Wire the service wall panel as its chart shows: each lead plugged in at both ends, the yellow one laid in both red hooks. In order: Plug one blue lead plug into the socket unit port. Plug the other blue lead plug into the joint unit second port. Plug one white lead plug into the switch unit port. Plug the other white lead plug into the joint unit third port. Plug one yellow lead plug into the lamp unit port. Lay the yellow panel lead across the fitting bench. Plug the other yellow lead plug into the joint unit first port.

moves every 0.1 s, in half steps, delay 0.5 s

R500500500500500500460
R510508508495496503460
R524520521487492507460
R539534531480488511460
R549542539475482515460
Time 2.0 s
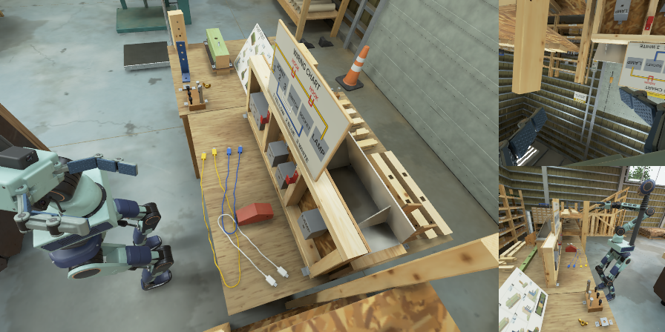C557 R447593290599507486510542590138e296602328

R554546542473480515460
R554544542473482515460
R553546544473482515467
R551546545473480515500
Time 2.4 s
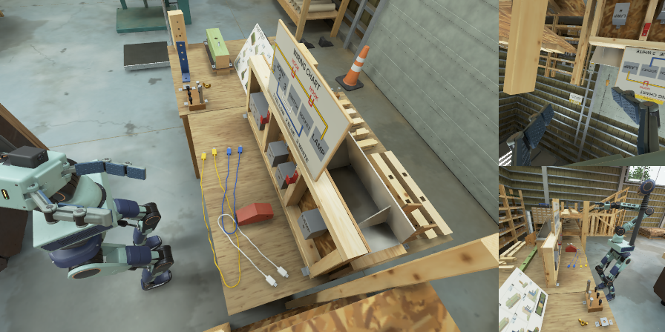C557 R451597294599511490503550587102e299600324

R547546546472480513500
R543546547470480512500
R540546550472480511500
R538546550472478511500
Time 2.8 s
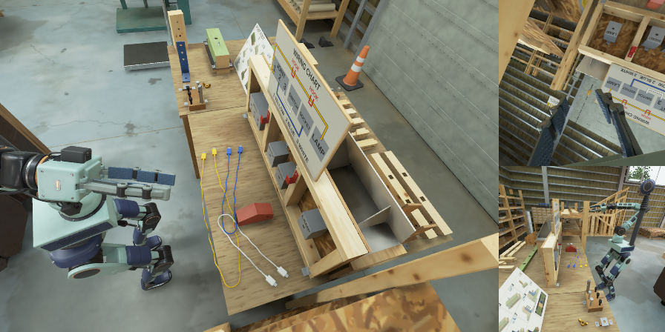C557 R462605302598521500486564575051e306594316

R536546551472478511500
R534546551471478509500
R530546552471478509500
R526546553471478509500
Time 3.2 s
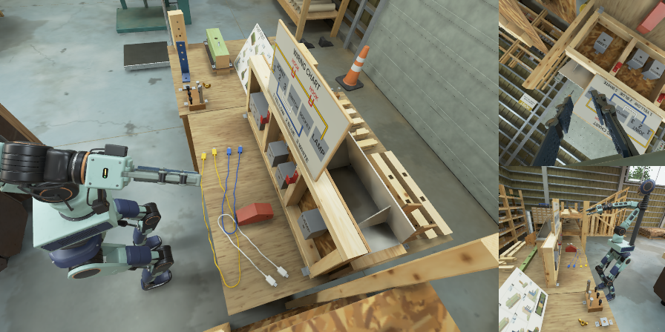C557 R472616312594532509469577556040e318587310

R522546554471478507500
R522544554472478505500
R520544553472476505500
R518544553472476505500
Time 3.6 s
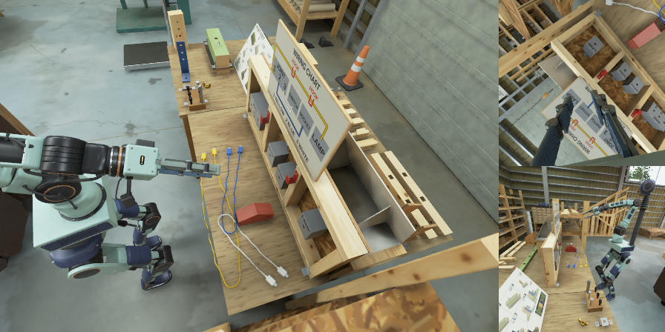C557 R481627324588543517453584529040e333580307

R513544552472476505500
R512544553472476505500
R509542551472476505500
R507542552472476503500
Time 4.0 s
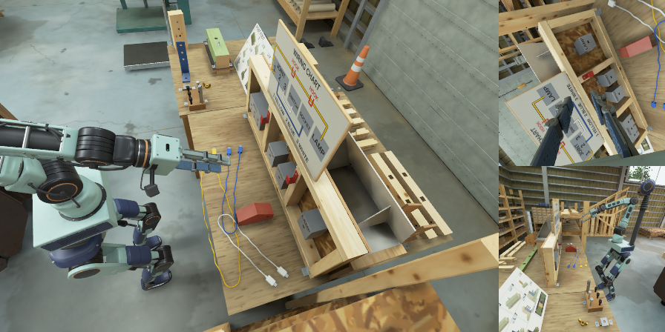C557 R486636335583551521447585505040e342576308

R505542550473476501500
R503542551473474501500
R501540551474474503500
R500538549474474503500e538496527
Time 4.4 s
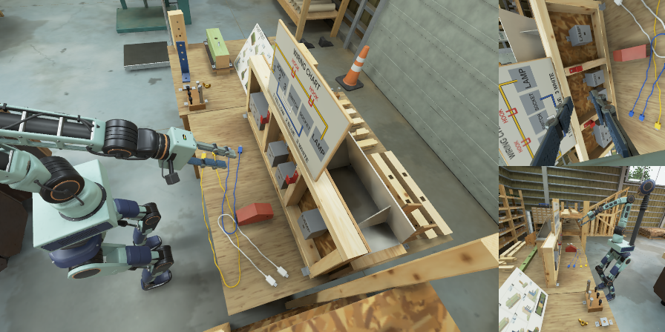C557 R489645346577559524445581477040e354573312

R498540550473474501500e535496532
R496540549473474501500e531496540
R494538547473474501500e528496544
R494538547473474501500e524498554
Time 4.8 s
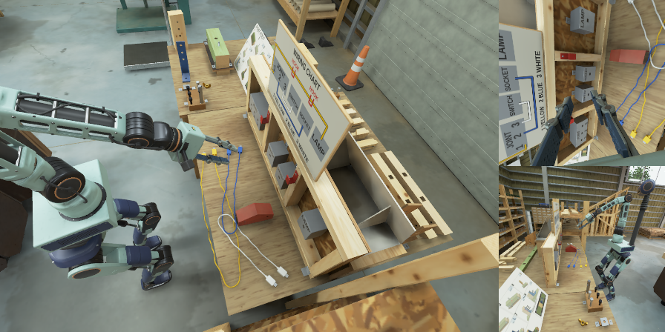C557 R490656359571566525452571448040e365570320

R493536545475474498500
R493534543477474498500
R492534541477474498500
R492536539475474498500
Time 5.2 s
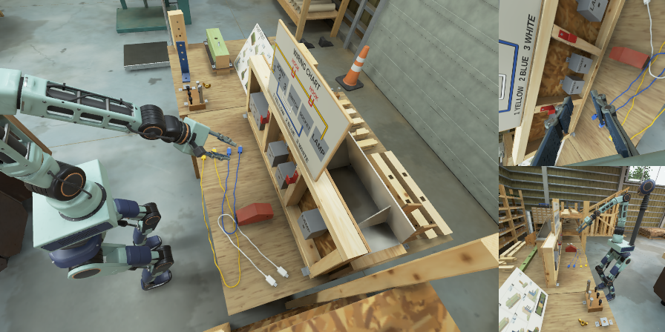C557 R489664370565572524464557427040e372569328

R488536542475472498500
R486534543475472498500
R488534540477472498500
R488534540477470498500
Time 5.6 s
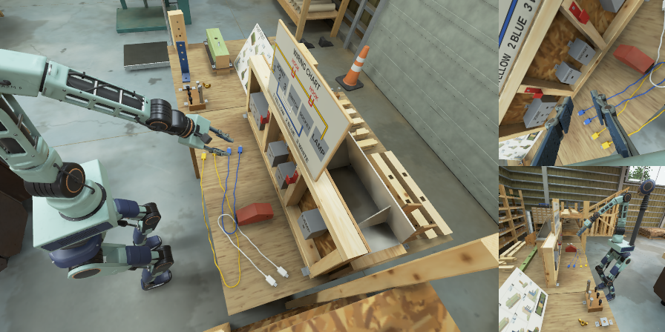C557 R488672379561576523480542412040e375570344

R491536537479470497500
R493538537481468497500
R496538534484468496500
R500538533487466497500
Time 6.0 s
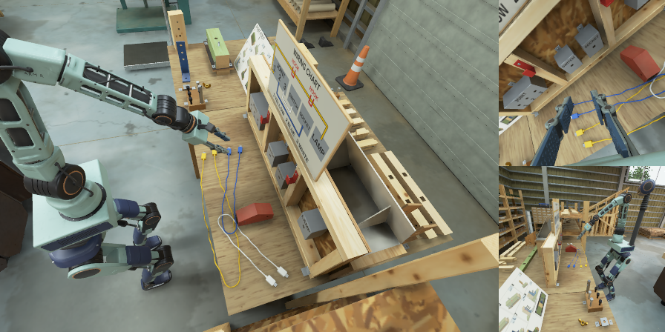C557 R486679387558579520498527404040e377572352

R502536531489466499500
R505534526493468498500
R506532523495470497500
R509528520498472499500
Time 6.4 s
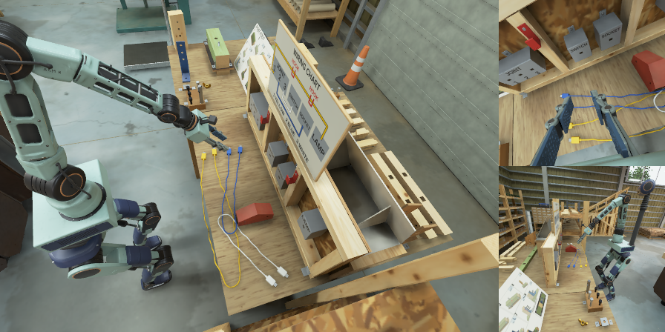C557 R484687395555581521521511403040e381574359

R509526520500472498500
R511526518500472498500
R513530519502468500500
R518536520504464499500
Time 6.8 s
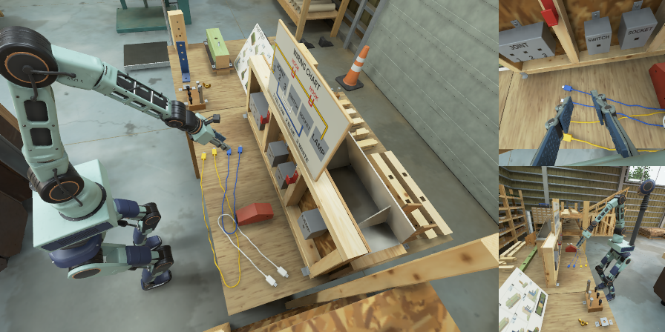C557 R485695401551581527544502410040e392576357

R521538517504462499500
R520536520504462499500
R518538520504462499500
R519540518504462499500
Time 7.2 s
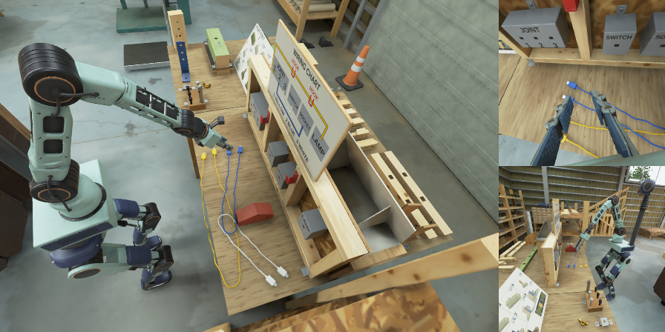C557 R488702406544581538565500424040e409581345

R517540518502464500500e559560471
R517540518501464498500e553562480
R518542522501462498500e552568485
R522546523502464500500e552574493
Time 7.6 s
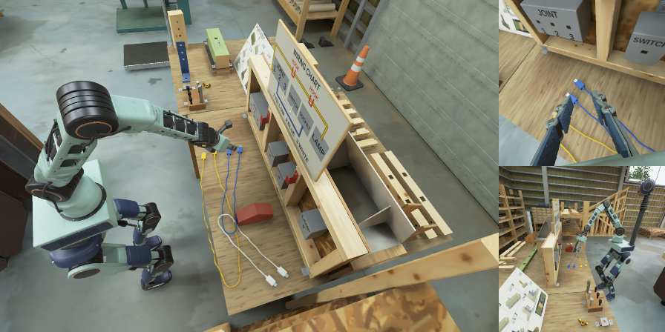C557 R492710410534581549582500443040e423589335

R528554530502468500500e552580509
R527554532502476500500e544574518
R515532519502488500500e524544512
R505510505
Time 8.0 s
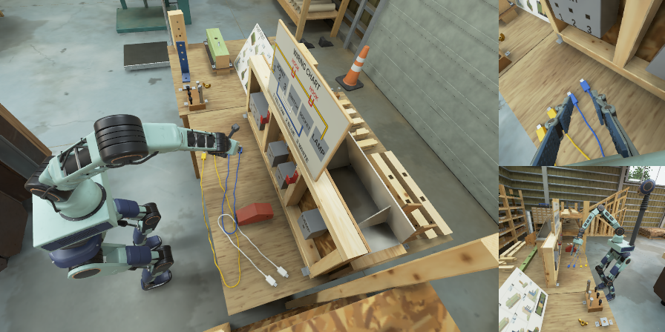C557 R495719414519580557595500468040e436602328

hold
hold
R506510509500498498500
R512520514500496500500
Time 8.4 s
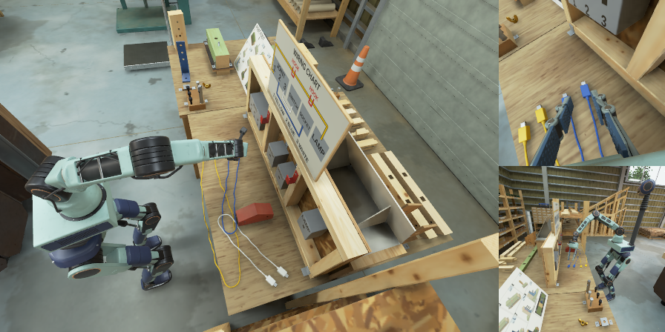C557 R501730420505579561599501490040e447619329

R509518512500496500500
hold
hold
hold
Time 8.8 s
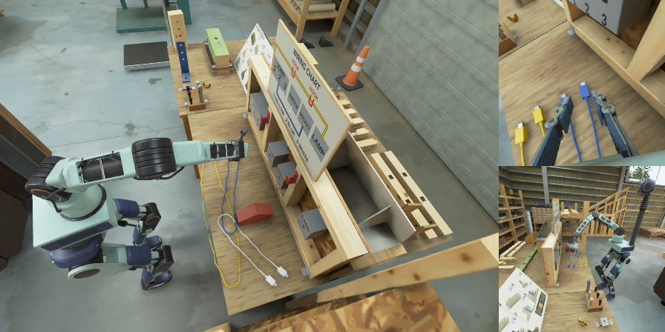C557 R501730420506579561600500490040e448621330

E502502
E517519
E543548
E571579
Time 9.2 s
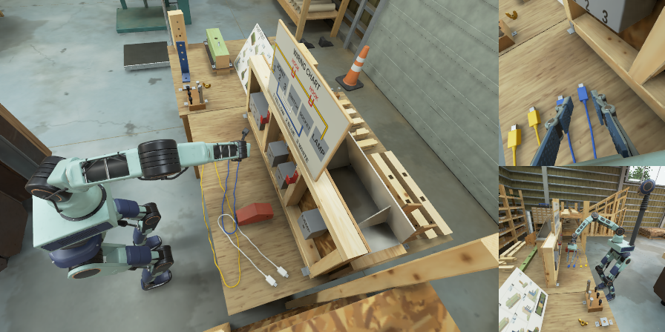C557 R503733422504579561600500493040e449625332

E587597
E584594
E564571
hold
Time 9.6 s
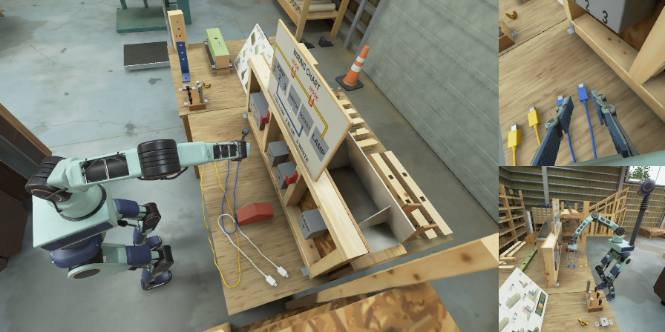C557 R503733422505579561600500493040e449625332

hold
hold
hold
hold
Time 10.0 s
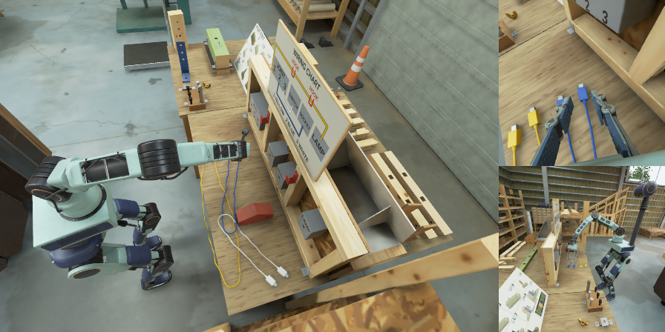C557 R503733422505579561600500493040e449625332

hold
hold
R502516509500500500492
R502532517
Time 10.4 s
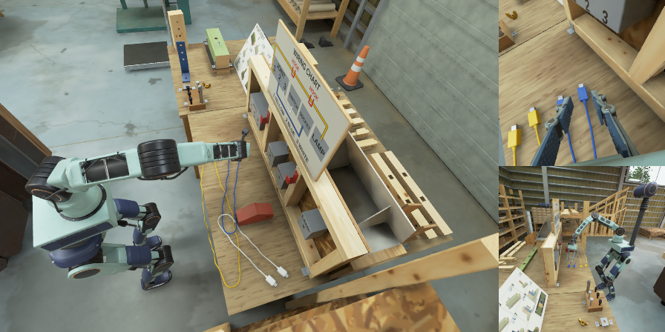C557 R503733422505579561600500493040e449625332

R501538521
R504532519
R502528517
R500522516
R500512508
R502502502
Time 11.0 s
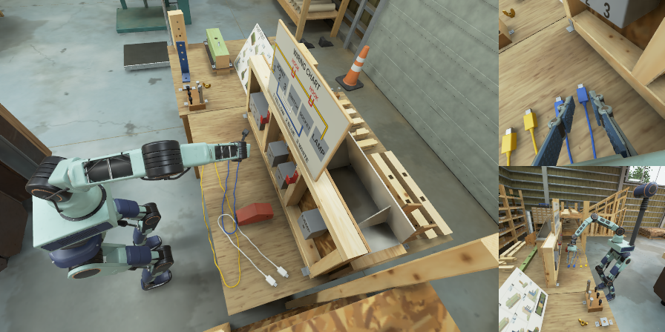C557 R503737425504579561600500493032e451628333

hold
R500500500500500500468
R500500500
hold
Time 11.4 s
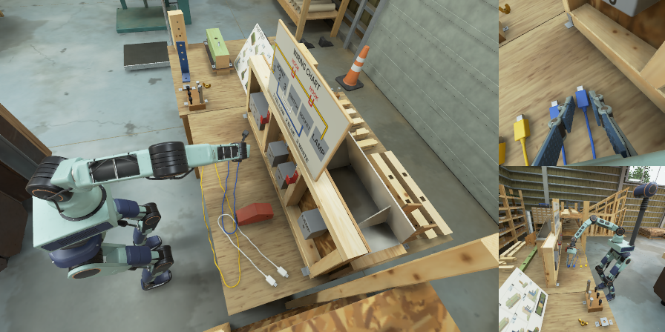C557 R504743429504579561600500493032e452633337

hold
hold
hold
R500498500
R496480499500504500500
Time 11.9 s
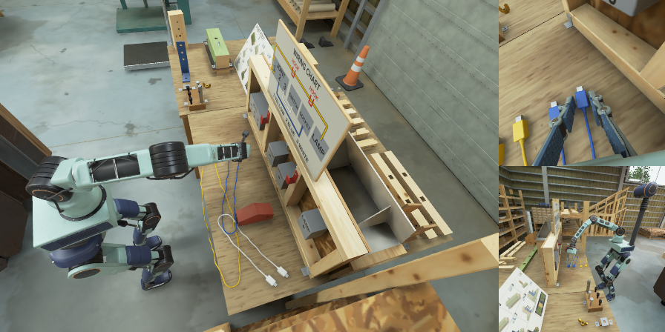C557 R504743429505579561600500493022e452633337

R494460492500510500500
R497448477500518500500
R503448458500526502500
R509460441500532502500
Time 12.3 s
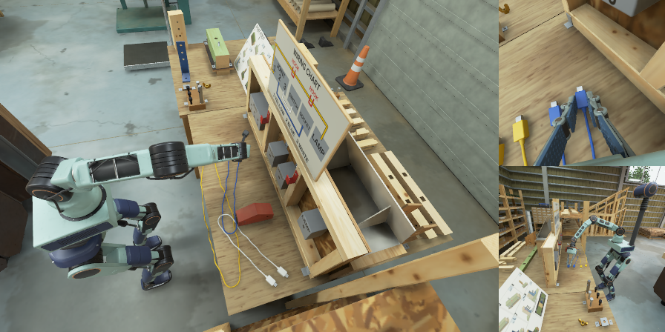C557 R504743429505579561600500493021e452633337

R513472431500534502500
R516480428500534500500
R519480426500534500500
R519480426500536500500
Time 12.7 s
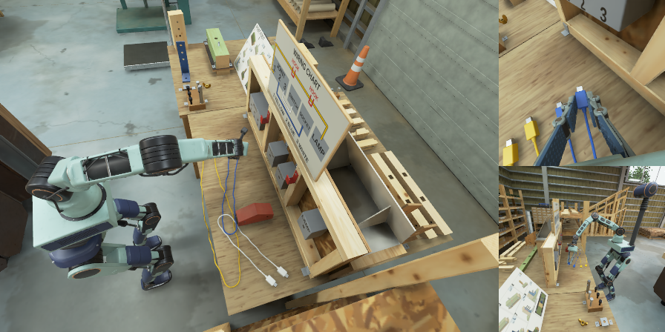C557 R503734425511579560598500482021e450625335

R519480426500536502500
R516482428498534502500
R517482426498536502500
R517482426500536500500
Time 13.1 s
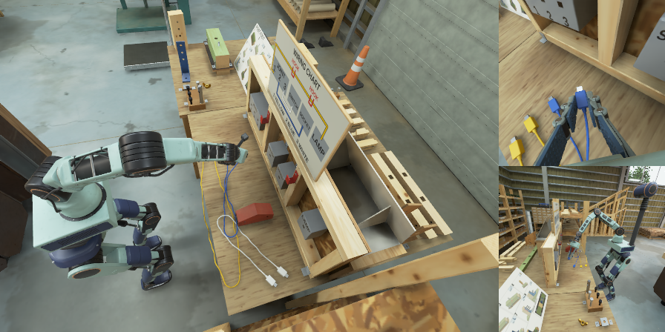C557 R506728408528579555589500455021e442612325

R519482426500534500500
R518482428500534502500
R522482431498536502500
R530480441498536500500
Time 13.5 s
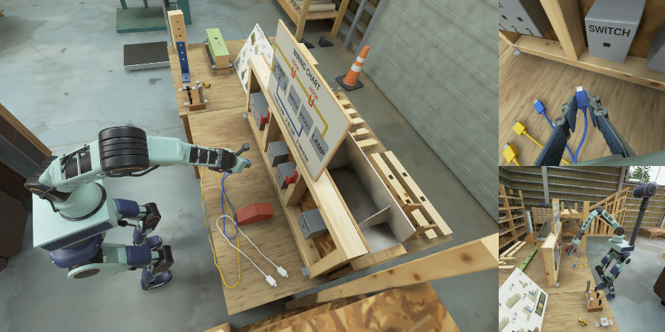C557 R510724394540579546576500435021e437605323

R539480453498534500500
R549484472498530502500
R555484492500526502500
R548486505498520500500
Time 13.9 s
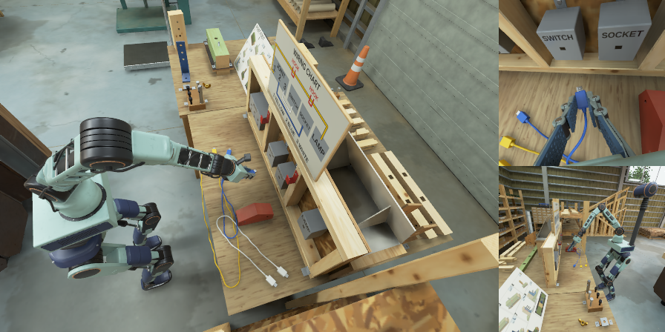C557 R514719378550579535556501417021e432599321

R535490508498512498500
R517496506
hold
hold
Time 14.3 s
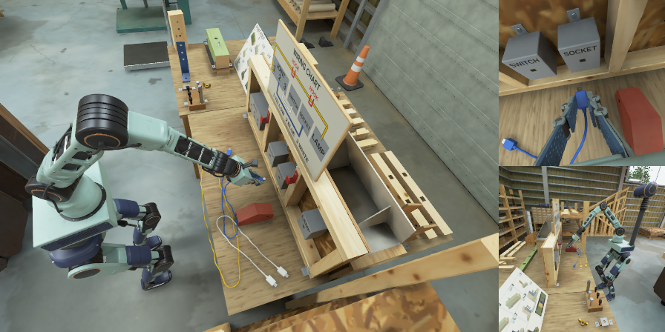C557 R525715369557580520532501405021e429594337

hold
hold
R504498499
R508496500
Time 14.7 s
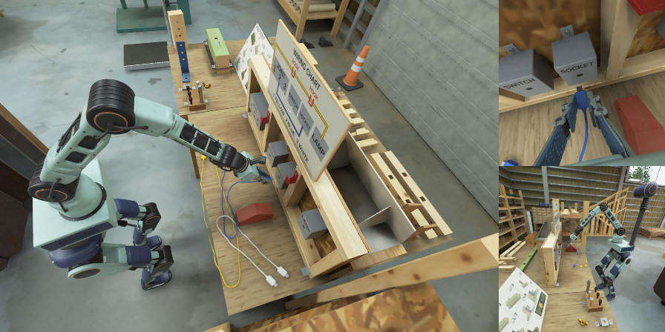C557 R529713370559579516527500404021e429595344

R511496498
R509496498498502500500
R509496498
R510496500
R511496498
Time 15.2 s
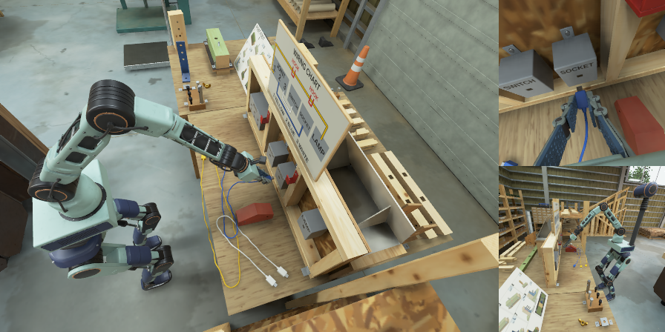C557 R530713370559579517527500404021e429595344

R510496500500500498500
R510498502
R510500502
R510500502
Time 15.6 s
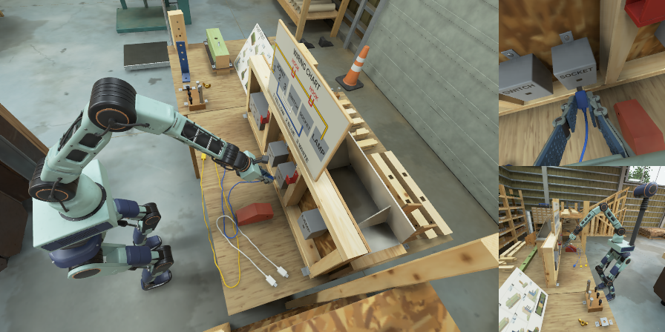C557 R532712369559579515526499403021e429596347

R510500502
R510500502
R509500504
R511500505
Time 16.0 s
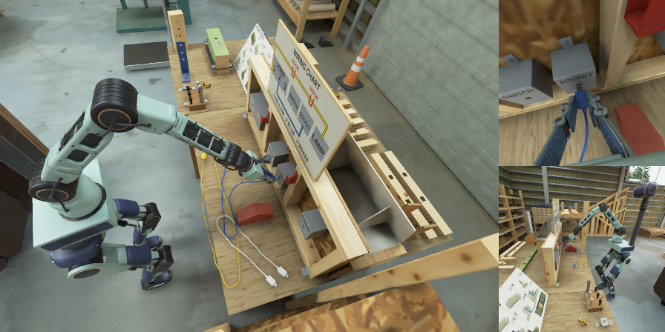C557 R534711370560579516526499403021e430596347

R513500505
R515502505
R517502506
R519502506
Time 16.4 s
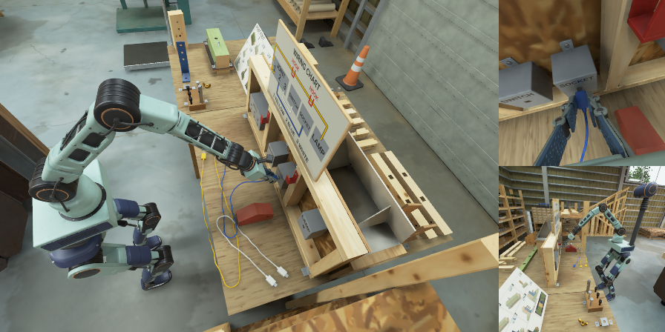C557 R536711370560579515526499403021e430598349

R521502507
R511502505
R505502503
R500500502
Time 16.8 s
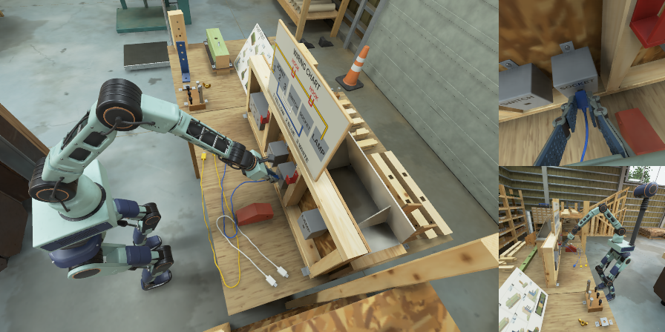C557 R538711370559579515526499403021e431599350

hold
R500500502
hold
hold
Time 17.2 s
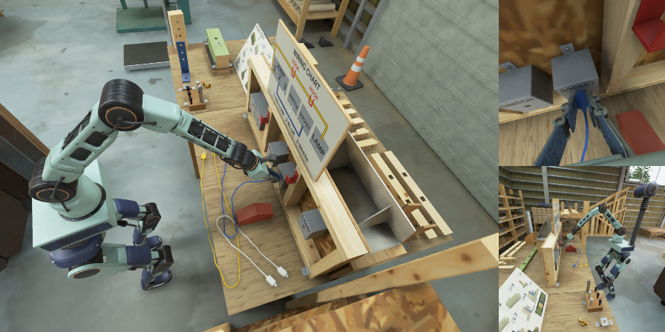C557 R539711371559579515526499403021e432599351

R500500500500500500519
R496498499
R482486496500496500500
R467472493500492500500
R444464496500486500500
R421472503500478502500
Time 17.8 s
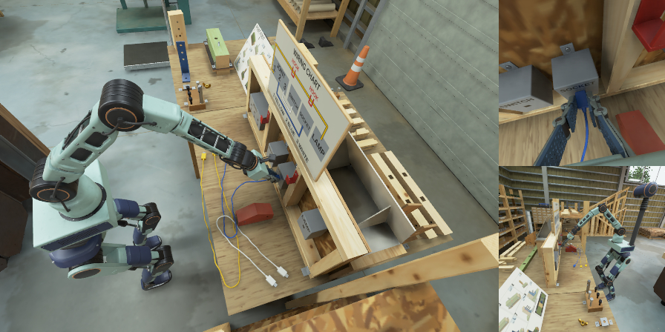C557 R538711371560579515526499403021e431599350

R409490514500472502500
R401508529500466502500
R405516540502464502500
R414520546502462502500
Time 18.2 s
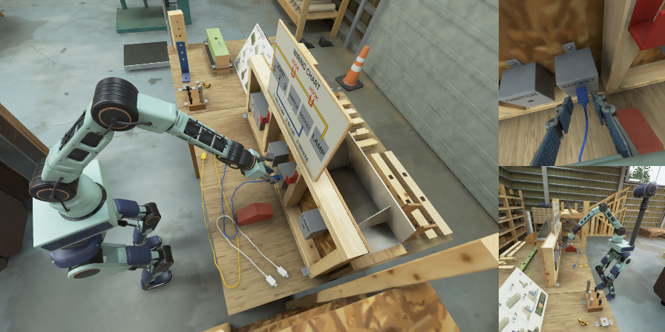C557 R535708370559579517529499404040e429595347

R429524554502462502500
R441528561500462502500
R455532564500462502500
R463534565502462502500
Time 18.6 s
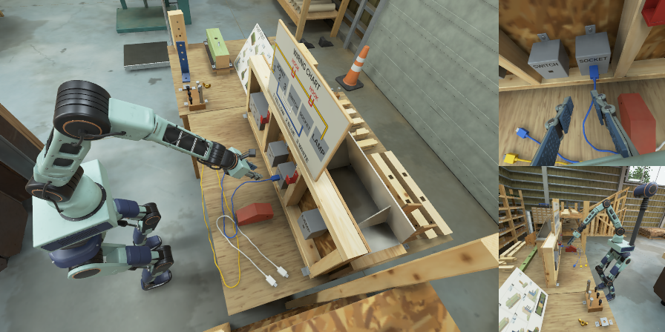C557 R513707375553579529550498413040e420588327

R469534567502462502500
R468534569500462500500e538536513
R468536569500462500500
R471538567500464502500
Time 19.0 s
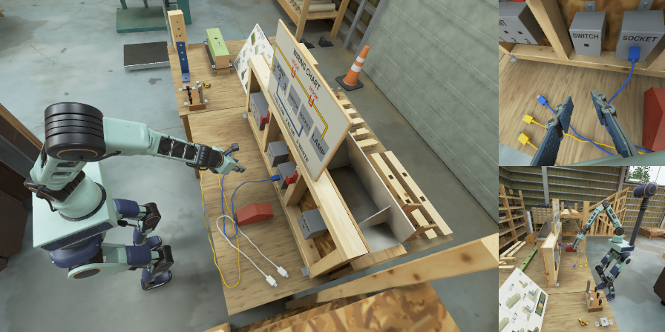C557 R498712387542580542572499431040e424592320

R480546563500468502500
R485554558500472500500
R493548541500482500500
R499534524500490500500
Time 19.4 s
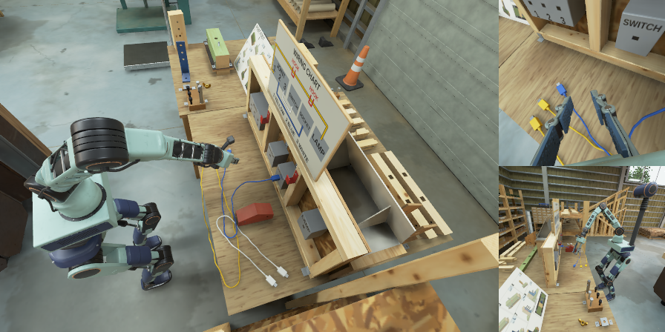C557 R491720401528580553589499454040e433600322

R500516510
hold
hold
hold
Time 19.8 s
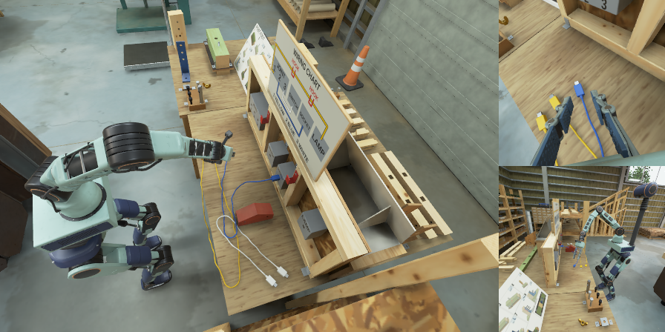C557 R487729414515581557597500474040e440608327

R506514510500496500492
R508528518500494500500
R507534522500494500500
R506528520
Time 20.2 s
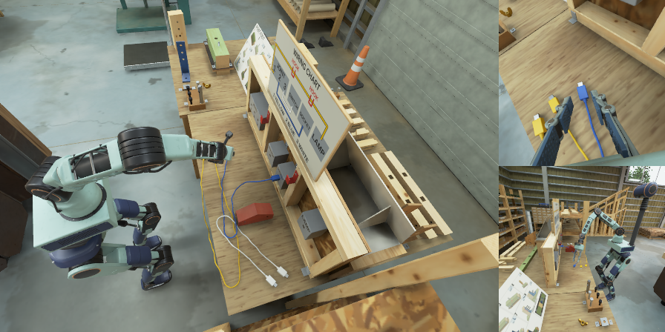C557 R487734417512581557598500479040e443612329

R504526517
R502522517
R502512509
hold
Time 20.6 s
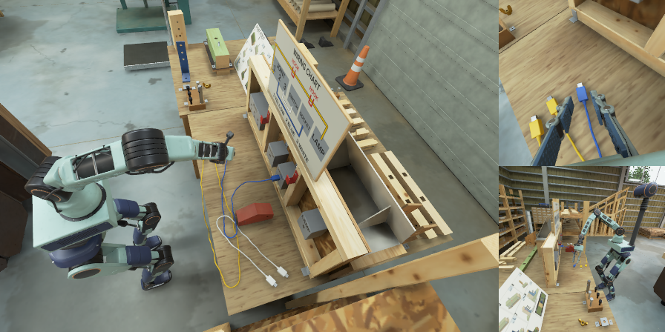C557 R488737419511581558598500481033e445616331

hold
R500500500500498500468
hold
R500500500500500500500
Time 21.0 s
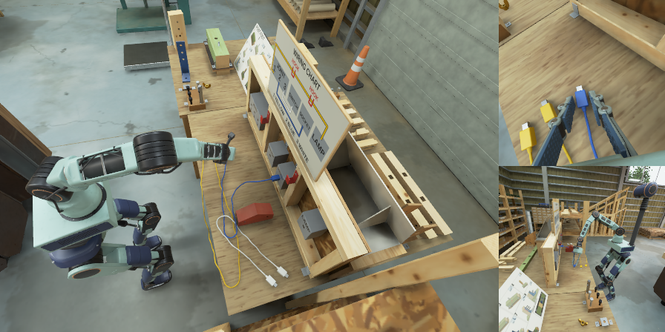C557 R489743423510581558598500483032e448622334

hold
hold
hold
R500496500
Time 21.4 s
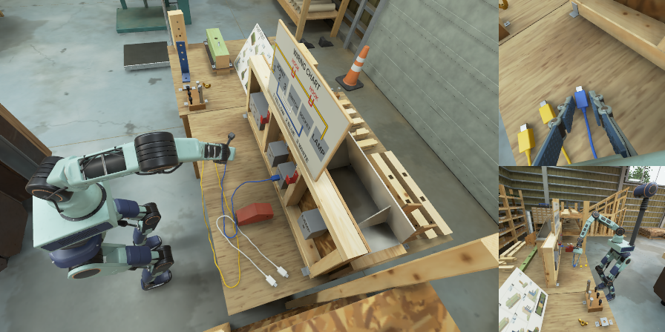C557 R489743423510581558599500483028e448622334

R496478499500504500500
R492458500500510500500
R492444510500520500500
R494440525500528502500
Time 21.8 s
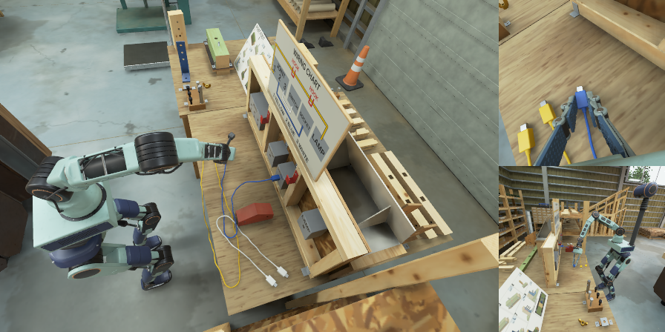C557 R489743423510581558599500483021e448622334

R500448537500532502500
R503462542500536500500
R505468544498536500500
R504468546498536500500
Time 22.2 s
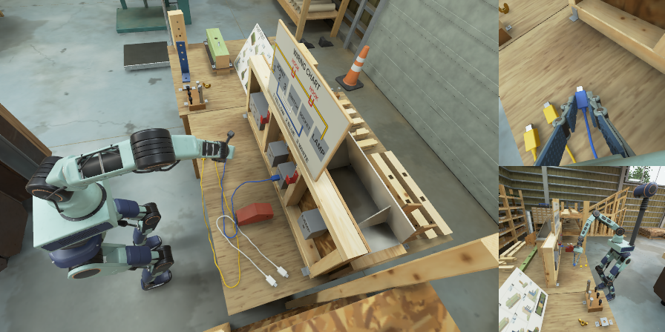C557 R488738423512581558598500479021e446617334

R504468546498538500500
R505470544498538500500
R505470540498534500500
R504472538498532500500
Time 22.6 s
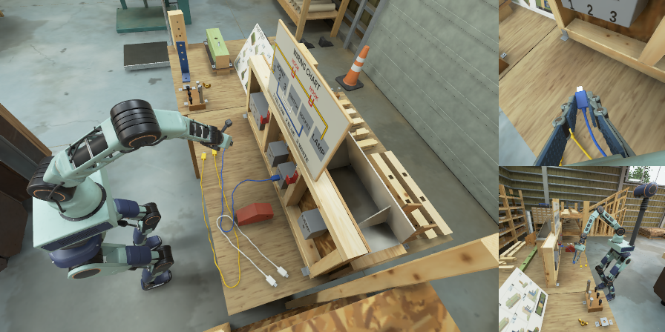C557 R488726431527581553588500453021e435603350

R506474536498530500500
R506474536498530498500e398520606
R508474539498532498500e399538602
R520472539498534498500e403560603
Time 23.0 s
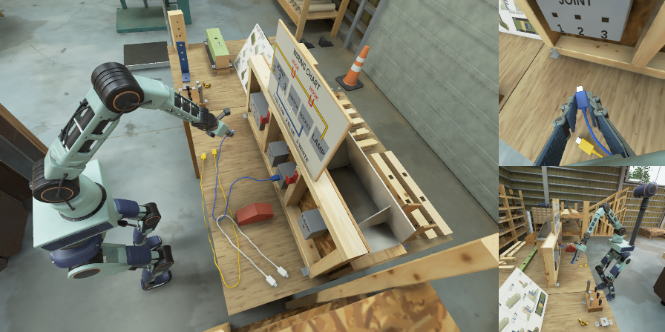C557 R489720440539581544575500433021e423597367

R532472542498534500500
R545474539498530500500
R551480530500524498500
R547488519500518498500
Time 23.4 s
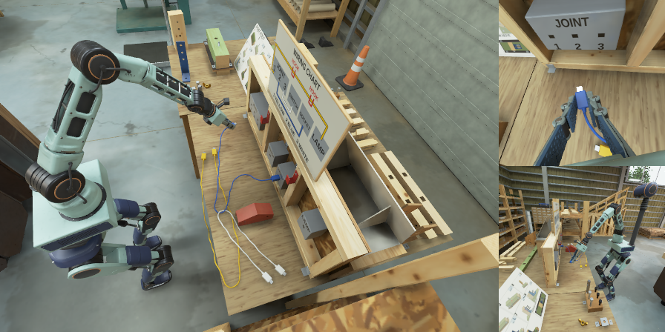C557 R491713448548581534557501418021e402598390

R535492510500512498500
R520496504
hold
hold
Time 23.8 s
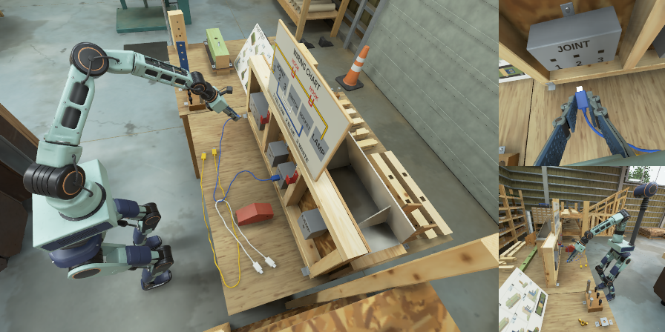C557 R497707457554582521535500407021e387613409

hold
hold
R500500500
R504498501
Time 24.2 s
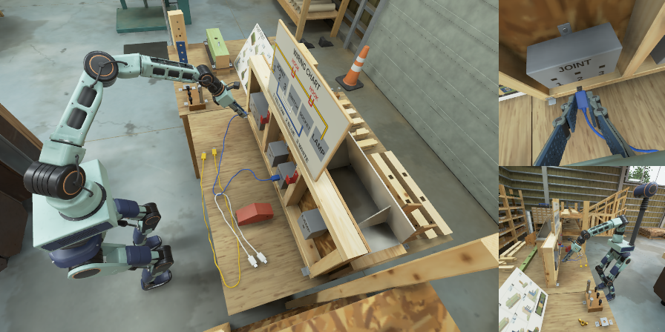C557 R505704460557581515527500404021e389621413

R510498502
R512498501
R512496503500500498500
R510496502
R510496500500502498500
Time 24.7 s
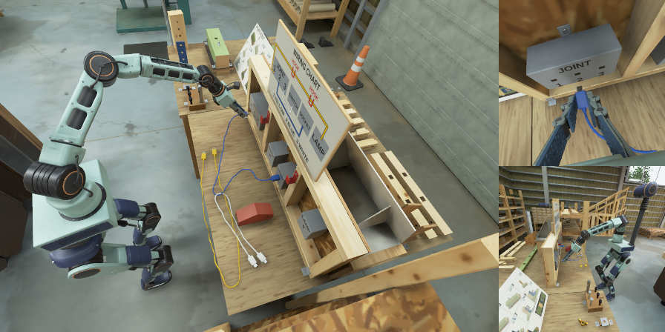C557 R505704460557581516527500404021e389621413

R512496501
R512496503
R512498503
R510500502
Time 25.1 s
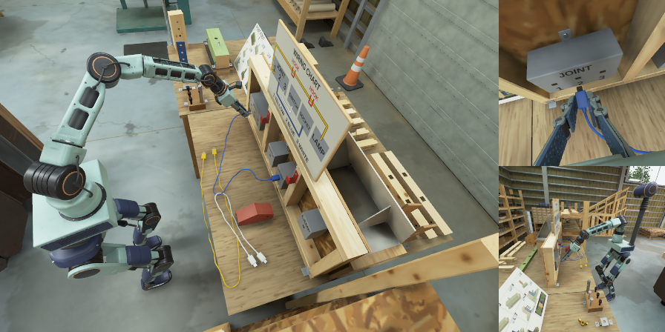C557 R507704460557580516527500404021e391622413

R509500504
R512500503
R512500503
R512500503
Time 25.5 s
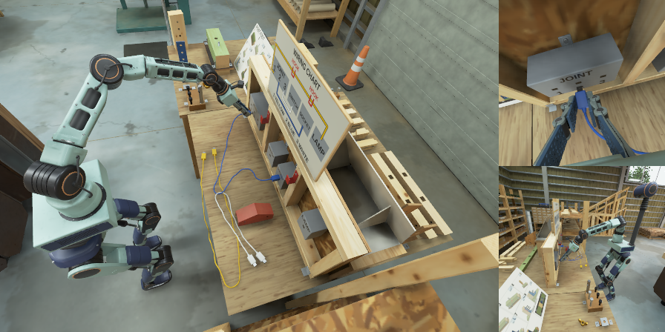C557 R510703460558580515526500403021e393624413

R512500503
R514500503
R515502505
R518502504500500498500
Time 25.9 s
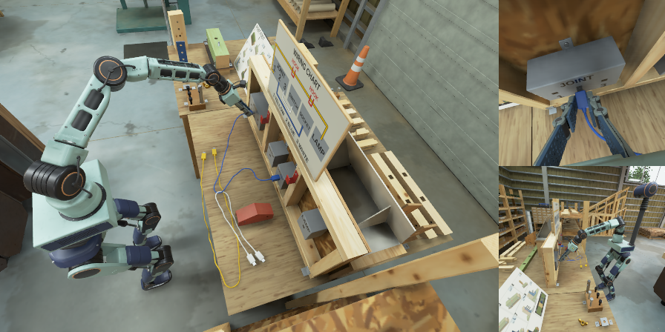C557 R512703461558580515526500403021e395625413

R521502507
R521502505
R512502503
R506502501
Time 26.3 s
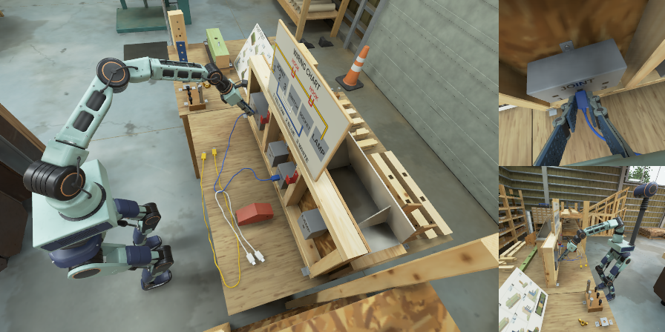C557 R514703461557580515526499403021e397626413

R500502500
hold
hold
R500500500500500500519
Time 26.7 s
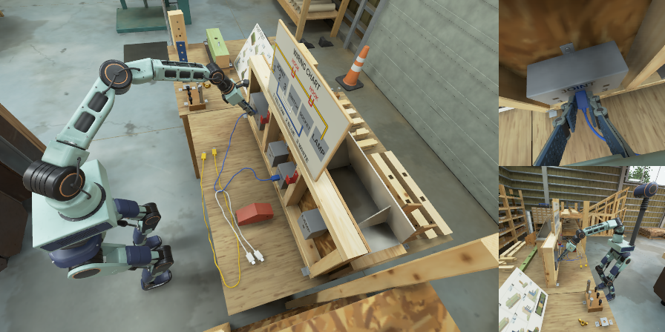C557 R515703462557581515526499403021e399628412

R498498500
R484486497500504500500
R470472489500508502500
R458464468499514504500e450472503
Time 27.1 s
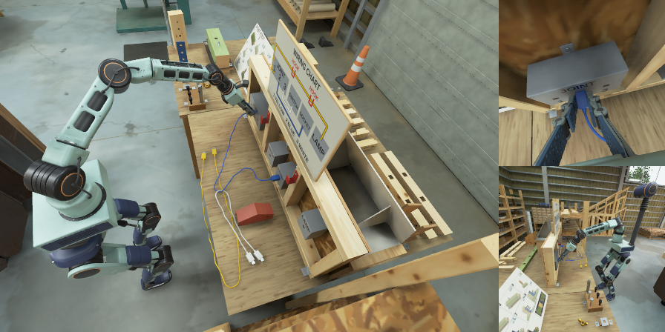C557 R515703462558580515526499403021e398627413

R453470444499518504500
R460488421499518504500
R470502403497520503500
R476510394497522505500
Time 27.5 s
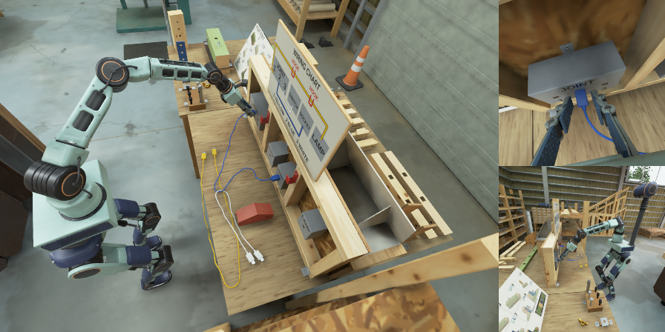C557 R513701461558580514524500403040e396626413

R476512394499520506500
R479512393499520506500
R483510392499522506500e486480489
R489508395499522504500
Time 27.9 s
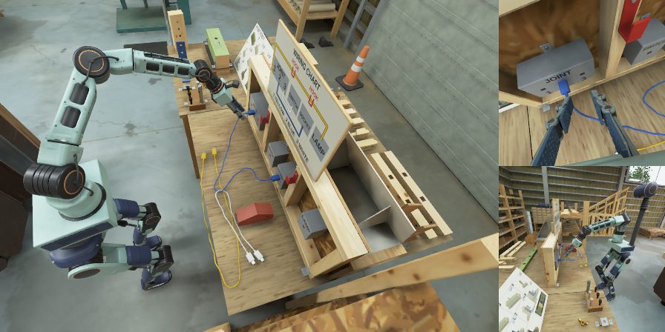C557 R504696447558581507512500401040e385617412

R493510394499522506500
R500508389499522506500
R506508391499522506500
R510506392499522504500
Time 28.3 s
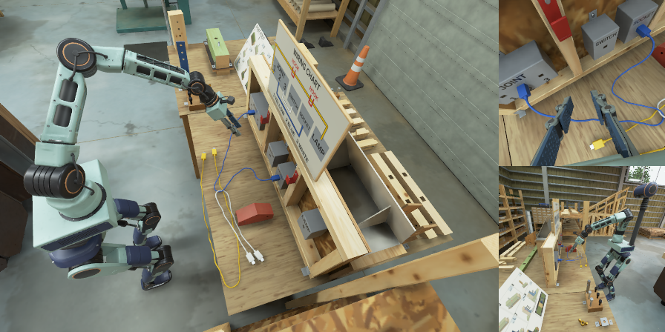C557 R498699421555584498495501400040e379608408

R516504393501522504500
R520504392501522504500e543494483
R522504392501520504500e547500484
R522504394501520504500e549500480
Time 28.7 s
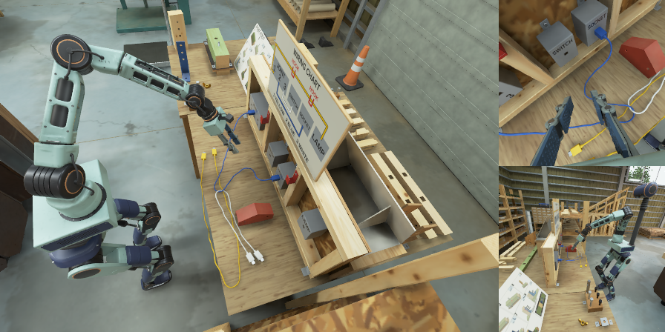C557 R497701401551585490481500402040e381605405

R522504394501522504500
R522508394501522504500
R523512397501520504500
R523514397501520504500
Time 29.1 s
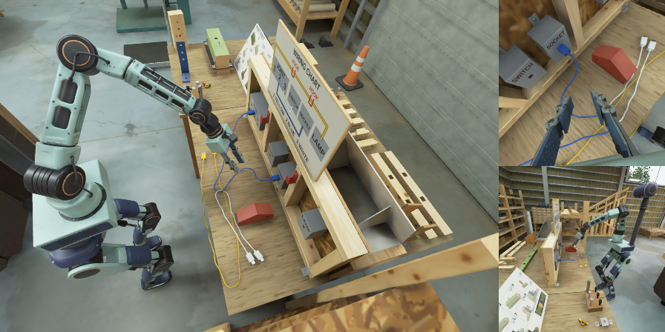C557 R501702374546587483464501407040e392602399

R525520397501520504500
R524526401502518502500e567524468
R527530399502518502500
R526536401502518502500
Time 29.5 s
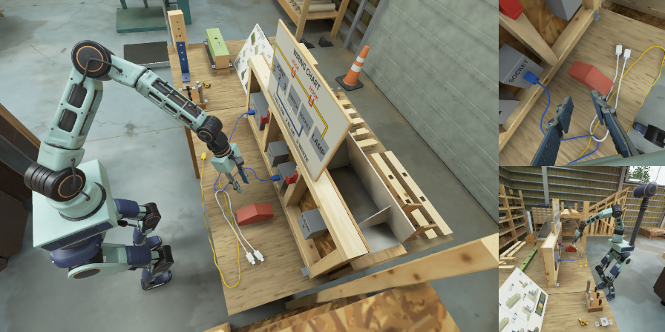C557 R506704351539589477449500414040e404602393

R525540405503518503500
R524548411504518501500
R524554421502516500500
R518564447502514500500
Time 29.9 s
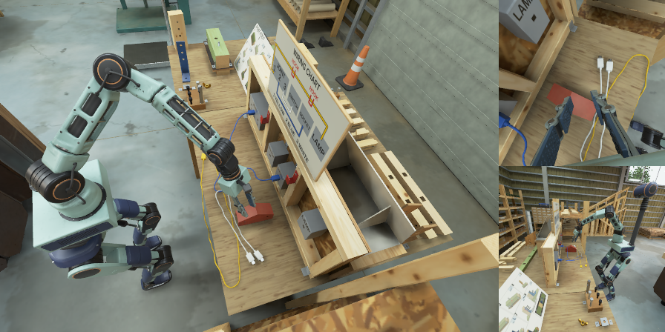C557 R510708331534590473439500421040e415605388

R514570466502510500500e541554482
R510558484500508500500e528546492
R506540493e515528495
R502518498500502498500e507512497
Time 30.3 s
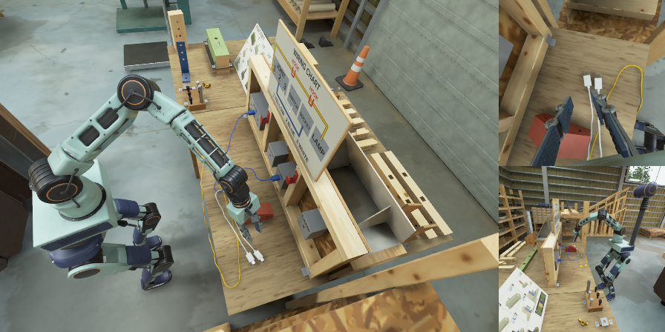C557 R517719309527592471427500431040e434616375

hold
hold
hold
R500500500
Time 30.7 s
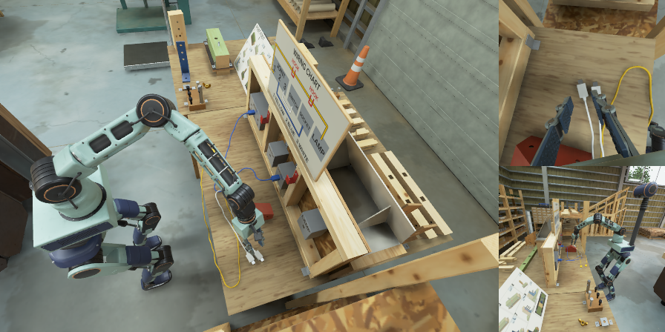C557 R519732304524592470423499436040e441625372

R502500498
R513504487
R525508473
R530514468
R529518472
R518522482
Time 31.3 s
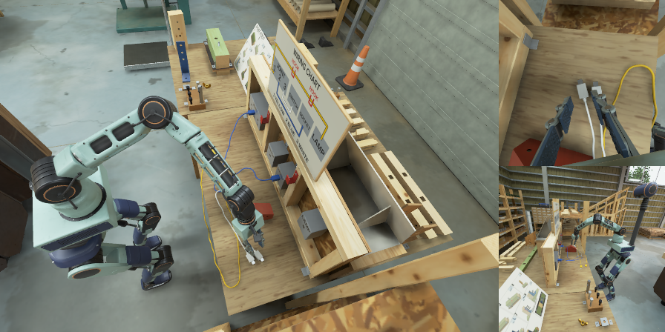C557 R519732304525592470423500436040e441626372

R506526491
R503526497
R502522498
R500514500
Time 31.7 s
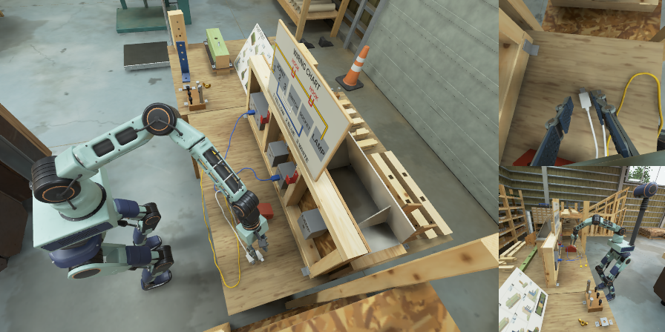C557 R524734298525592470423500436040e446631366

R500504500
hold
R500500500500500500460
hold
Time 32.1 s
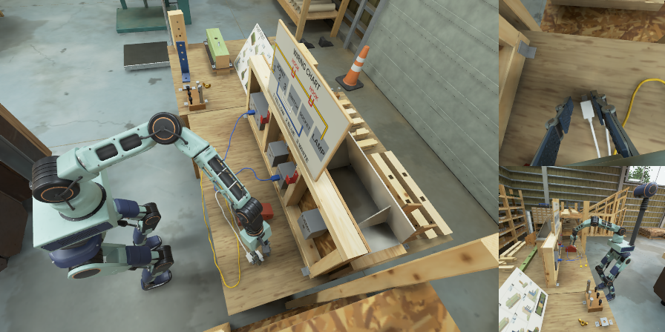C557 R526739296525592470423500436040e447634364

hold
hold
hold
hold
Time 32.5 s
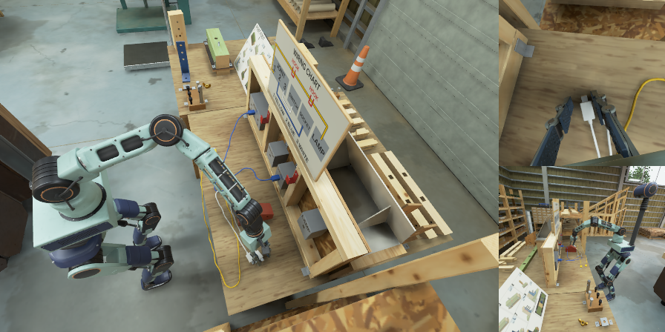C557 R526741296525592470423500436040e448635364

R502500502
R509500506
R514500511500500500511
R508500508
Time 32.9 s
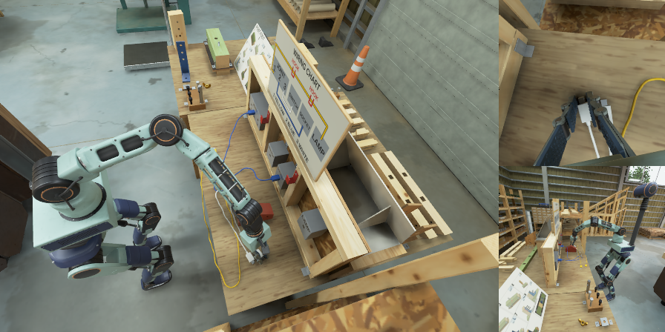C557 R526741296525592470423500436021e448635364

hold
hold
R500500502
R494500509
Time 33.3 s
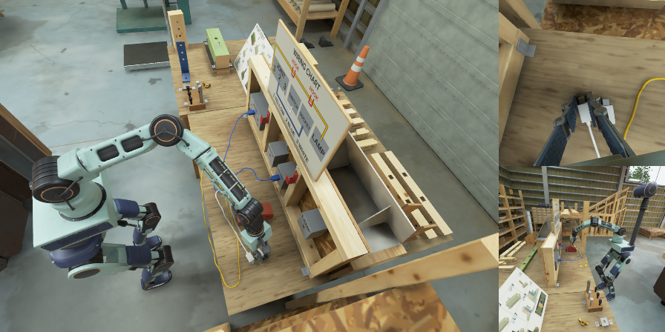C557 R528741297525592470423500436021e448635364

R486500517
R483500519
R486500517
R492500510
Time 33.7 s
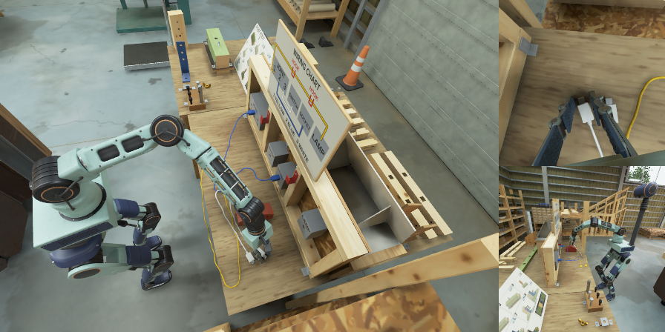C557 R528741298525592470423500436032e448636365

hold
hold
hold
R498500500500494502500
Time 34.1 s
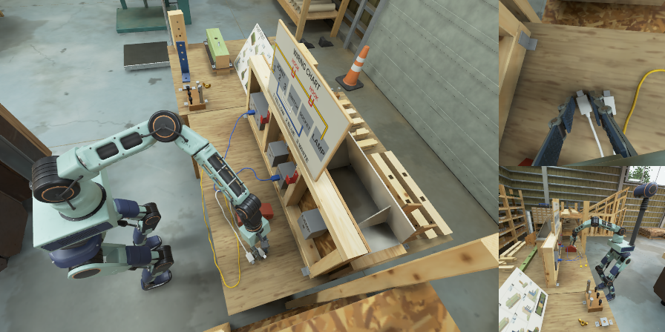C557 R525741302525592470423500436032e446633368

R496500499500486502500e497486493
R494500499500486500500
R494500499502488500500
hold
R498500500500498500500
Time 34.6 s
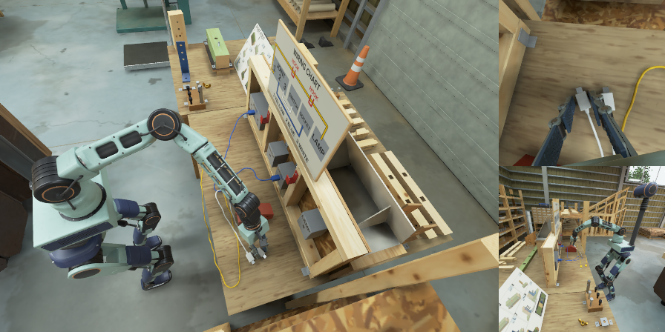C557 R525741302525592470423500436032e446633368

R500500502
R500498502500500500468
hold
R502500500
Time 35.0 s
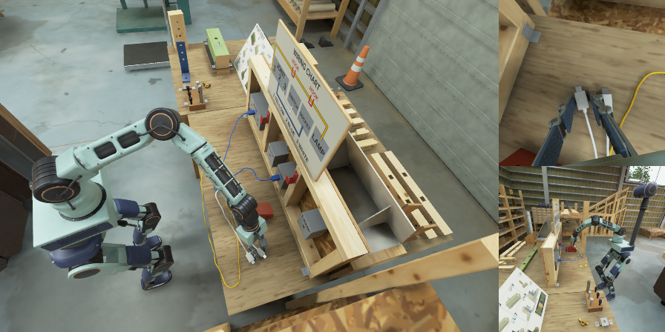C557 R524741302527592473430500429032e445630366

hold
hold
hold
R498498498
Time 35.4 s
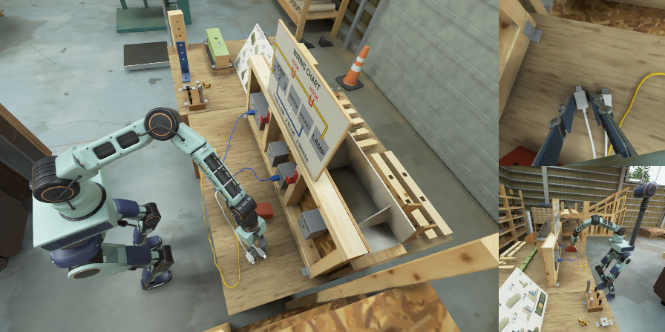C557 R523741302527592473430500428032e445629366

R497478497500498500500
R492454498500494500500
R484436509500490500500
R473430519500486500500e462436512
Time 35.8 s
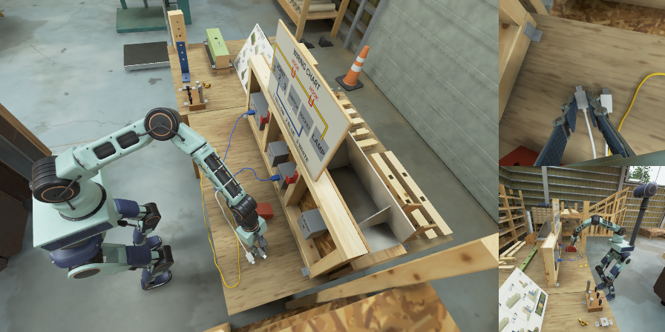C557 R524741302527592473430500428021e445629366

R454434539500480500500
R439440560500476502500
R431446571500474502500
R432450573500472502500
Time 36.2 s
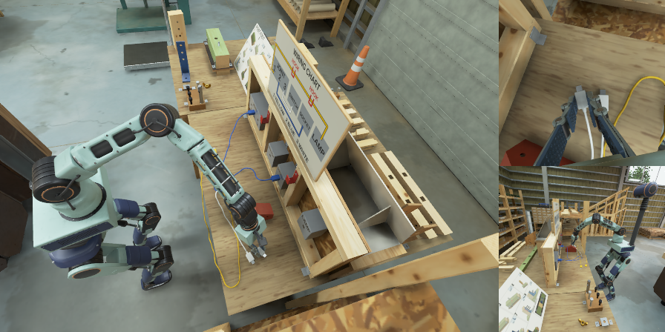C557 R522732303529592474434500425021e442621366

R439454581500472502500
R449458589500470502500e424448518
R467466601500470502500
R485472605500470502500
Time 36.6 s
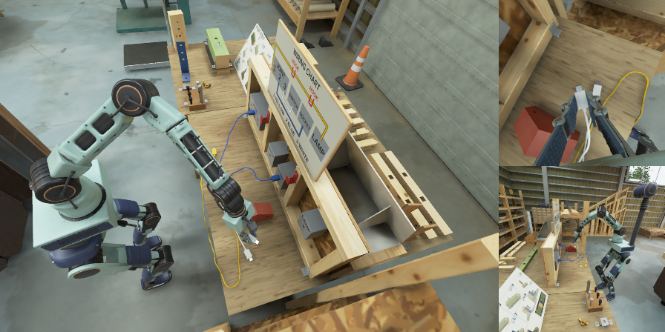C557 R512720312533592479445500416021e432608368

R502480609502470502500
R514488612502472500500
R520492611500474500500
R524492612500472500500
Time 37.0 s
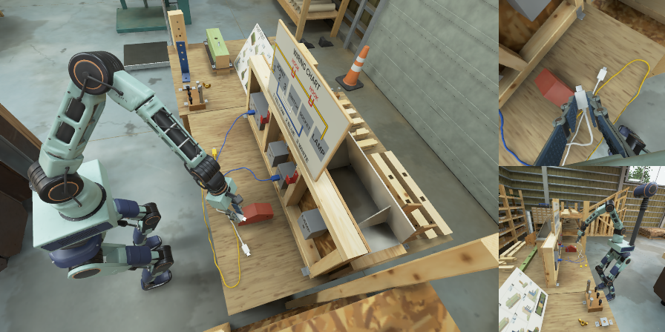C557 R499710334537592487468500405021e411590372

R524492612502472500500e496516526
R525492608502474498500e500518527
R529494607502474498500e507520522
R533500600502474500500e518526520
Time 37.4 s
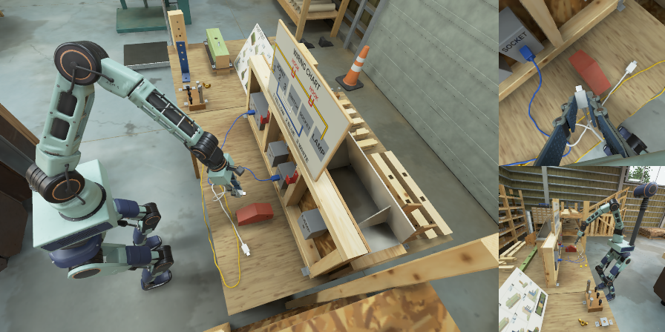C557 R501707357538592495488499401021e405590377

R540506577502478500500
R544512559502484498500
R551520540502488498500
R553524530502490498500
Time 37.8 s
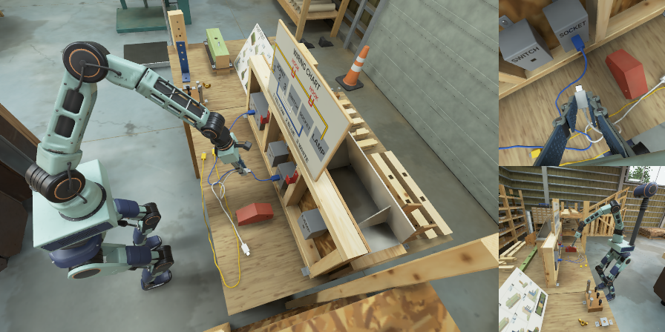C557 R506705379538592502506500400021e405593382

R547522521502492498500
R536514514500494498500
R519506506
R506502501
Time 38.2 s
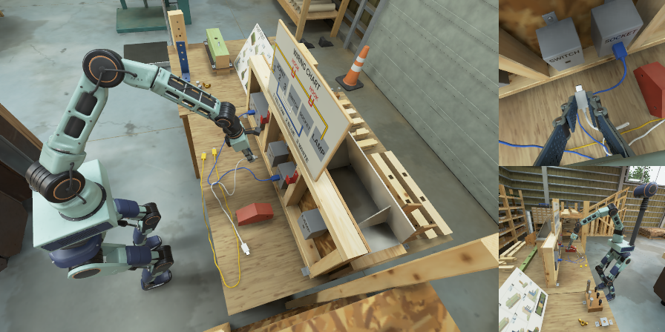C557 R515707395537593508521500402021e410600386

hold
hold
hold
R504500499
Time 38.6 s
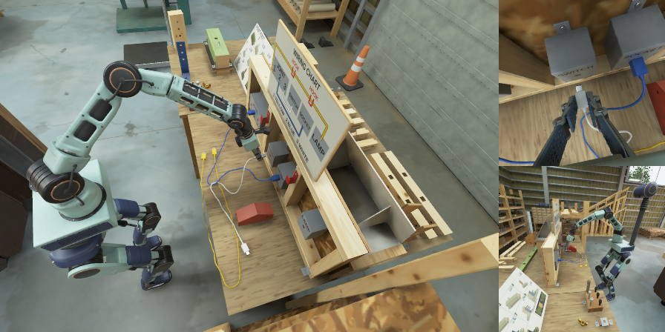C557 R524711399537593510526500404021e419609387

R509500498
R513500499500500498500
R513498499
R511498498498500498500
R510500500
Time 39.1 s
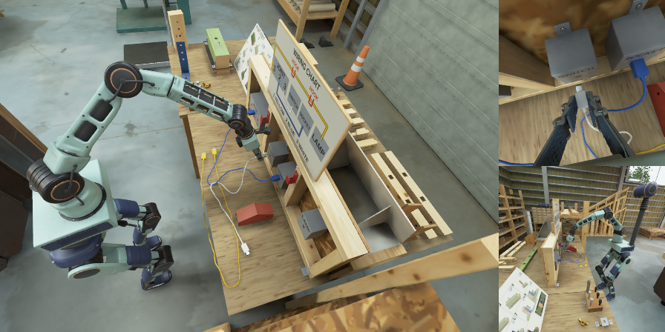C557 R524711399537592510526500404021e420609386

R511500505
R512500503
R512500503
R510500502
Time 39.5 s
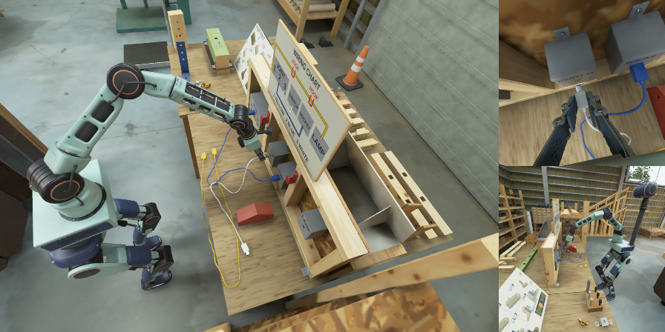C557 R527711399538592510526500404021e421609386

R512498503
R516500503
R516500503
R516500503
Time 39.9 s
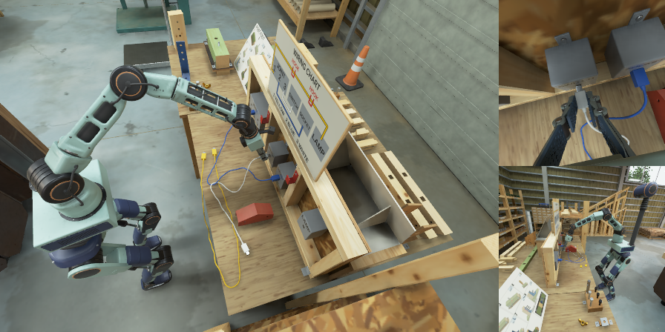C557 R529711399538592509526499404021e422612387

R520500504
R523500505
R518500504
R508500502
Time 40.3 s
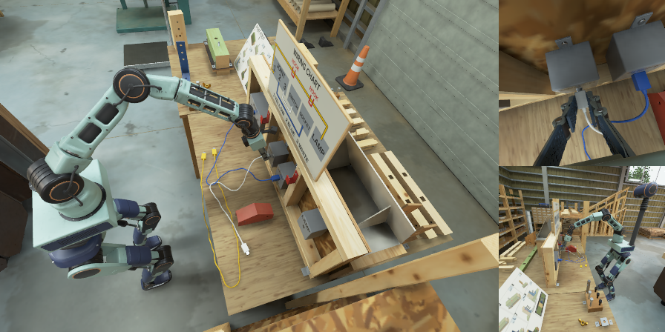C557 R531711400538592509526499404021e424613386

R502500500
R500500500
hold
hold
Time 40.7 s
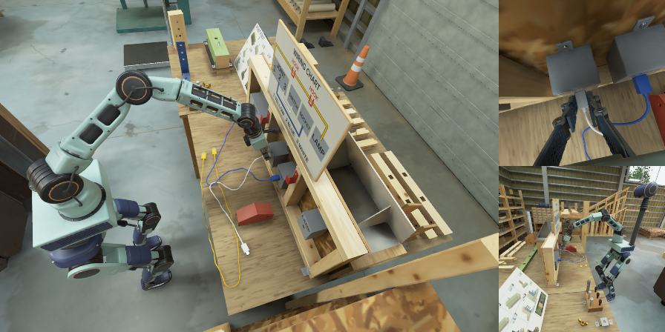C557 R532711400537593509527499404021e425615386

R500500500500500500519
R500496498
R489484495500504500500
R475468490500508498500
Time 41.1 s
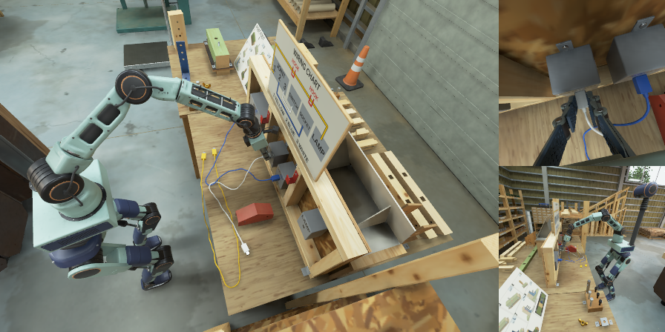C557 R532711400538592509526499404021e424614386

R458460478501516496500e450458511
R448462460501522496500e440452511
R440478439501526496500
R440496421499530496500
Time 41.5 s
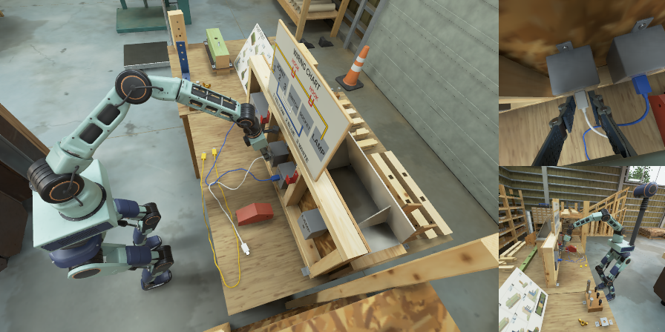C557 R532710399538592509526499403036e424614386

R440508413499532496500
R444510412499532496500
R453514409497534497500
R463516410497536497500
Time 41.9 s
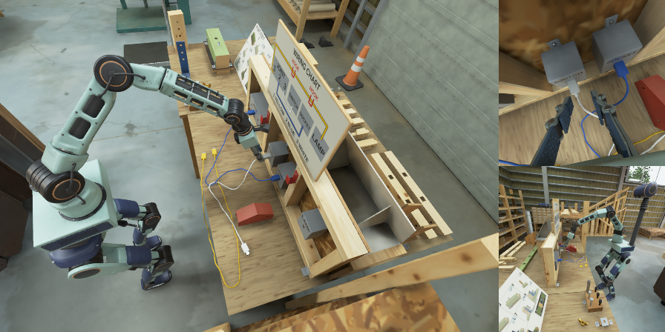C557 R522702393542591505513500401040e414605388

R475520410497536495500e493514521
R483522412497536495500e503522525
R489526413495536497500
R495526413495536497500
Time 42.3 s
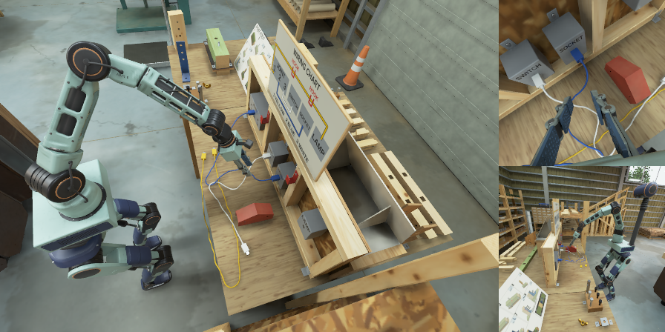C557 R508704372545589494486500401040e403595386

R497526411495534495500
R497526413497534495500
R495526413497536495500
R496526415495536495500
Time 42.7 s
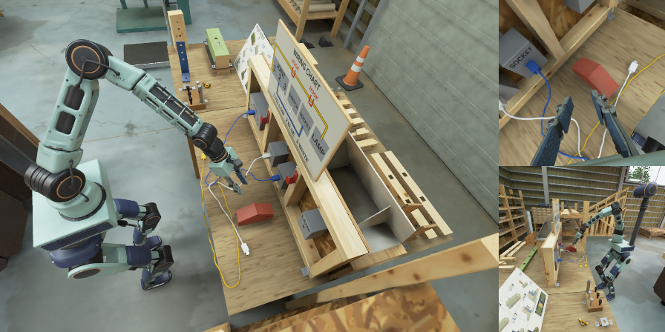C557 R503709353545587480460499408040e403599390

R498534418495534495500
R501544420497532495500
R504556435497526495500
R508560457498518498500e542564505
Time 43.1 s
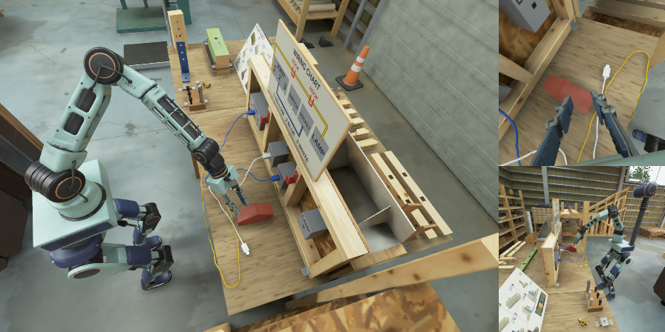C557 R503714336542585468440499420040e408604392

R507550477498512498500e530552505
R507536487e518534502
R503518495500502500500e508514500
R500506500e502502498
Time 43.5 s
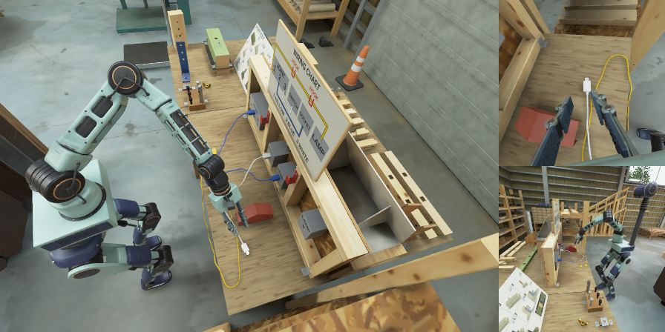C557 R503722318535583456422500438040e418615394

Re500498500
hold
hold
R508514494500500500495
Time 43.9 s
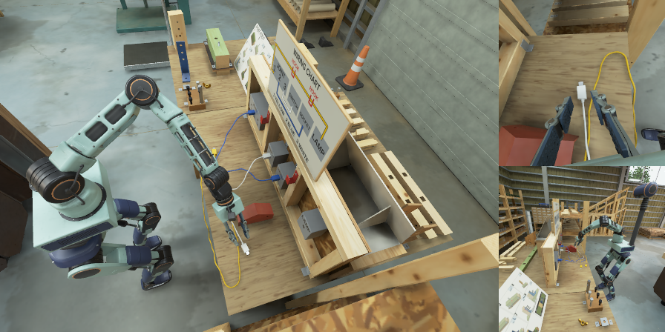C557 R504732313532582452417500444040e425627395

R514526485
R515530481498502500500
R514528483
R511524488
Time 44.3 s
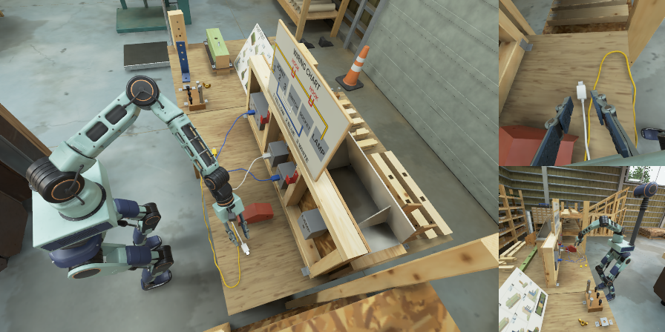C557 R504732313532582453417500444040e425627395

R508520490
R504512493
hold
hold
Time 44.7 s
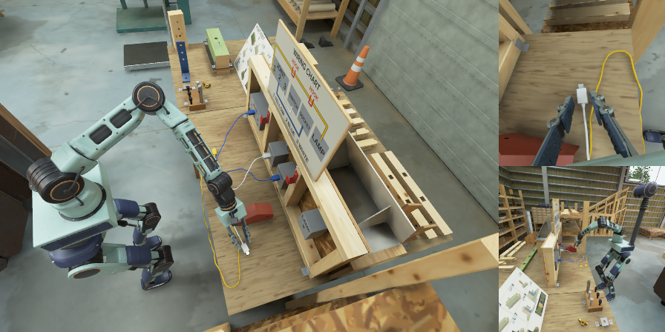C557 R507737310532582452417500445035e429631393

R500504498500500498465
hold
hold
hold
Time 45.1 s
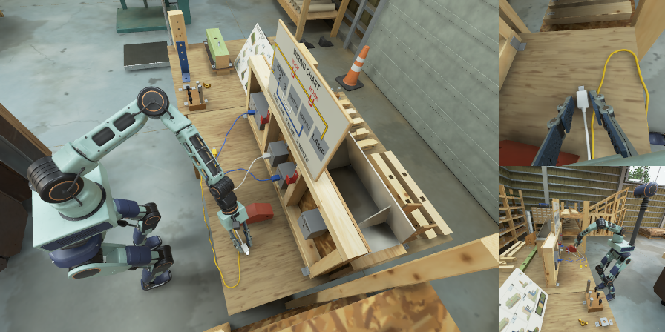C557 R508740308532581451417500445035e432634391

hold
hold
R502498502502498500500
R500480502502496500500
R494456501500492500500
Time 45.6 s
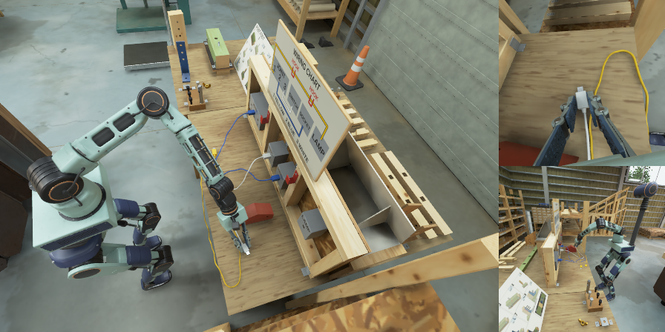C557 R508740308532581451417500445022e432634390

R486436509500486500500
R481426520500482500500
R473430539500474500500
R467436558500466500500
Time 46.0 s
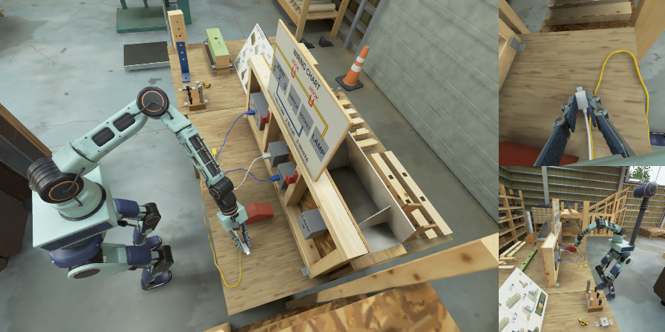C557 R508740308532581452417500444021e432633390

R462440567500462500500
R465446574500464502500
R468452587500464502500
R470460598500466502500
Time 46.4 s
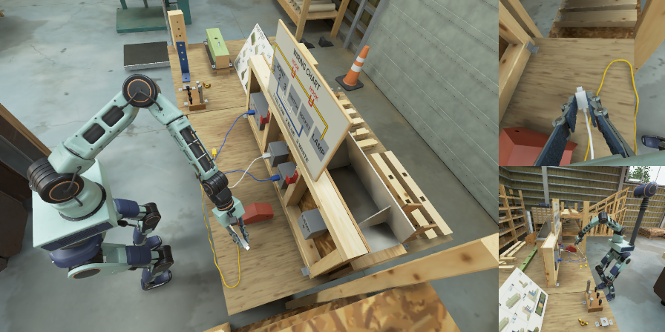C557 R505726311539581456425501434021e423611384

R477468603500472500500
R486476608500478500500
R492484611500482500500
R491486613500482500500
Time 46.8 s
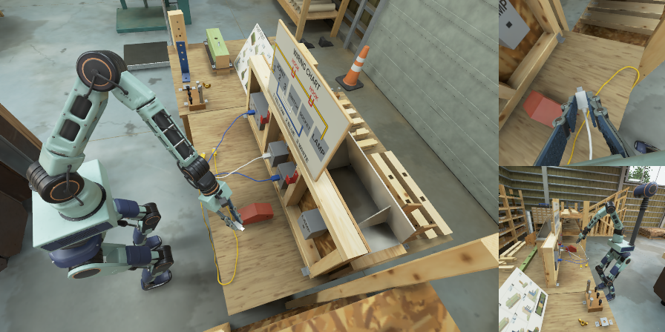C557 R497713327549581469446500416021e408591376

R491486613500482500500
R492486611500482500500
R493488613500482500500e449528546
R494490611500482500500
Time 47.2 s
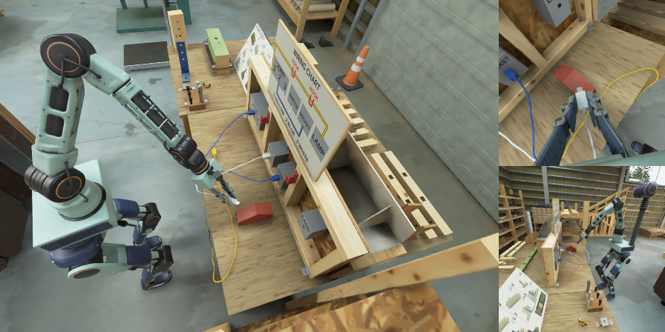C557 R493707350554581479464500407021e393589384

R496492612500480500500
R497494612500480500500
R501498615502480500500
R504500612500480500500
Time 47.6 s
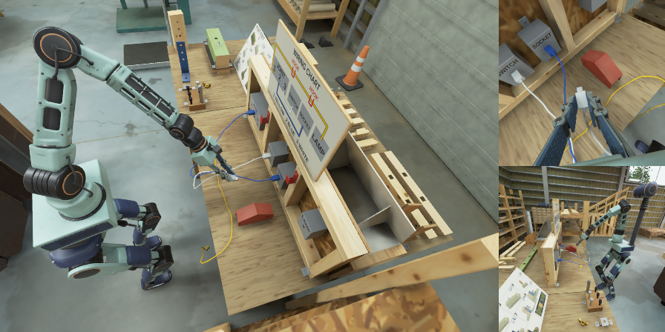C557 R491704371556581485475500403021e384592392

R506502610500480500500
R508504610502480500500e505528522
R514506610502478498500e514528520
R522508605502478498500e525528518
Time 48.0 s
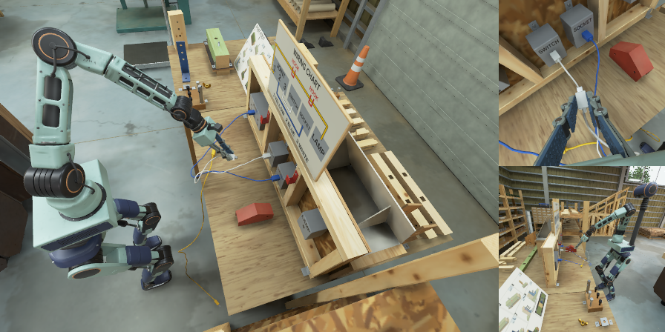C557 R490702396558581493489499401021e376598400

R529508589502480500500
R540504566502484500500
R551502548502486500500
R555502537502486500500
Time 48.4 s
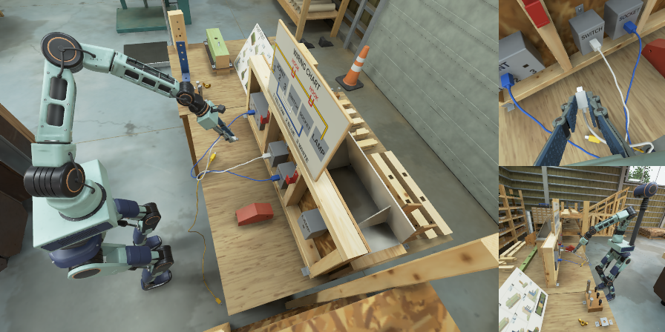C557 R492702421558582501503499400021e374605406

R550502523502488498500
R540500515502492498500
R521500507502496498500
hold
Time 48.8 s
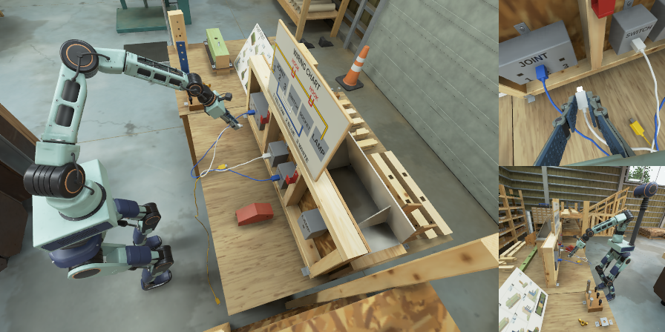C557 R499704441557582510519499402021e384613410

hold
hold
hold
hold
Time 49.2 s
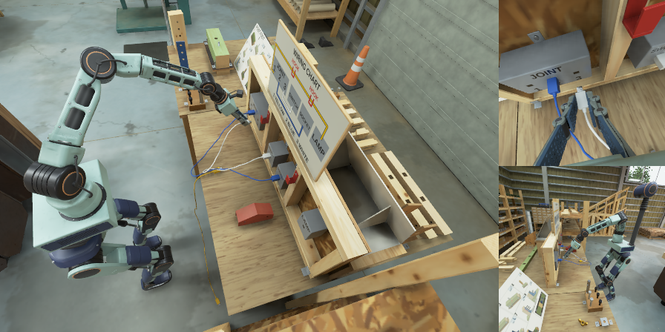C557 R509704446556582514525499403021e392616409

hold
hold
hold
hold
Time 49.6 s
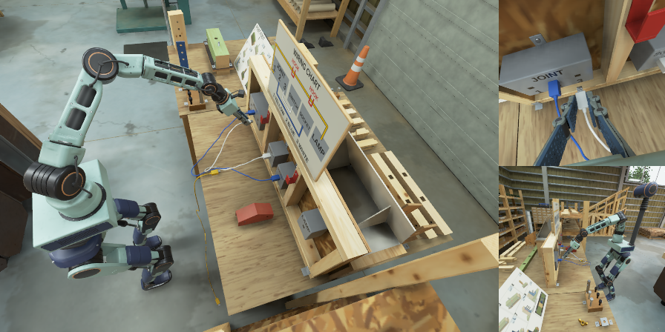C557 R509704446556581515526500403021e393615409

hold
hold
hold
hold
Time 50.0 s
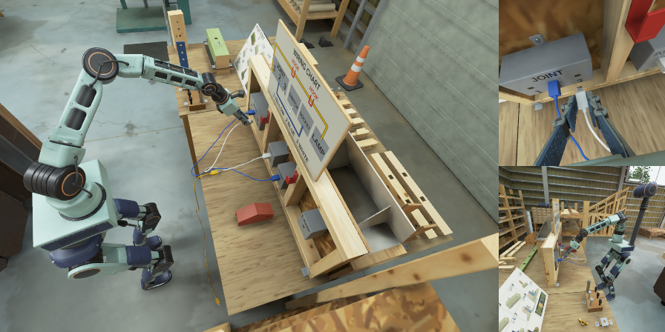C557 R509704446556581515526500403021e393615409

hold
hold
hold
hold
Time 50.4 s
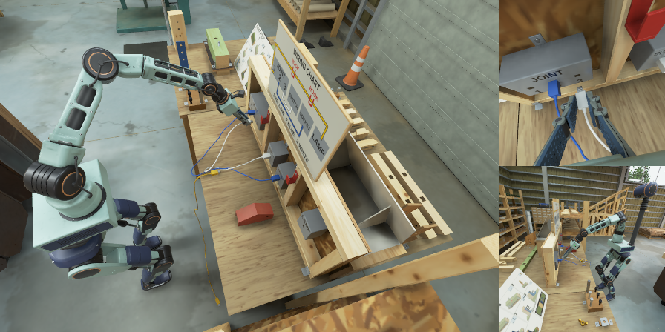C557 R509704446556581515526500403021e393615409

hold
R502498500
R508498502
R512498503
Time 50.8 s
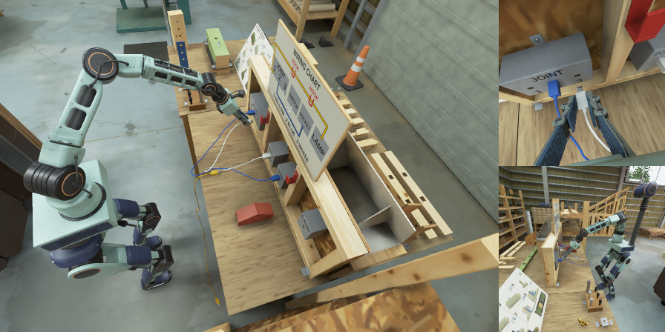C557 R509704446556581515526500403021e393615409

R512496503
R508494502
R508494502
R510496502
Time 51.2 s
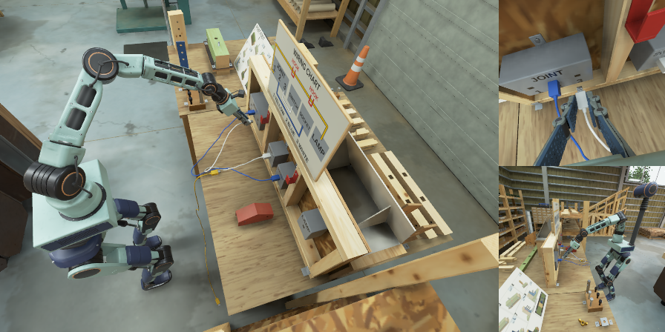C557 R509704446556581515526500403021e393615409

R510496500
R510498500502500498500
R512498503
R509500504
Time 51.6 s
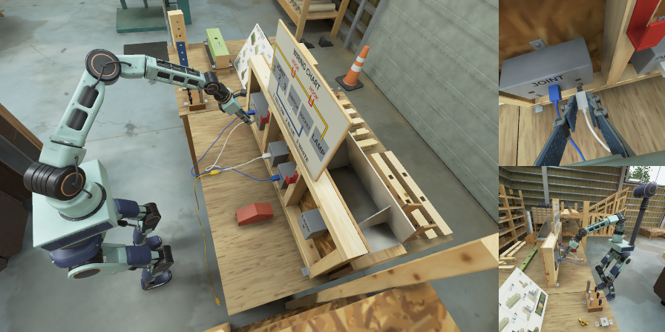C557 R512703447556581515526500403021e395616408

R509500504
R510500502
R512498503
R514500503500500500500
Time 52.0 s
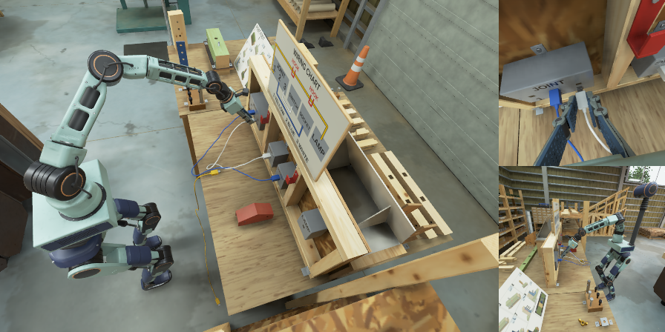C557 R514703447557581515526500403021e396617408

R515500505
R515502505
R517502506
R519502506
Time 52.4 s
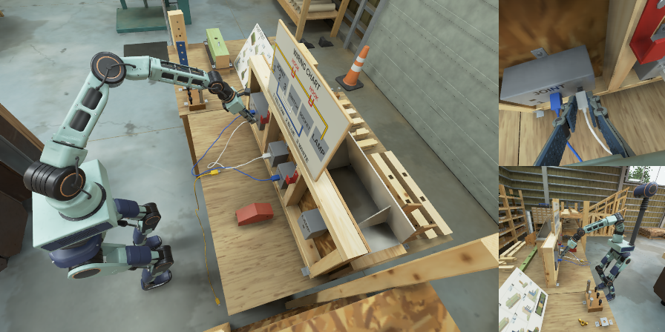C557 R516702448557581515526500403021e398618408

R523502507
hold
R510502502
R506502501
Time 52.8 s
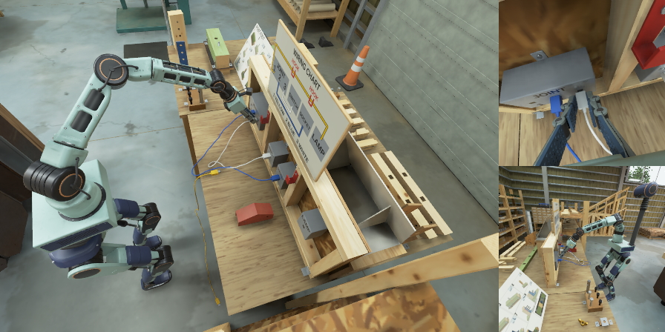C557 R517702448556582515526500403021e400620408

R502502500
hold
hold
R500500500500500500500
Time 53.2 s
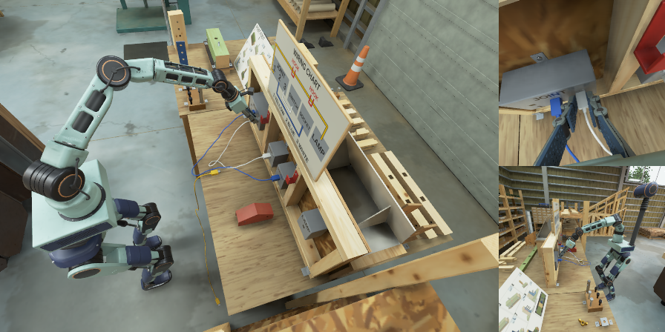C557 R519702448556582515526500403021e401621408

hold
hold
hold
R500500500500500500519
R498498500
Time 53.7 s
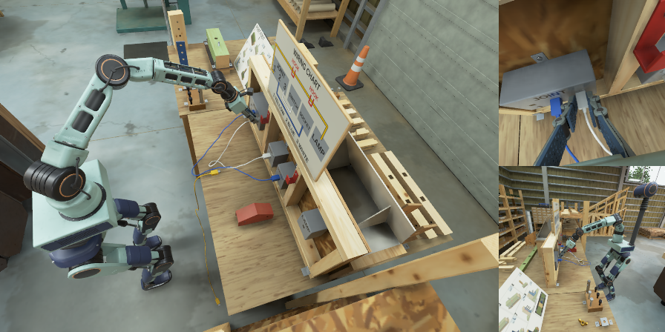C557 R518702448556581515526500403021e401620408

R486486497
R471472492500500502500
R451466479
R436472465497500503500
R425488450497500505500
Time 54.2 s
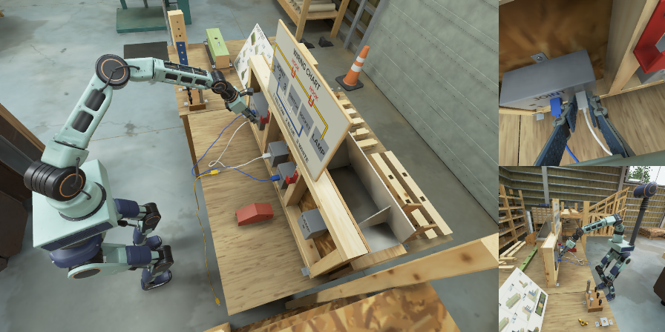C557 R518702448556581516526500404026e400619408

R424506438497500505500
R425520432499500506500
R425526430498500508500e465452465
R431530425496502507500e472460467
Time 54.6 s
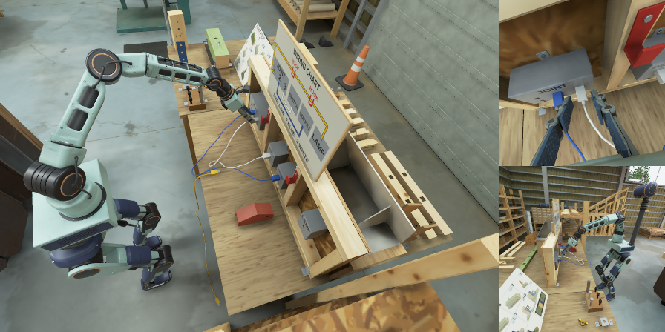C557 R513698446556581516526501404040e395613406

R435534424496502507500e486460462
R441538423496500507500e499462457
R444540422496500507500
R445542424496500509500
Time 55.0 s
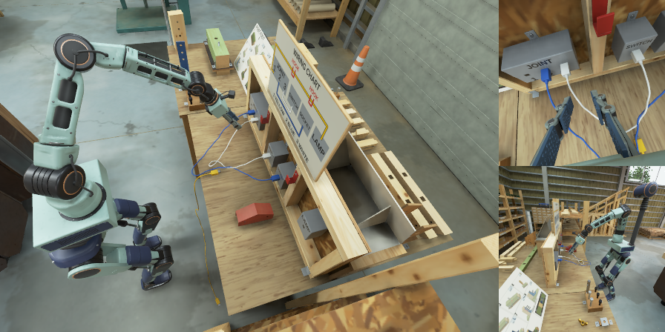C557 R496698433553583515527501404040e385599399

R446542422498500510500
R448548423498500508500
R451550426498500508500
R469556446496500507500
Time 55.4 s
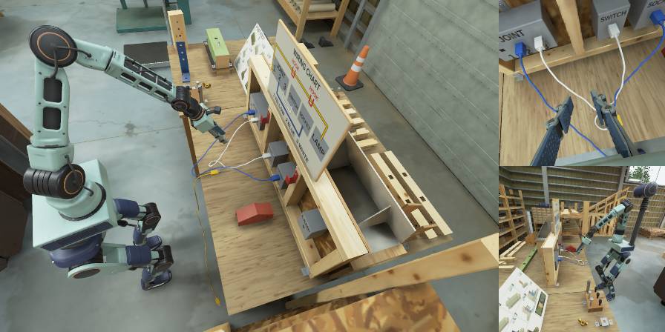C557 R480707415549586514527500404040e382588387

R489558469
R499550487499500504500
R503534495
R502516500502500502500
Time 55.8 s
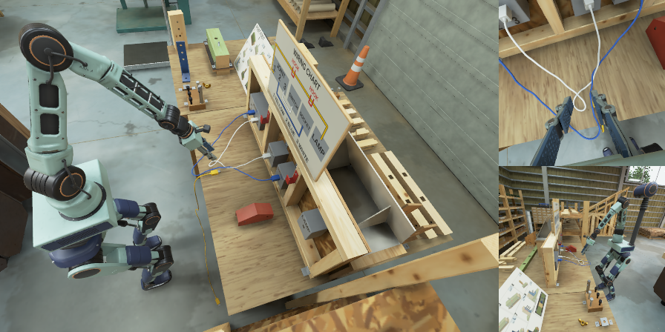C557 R468717398544589512527500404040e392581372

R502506502
hold
hold
R522502495
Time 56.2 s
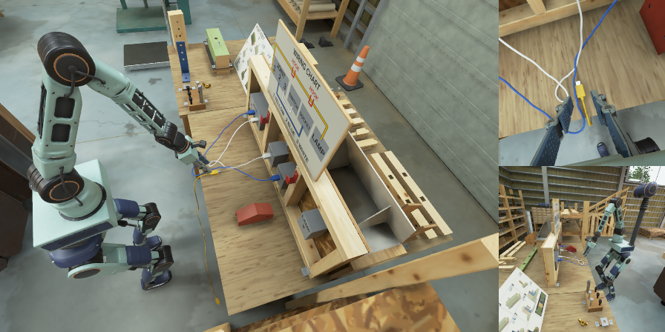C557 R465728392542590511527499404040e405585368

R543504489
R556506486500498500500
R559506484500496500500
R548514488
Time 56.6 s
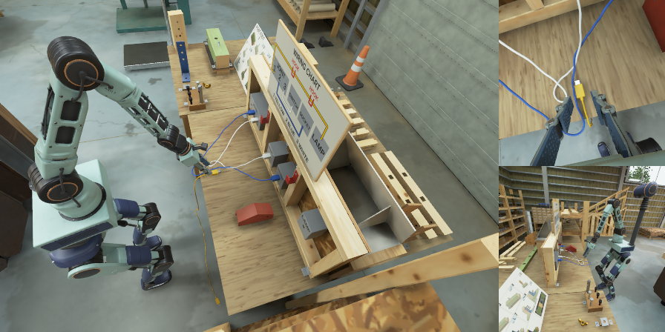C557 R466729392541591512527500404040e406585368

R534524493
R518534500
R507538504
R496526518
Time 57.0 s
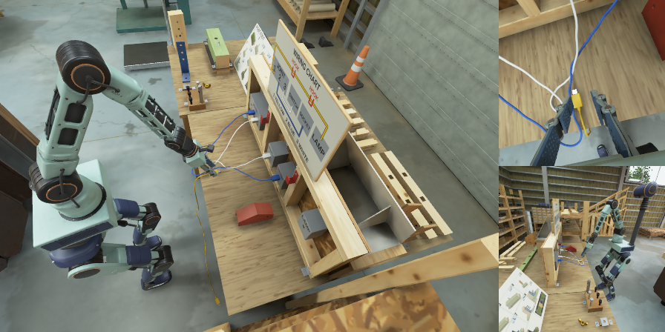C557 R474730390541591512527500404040e411588366

R489512532
R485504540
R483502537
R475506519
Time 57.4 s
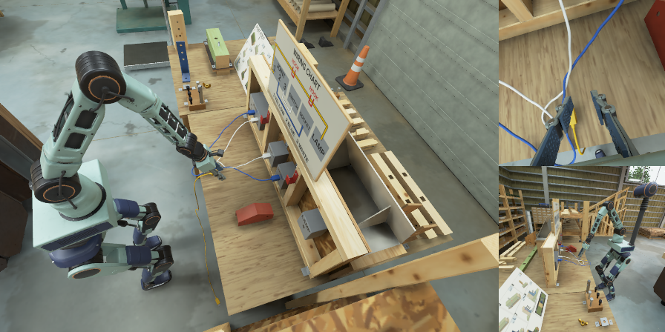C557 R481735388540591512528500404040e419593365

R467512501
R467514491
R472512490
R483508492
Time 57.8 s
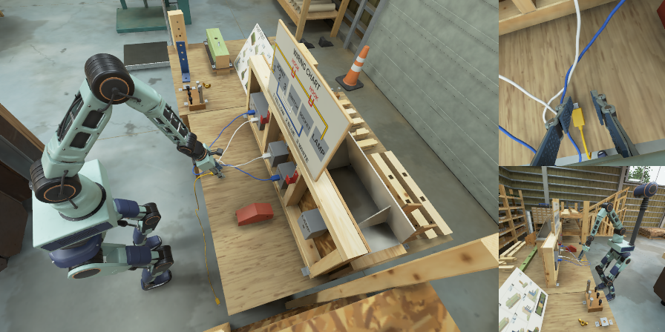C557 R479739395541591512529500404040e418596372

hold
hold
R500500500500500500460
hold
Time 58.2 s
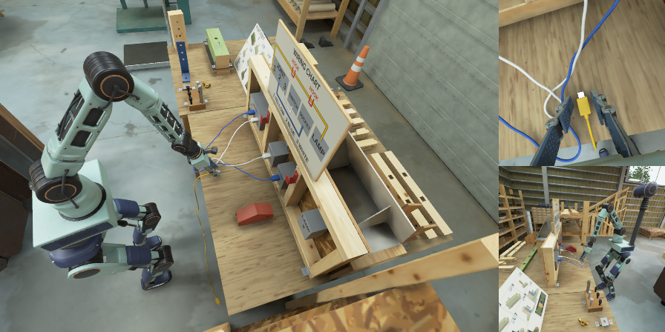C557 R474741396541590512528500404040e419596371

hold
hold
hold
hold
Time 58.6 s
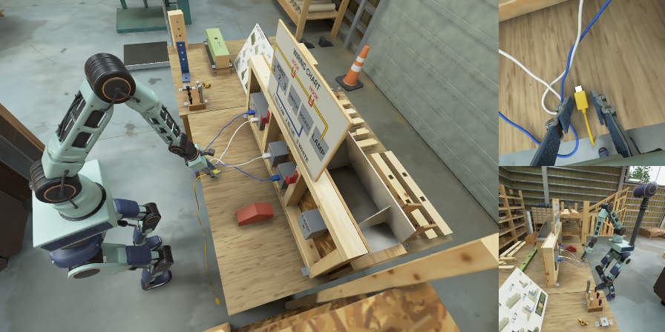C557 R472742395541591512528500404040e420596370

hold
hold
R501478496
R505454489
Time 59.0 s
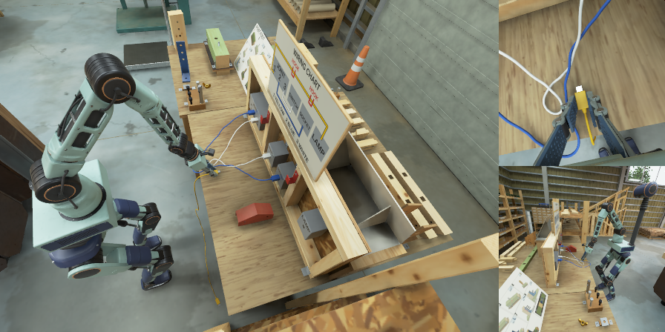C557 R472742395541590512528500404021e420596370

R518438475
R531432462
R545432446
R555432437
R562436432
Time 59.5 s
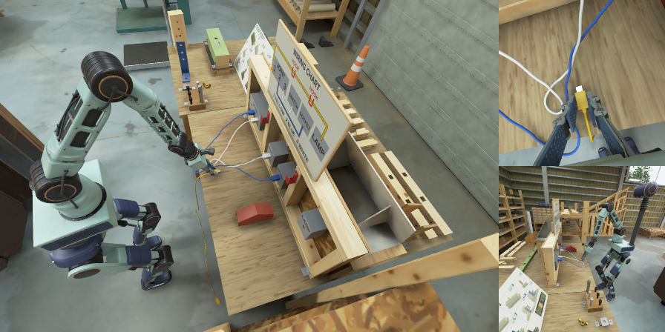C557 R472737394541590512528500404021e416592368

R563438428e485484474
R564446426e493490476
R565450422e505494468
R564462416e517500463
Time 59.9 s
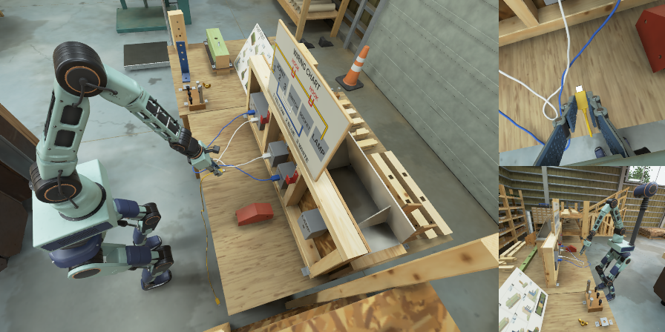C557 R481722383541591513528501404021e409584361

R565468412e523504460
R563480412e530510459
R561486409498502498500
R560492407
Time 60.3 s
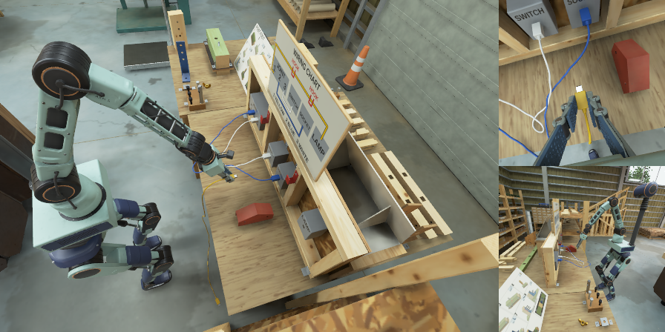C557 R493711369540591512528500404021e407582356

R560494407
R560496405
R562496405
R561496409500502498500
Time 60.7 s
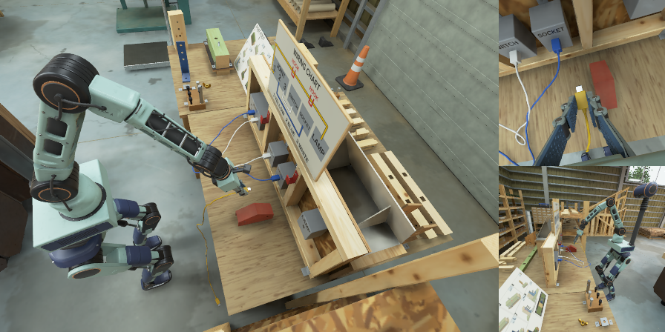C557 R506705349540591512528500404021e412583347

R564496414
R566494435
R566494460
R567494484
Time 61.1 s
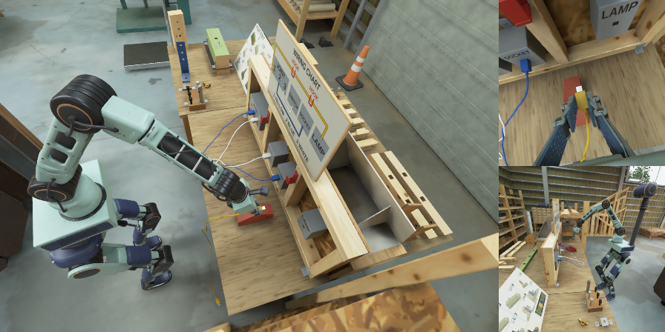C557 R519704328540591511528500404021e421588338

R566494498
R554494508
R539496511
R523496507
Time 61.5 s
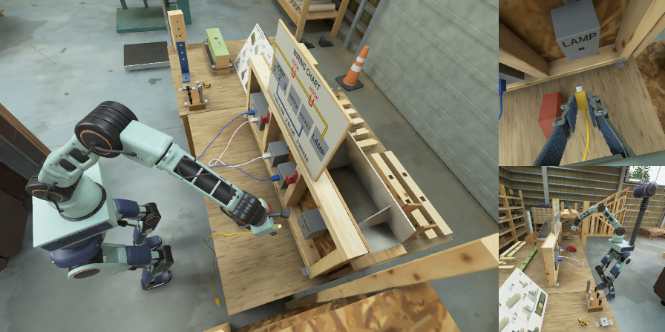C557 R533703312541591511527500404021e431597330

hold
hold
hold
hold
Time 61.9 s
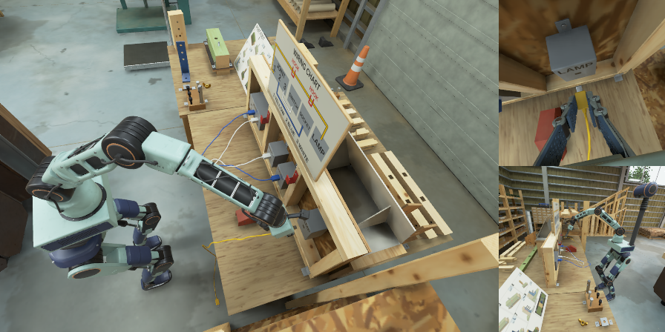C557 R546701312541591511527500404021e439606329

hold
hold
hold
hold
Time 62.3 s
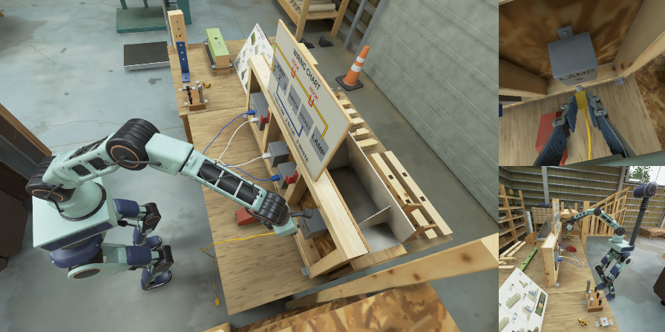C557 R548701312541590511527499404021e440608330

hold
hold
hold
R502500498
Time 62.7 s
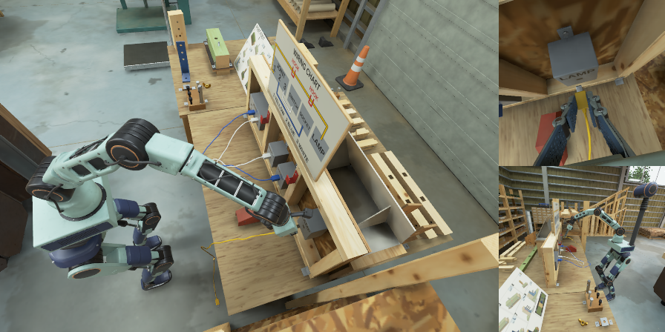C557 R548701312541590511527499404021e440608330

R507502497500500502500
R509502496
R511500498
R511500498
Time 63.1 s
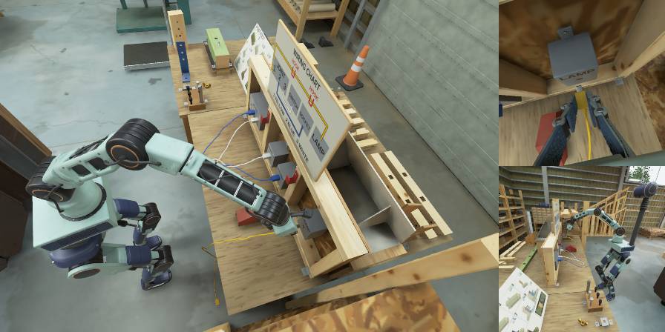C557 R548701312541590511527499404021e440608330

R510500500498502500500
R510500502
R511500505
R512500503
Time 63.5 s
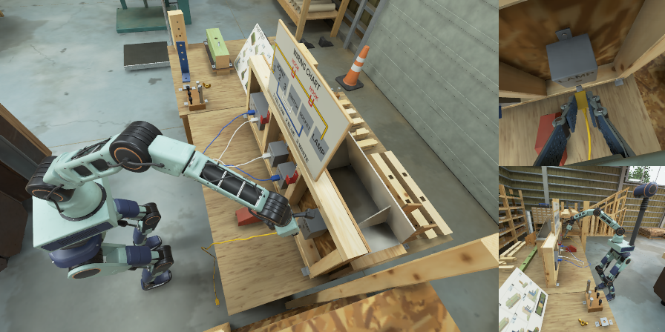C557 R549701312540591511527499404021e442610329

R512500503
R511502505
R513502505500500498500
R517502506
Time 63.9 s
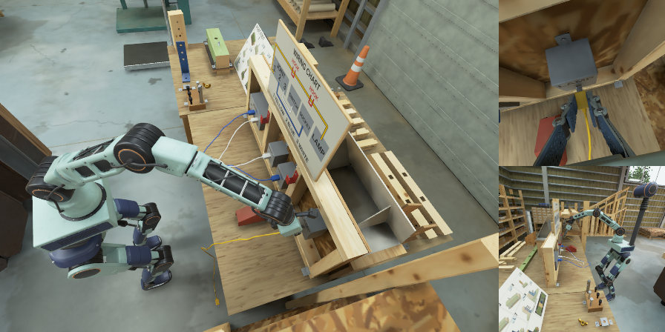C557 R552701312541591510526499403021e443612330

R516502503
R519502506
R521502507
hold
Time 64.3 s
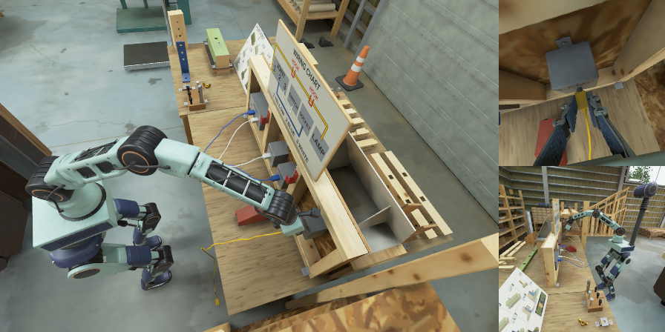C557 R553701313540591509526499403021e444614330

R508502502
R504502501
R500502502
hold
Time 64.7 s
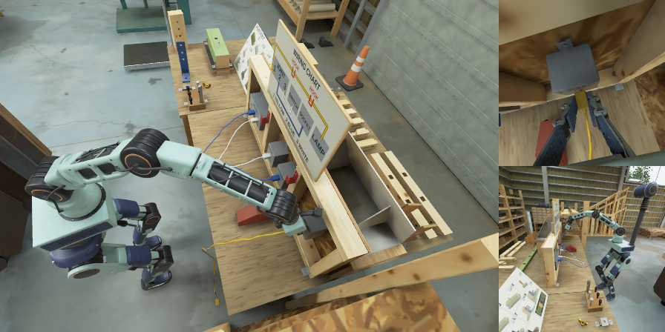C557 R555701313540591509526499403021e446617330

hold
hold
hold
hold
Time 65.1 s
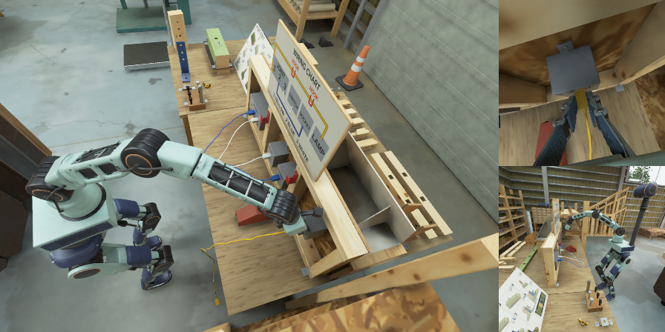C557 R555701313541591510526499403021e445616330

hold
R500500500500500500519
R498496500
R486482497
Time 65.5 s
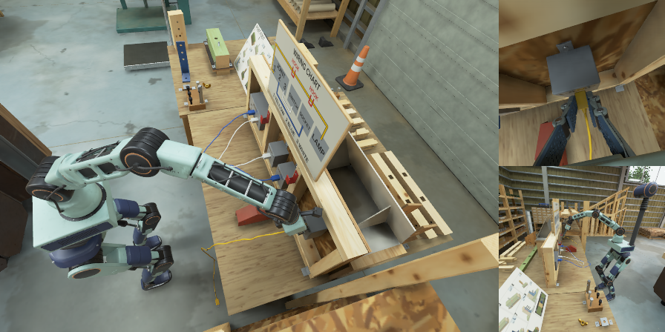C557 R555701313541591510526499403021e445616330

R473466494500502500528
R448462495500508502500e463442520
R427472498501516504500e450430532
R411492505501526504500
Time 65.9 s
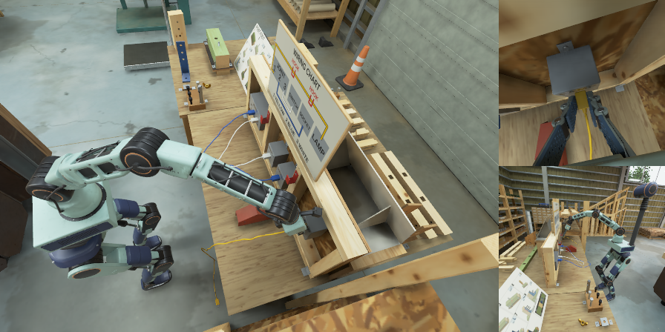C557 R555701313541591510526499403032e445615330

R402512507501532506500
R397522512501536506500
R399522510501538506500
R397520510500536508500
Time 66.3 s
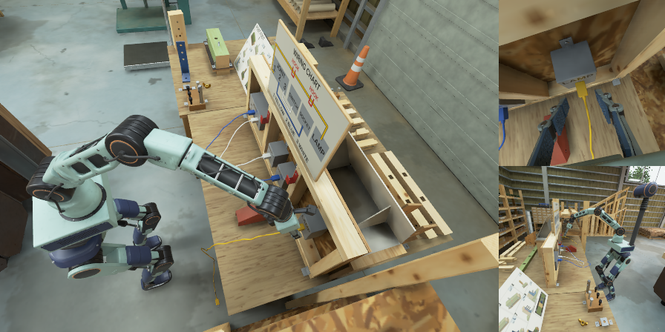C557 R547695312541591508522499402060e440607332

R399522512500536508500
R399526512500536508500
R399530512500536508500
R398538514500536508500
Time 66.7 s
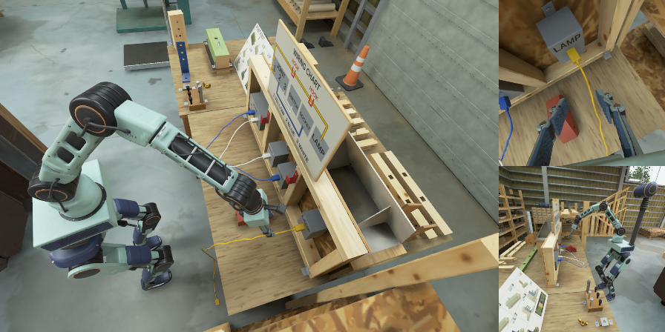C557 R525697314540592499497501400060e427593340

R402544517501534506500
R406552516503532507500
R411558515503530507500
R415564516503528507500
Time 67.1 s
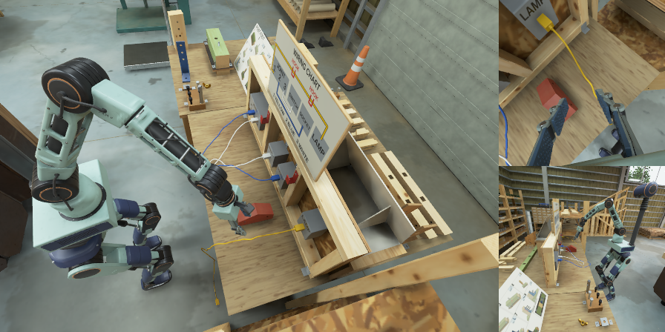C557 R500703317534594489467501405060e413584351

R418568521503526507500
R420572519503526507500
R422572517503524505500
R427578516502522502500
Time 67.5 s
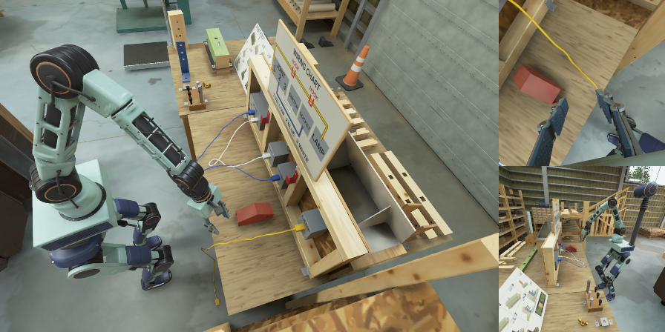C557 R482712321528595484448501415060e408582356

R433584514502520502500
R445590508500514500500
R454596504498510498500
R469600503497504495500
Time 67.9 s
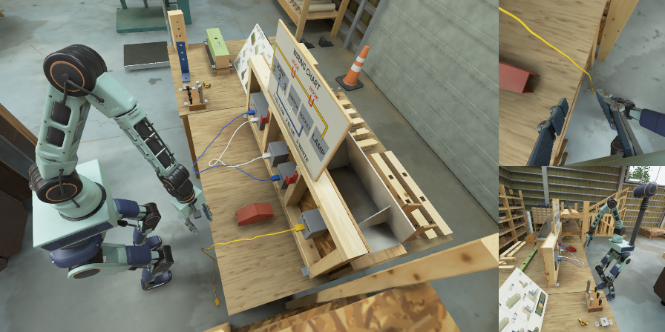C557 R464728325521596481432501427060e410585361

R481604502495500495500
R493604496495496493500
R499604494494494490500
R504608491492492490500e562634496
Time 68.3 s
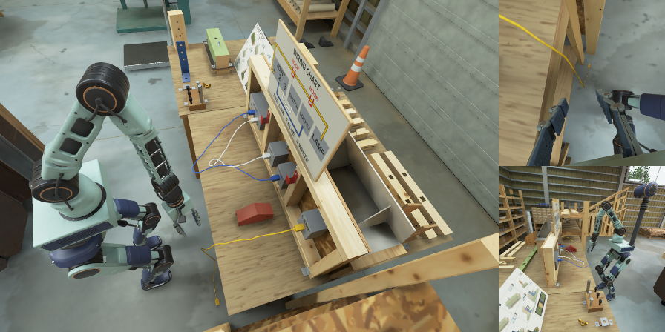C557 R449750327518596477422500437060e428596352

R505606489490490492500e546636504
R505606489492490492500e530638511
R505606489492490490500e519634515
R505604489490492490500
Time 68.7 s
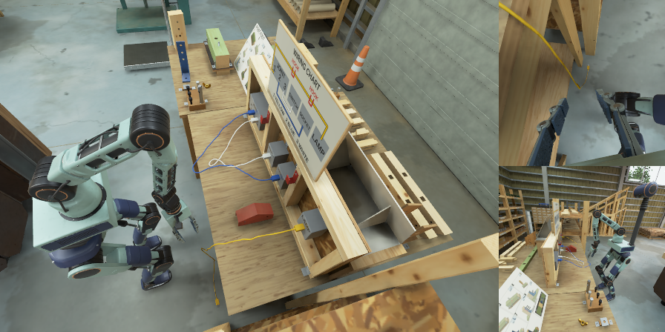C557 R447770327523594473423501436060e443614348

R505606489490492490500
R505604489490492492500
R505602489492490492500
R505600489492490492500
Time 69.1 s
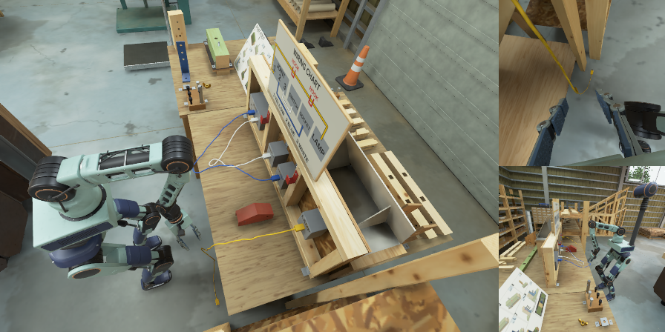C557 R448794325531590469427501431060e454644349

R504590491492492492500
R501564494495496493500
R501540496497496495500
R503520497
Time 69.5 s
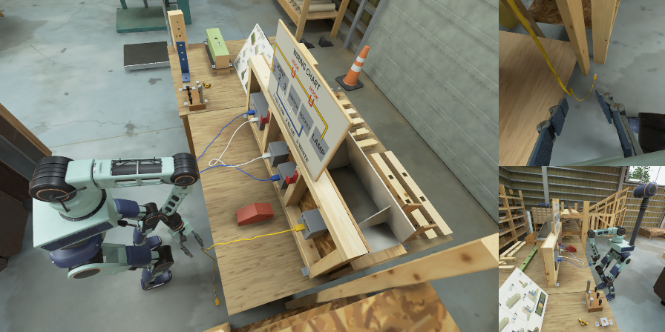C557 R449817322539585464432500427060e453673354

hold
hold
hold
R514498509498500498500
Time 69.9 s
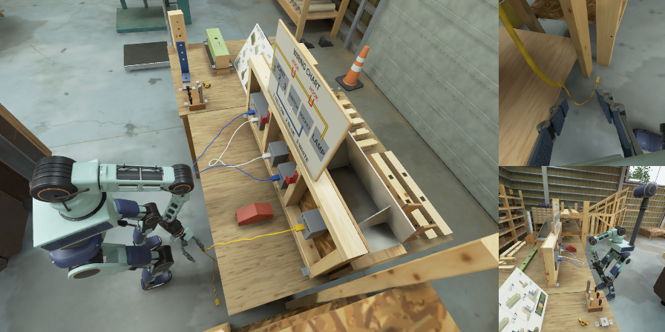C557 R450834321546580462436500424060e446695357

R531496517495500495500
R542494515494500492500
R545494508494500492500
R542496495494500492500e496508501
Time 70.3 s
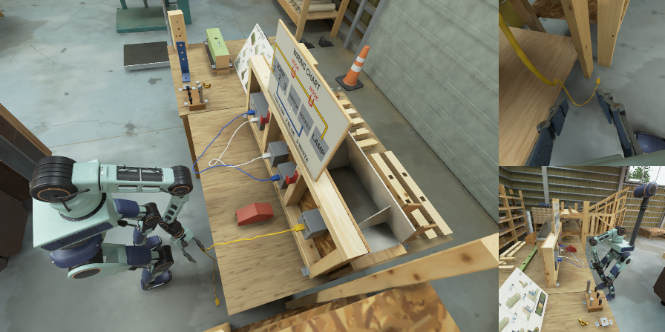C557 R451836320547580462436500423060e445697357

R536500484494500492500e498510491
R530500476495500493500
R525500479495500495500
R513500489
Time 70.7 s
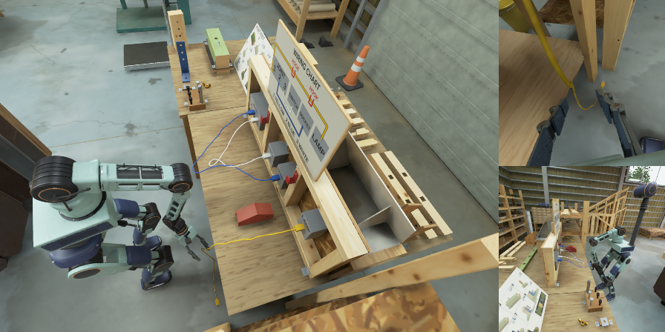C557 R459835323550576458436500423060e444697360

hold
hold
R500500500500500498460
R500500500500500498460
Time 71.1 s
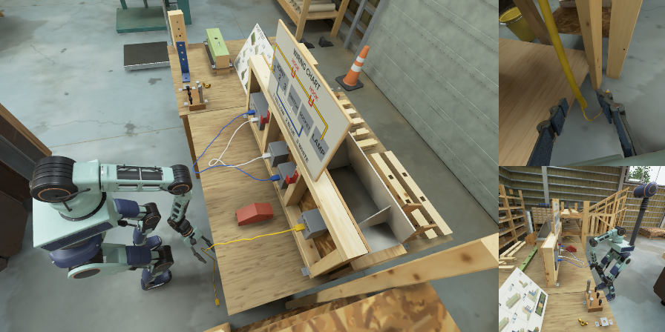C557 R466835319554571455436500423060e444699358

R500500500500500500460
R500500500500500500460
R500500500500500500461
hold
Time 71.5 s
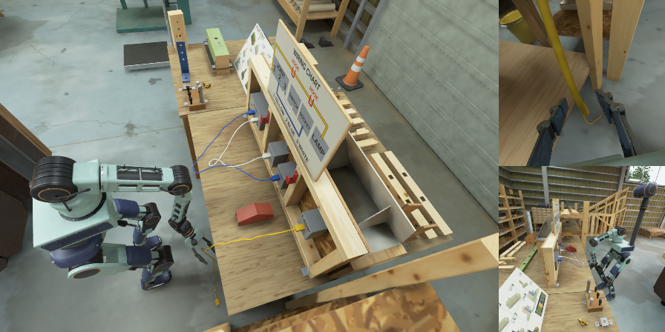C557 R466835319554571455436500423060e443699358

hold
hold
hold
hold
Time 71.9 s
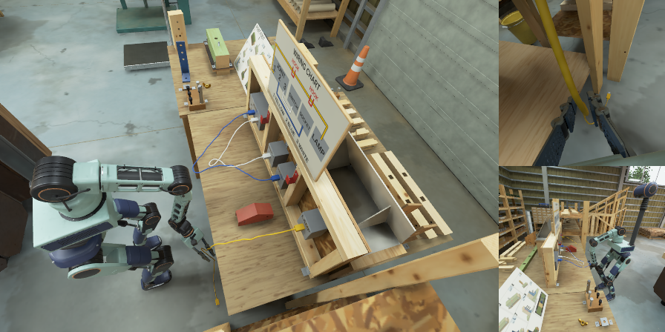C557 R466835319555571455436500423011e443699358

hold
hold
hold
Re504500482
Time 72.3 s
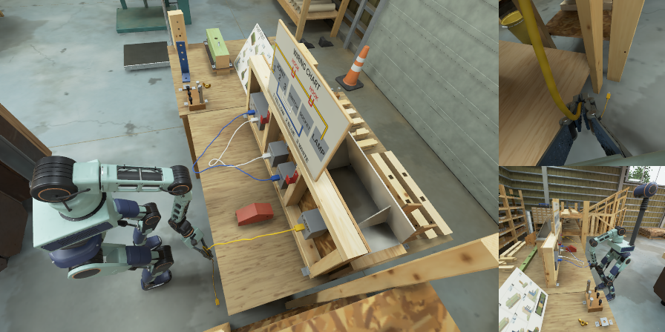C557 R466835319555571455436500423003e443699358

Re512500454
Re515500434
Re512502427
R502500502e506508426
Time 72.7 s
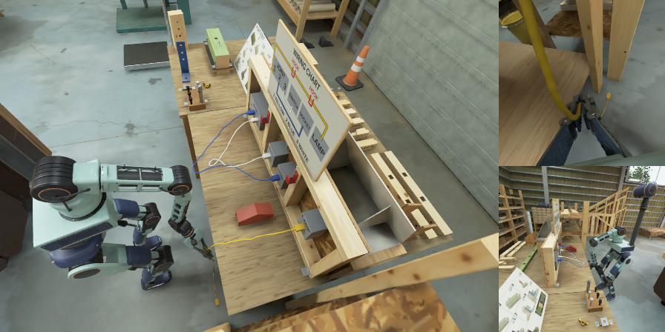C557 R466835319555571455436500423003e443699358

Re502508425
Re498510426
R502500498e493512429
R502488492502496500500e501494451
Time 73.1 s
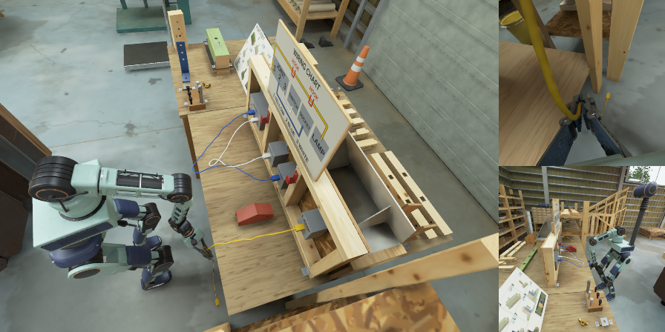C557 R466835319554571455436500423003e445699350

R500468480502492502500e514466474
R498446465501486504500
R497428450503482507500
R496414444503480507500
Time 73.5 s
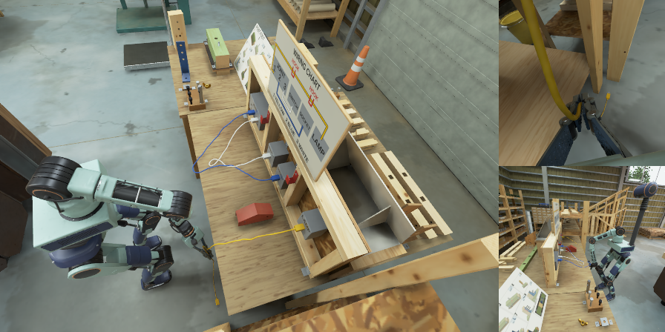C557 R466835319554571455436500423003e446702330

R497410440503478507500
R497410438501478506500
R497410438501478506500e501398439
R496408438503478507500e489396428
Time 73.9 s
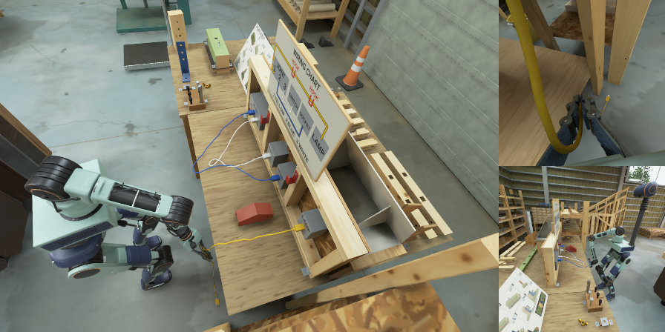C557 R466826313556573460443499418003e449695326

R496408438503476507500e481392436
R497408440503476507500
R497408440503478507500
R499406442503480507500
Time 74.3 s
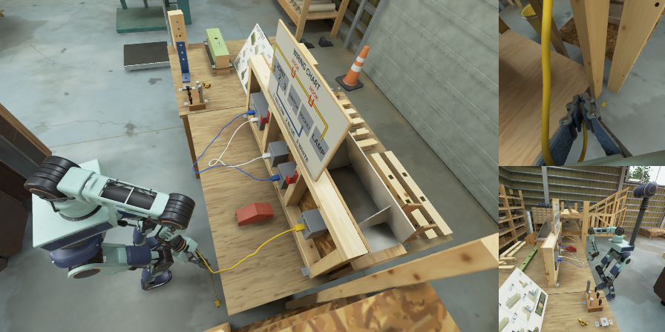C557 R464804298557577472459498409003e453667312

R502402445501482504500
R505402452502486502500
R508400457502490500500
R513396460500494500500
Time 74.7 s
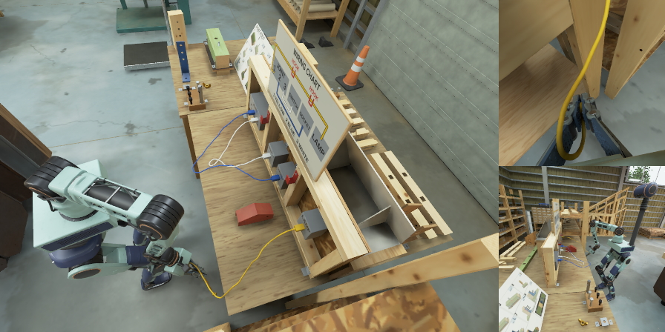C557 R463783285556581484475498403003e448643300

R516396467500496498500
R520392474499500496500
R523392479499504496500
R526392485499508494500
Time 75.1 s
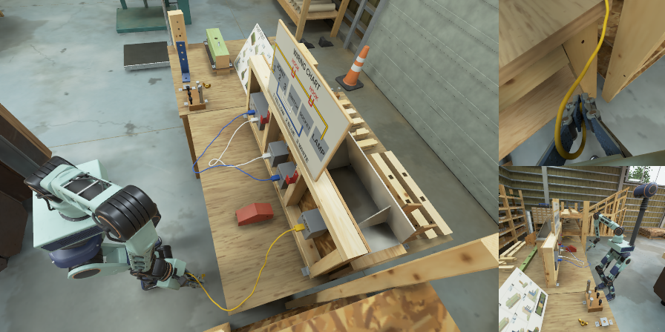C557 R463764276556583490485499401003e439624295

R530392492498512491500
R533394497498514491500
R536394504498516489500
R534394505497518487500
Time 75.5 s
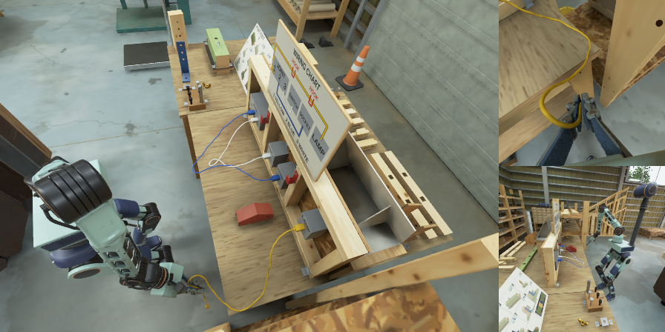C557 R467738268557581490485498401003e420597298

R534392505497520487500
R534392505496520489500
R531394507496518489500
R525396506496516489500
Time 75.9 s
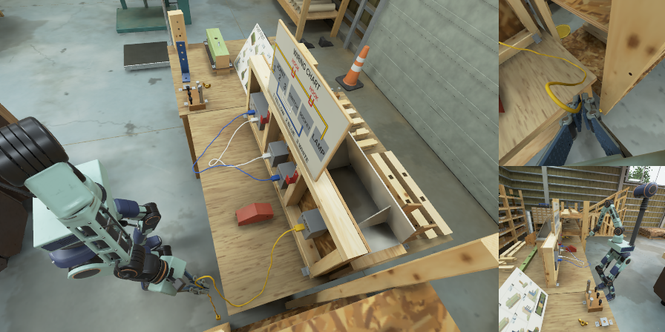C557 R473717267560578484476498403003e409585306

R520396502494516490500
R516414503496512491500
R509450504499506496500
R505476497498502498500
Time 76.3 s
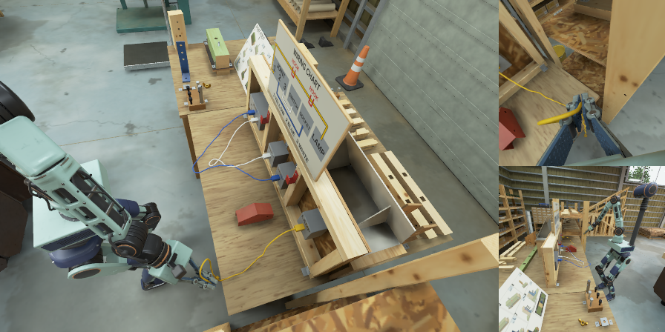C557 R480694269564572473462498407003e394575319

R502484498498502498500
R502484500498502498500
R502482500498502498500
R502482498e497496512
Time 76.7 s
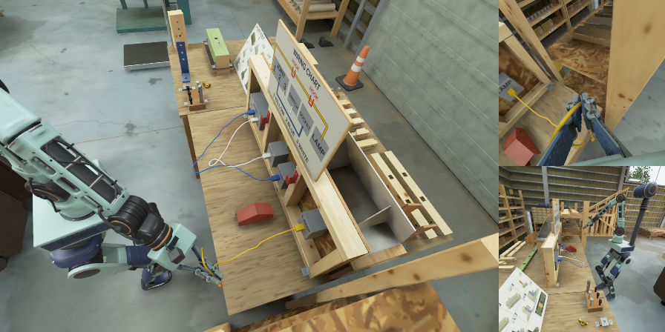C557 R484674270565567464453499412003e382571329

R502484500498504500500e499496514
R503486503e499498514
R502484498498502500500e495500513
R502482500498502498500
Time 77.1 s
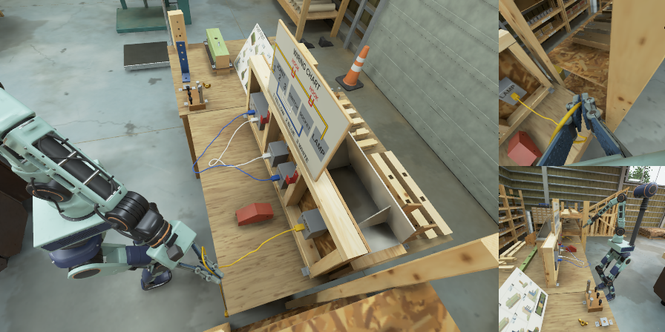C557 R484670270566566463452499412003e379570330

R502482500
R502484500498502498500
R502482500
R502476500498504498500
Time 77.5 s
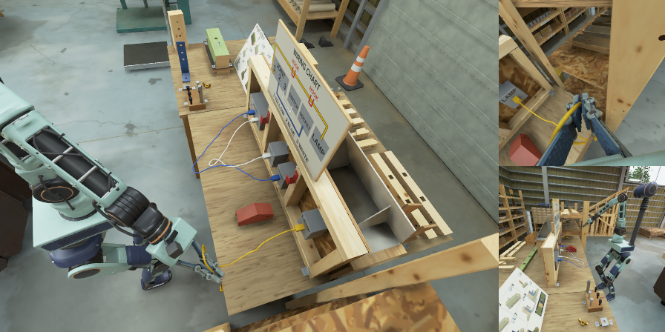C557 R485667270565565461450499413003e378570333

R502468500498504498500
R502462502498504498500
R502462502499504496500
R502462500499504496500
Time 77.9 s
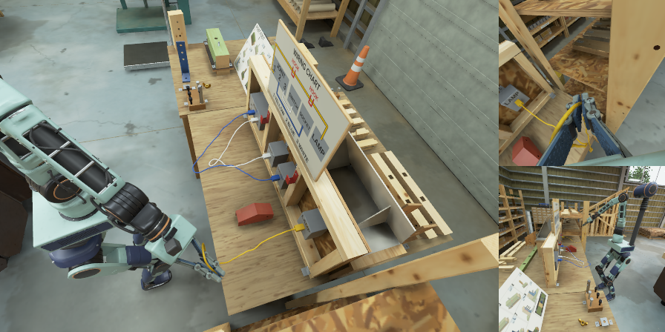C557 R485664270566564460449499414003e377570335

R502462500498504498500
R500448502497504497500
R499416504495508493500
R497392503494508492500e484510570
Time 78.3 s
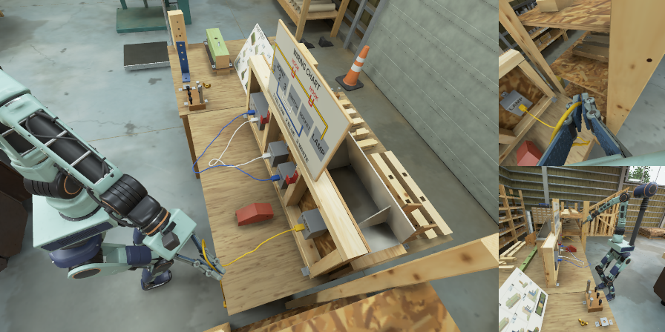C557 R486657270566563458447499415003e375570340

R495388503493508492500
R494390501495508493500
R494388501495508493500
R494390501494508492500
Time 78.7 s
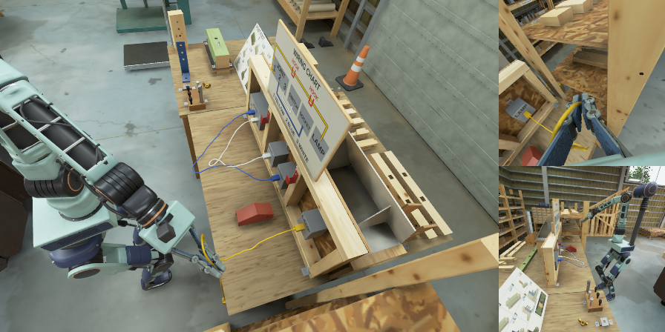C557 R486646270566560455444499417003e373570346

R494388501494508492500
R494388501494508492500
R496388501494508492500
R503402505494506492500
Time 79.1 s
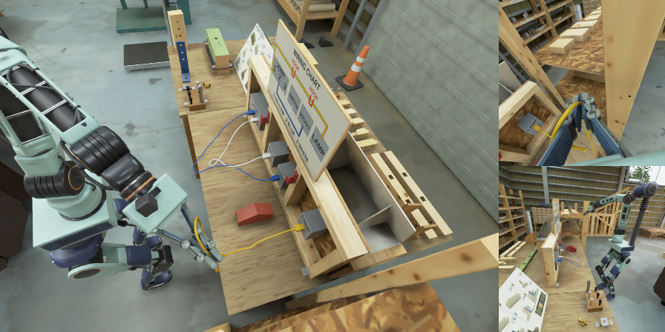C557 R484621271566555449439499421003e369572360

R515422507495506493500
R528444510497504495500
R540466513
R544480512498500498500
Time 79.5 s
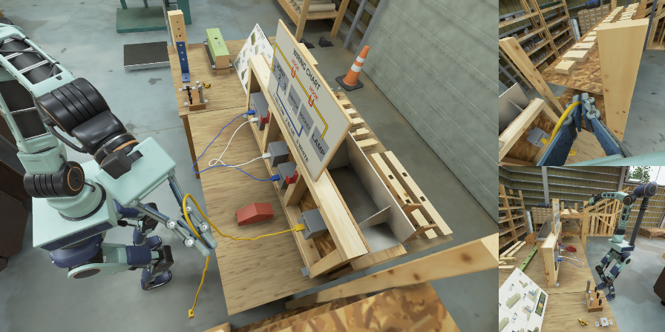C557 R483597271565549442434499425003e370575367

R548490515
R547496517e528500486
R548496515e528500486
R548496515e533502489
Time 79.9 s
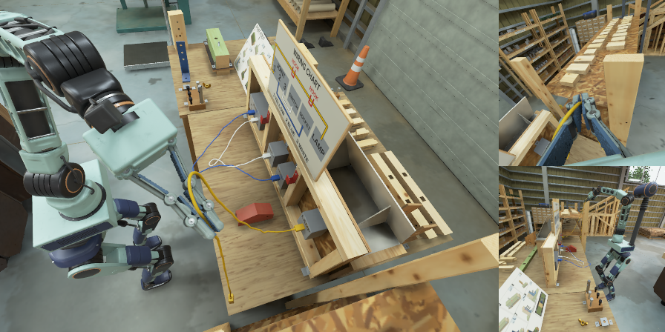C557 R488580273565545438431500427003e377576368

R550498515500500500500e537506492
R549498517
R549496517
R544498514
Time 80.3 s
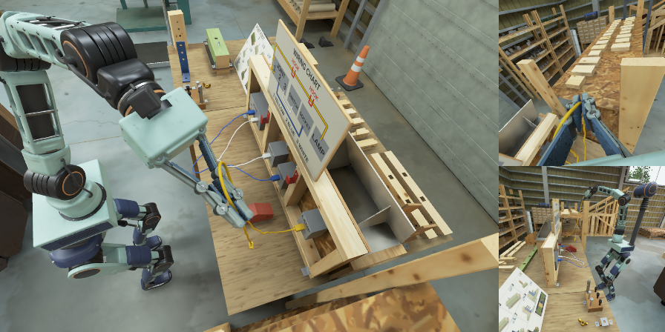C557 R497579276565544438431500428003e382576366

R538498513
R527498508
R513500505
hold
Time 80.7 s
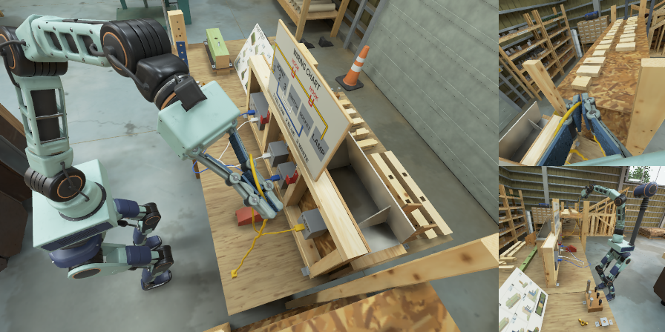C557 R509578280564544438431500428003e393578364

hold
hold
hold
hold
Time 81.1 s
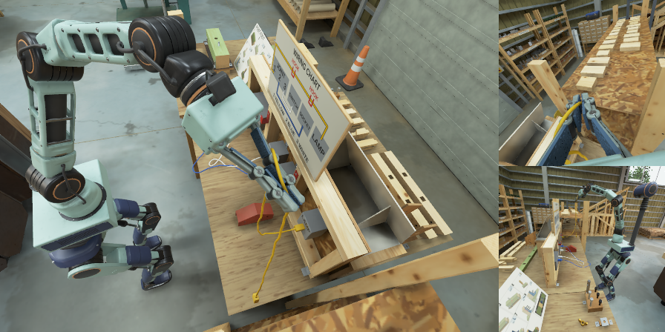C557 R515578281565544438431500428003e398580363

hold
hold
hold
hold
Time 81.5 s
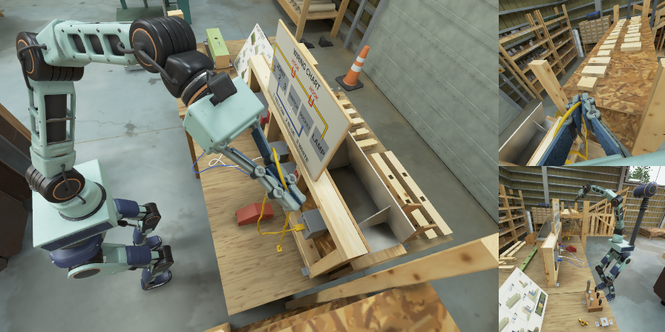C557 R515578282565544438431500428003e398580363

hold
hold
hold
hold
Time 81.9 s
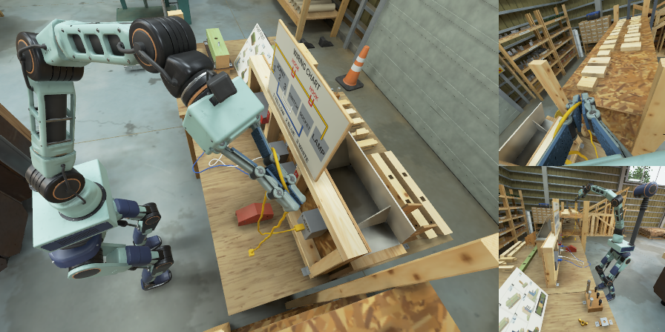C557 R515578282565544438431500428003e398580363

hold
hold
hold
hold
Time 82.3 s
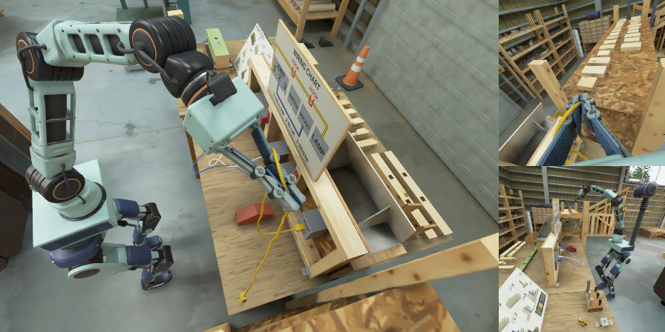C557 R515578282565544438431500428003e398580363

hold
hold
hold
hold
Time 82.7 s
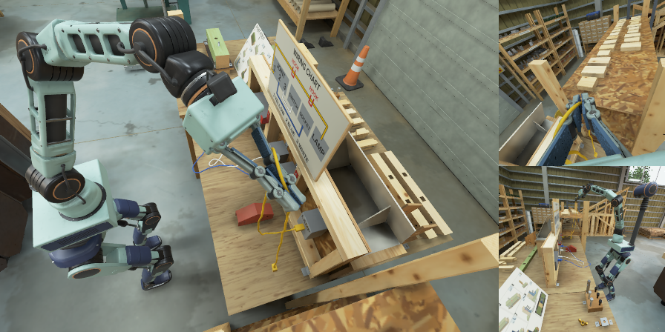C557 R515578282565544438431500428003e398580363

hold
hold
hold
hold
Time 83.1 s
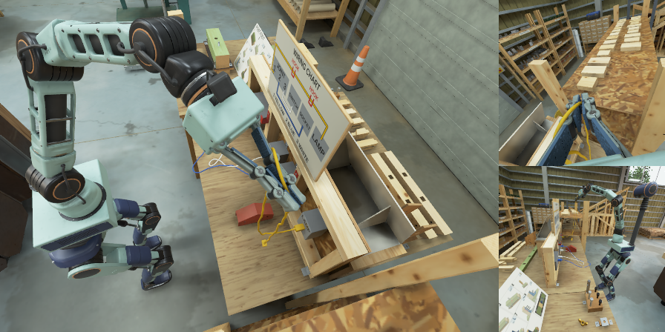C557 R515578282565544438431500428003e398580363

hold
hold
hold
hold
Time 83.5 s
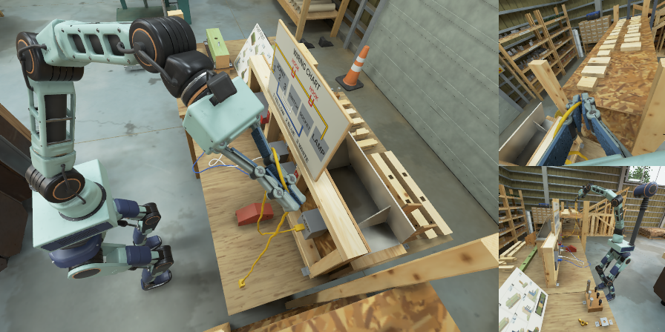C557 R515578282565544438431500428003e398580363

hold
hold
hold
hold
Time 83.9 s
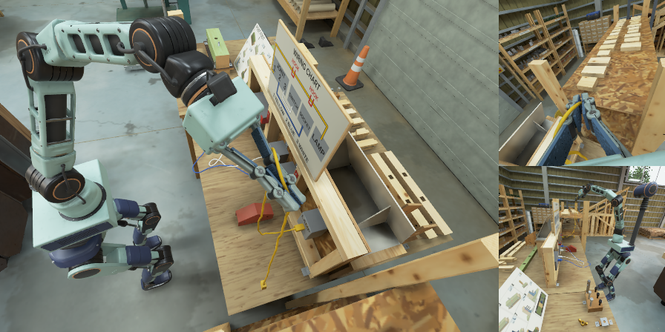C557 R515578282565544438431500428003e398580363

hold
hold
hold
hold
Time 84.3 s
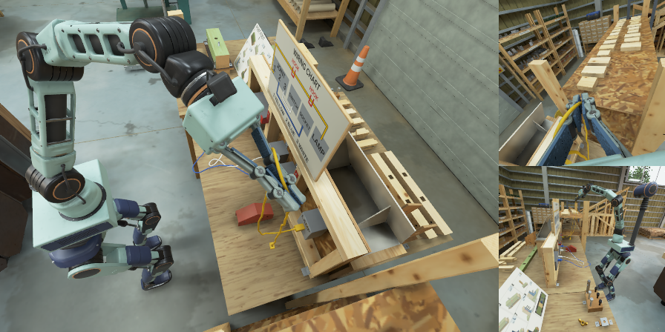C557 R515578282565544438431500428003e398580363

hold
hold
hold
hold
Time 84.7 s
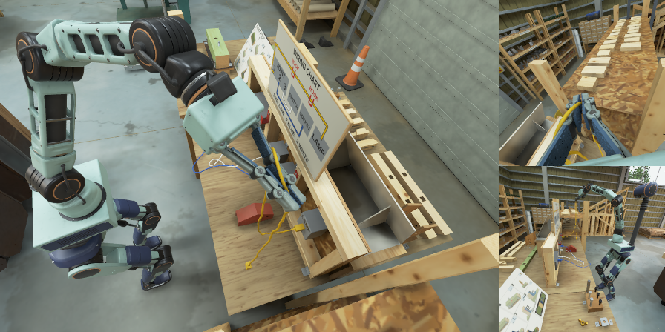C557 R515578282565544438431500428003e398580363

hold
hold
hold
hold
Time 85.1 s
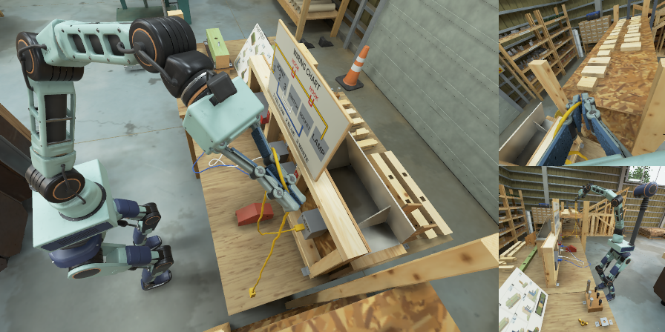C557 R515578282565544438431500428003e398580363

hold
hold
hold
hold
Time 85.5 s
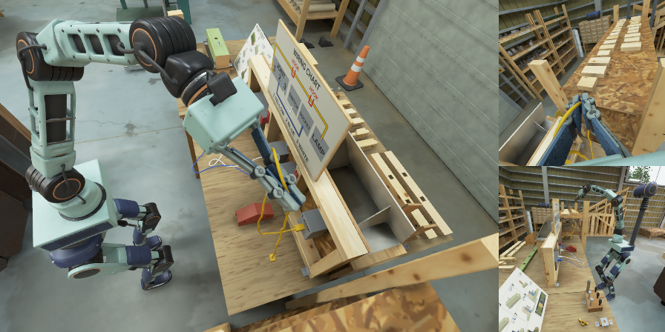C557 R515578282565544438431500428003e398580363

hold
hold
hold
hold
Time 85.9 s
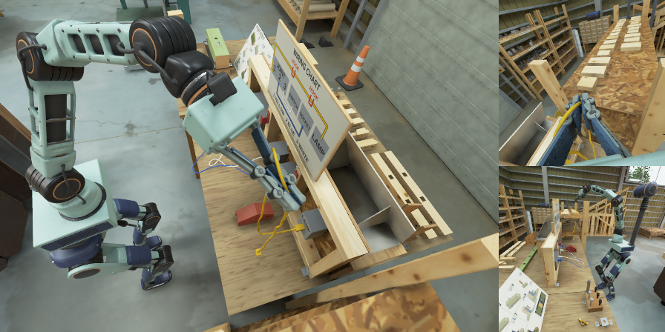C557 R515578282565544438431500428003e398580363

hold
hold
hold
hold
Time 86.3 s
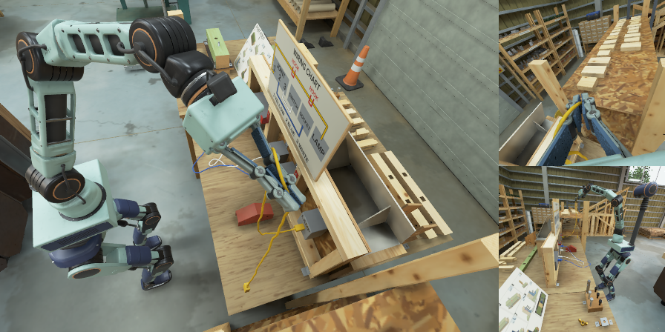C557 R515578282565544438431500428003e398580363

hold
hold
hold
hold
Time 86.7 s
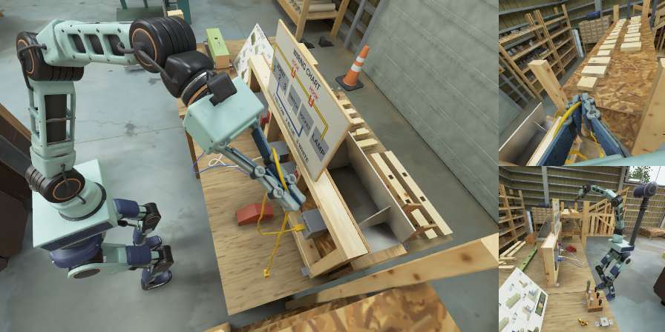C557 R515578282565544438431500428003e398580363

hold
hold
hold
hold
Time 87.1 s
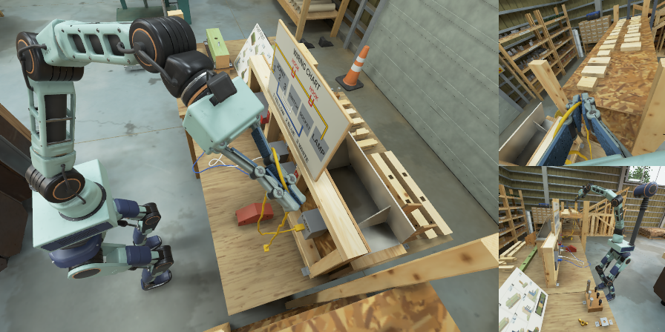C557 R515578282565544438431500428003e398580363

hold
hold
hold
hold
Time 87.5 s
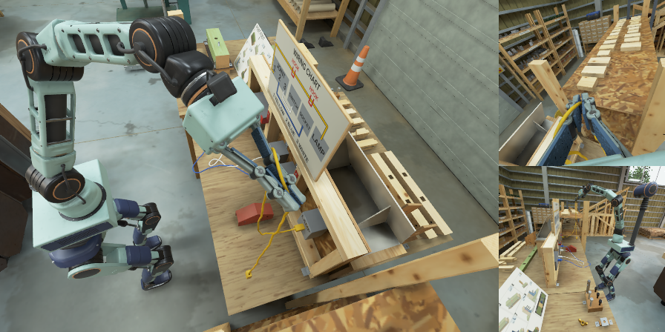C557 R515578282565544438431500428003e398580363

hold
hold
hold
hold
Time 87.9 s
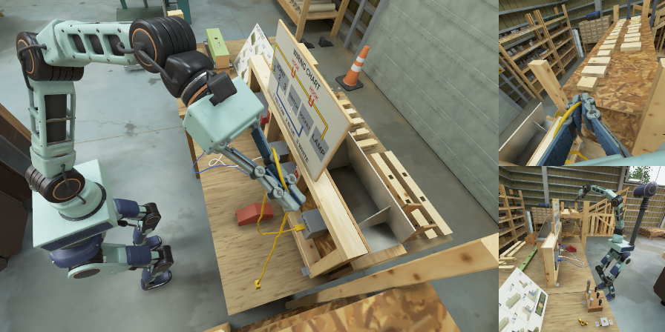C557 R515578282565544438431500428003e398580363

hold
hold
hold
hold
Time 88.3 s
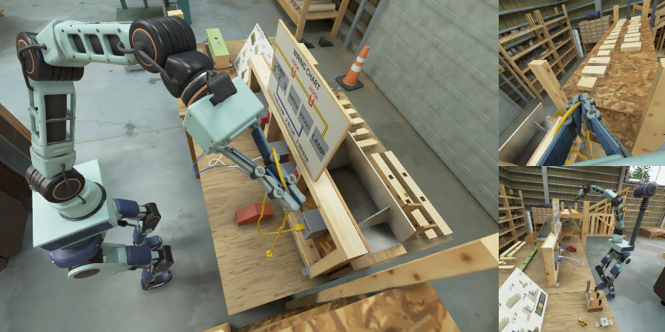C557 R515578282565544438431500428003e398580363

hold
hold
hold
hold
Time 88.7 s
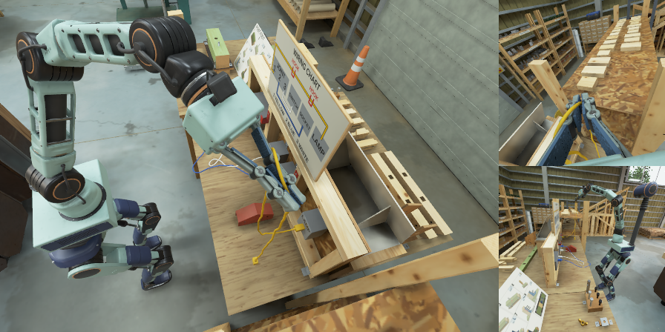C557 R515578282565544438431500428003e398580363

hold
hold
hold
hold
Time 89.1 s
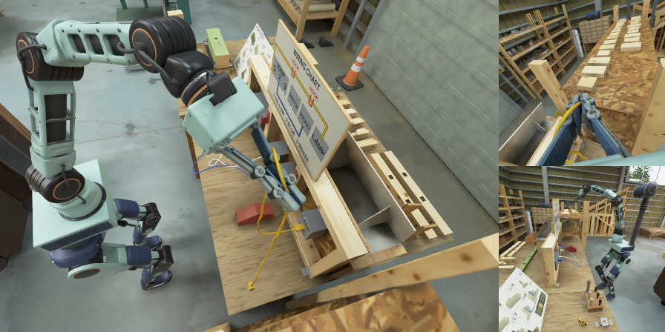C557 R515578282565544438431500428003e398580363

hold
hold
hold
hold
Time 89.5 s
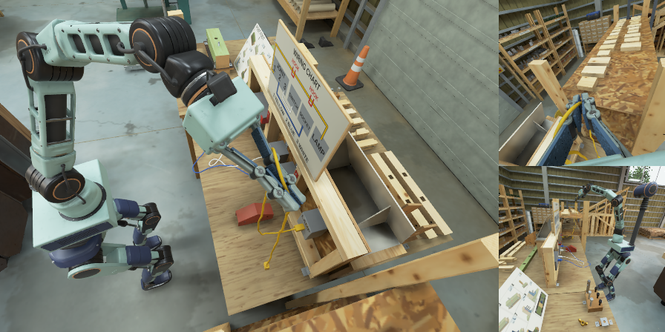C557 R515578282565544438431500428003e398580363

hold
hold
hold
hold
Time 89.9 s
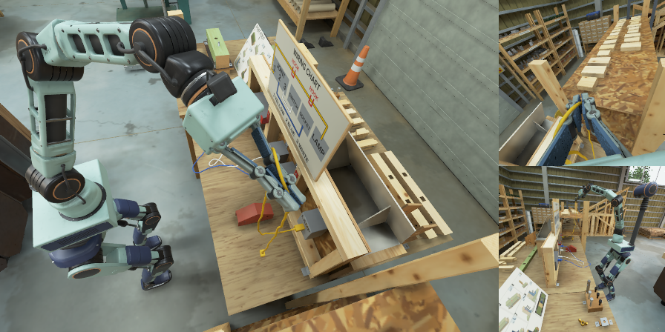C557 R515578282565544438431500428003e398580363

hold
hold
hold
hold
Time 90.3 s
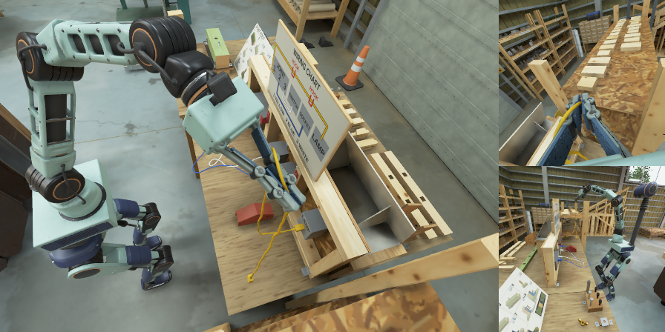C557 R515578282565544438431500428003e398580363

hold
hold
hold
hold
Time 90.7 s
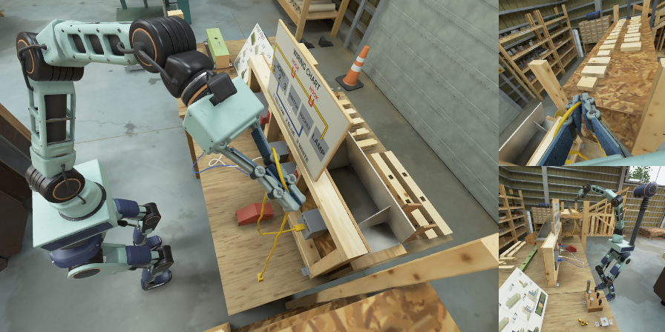C557 R515578282565544438431500428003e398580363

hold
hold
hold
hold
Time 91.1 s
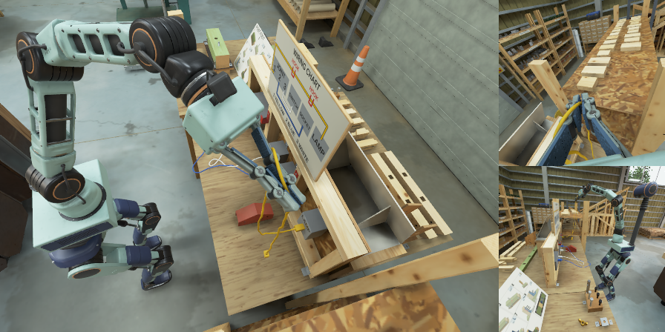C557 R515578282565544438431500428003e398580363

hold
hold
hold
hold
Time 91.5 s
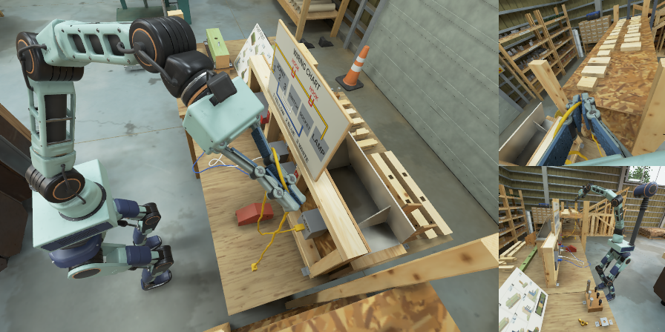C557 R515578282565544438431500428003e398580363

hold
hold
hold
hold
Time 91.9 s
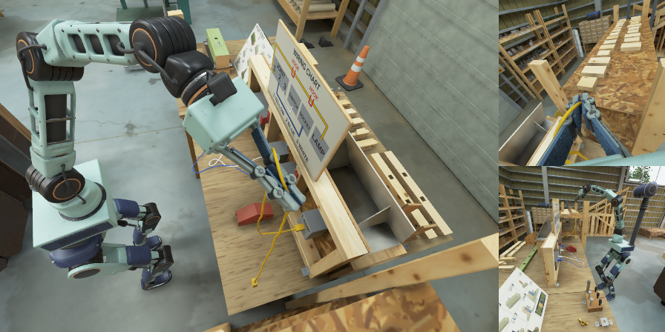C557 R515578282565544438431500428003e398580363

hold
hold
hold
hold
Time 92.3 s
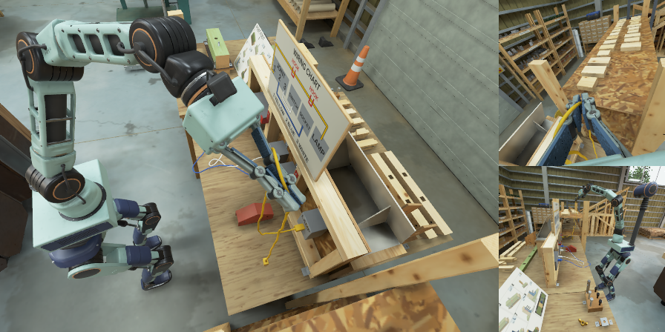C557 R515578282565544438431500428003e398580363

hold
hold
hold
hold
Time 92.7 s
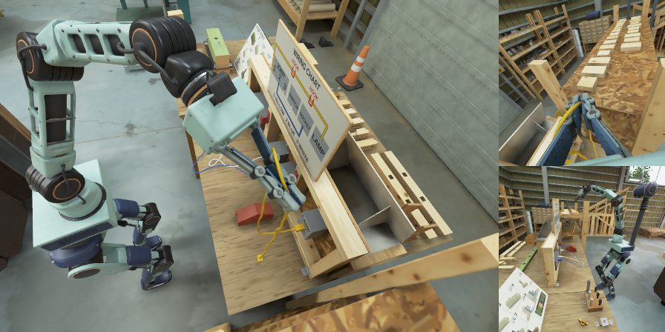C557 R515578282565544438431500428003e398580363

hold
hold
hold
hold
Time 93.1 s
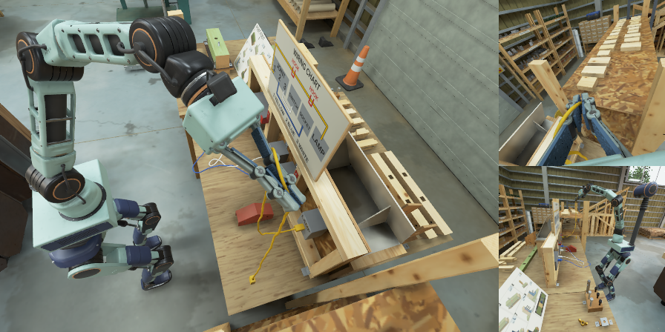C557 R515578282565544438431500428003e398580363

hold
hold
hold
hold
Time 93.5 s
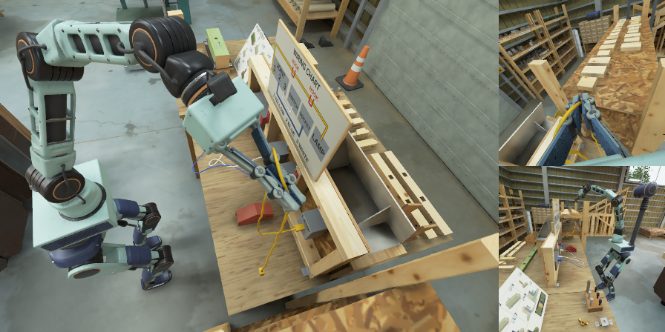C557 R515578282565544438431500428003e398580363

hold
hold
hold
hold
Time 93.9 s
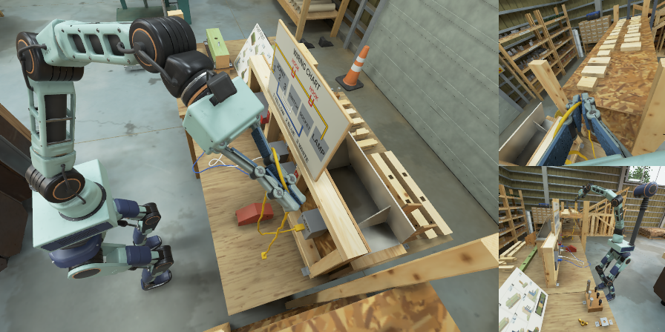C557 R515578282565544438431500428003e398580363

hold
hold
hold
hold
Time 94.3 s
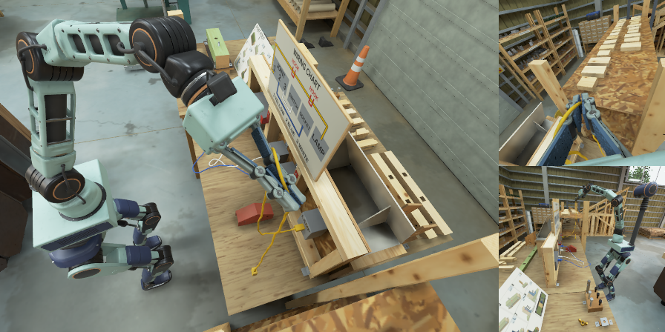C557 R515578282565544438431500428003e398580363

hold
hold
hold
hold
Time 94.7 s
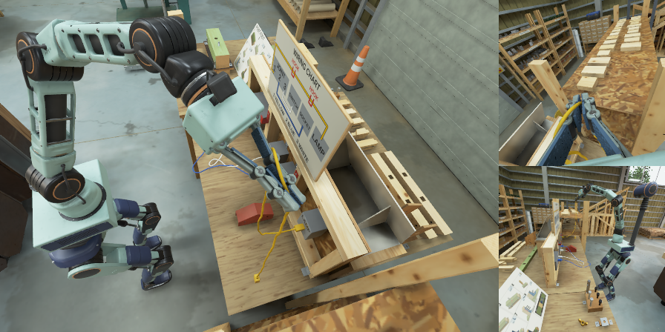C557 R515578282565544438431500428003e398580363

hold
hold
hold
hold
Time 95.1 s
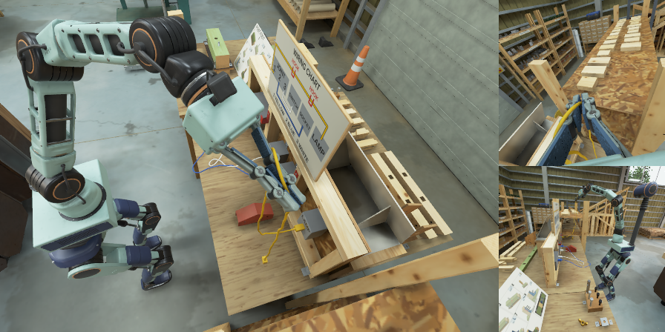C557 R515578282565544438431500428003e398580363

hold
hold
hold
hold
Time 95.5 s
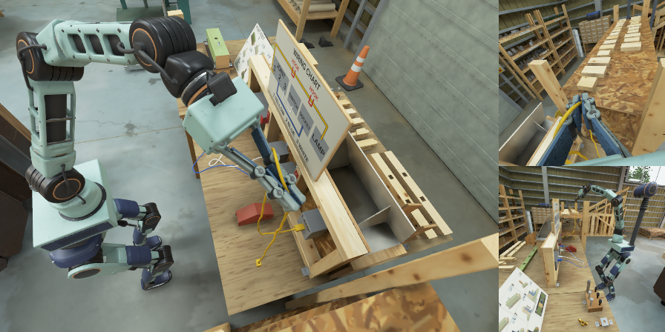C557 R515578282565544438431500428003e398580363

R494516501
R487534501502500502500
R485542503
R485544503503502503500
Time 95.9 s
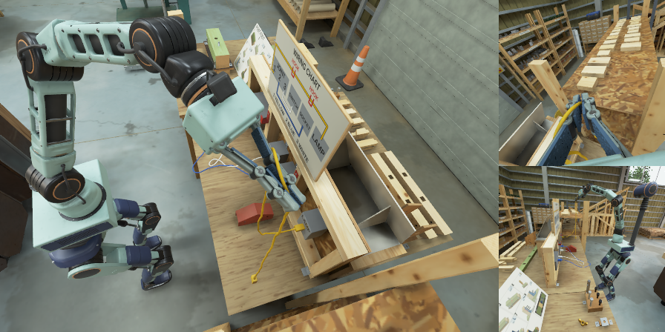C557 R515578282565544438431500428003e398580363

R485546505
R486546507502502502500
R484546515503504503500
R484546527503504505500
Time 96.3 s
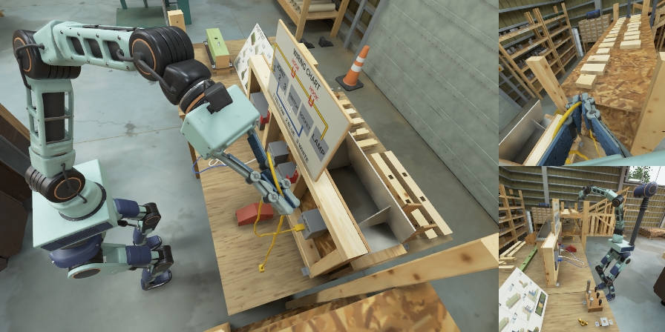C557 R513584282565545438431500428003e395579366

R483544541503502505500
R483540549503502505500
R484540554505504505500
R483542556505504505500
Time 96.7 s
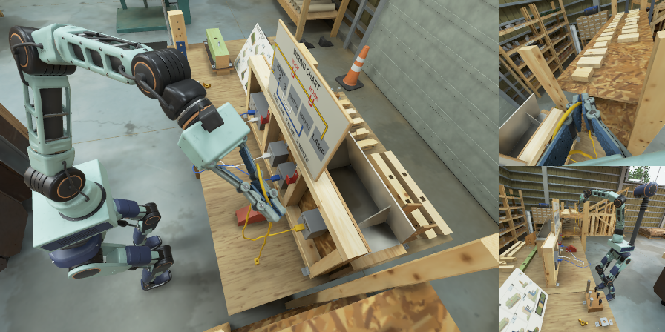C557 R511593283563546438430500428003e392580369

R485544556505504505500
R484546554
R485554560505502505500
R483558568507504506500
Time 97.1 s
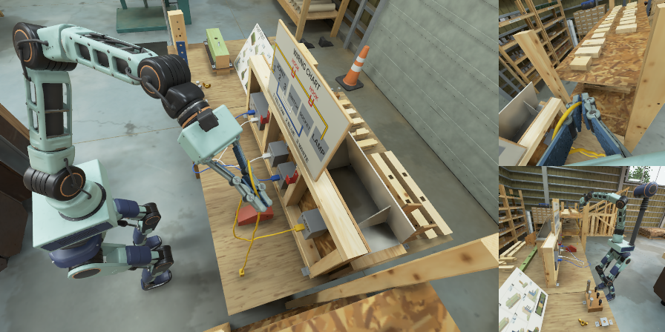C557 R507602292561550438429500430003e389582376

R484564570507504506500
R484568570505504507500
R485566568505504507500e488536543
R485566568507504506500e487536540
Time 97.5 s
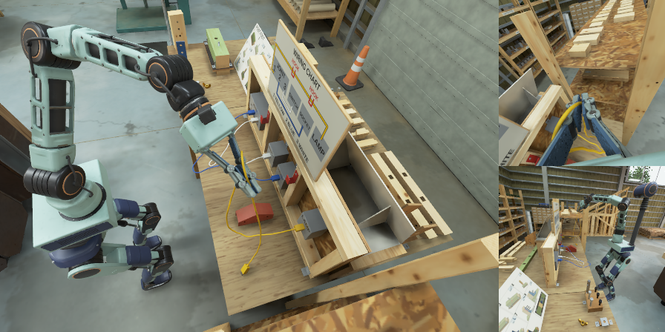C557 R504612305558553438427500431003e385587385

R485568566507502506500
R483572566507502506500
R484570564507504506500
R484572562507504506500
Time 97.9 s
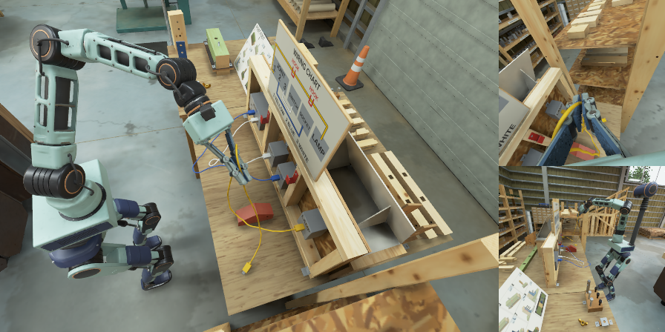C557 R500626320554558439425500433003e382594394

R483574560507504506500
R483576560507504506500
R483576558509502506500
R483578556509502506500
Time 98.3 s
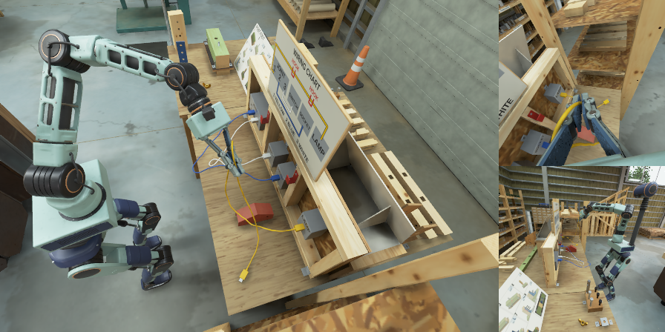C557 R497641335551563441424500435003e378601403

R483578556507504506500
R484578554507504506500
R485582550507504506500e500536518
R486584546507504506500e500536518
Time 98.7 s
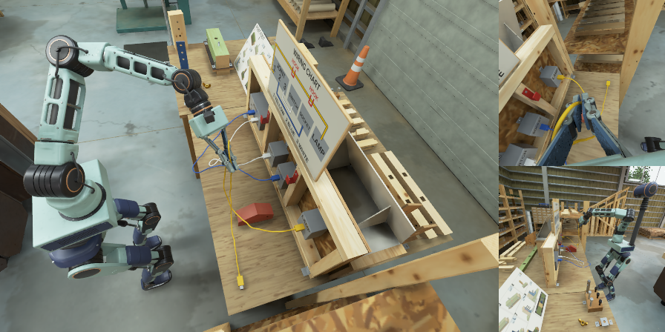C557 R494657348546567442422500438003e376609409

R487582540507502506500e503530515
R489582532507502506500
R490584526507502506500
R492584525507502504500
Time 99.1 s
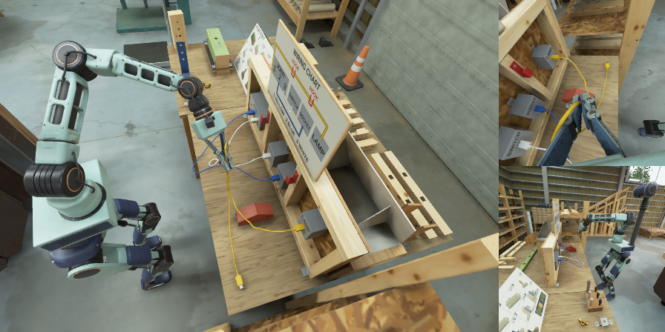C557 R490674360542572444420500440003e374615413

R491584521507502504500
R492586517505502503500
R493586515505502503500
R493586515505502503500e514536509
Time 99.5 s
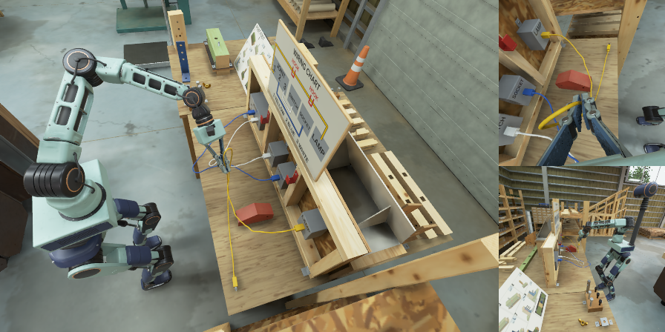C557 R488693369538576447419499442003e375623417

R493584515507502504500e517536508
R493578515505502503500
R493562511505502503500
R496542509
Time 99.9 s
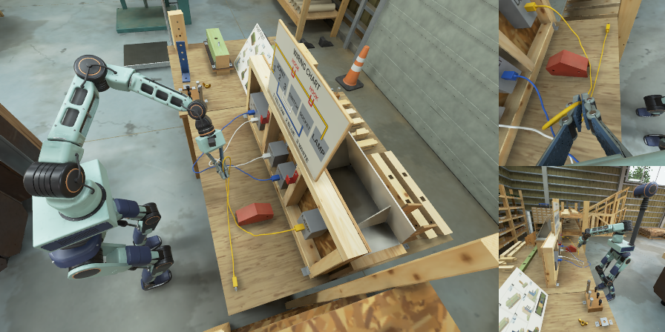C557 R486712373535578449418500443003e378630419

R497522503
hold
hold
hold
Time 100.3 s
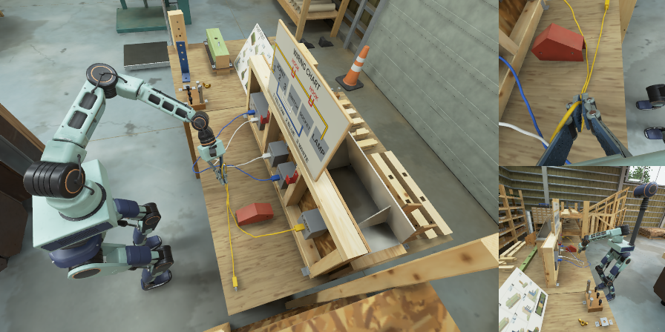C557 R485729376532581451417499445003e381638421

R500500500
R500500500500500500540
R500500500500500500540
R500500500500500500540
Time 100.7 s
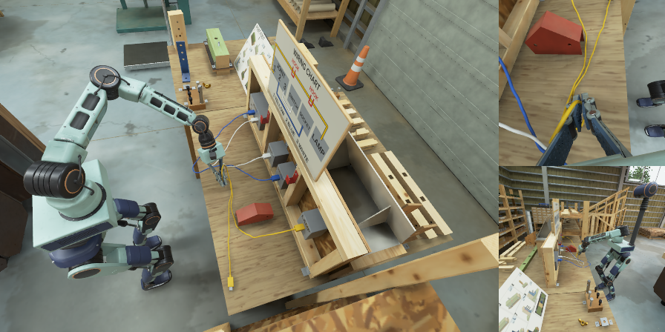C557 R484733377532582452417500445003e383640421

R500500500500500500540
R500500500500500500540
R500500500500500500527
hold
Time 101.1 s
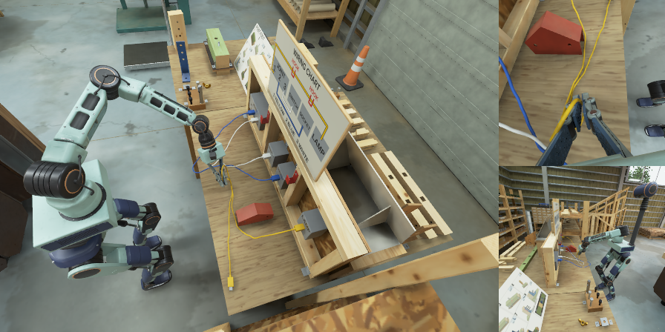C557 R484733377532582452417500445008e383640421

hold
R500498502
R493486511
R489472522
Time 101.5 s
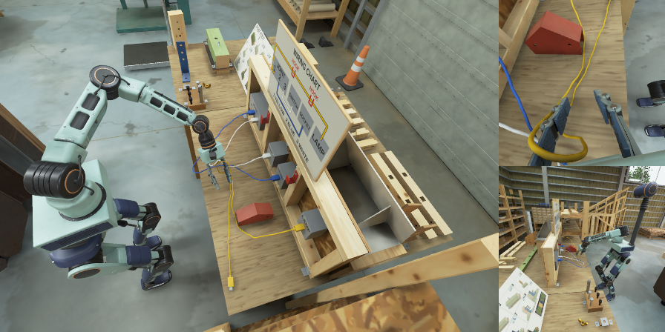C557 R484733377532582452417500445060e383640421

R483460529
R483454531
R483452529502502500500
R486446526503504503500
R491438521505506505500
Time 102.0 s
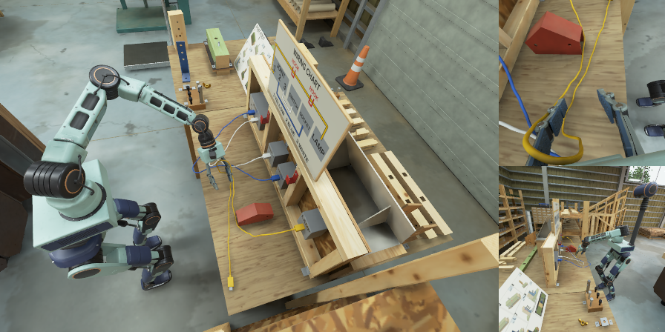C557 R484732378532582452417500445066e382640421

R495434515509510506500e505462487
R498446508509508506500
R499464504505506505500
R500482502
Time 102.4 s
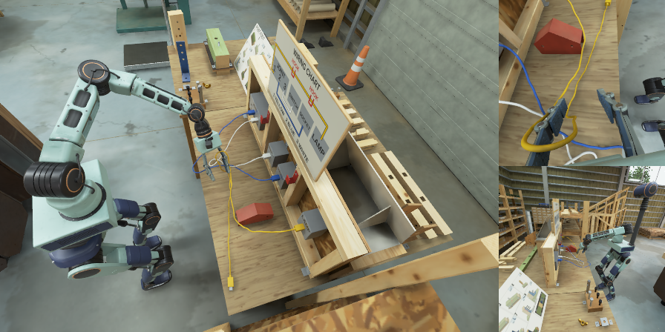C557 R480721385531583453416500445066e375633420

hold
R500500500
hold
hold
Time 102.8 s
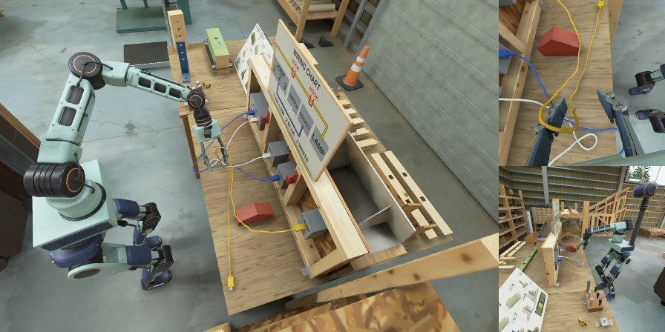C557 R478709388526586456414500450066e375626418

R497510503509502504500
R495520505519502508500
R495528505526504512500
R494532507529506515500
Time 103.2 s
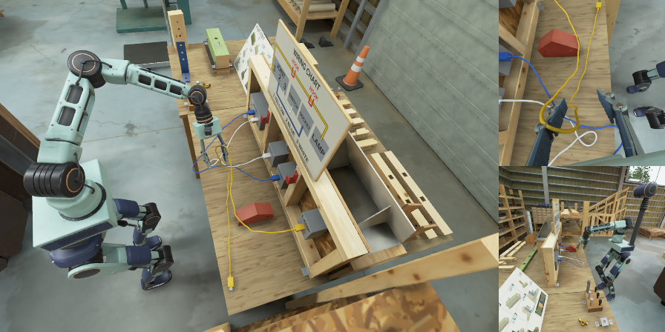C557 R479707388524587456413500451066e376625418

R492534508531506517500
R492534510531504515500
R488530516531504515500
R487526522533506516500e546476467
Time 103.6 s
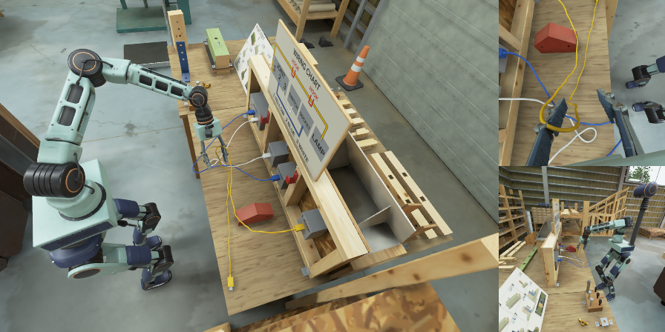C557 R478710388520591464412500452066e381620415

R483520529533506516500
R480514536531506515500
R478510542532508513500
R478508542530508513500
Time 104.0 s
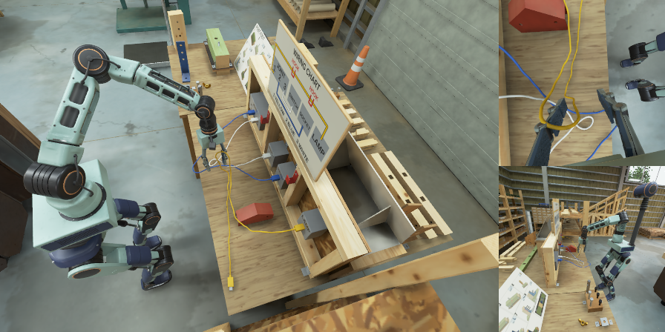C557 R476717390509598482411500455066e389614409

R482506535525504510500
R488504526517504508500
R493502513509502504500
hold
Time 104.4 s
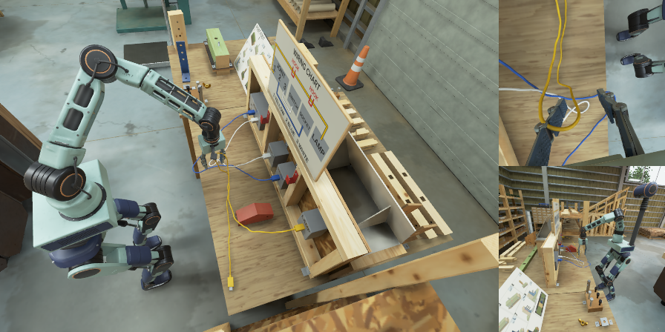C557 R473722396497600506409500459066e398609402

hold
hold
R495502511509500504500
R491506523521500509500
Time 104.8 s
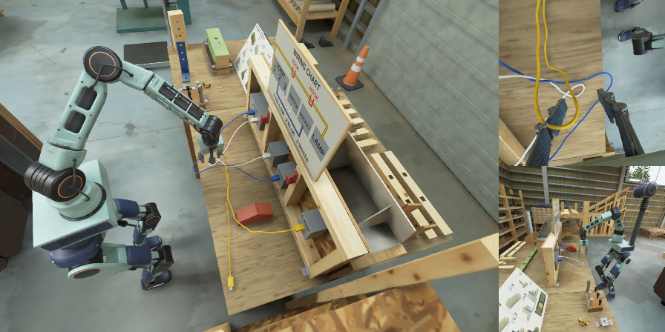C557 R469724404490596525407500463066e404607397

R487508530528502512500
R484508535534502514500e544512479
R483508537536500514500
R483510537536500514500
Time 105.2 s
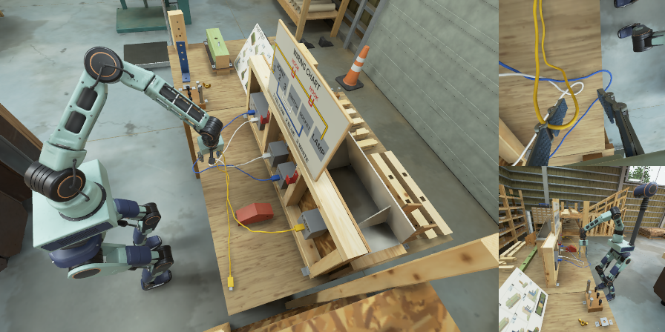C557 R469724404490596526407500463066e404607397

R485508538536500514500
R486508536536500514500
R488508528528500510500
R492504519519500508500
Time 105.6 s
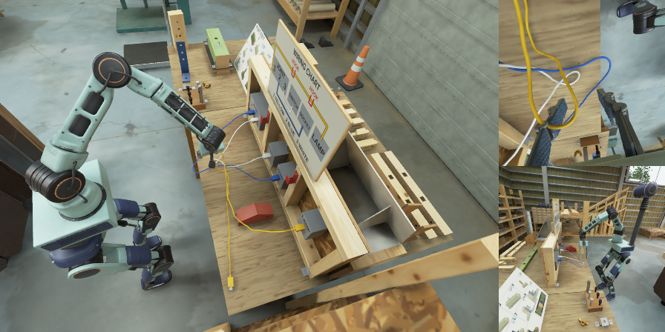C557 R465725412482586547407500464066e414609392

R493500511511500505500
hold
R500502500
hold
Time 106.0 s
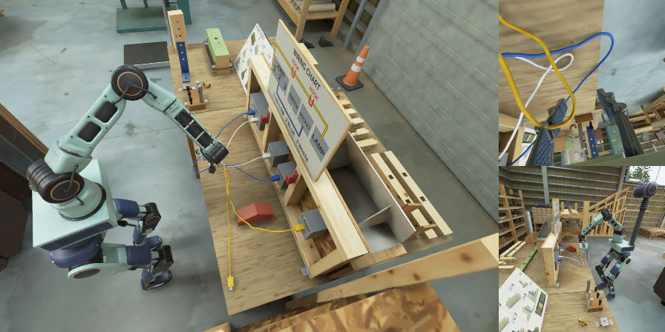C557 R463727419474571565407500463066e422613388

hold
hold
R503484484492502498474
R508466465485502495500e469460501
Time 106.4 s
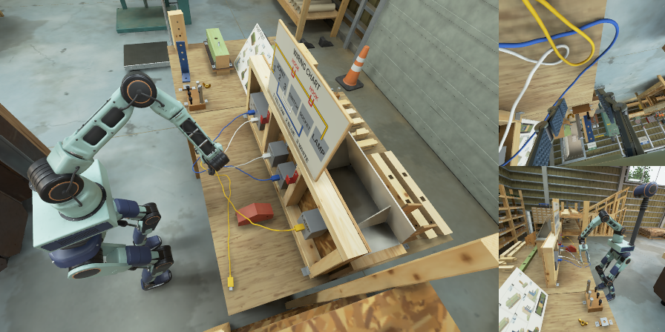C557 R461728422472564572407500463066e426616386

R512450445477502491500e455446498
R516444430472504490500e448440495
R521446415468506489500
R524456403465506490500
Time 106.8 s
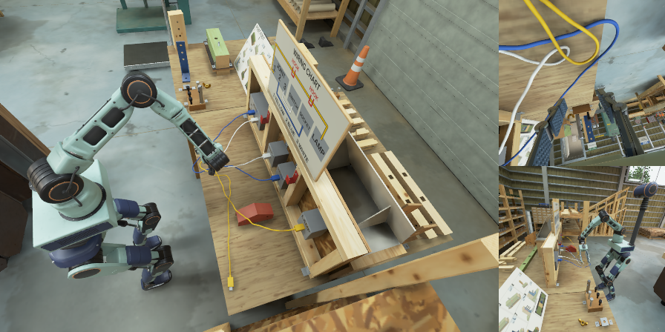C557 R461728421472565571407500464066e426616386

R527472395463504490500
R530486392465504490500e481488504
R528492392467504493500
R528496392465506492500
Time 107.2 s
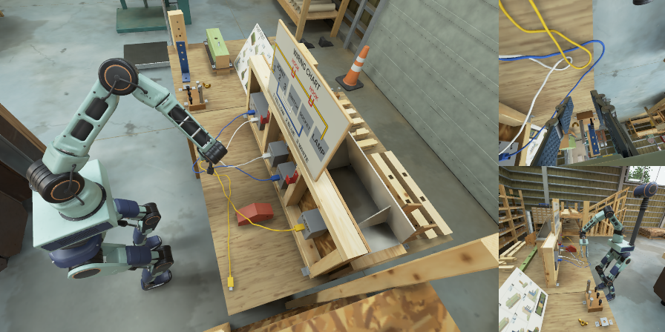C557 R464717408479578559406500467040e418605385

R528496392465506490500
R528496392465506490500e499512514
R528496392467506493500e506520518
R530498392467506493500e511522517
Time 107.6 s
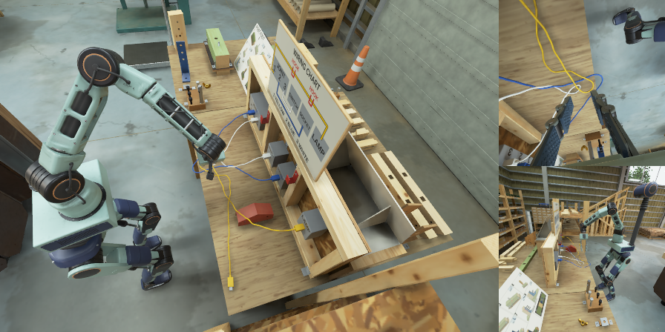C557 R470711385488592538404499471039e411598384

R531504390467506493500e517526514
R530508392467506493500e521532515
R529512390467506493500e528540514
R528516392469506493500e532544513
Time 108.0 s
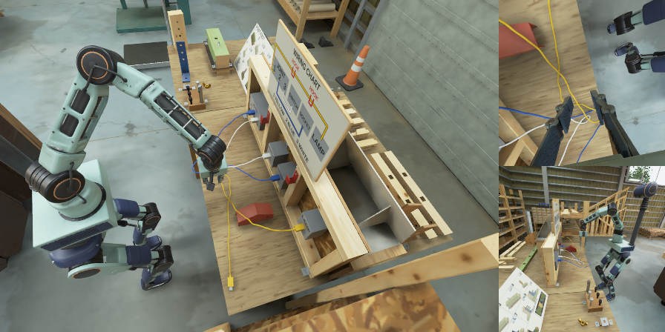C557 R477710359496599512403499477040e410600386

R528522394471506493500e539550509
R529526396470506495500
R529530396470508495500
R527534395470508495500
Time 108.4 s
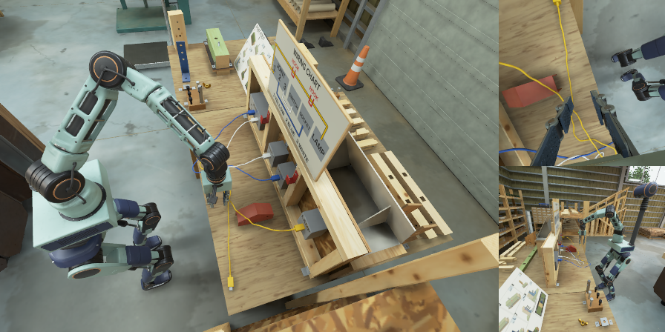C557 R482711338500600491402499481039e414604388

R527536397472506496500
R526540403475506494500e545574492
R519548414479506495500
R515554434482504496500
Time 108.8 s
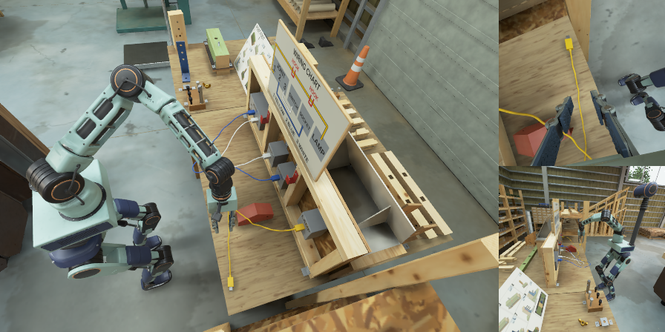C557 R489716312503595467401499487040e425618389

R508548457488502497500
R503536476
R500520490
hold
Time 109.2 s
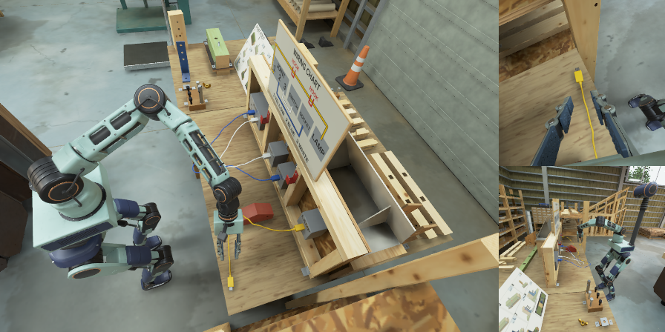C557 R494723293503588452400499492040e433629387

hold
hold
R499512487500500500492
R497524475
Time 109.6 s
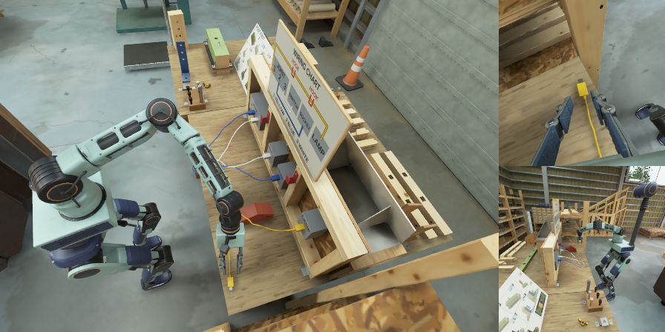C557 R496732285503584446400500494039e439640384

R498530471
R499528477500500498500
R500524482
R499522485
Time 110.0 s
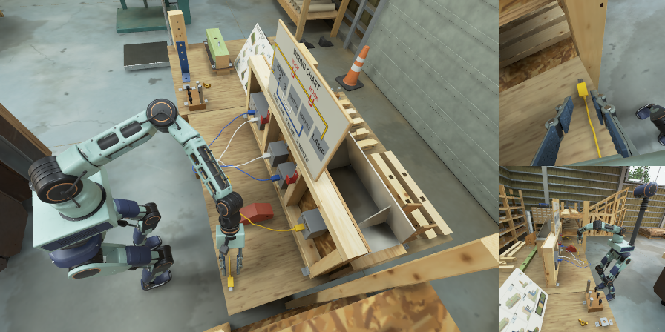C557 R496732284504584446400500493039e439640384

R500514492
hold
hold
R500498500500500500468
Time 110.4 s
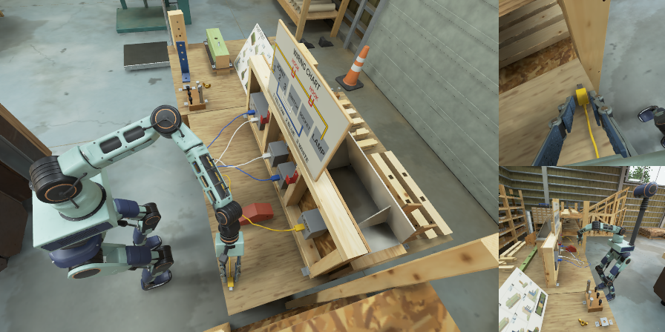C557 R495738279504584446400500494032e443643380

hold
R500500500
hold
hold
hold
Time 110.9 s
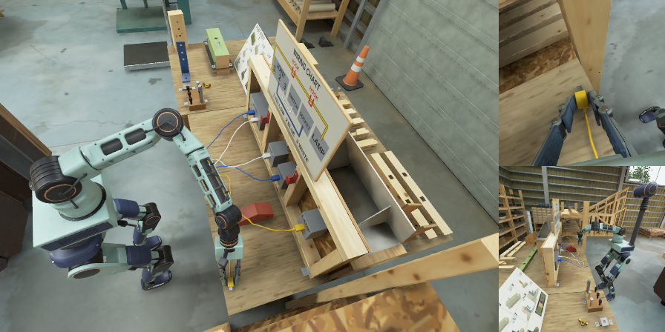C557 R495741277504584446400501494032e444644378

R500496500
R496478499500494502500
R494456499499484504500
R496444501499474504500
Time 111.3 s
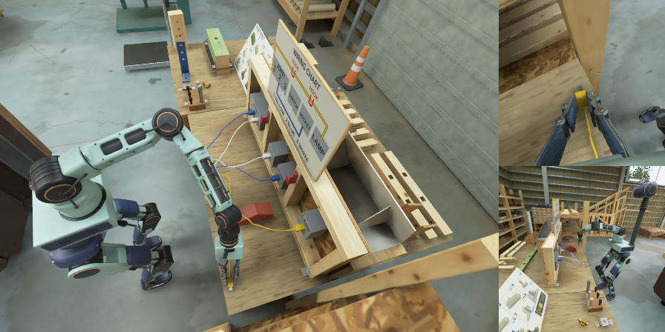C557 R495741277504584446400500494021e444644378

R500444502499468504500e479426495
R505454503500464502500e477422485
R509464504500462500500e479416467
R511470505500462500500e478412452
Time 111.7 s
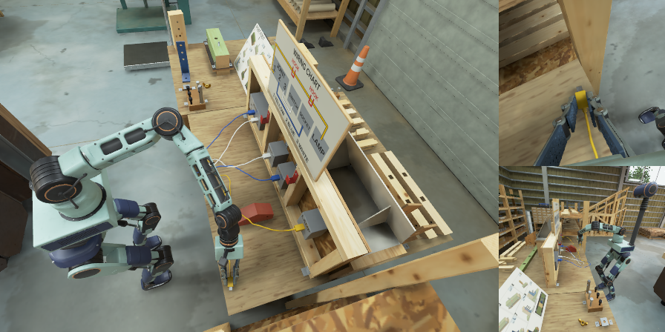C557 R495739277504584446400500492021e443642378

R511472507500462500500
R511472507500462500500
R511470507500462498500
R511470507502462498500
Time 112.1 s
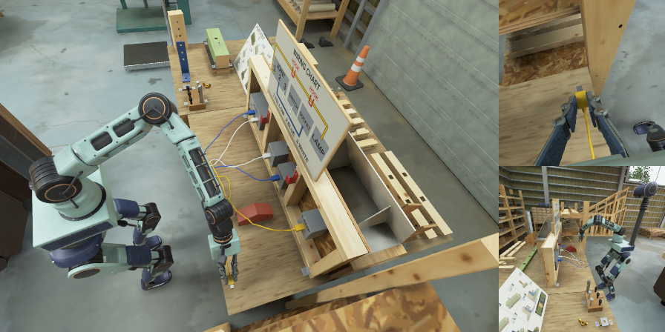C557 R495727277515584448405498469021e439626376

R511468507502462500500
R512468509502460500500
R512470509500460498500
R511468507500462498500
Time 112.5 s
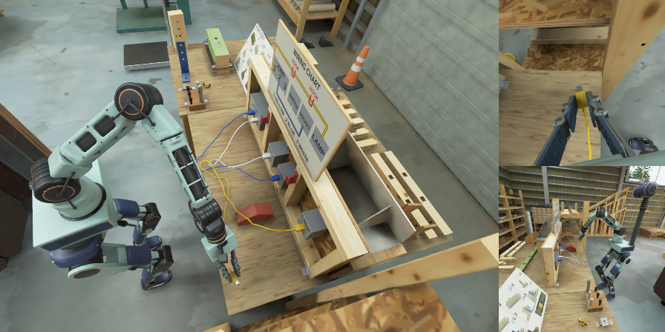C557 R497721279529584454418497443021e434606363

R511468507502462498500
R510470508502460500500
R513468507500460498500
R516466510500462498500
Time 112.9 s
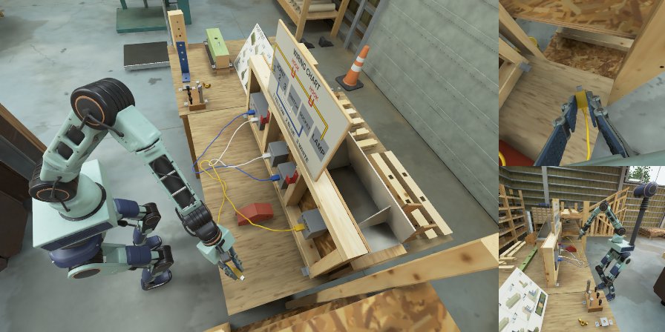C557 R499715280541584464438497422021e425591341

R521464509500462498500
R527460508499460496500
R531458509497462493500
R538454513495462493500
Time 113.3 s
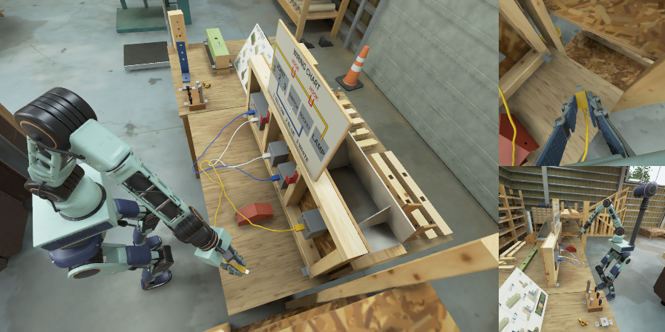C557 R501709282550583478463497407021e414584322

R546448514494462490500
R548446513494464490500
R552444514492464488500
R554444514492464488500
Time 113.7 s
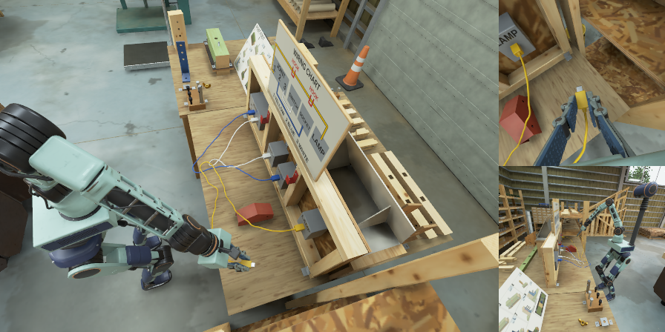C557 R506701283556582492492496400021e406583309

R554446514492464488500
R549450517491464486500
R545454520491466486500
R538460523491468484500
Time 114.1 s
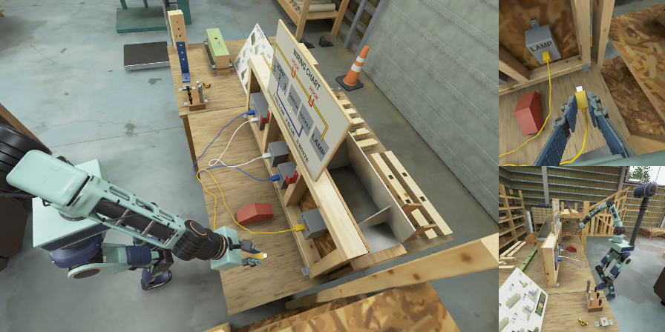C557 R515690286561579505520491402021e403584301

R533468526491468484500
R528476529489466483500
R523482534490466481500
R516488536490470479500
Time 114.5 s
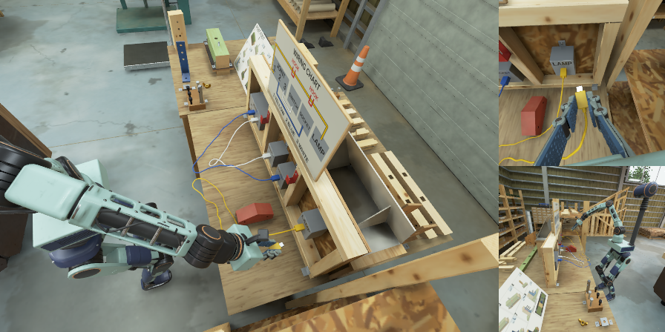C557 R526678290564575518545482412021e405588295

R510494537488470479500
R508498539488470481500
R509498541490468479500
R507498541490468479500
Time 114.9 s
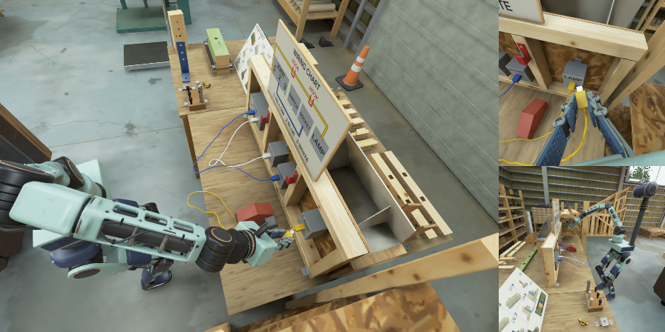C557 R534671295566569529563470428021e407592290

R505500540490470479500
R507500541488470479500
R507500541488470479500
R507500541488470481500
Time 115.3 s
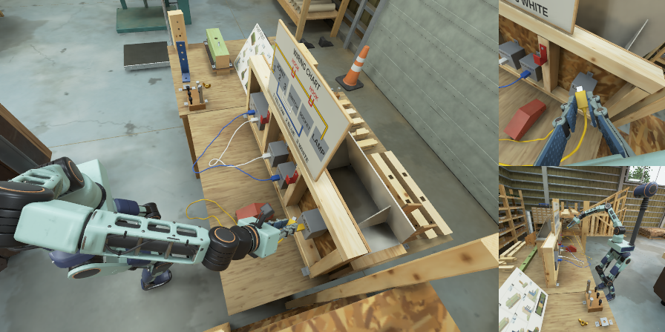C557 R537670304568563539572455447021e407597283

R507500541490470481500
R507500543490468479500
R507500541490470479500
R506500538490470479500
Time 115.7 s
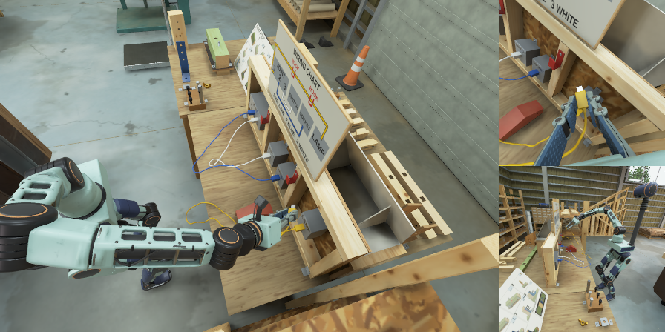C557 R538670313566556550574440469021e409605276

R506500538490470481500
R505500532491476484500
R503500521492484488500
R500498510
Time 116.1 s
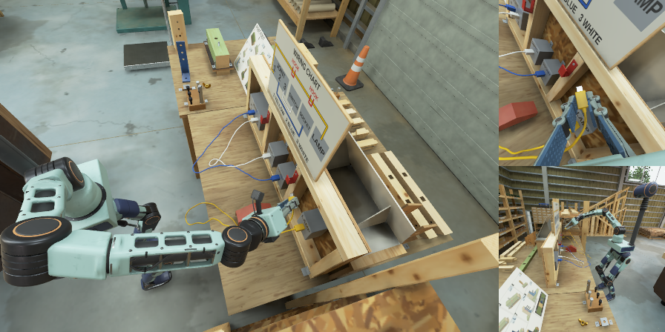C557 R540670322561551561569428493021e413613273

hold
R500500500
hold
hold
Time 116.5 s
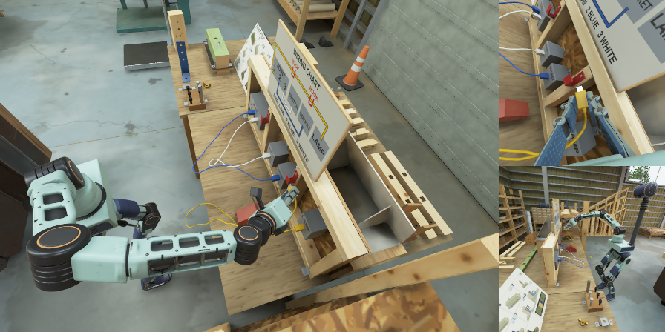C557 R542670330553548569558419512021e418620272

hold
hold
hold
hold
R501500521
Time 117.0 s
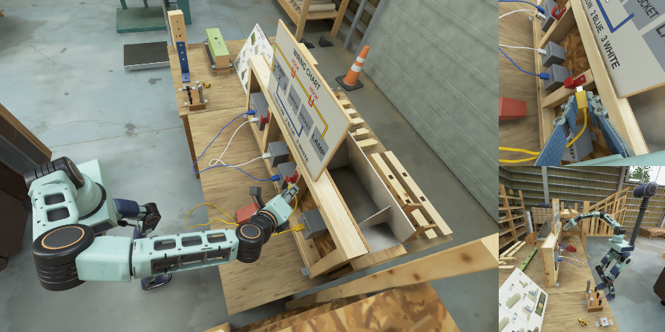C557 R542670331552548570555418515021e419621272

R505502542500498500500
R505502559
R505502561
R498502557
R492502554
R489502549
R488504544
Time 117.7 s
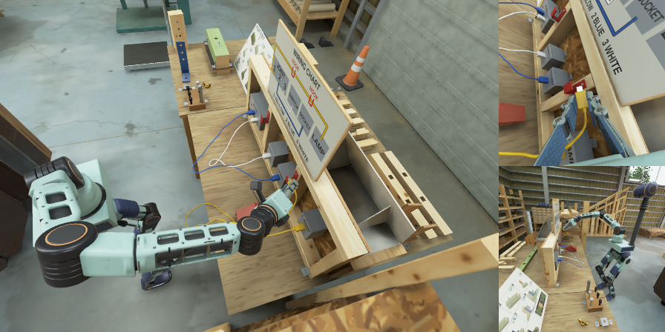C557 R542670337552548571555418516021e421621274

R492514535
R496522526
R500528520
R500528520
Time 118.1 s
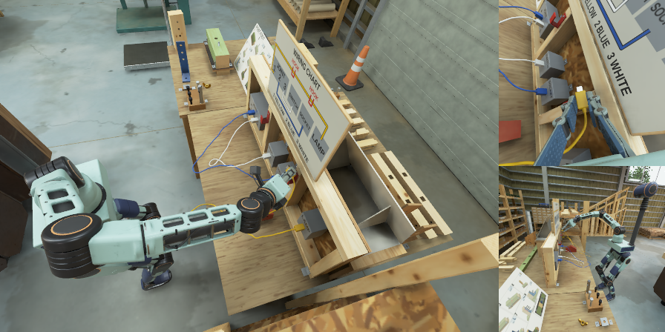C557 R541671351552548571555418516021e423618278

R501528521
R503526521
R500522529
R496518536
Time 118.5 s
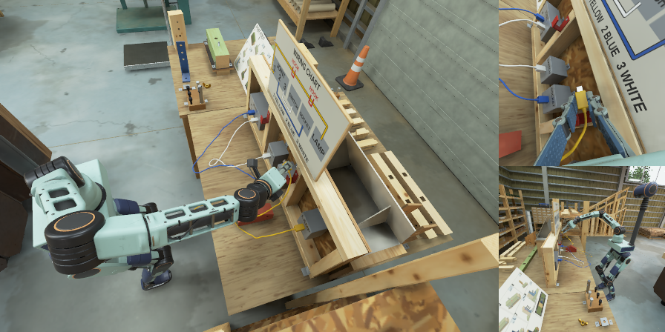C557 R540675357552548571555418515021e425619279

R491510547
R488504555
R485498560
R480492561
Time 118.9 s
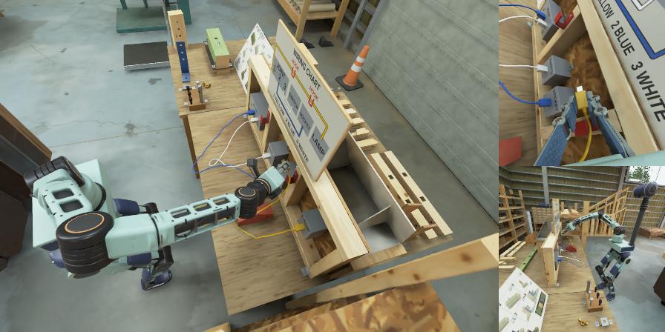C557 R541680362552548571555418516021e427621279

R474484570
R470478581
R467474585
R467474585
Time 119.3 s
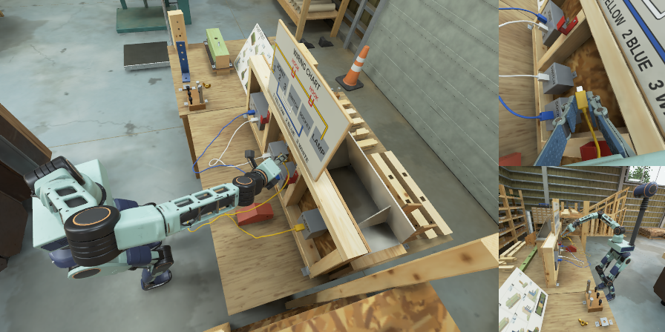C557 R538681374552548571555418516021e430620284

R468474579
R469476573
R477482556
R483488539
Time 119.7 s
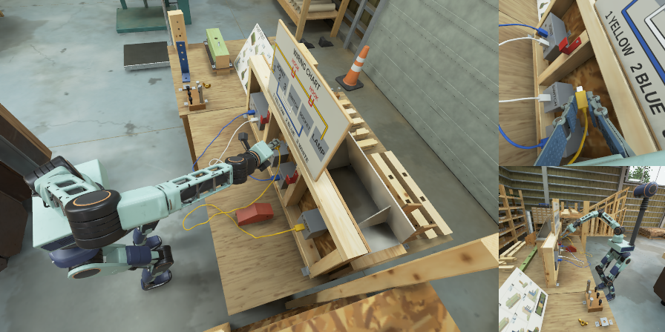C557 R533678388552548571555418515021e430615289

R492494519
hold
hold
hold
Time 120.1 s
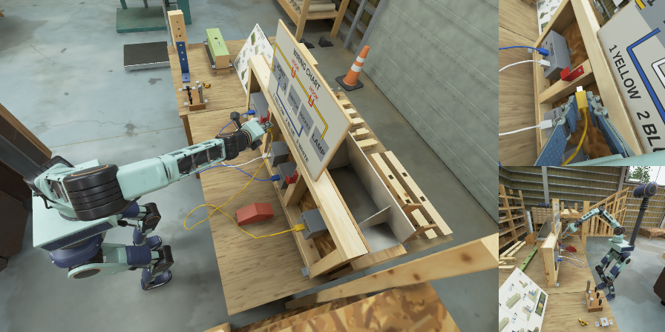C557 R526672405552548571555418516021e431607299

hold
hold
hold
hold
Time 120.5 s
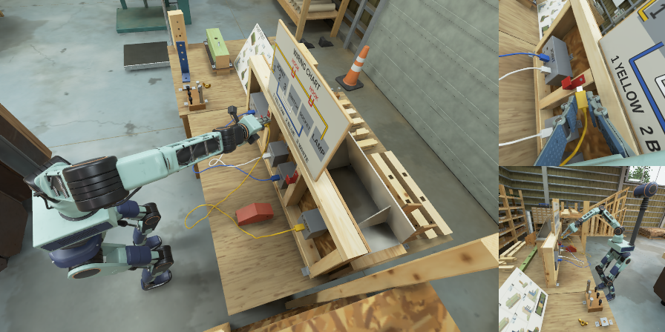C557 R525671409552548571555418515021e431605303

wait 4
R501480488500500498500
R502456474501500494500
R501434457502500492500
R501418449502500490500e454476467
R502408443503498488500e451476464
R503406441503498486500
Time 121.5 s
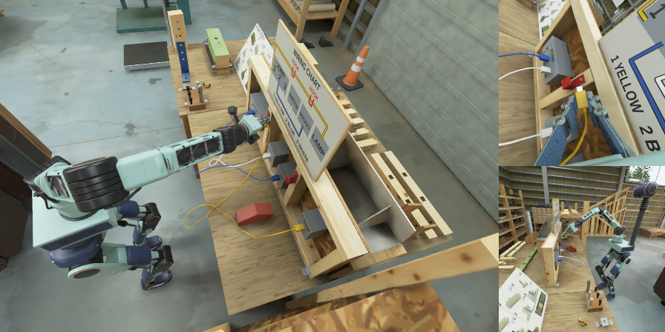C557 R525671409552548571555418515021e431605302

R503406441505500487500
R503406441505500487500
R503404439505500489500
R503406441505498489500
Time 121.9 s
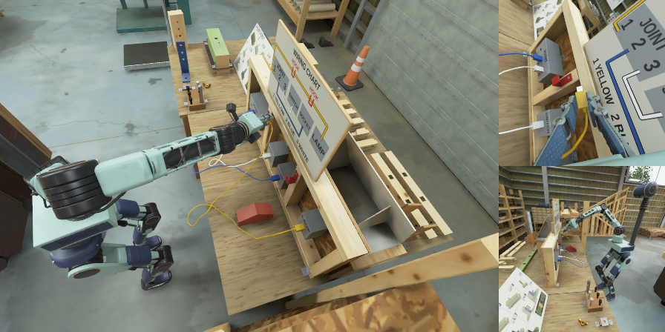C557 R525658400555544571550415514021e423600297

R503406441505500487500
R503406441505500487500e466494480
R501404441503500486500
R503406441503500486500
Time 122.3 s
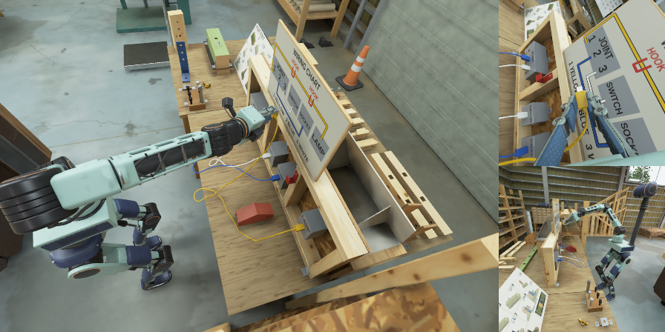C557 R526638387559537572542410512021e413597289

R503406439505500487500
R503406439505498489500
R501406441505498489500
R501406441505500487500
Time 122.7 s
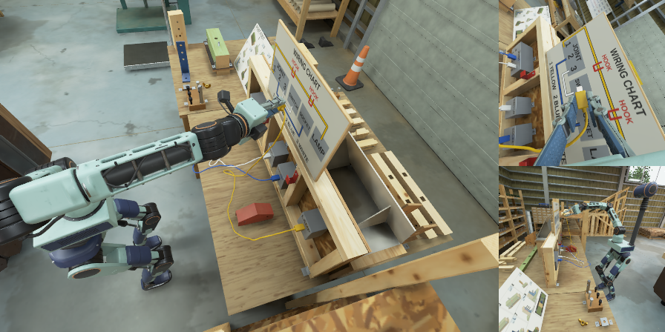C557 R526614373562529573532406510021e403594284

R503406441505502487500
R503408441503500486500
R504420444503500488500
R507438442504500493500
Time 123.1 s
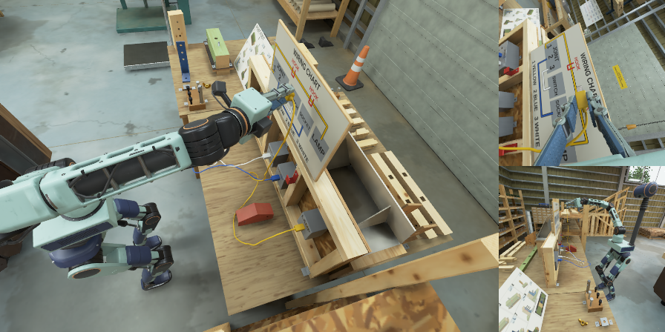C557 R527596361564523574525403508021e400594281

R510486453
R517534469499500504500
R519572488498500508500e501512488
R516596500495500511500e497512485
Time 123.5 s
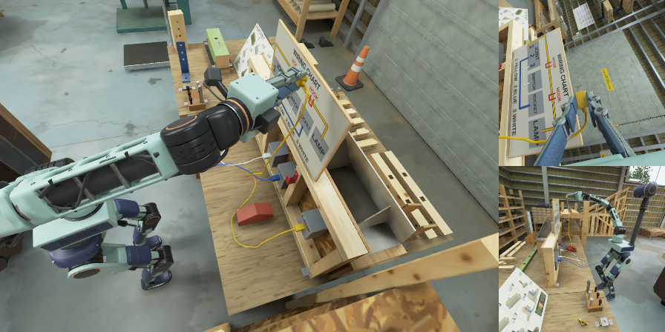C557 R527576349565515574516401506021e400595281

R516606503495502515500
R516606503495502515500
R515606505495500515500
R515606505497500516500
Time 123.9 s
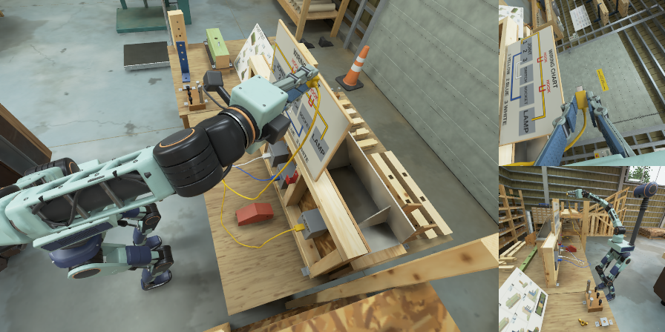C557 R529571338565513575514401505021e403597280

R515606505497500514500
R516604503495500513500
R516606503495500515500
R515606505495500515500
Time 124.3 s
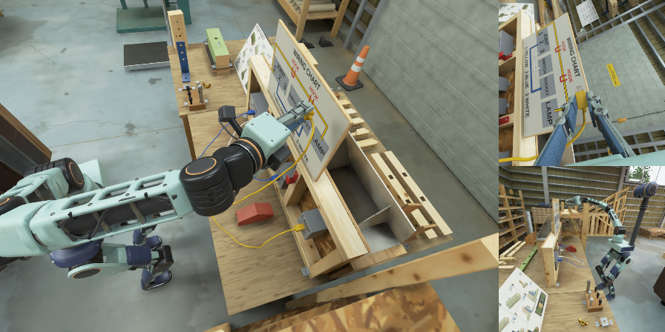C557 R533596339564522574525403508021e404602276

R515606505495500513500
R515606505495500513500
R515606505495500515500
R513606505495500515500
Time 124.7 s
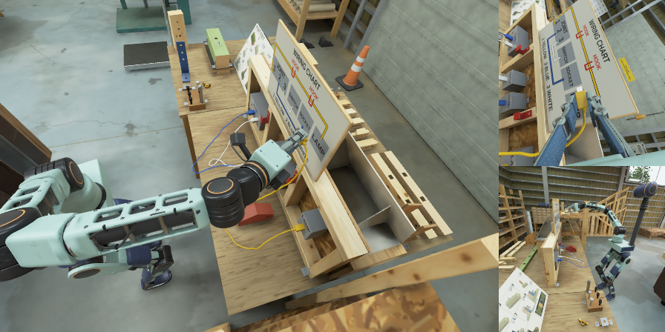C557 R536620340561531573535407510021e408607274

R514600503495502513500
R514590503495502513500
R509570504498500510500
R506546501499500506500
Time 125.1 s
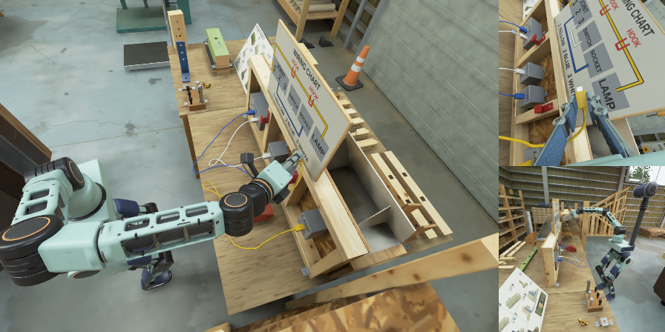C557 R539640341558538572543411513021e413612273

R502522498
hold
hold
hold
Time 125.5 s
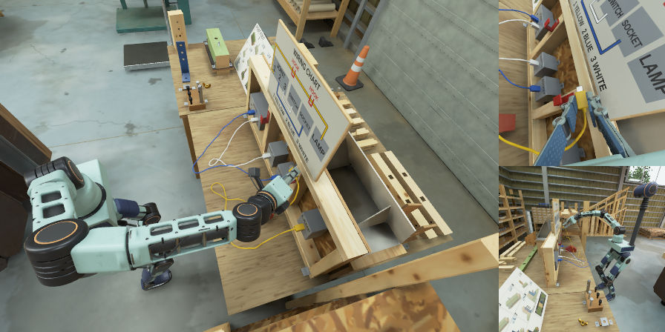C557 R542664342553547571553417515021e421620274

R496502518
R494506536
R491508547
R491510547
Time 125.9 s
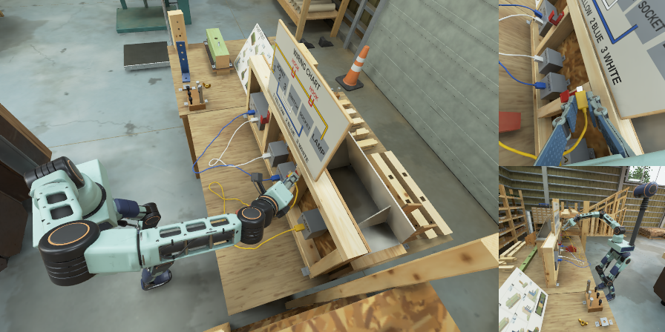C557 R543668342552548571554418515021e422621274

R495510540e509488516
R499514533e511492517
R502516527e512502511
R505516524e513508507
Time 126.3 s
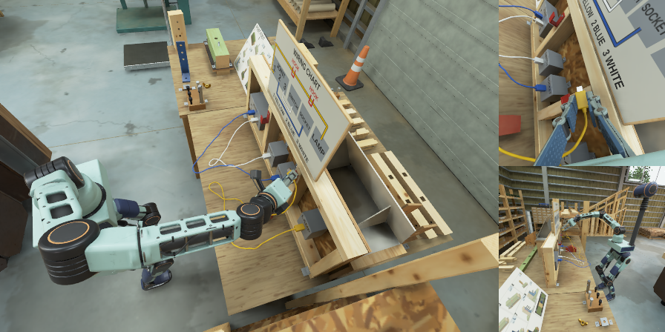C557 R542669347552548571554418516021e422620275

R506520518e513510507
R505524513e512514503
R503526507e510514500
R503526505e509516498
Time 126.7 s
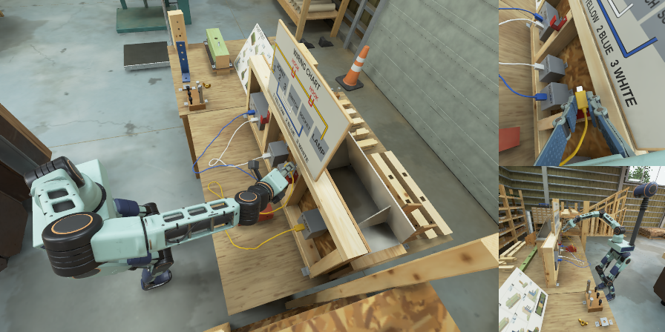C557 R541671354552548571554418516021e424618278

R499524512e508514500
R495520523e507506504
R490514535e506496510
R488508544e507492514
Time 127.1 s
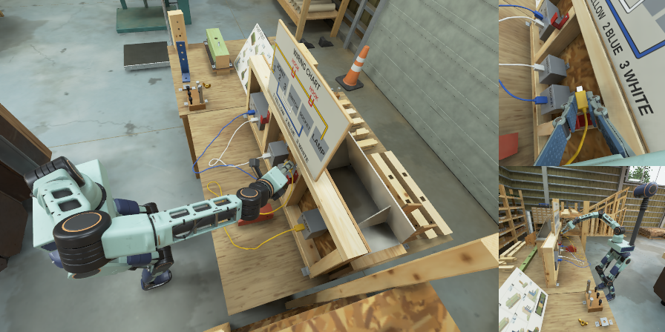C557 R542676359552548571554417515021e427621279

R485506548498500502500e507490516
R485504548e507490516
R487504540e507492514
R491504533e506494512
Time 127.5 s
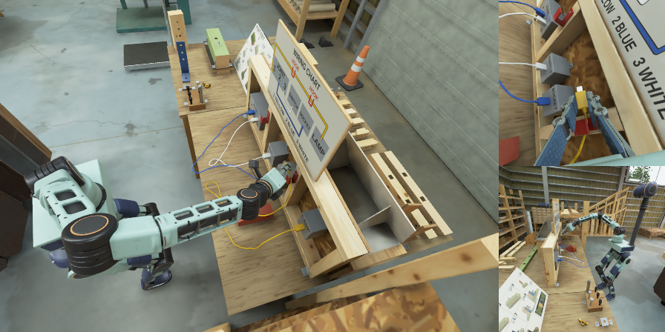C557 R542681361552548571554417515021e428623279

R494502519502500500500e503498505
hold
hold
hold
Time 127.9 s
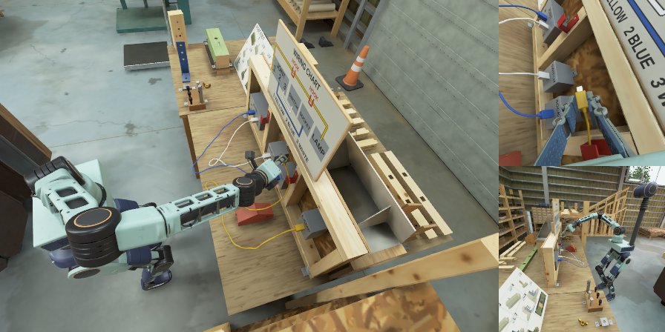C557 R539682371552549570555418516021e430622282

hold
hold
hold
R493492521
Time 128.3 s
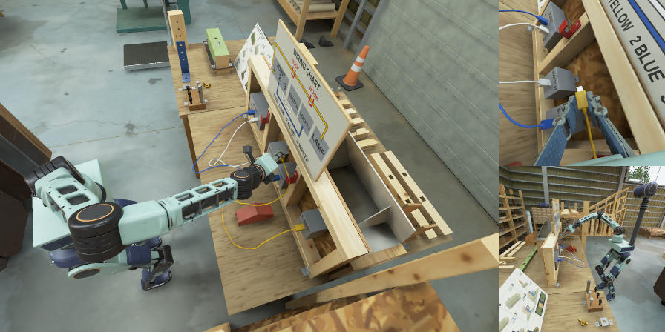C557 R538683376552548570555418516021e430621284

R484484546
R472474572
R466468587
R463466592
R462466596
R465470595
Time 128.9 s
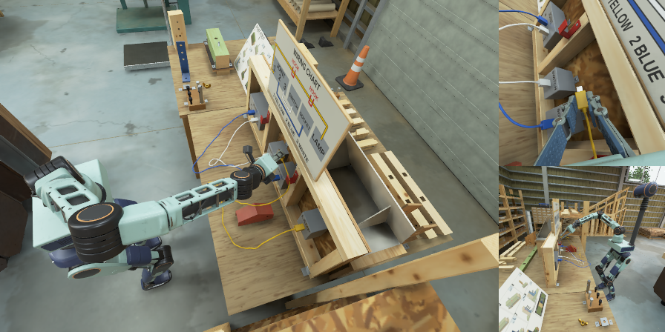C557 R538682377552548571555418515021e431620284

R466476595
R471486592
R475496587
R477504585
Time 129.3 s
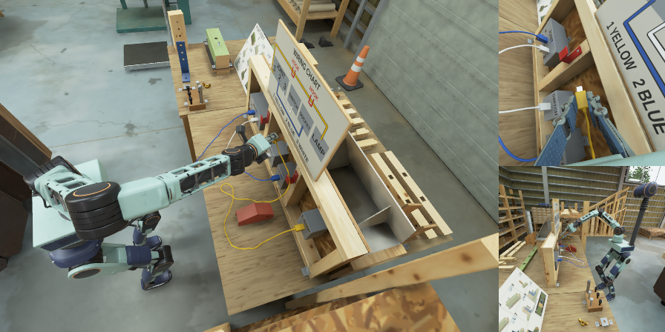C557 R530675397552548570555418515021e431609297

R482510580
R491522570
R497534559
R500538555500502502500
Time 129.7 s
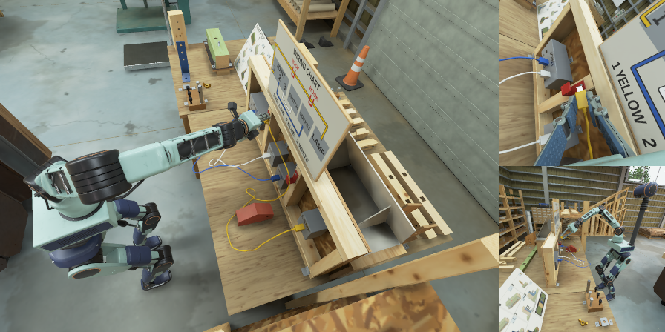C557 R524671415552548570555418515021e431603308

R495536560502504502500
R482524572503506505500
R472516580503510507500e492492582
R468512581504516509500e481484594
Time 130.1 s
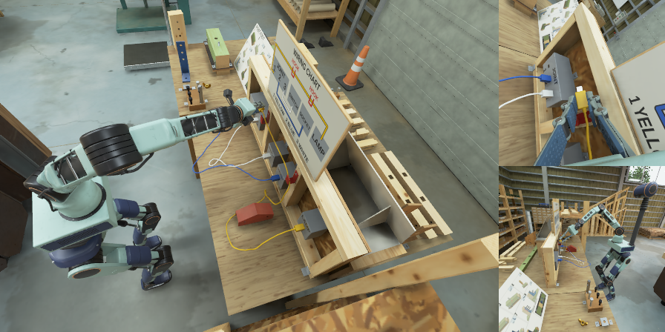C557 R520674434552548571554418516021e436603324

R467512577506518512500e472484596
R470512561507524516500e466484589
R475512539508528518500e463482576
R478510526510530519500e463482564
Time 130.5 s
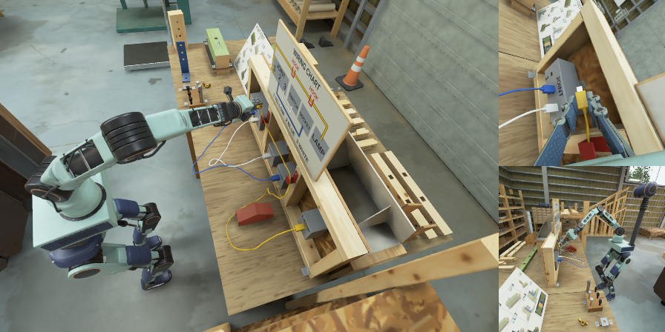C557 R519680446553548570557419513021e438605334

R479510520512530521500e463486557
R482512515510530521500e464490553
R480512514510532521500e466494550
R480510516510532521500
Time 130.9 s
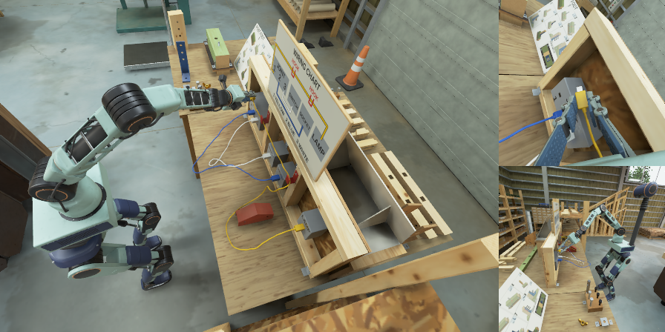C557 R512683463559550563566425498021e431601357

R482510515510530521500
R482510515510530519500
R482512515512532519500
R482512515512532521500
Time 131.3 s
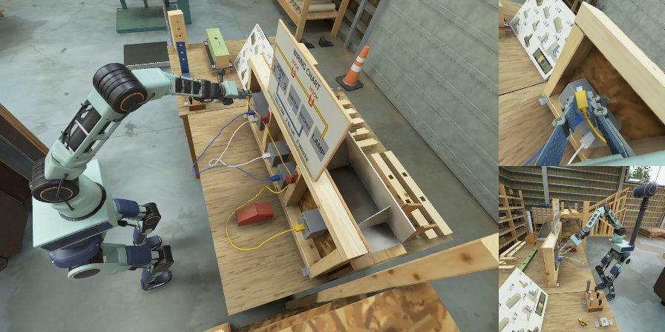C557 R508685467565554554573436476021e424599369

R482512515510530521500
R482512515510530521500
R483514513512530521500
R483518513512530519500
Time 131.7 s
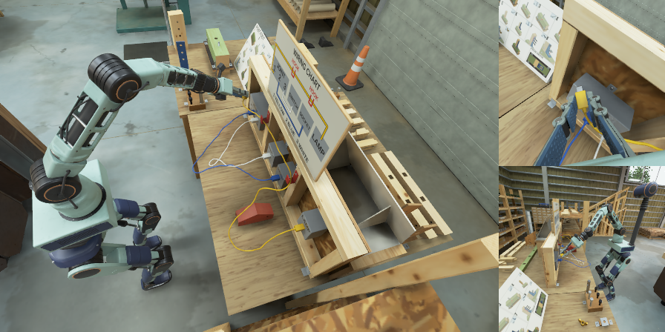C557 R505687470567559544574448457021e420599375

R485524511510532519500
R487532511510530519500
R489536512510530519500
R490538510512530519500
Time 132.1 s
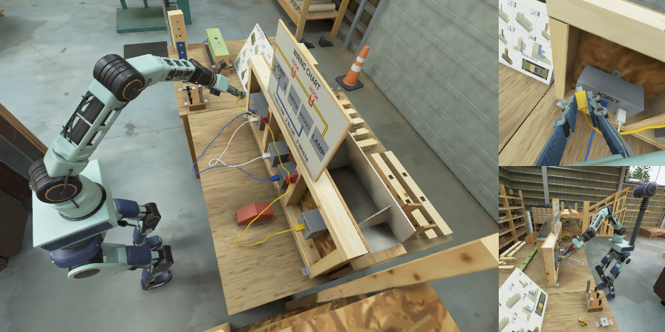C557 R501689473567566533568464436021e421603379

R490540508512530519500
R500540502510530519500
R510534494510526519500
R520524486507520514500
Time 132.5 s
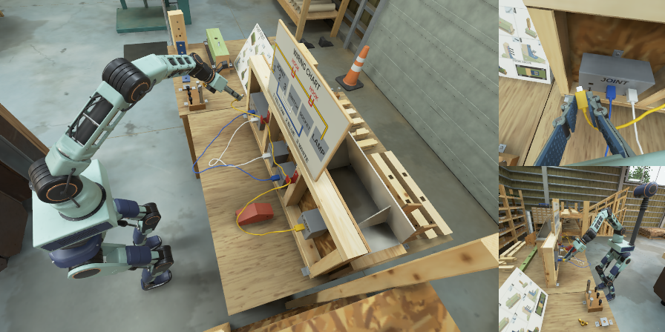C557 R497695476563574523553481417021e422611386

R525512481505512507500
R517506487503506503500
hold
hold
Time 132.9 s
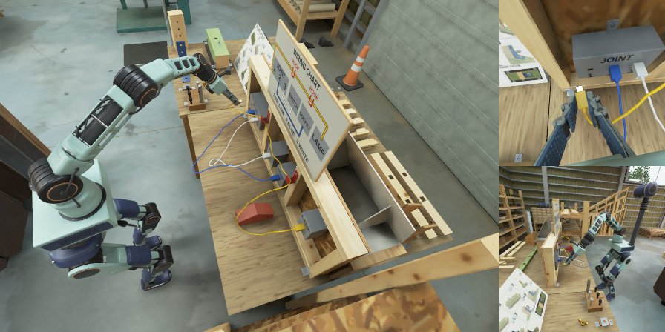C557 R496704477556582516534495406021e425619390

hold
R504500501
R508500500
R510502500
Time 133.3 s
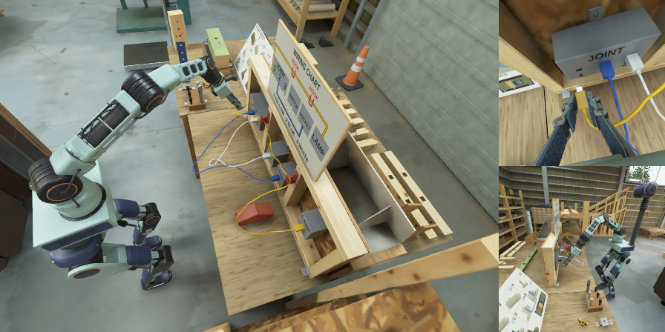C557 R500707474553584514527500404021e427621389

R510498500
R510496500
R510494500
R510494500
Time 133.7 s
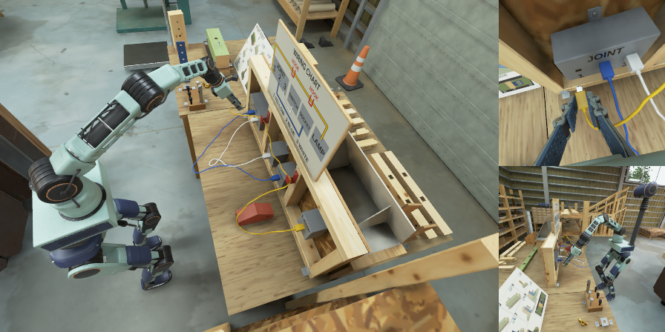C557 R501707474553584514527499404021e427622389

R508496500498500498500
R508496500
R508494500
R511494498
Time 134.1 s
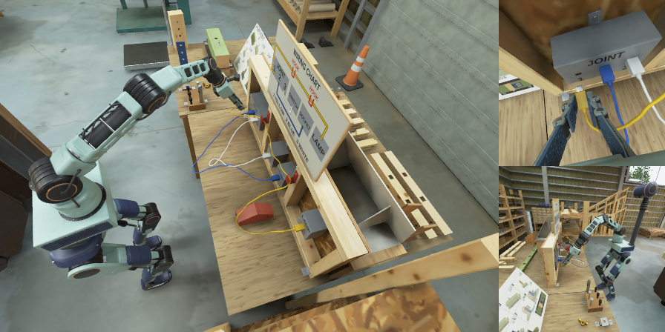C557 R503706474553584514527499404021e428623389

R510496500500502500500
R510496502
R510498502
R510500502
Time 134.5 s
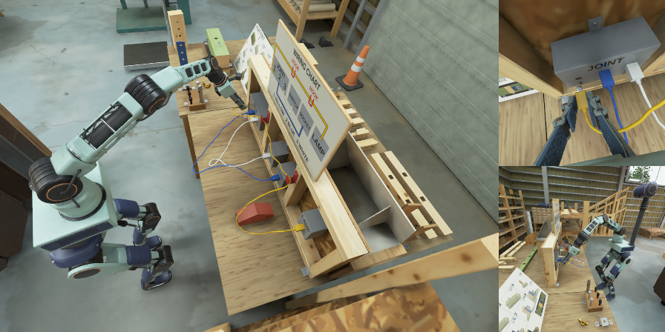C557 R505705474553583514527499404021e428624389

R512500503
R512500503
R514500503
R516502503
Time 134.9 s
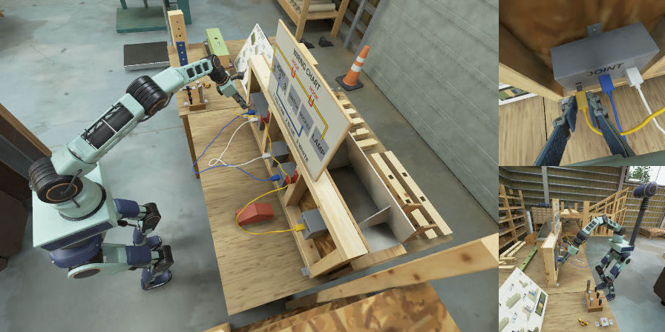C557 R507704474554583513526499403021e429626390

R520506504
R516506503
R518506504
R521506505
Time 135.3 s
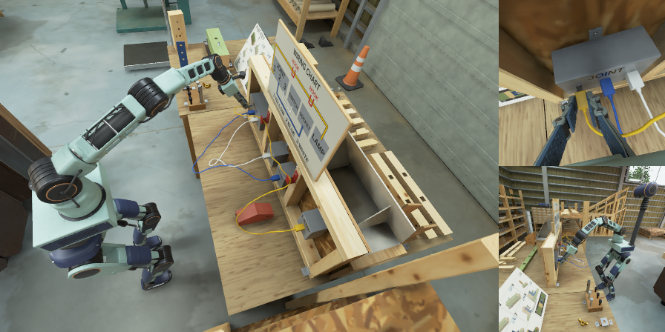C557 R509704475553584513526498404021e429628391

R525506506
R521506505
R516506503
R510506502
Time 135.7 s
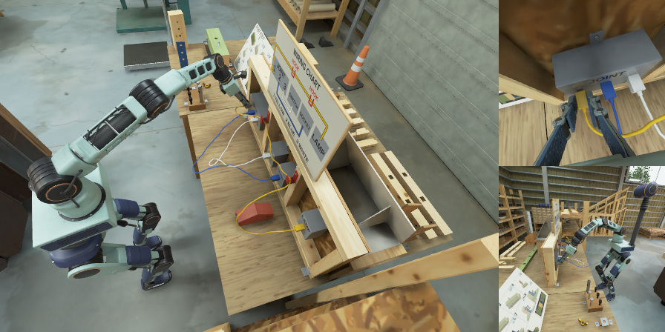C557 R510703475553584513526498403021e429630392

R506506501
hold
hold
R504506501500500498519
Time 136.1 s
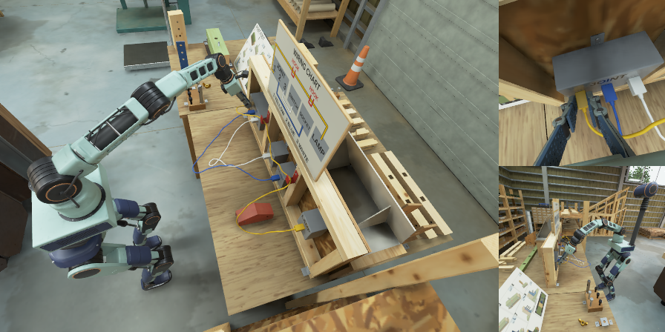C557 R511703475552584512526498403021e429633393

R502502500
R488490497500500500500
R471470493500500500540
R456452488500500500530
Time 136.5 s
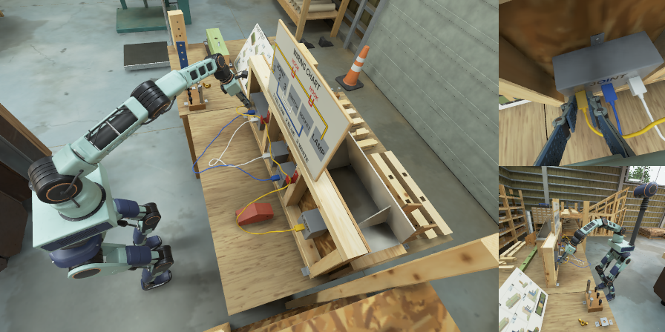C557 R511703475553584513526498403021e430631392

R444446485
R430440482
R422436481
R425440479
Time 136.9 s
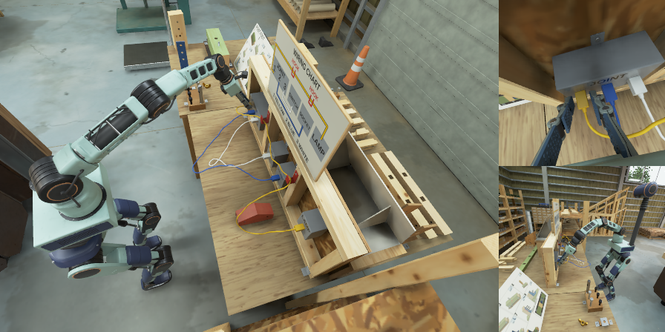C557 R511703475554583513526498403040e429629392

R435450481e462442477
R452464485498500502500
R467474491
R484488497
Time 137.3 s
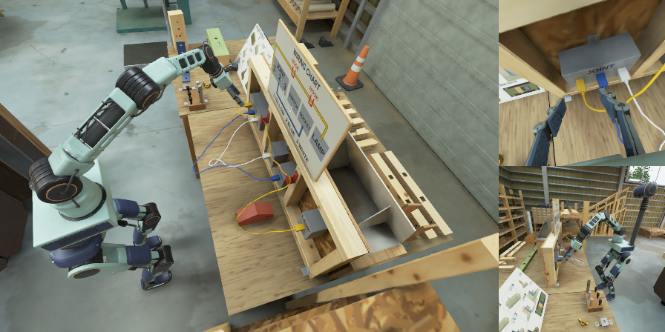C557 R499692472554583513526498404070e425614385

hold
hold
hold
hold
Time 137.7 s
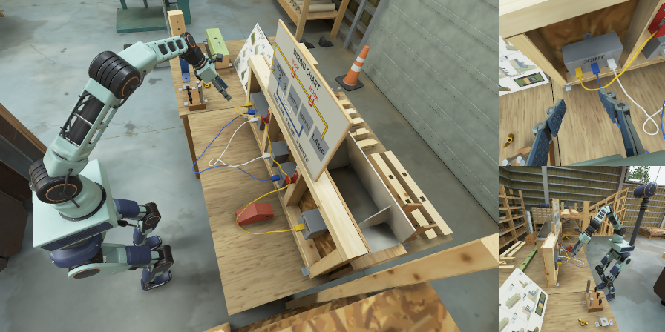C557 R484680468554583513526498404070e417599379

hold
hold
hold
hold
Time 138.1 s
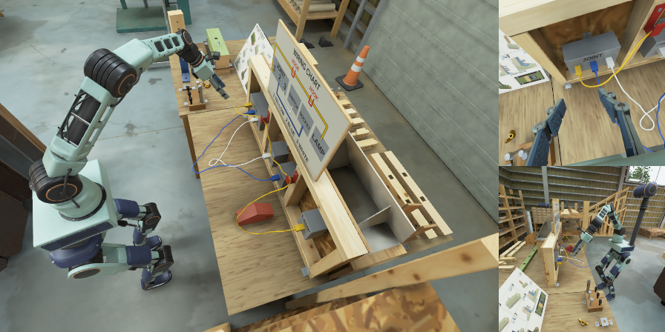C557 R483679468554583513526498404070e416599379

hold
hold
hold
hold
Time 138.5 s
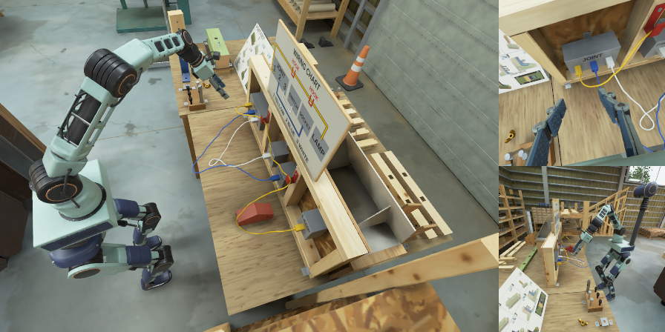C557 R483679468554583513526498404070e416599379

hold
hold
hold
hold
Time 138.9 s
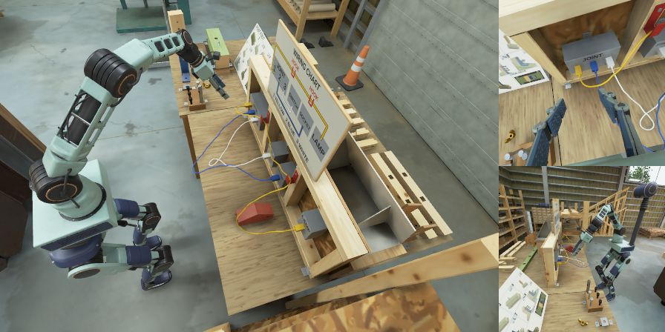C557 R483679468554583513526498404070e416599379

done
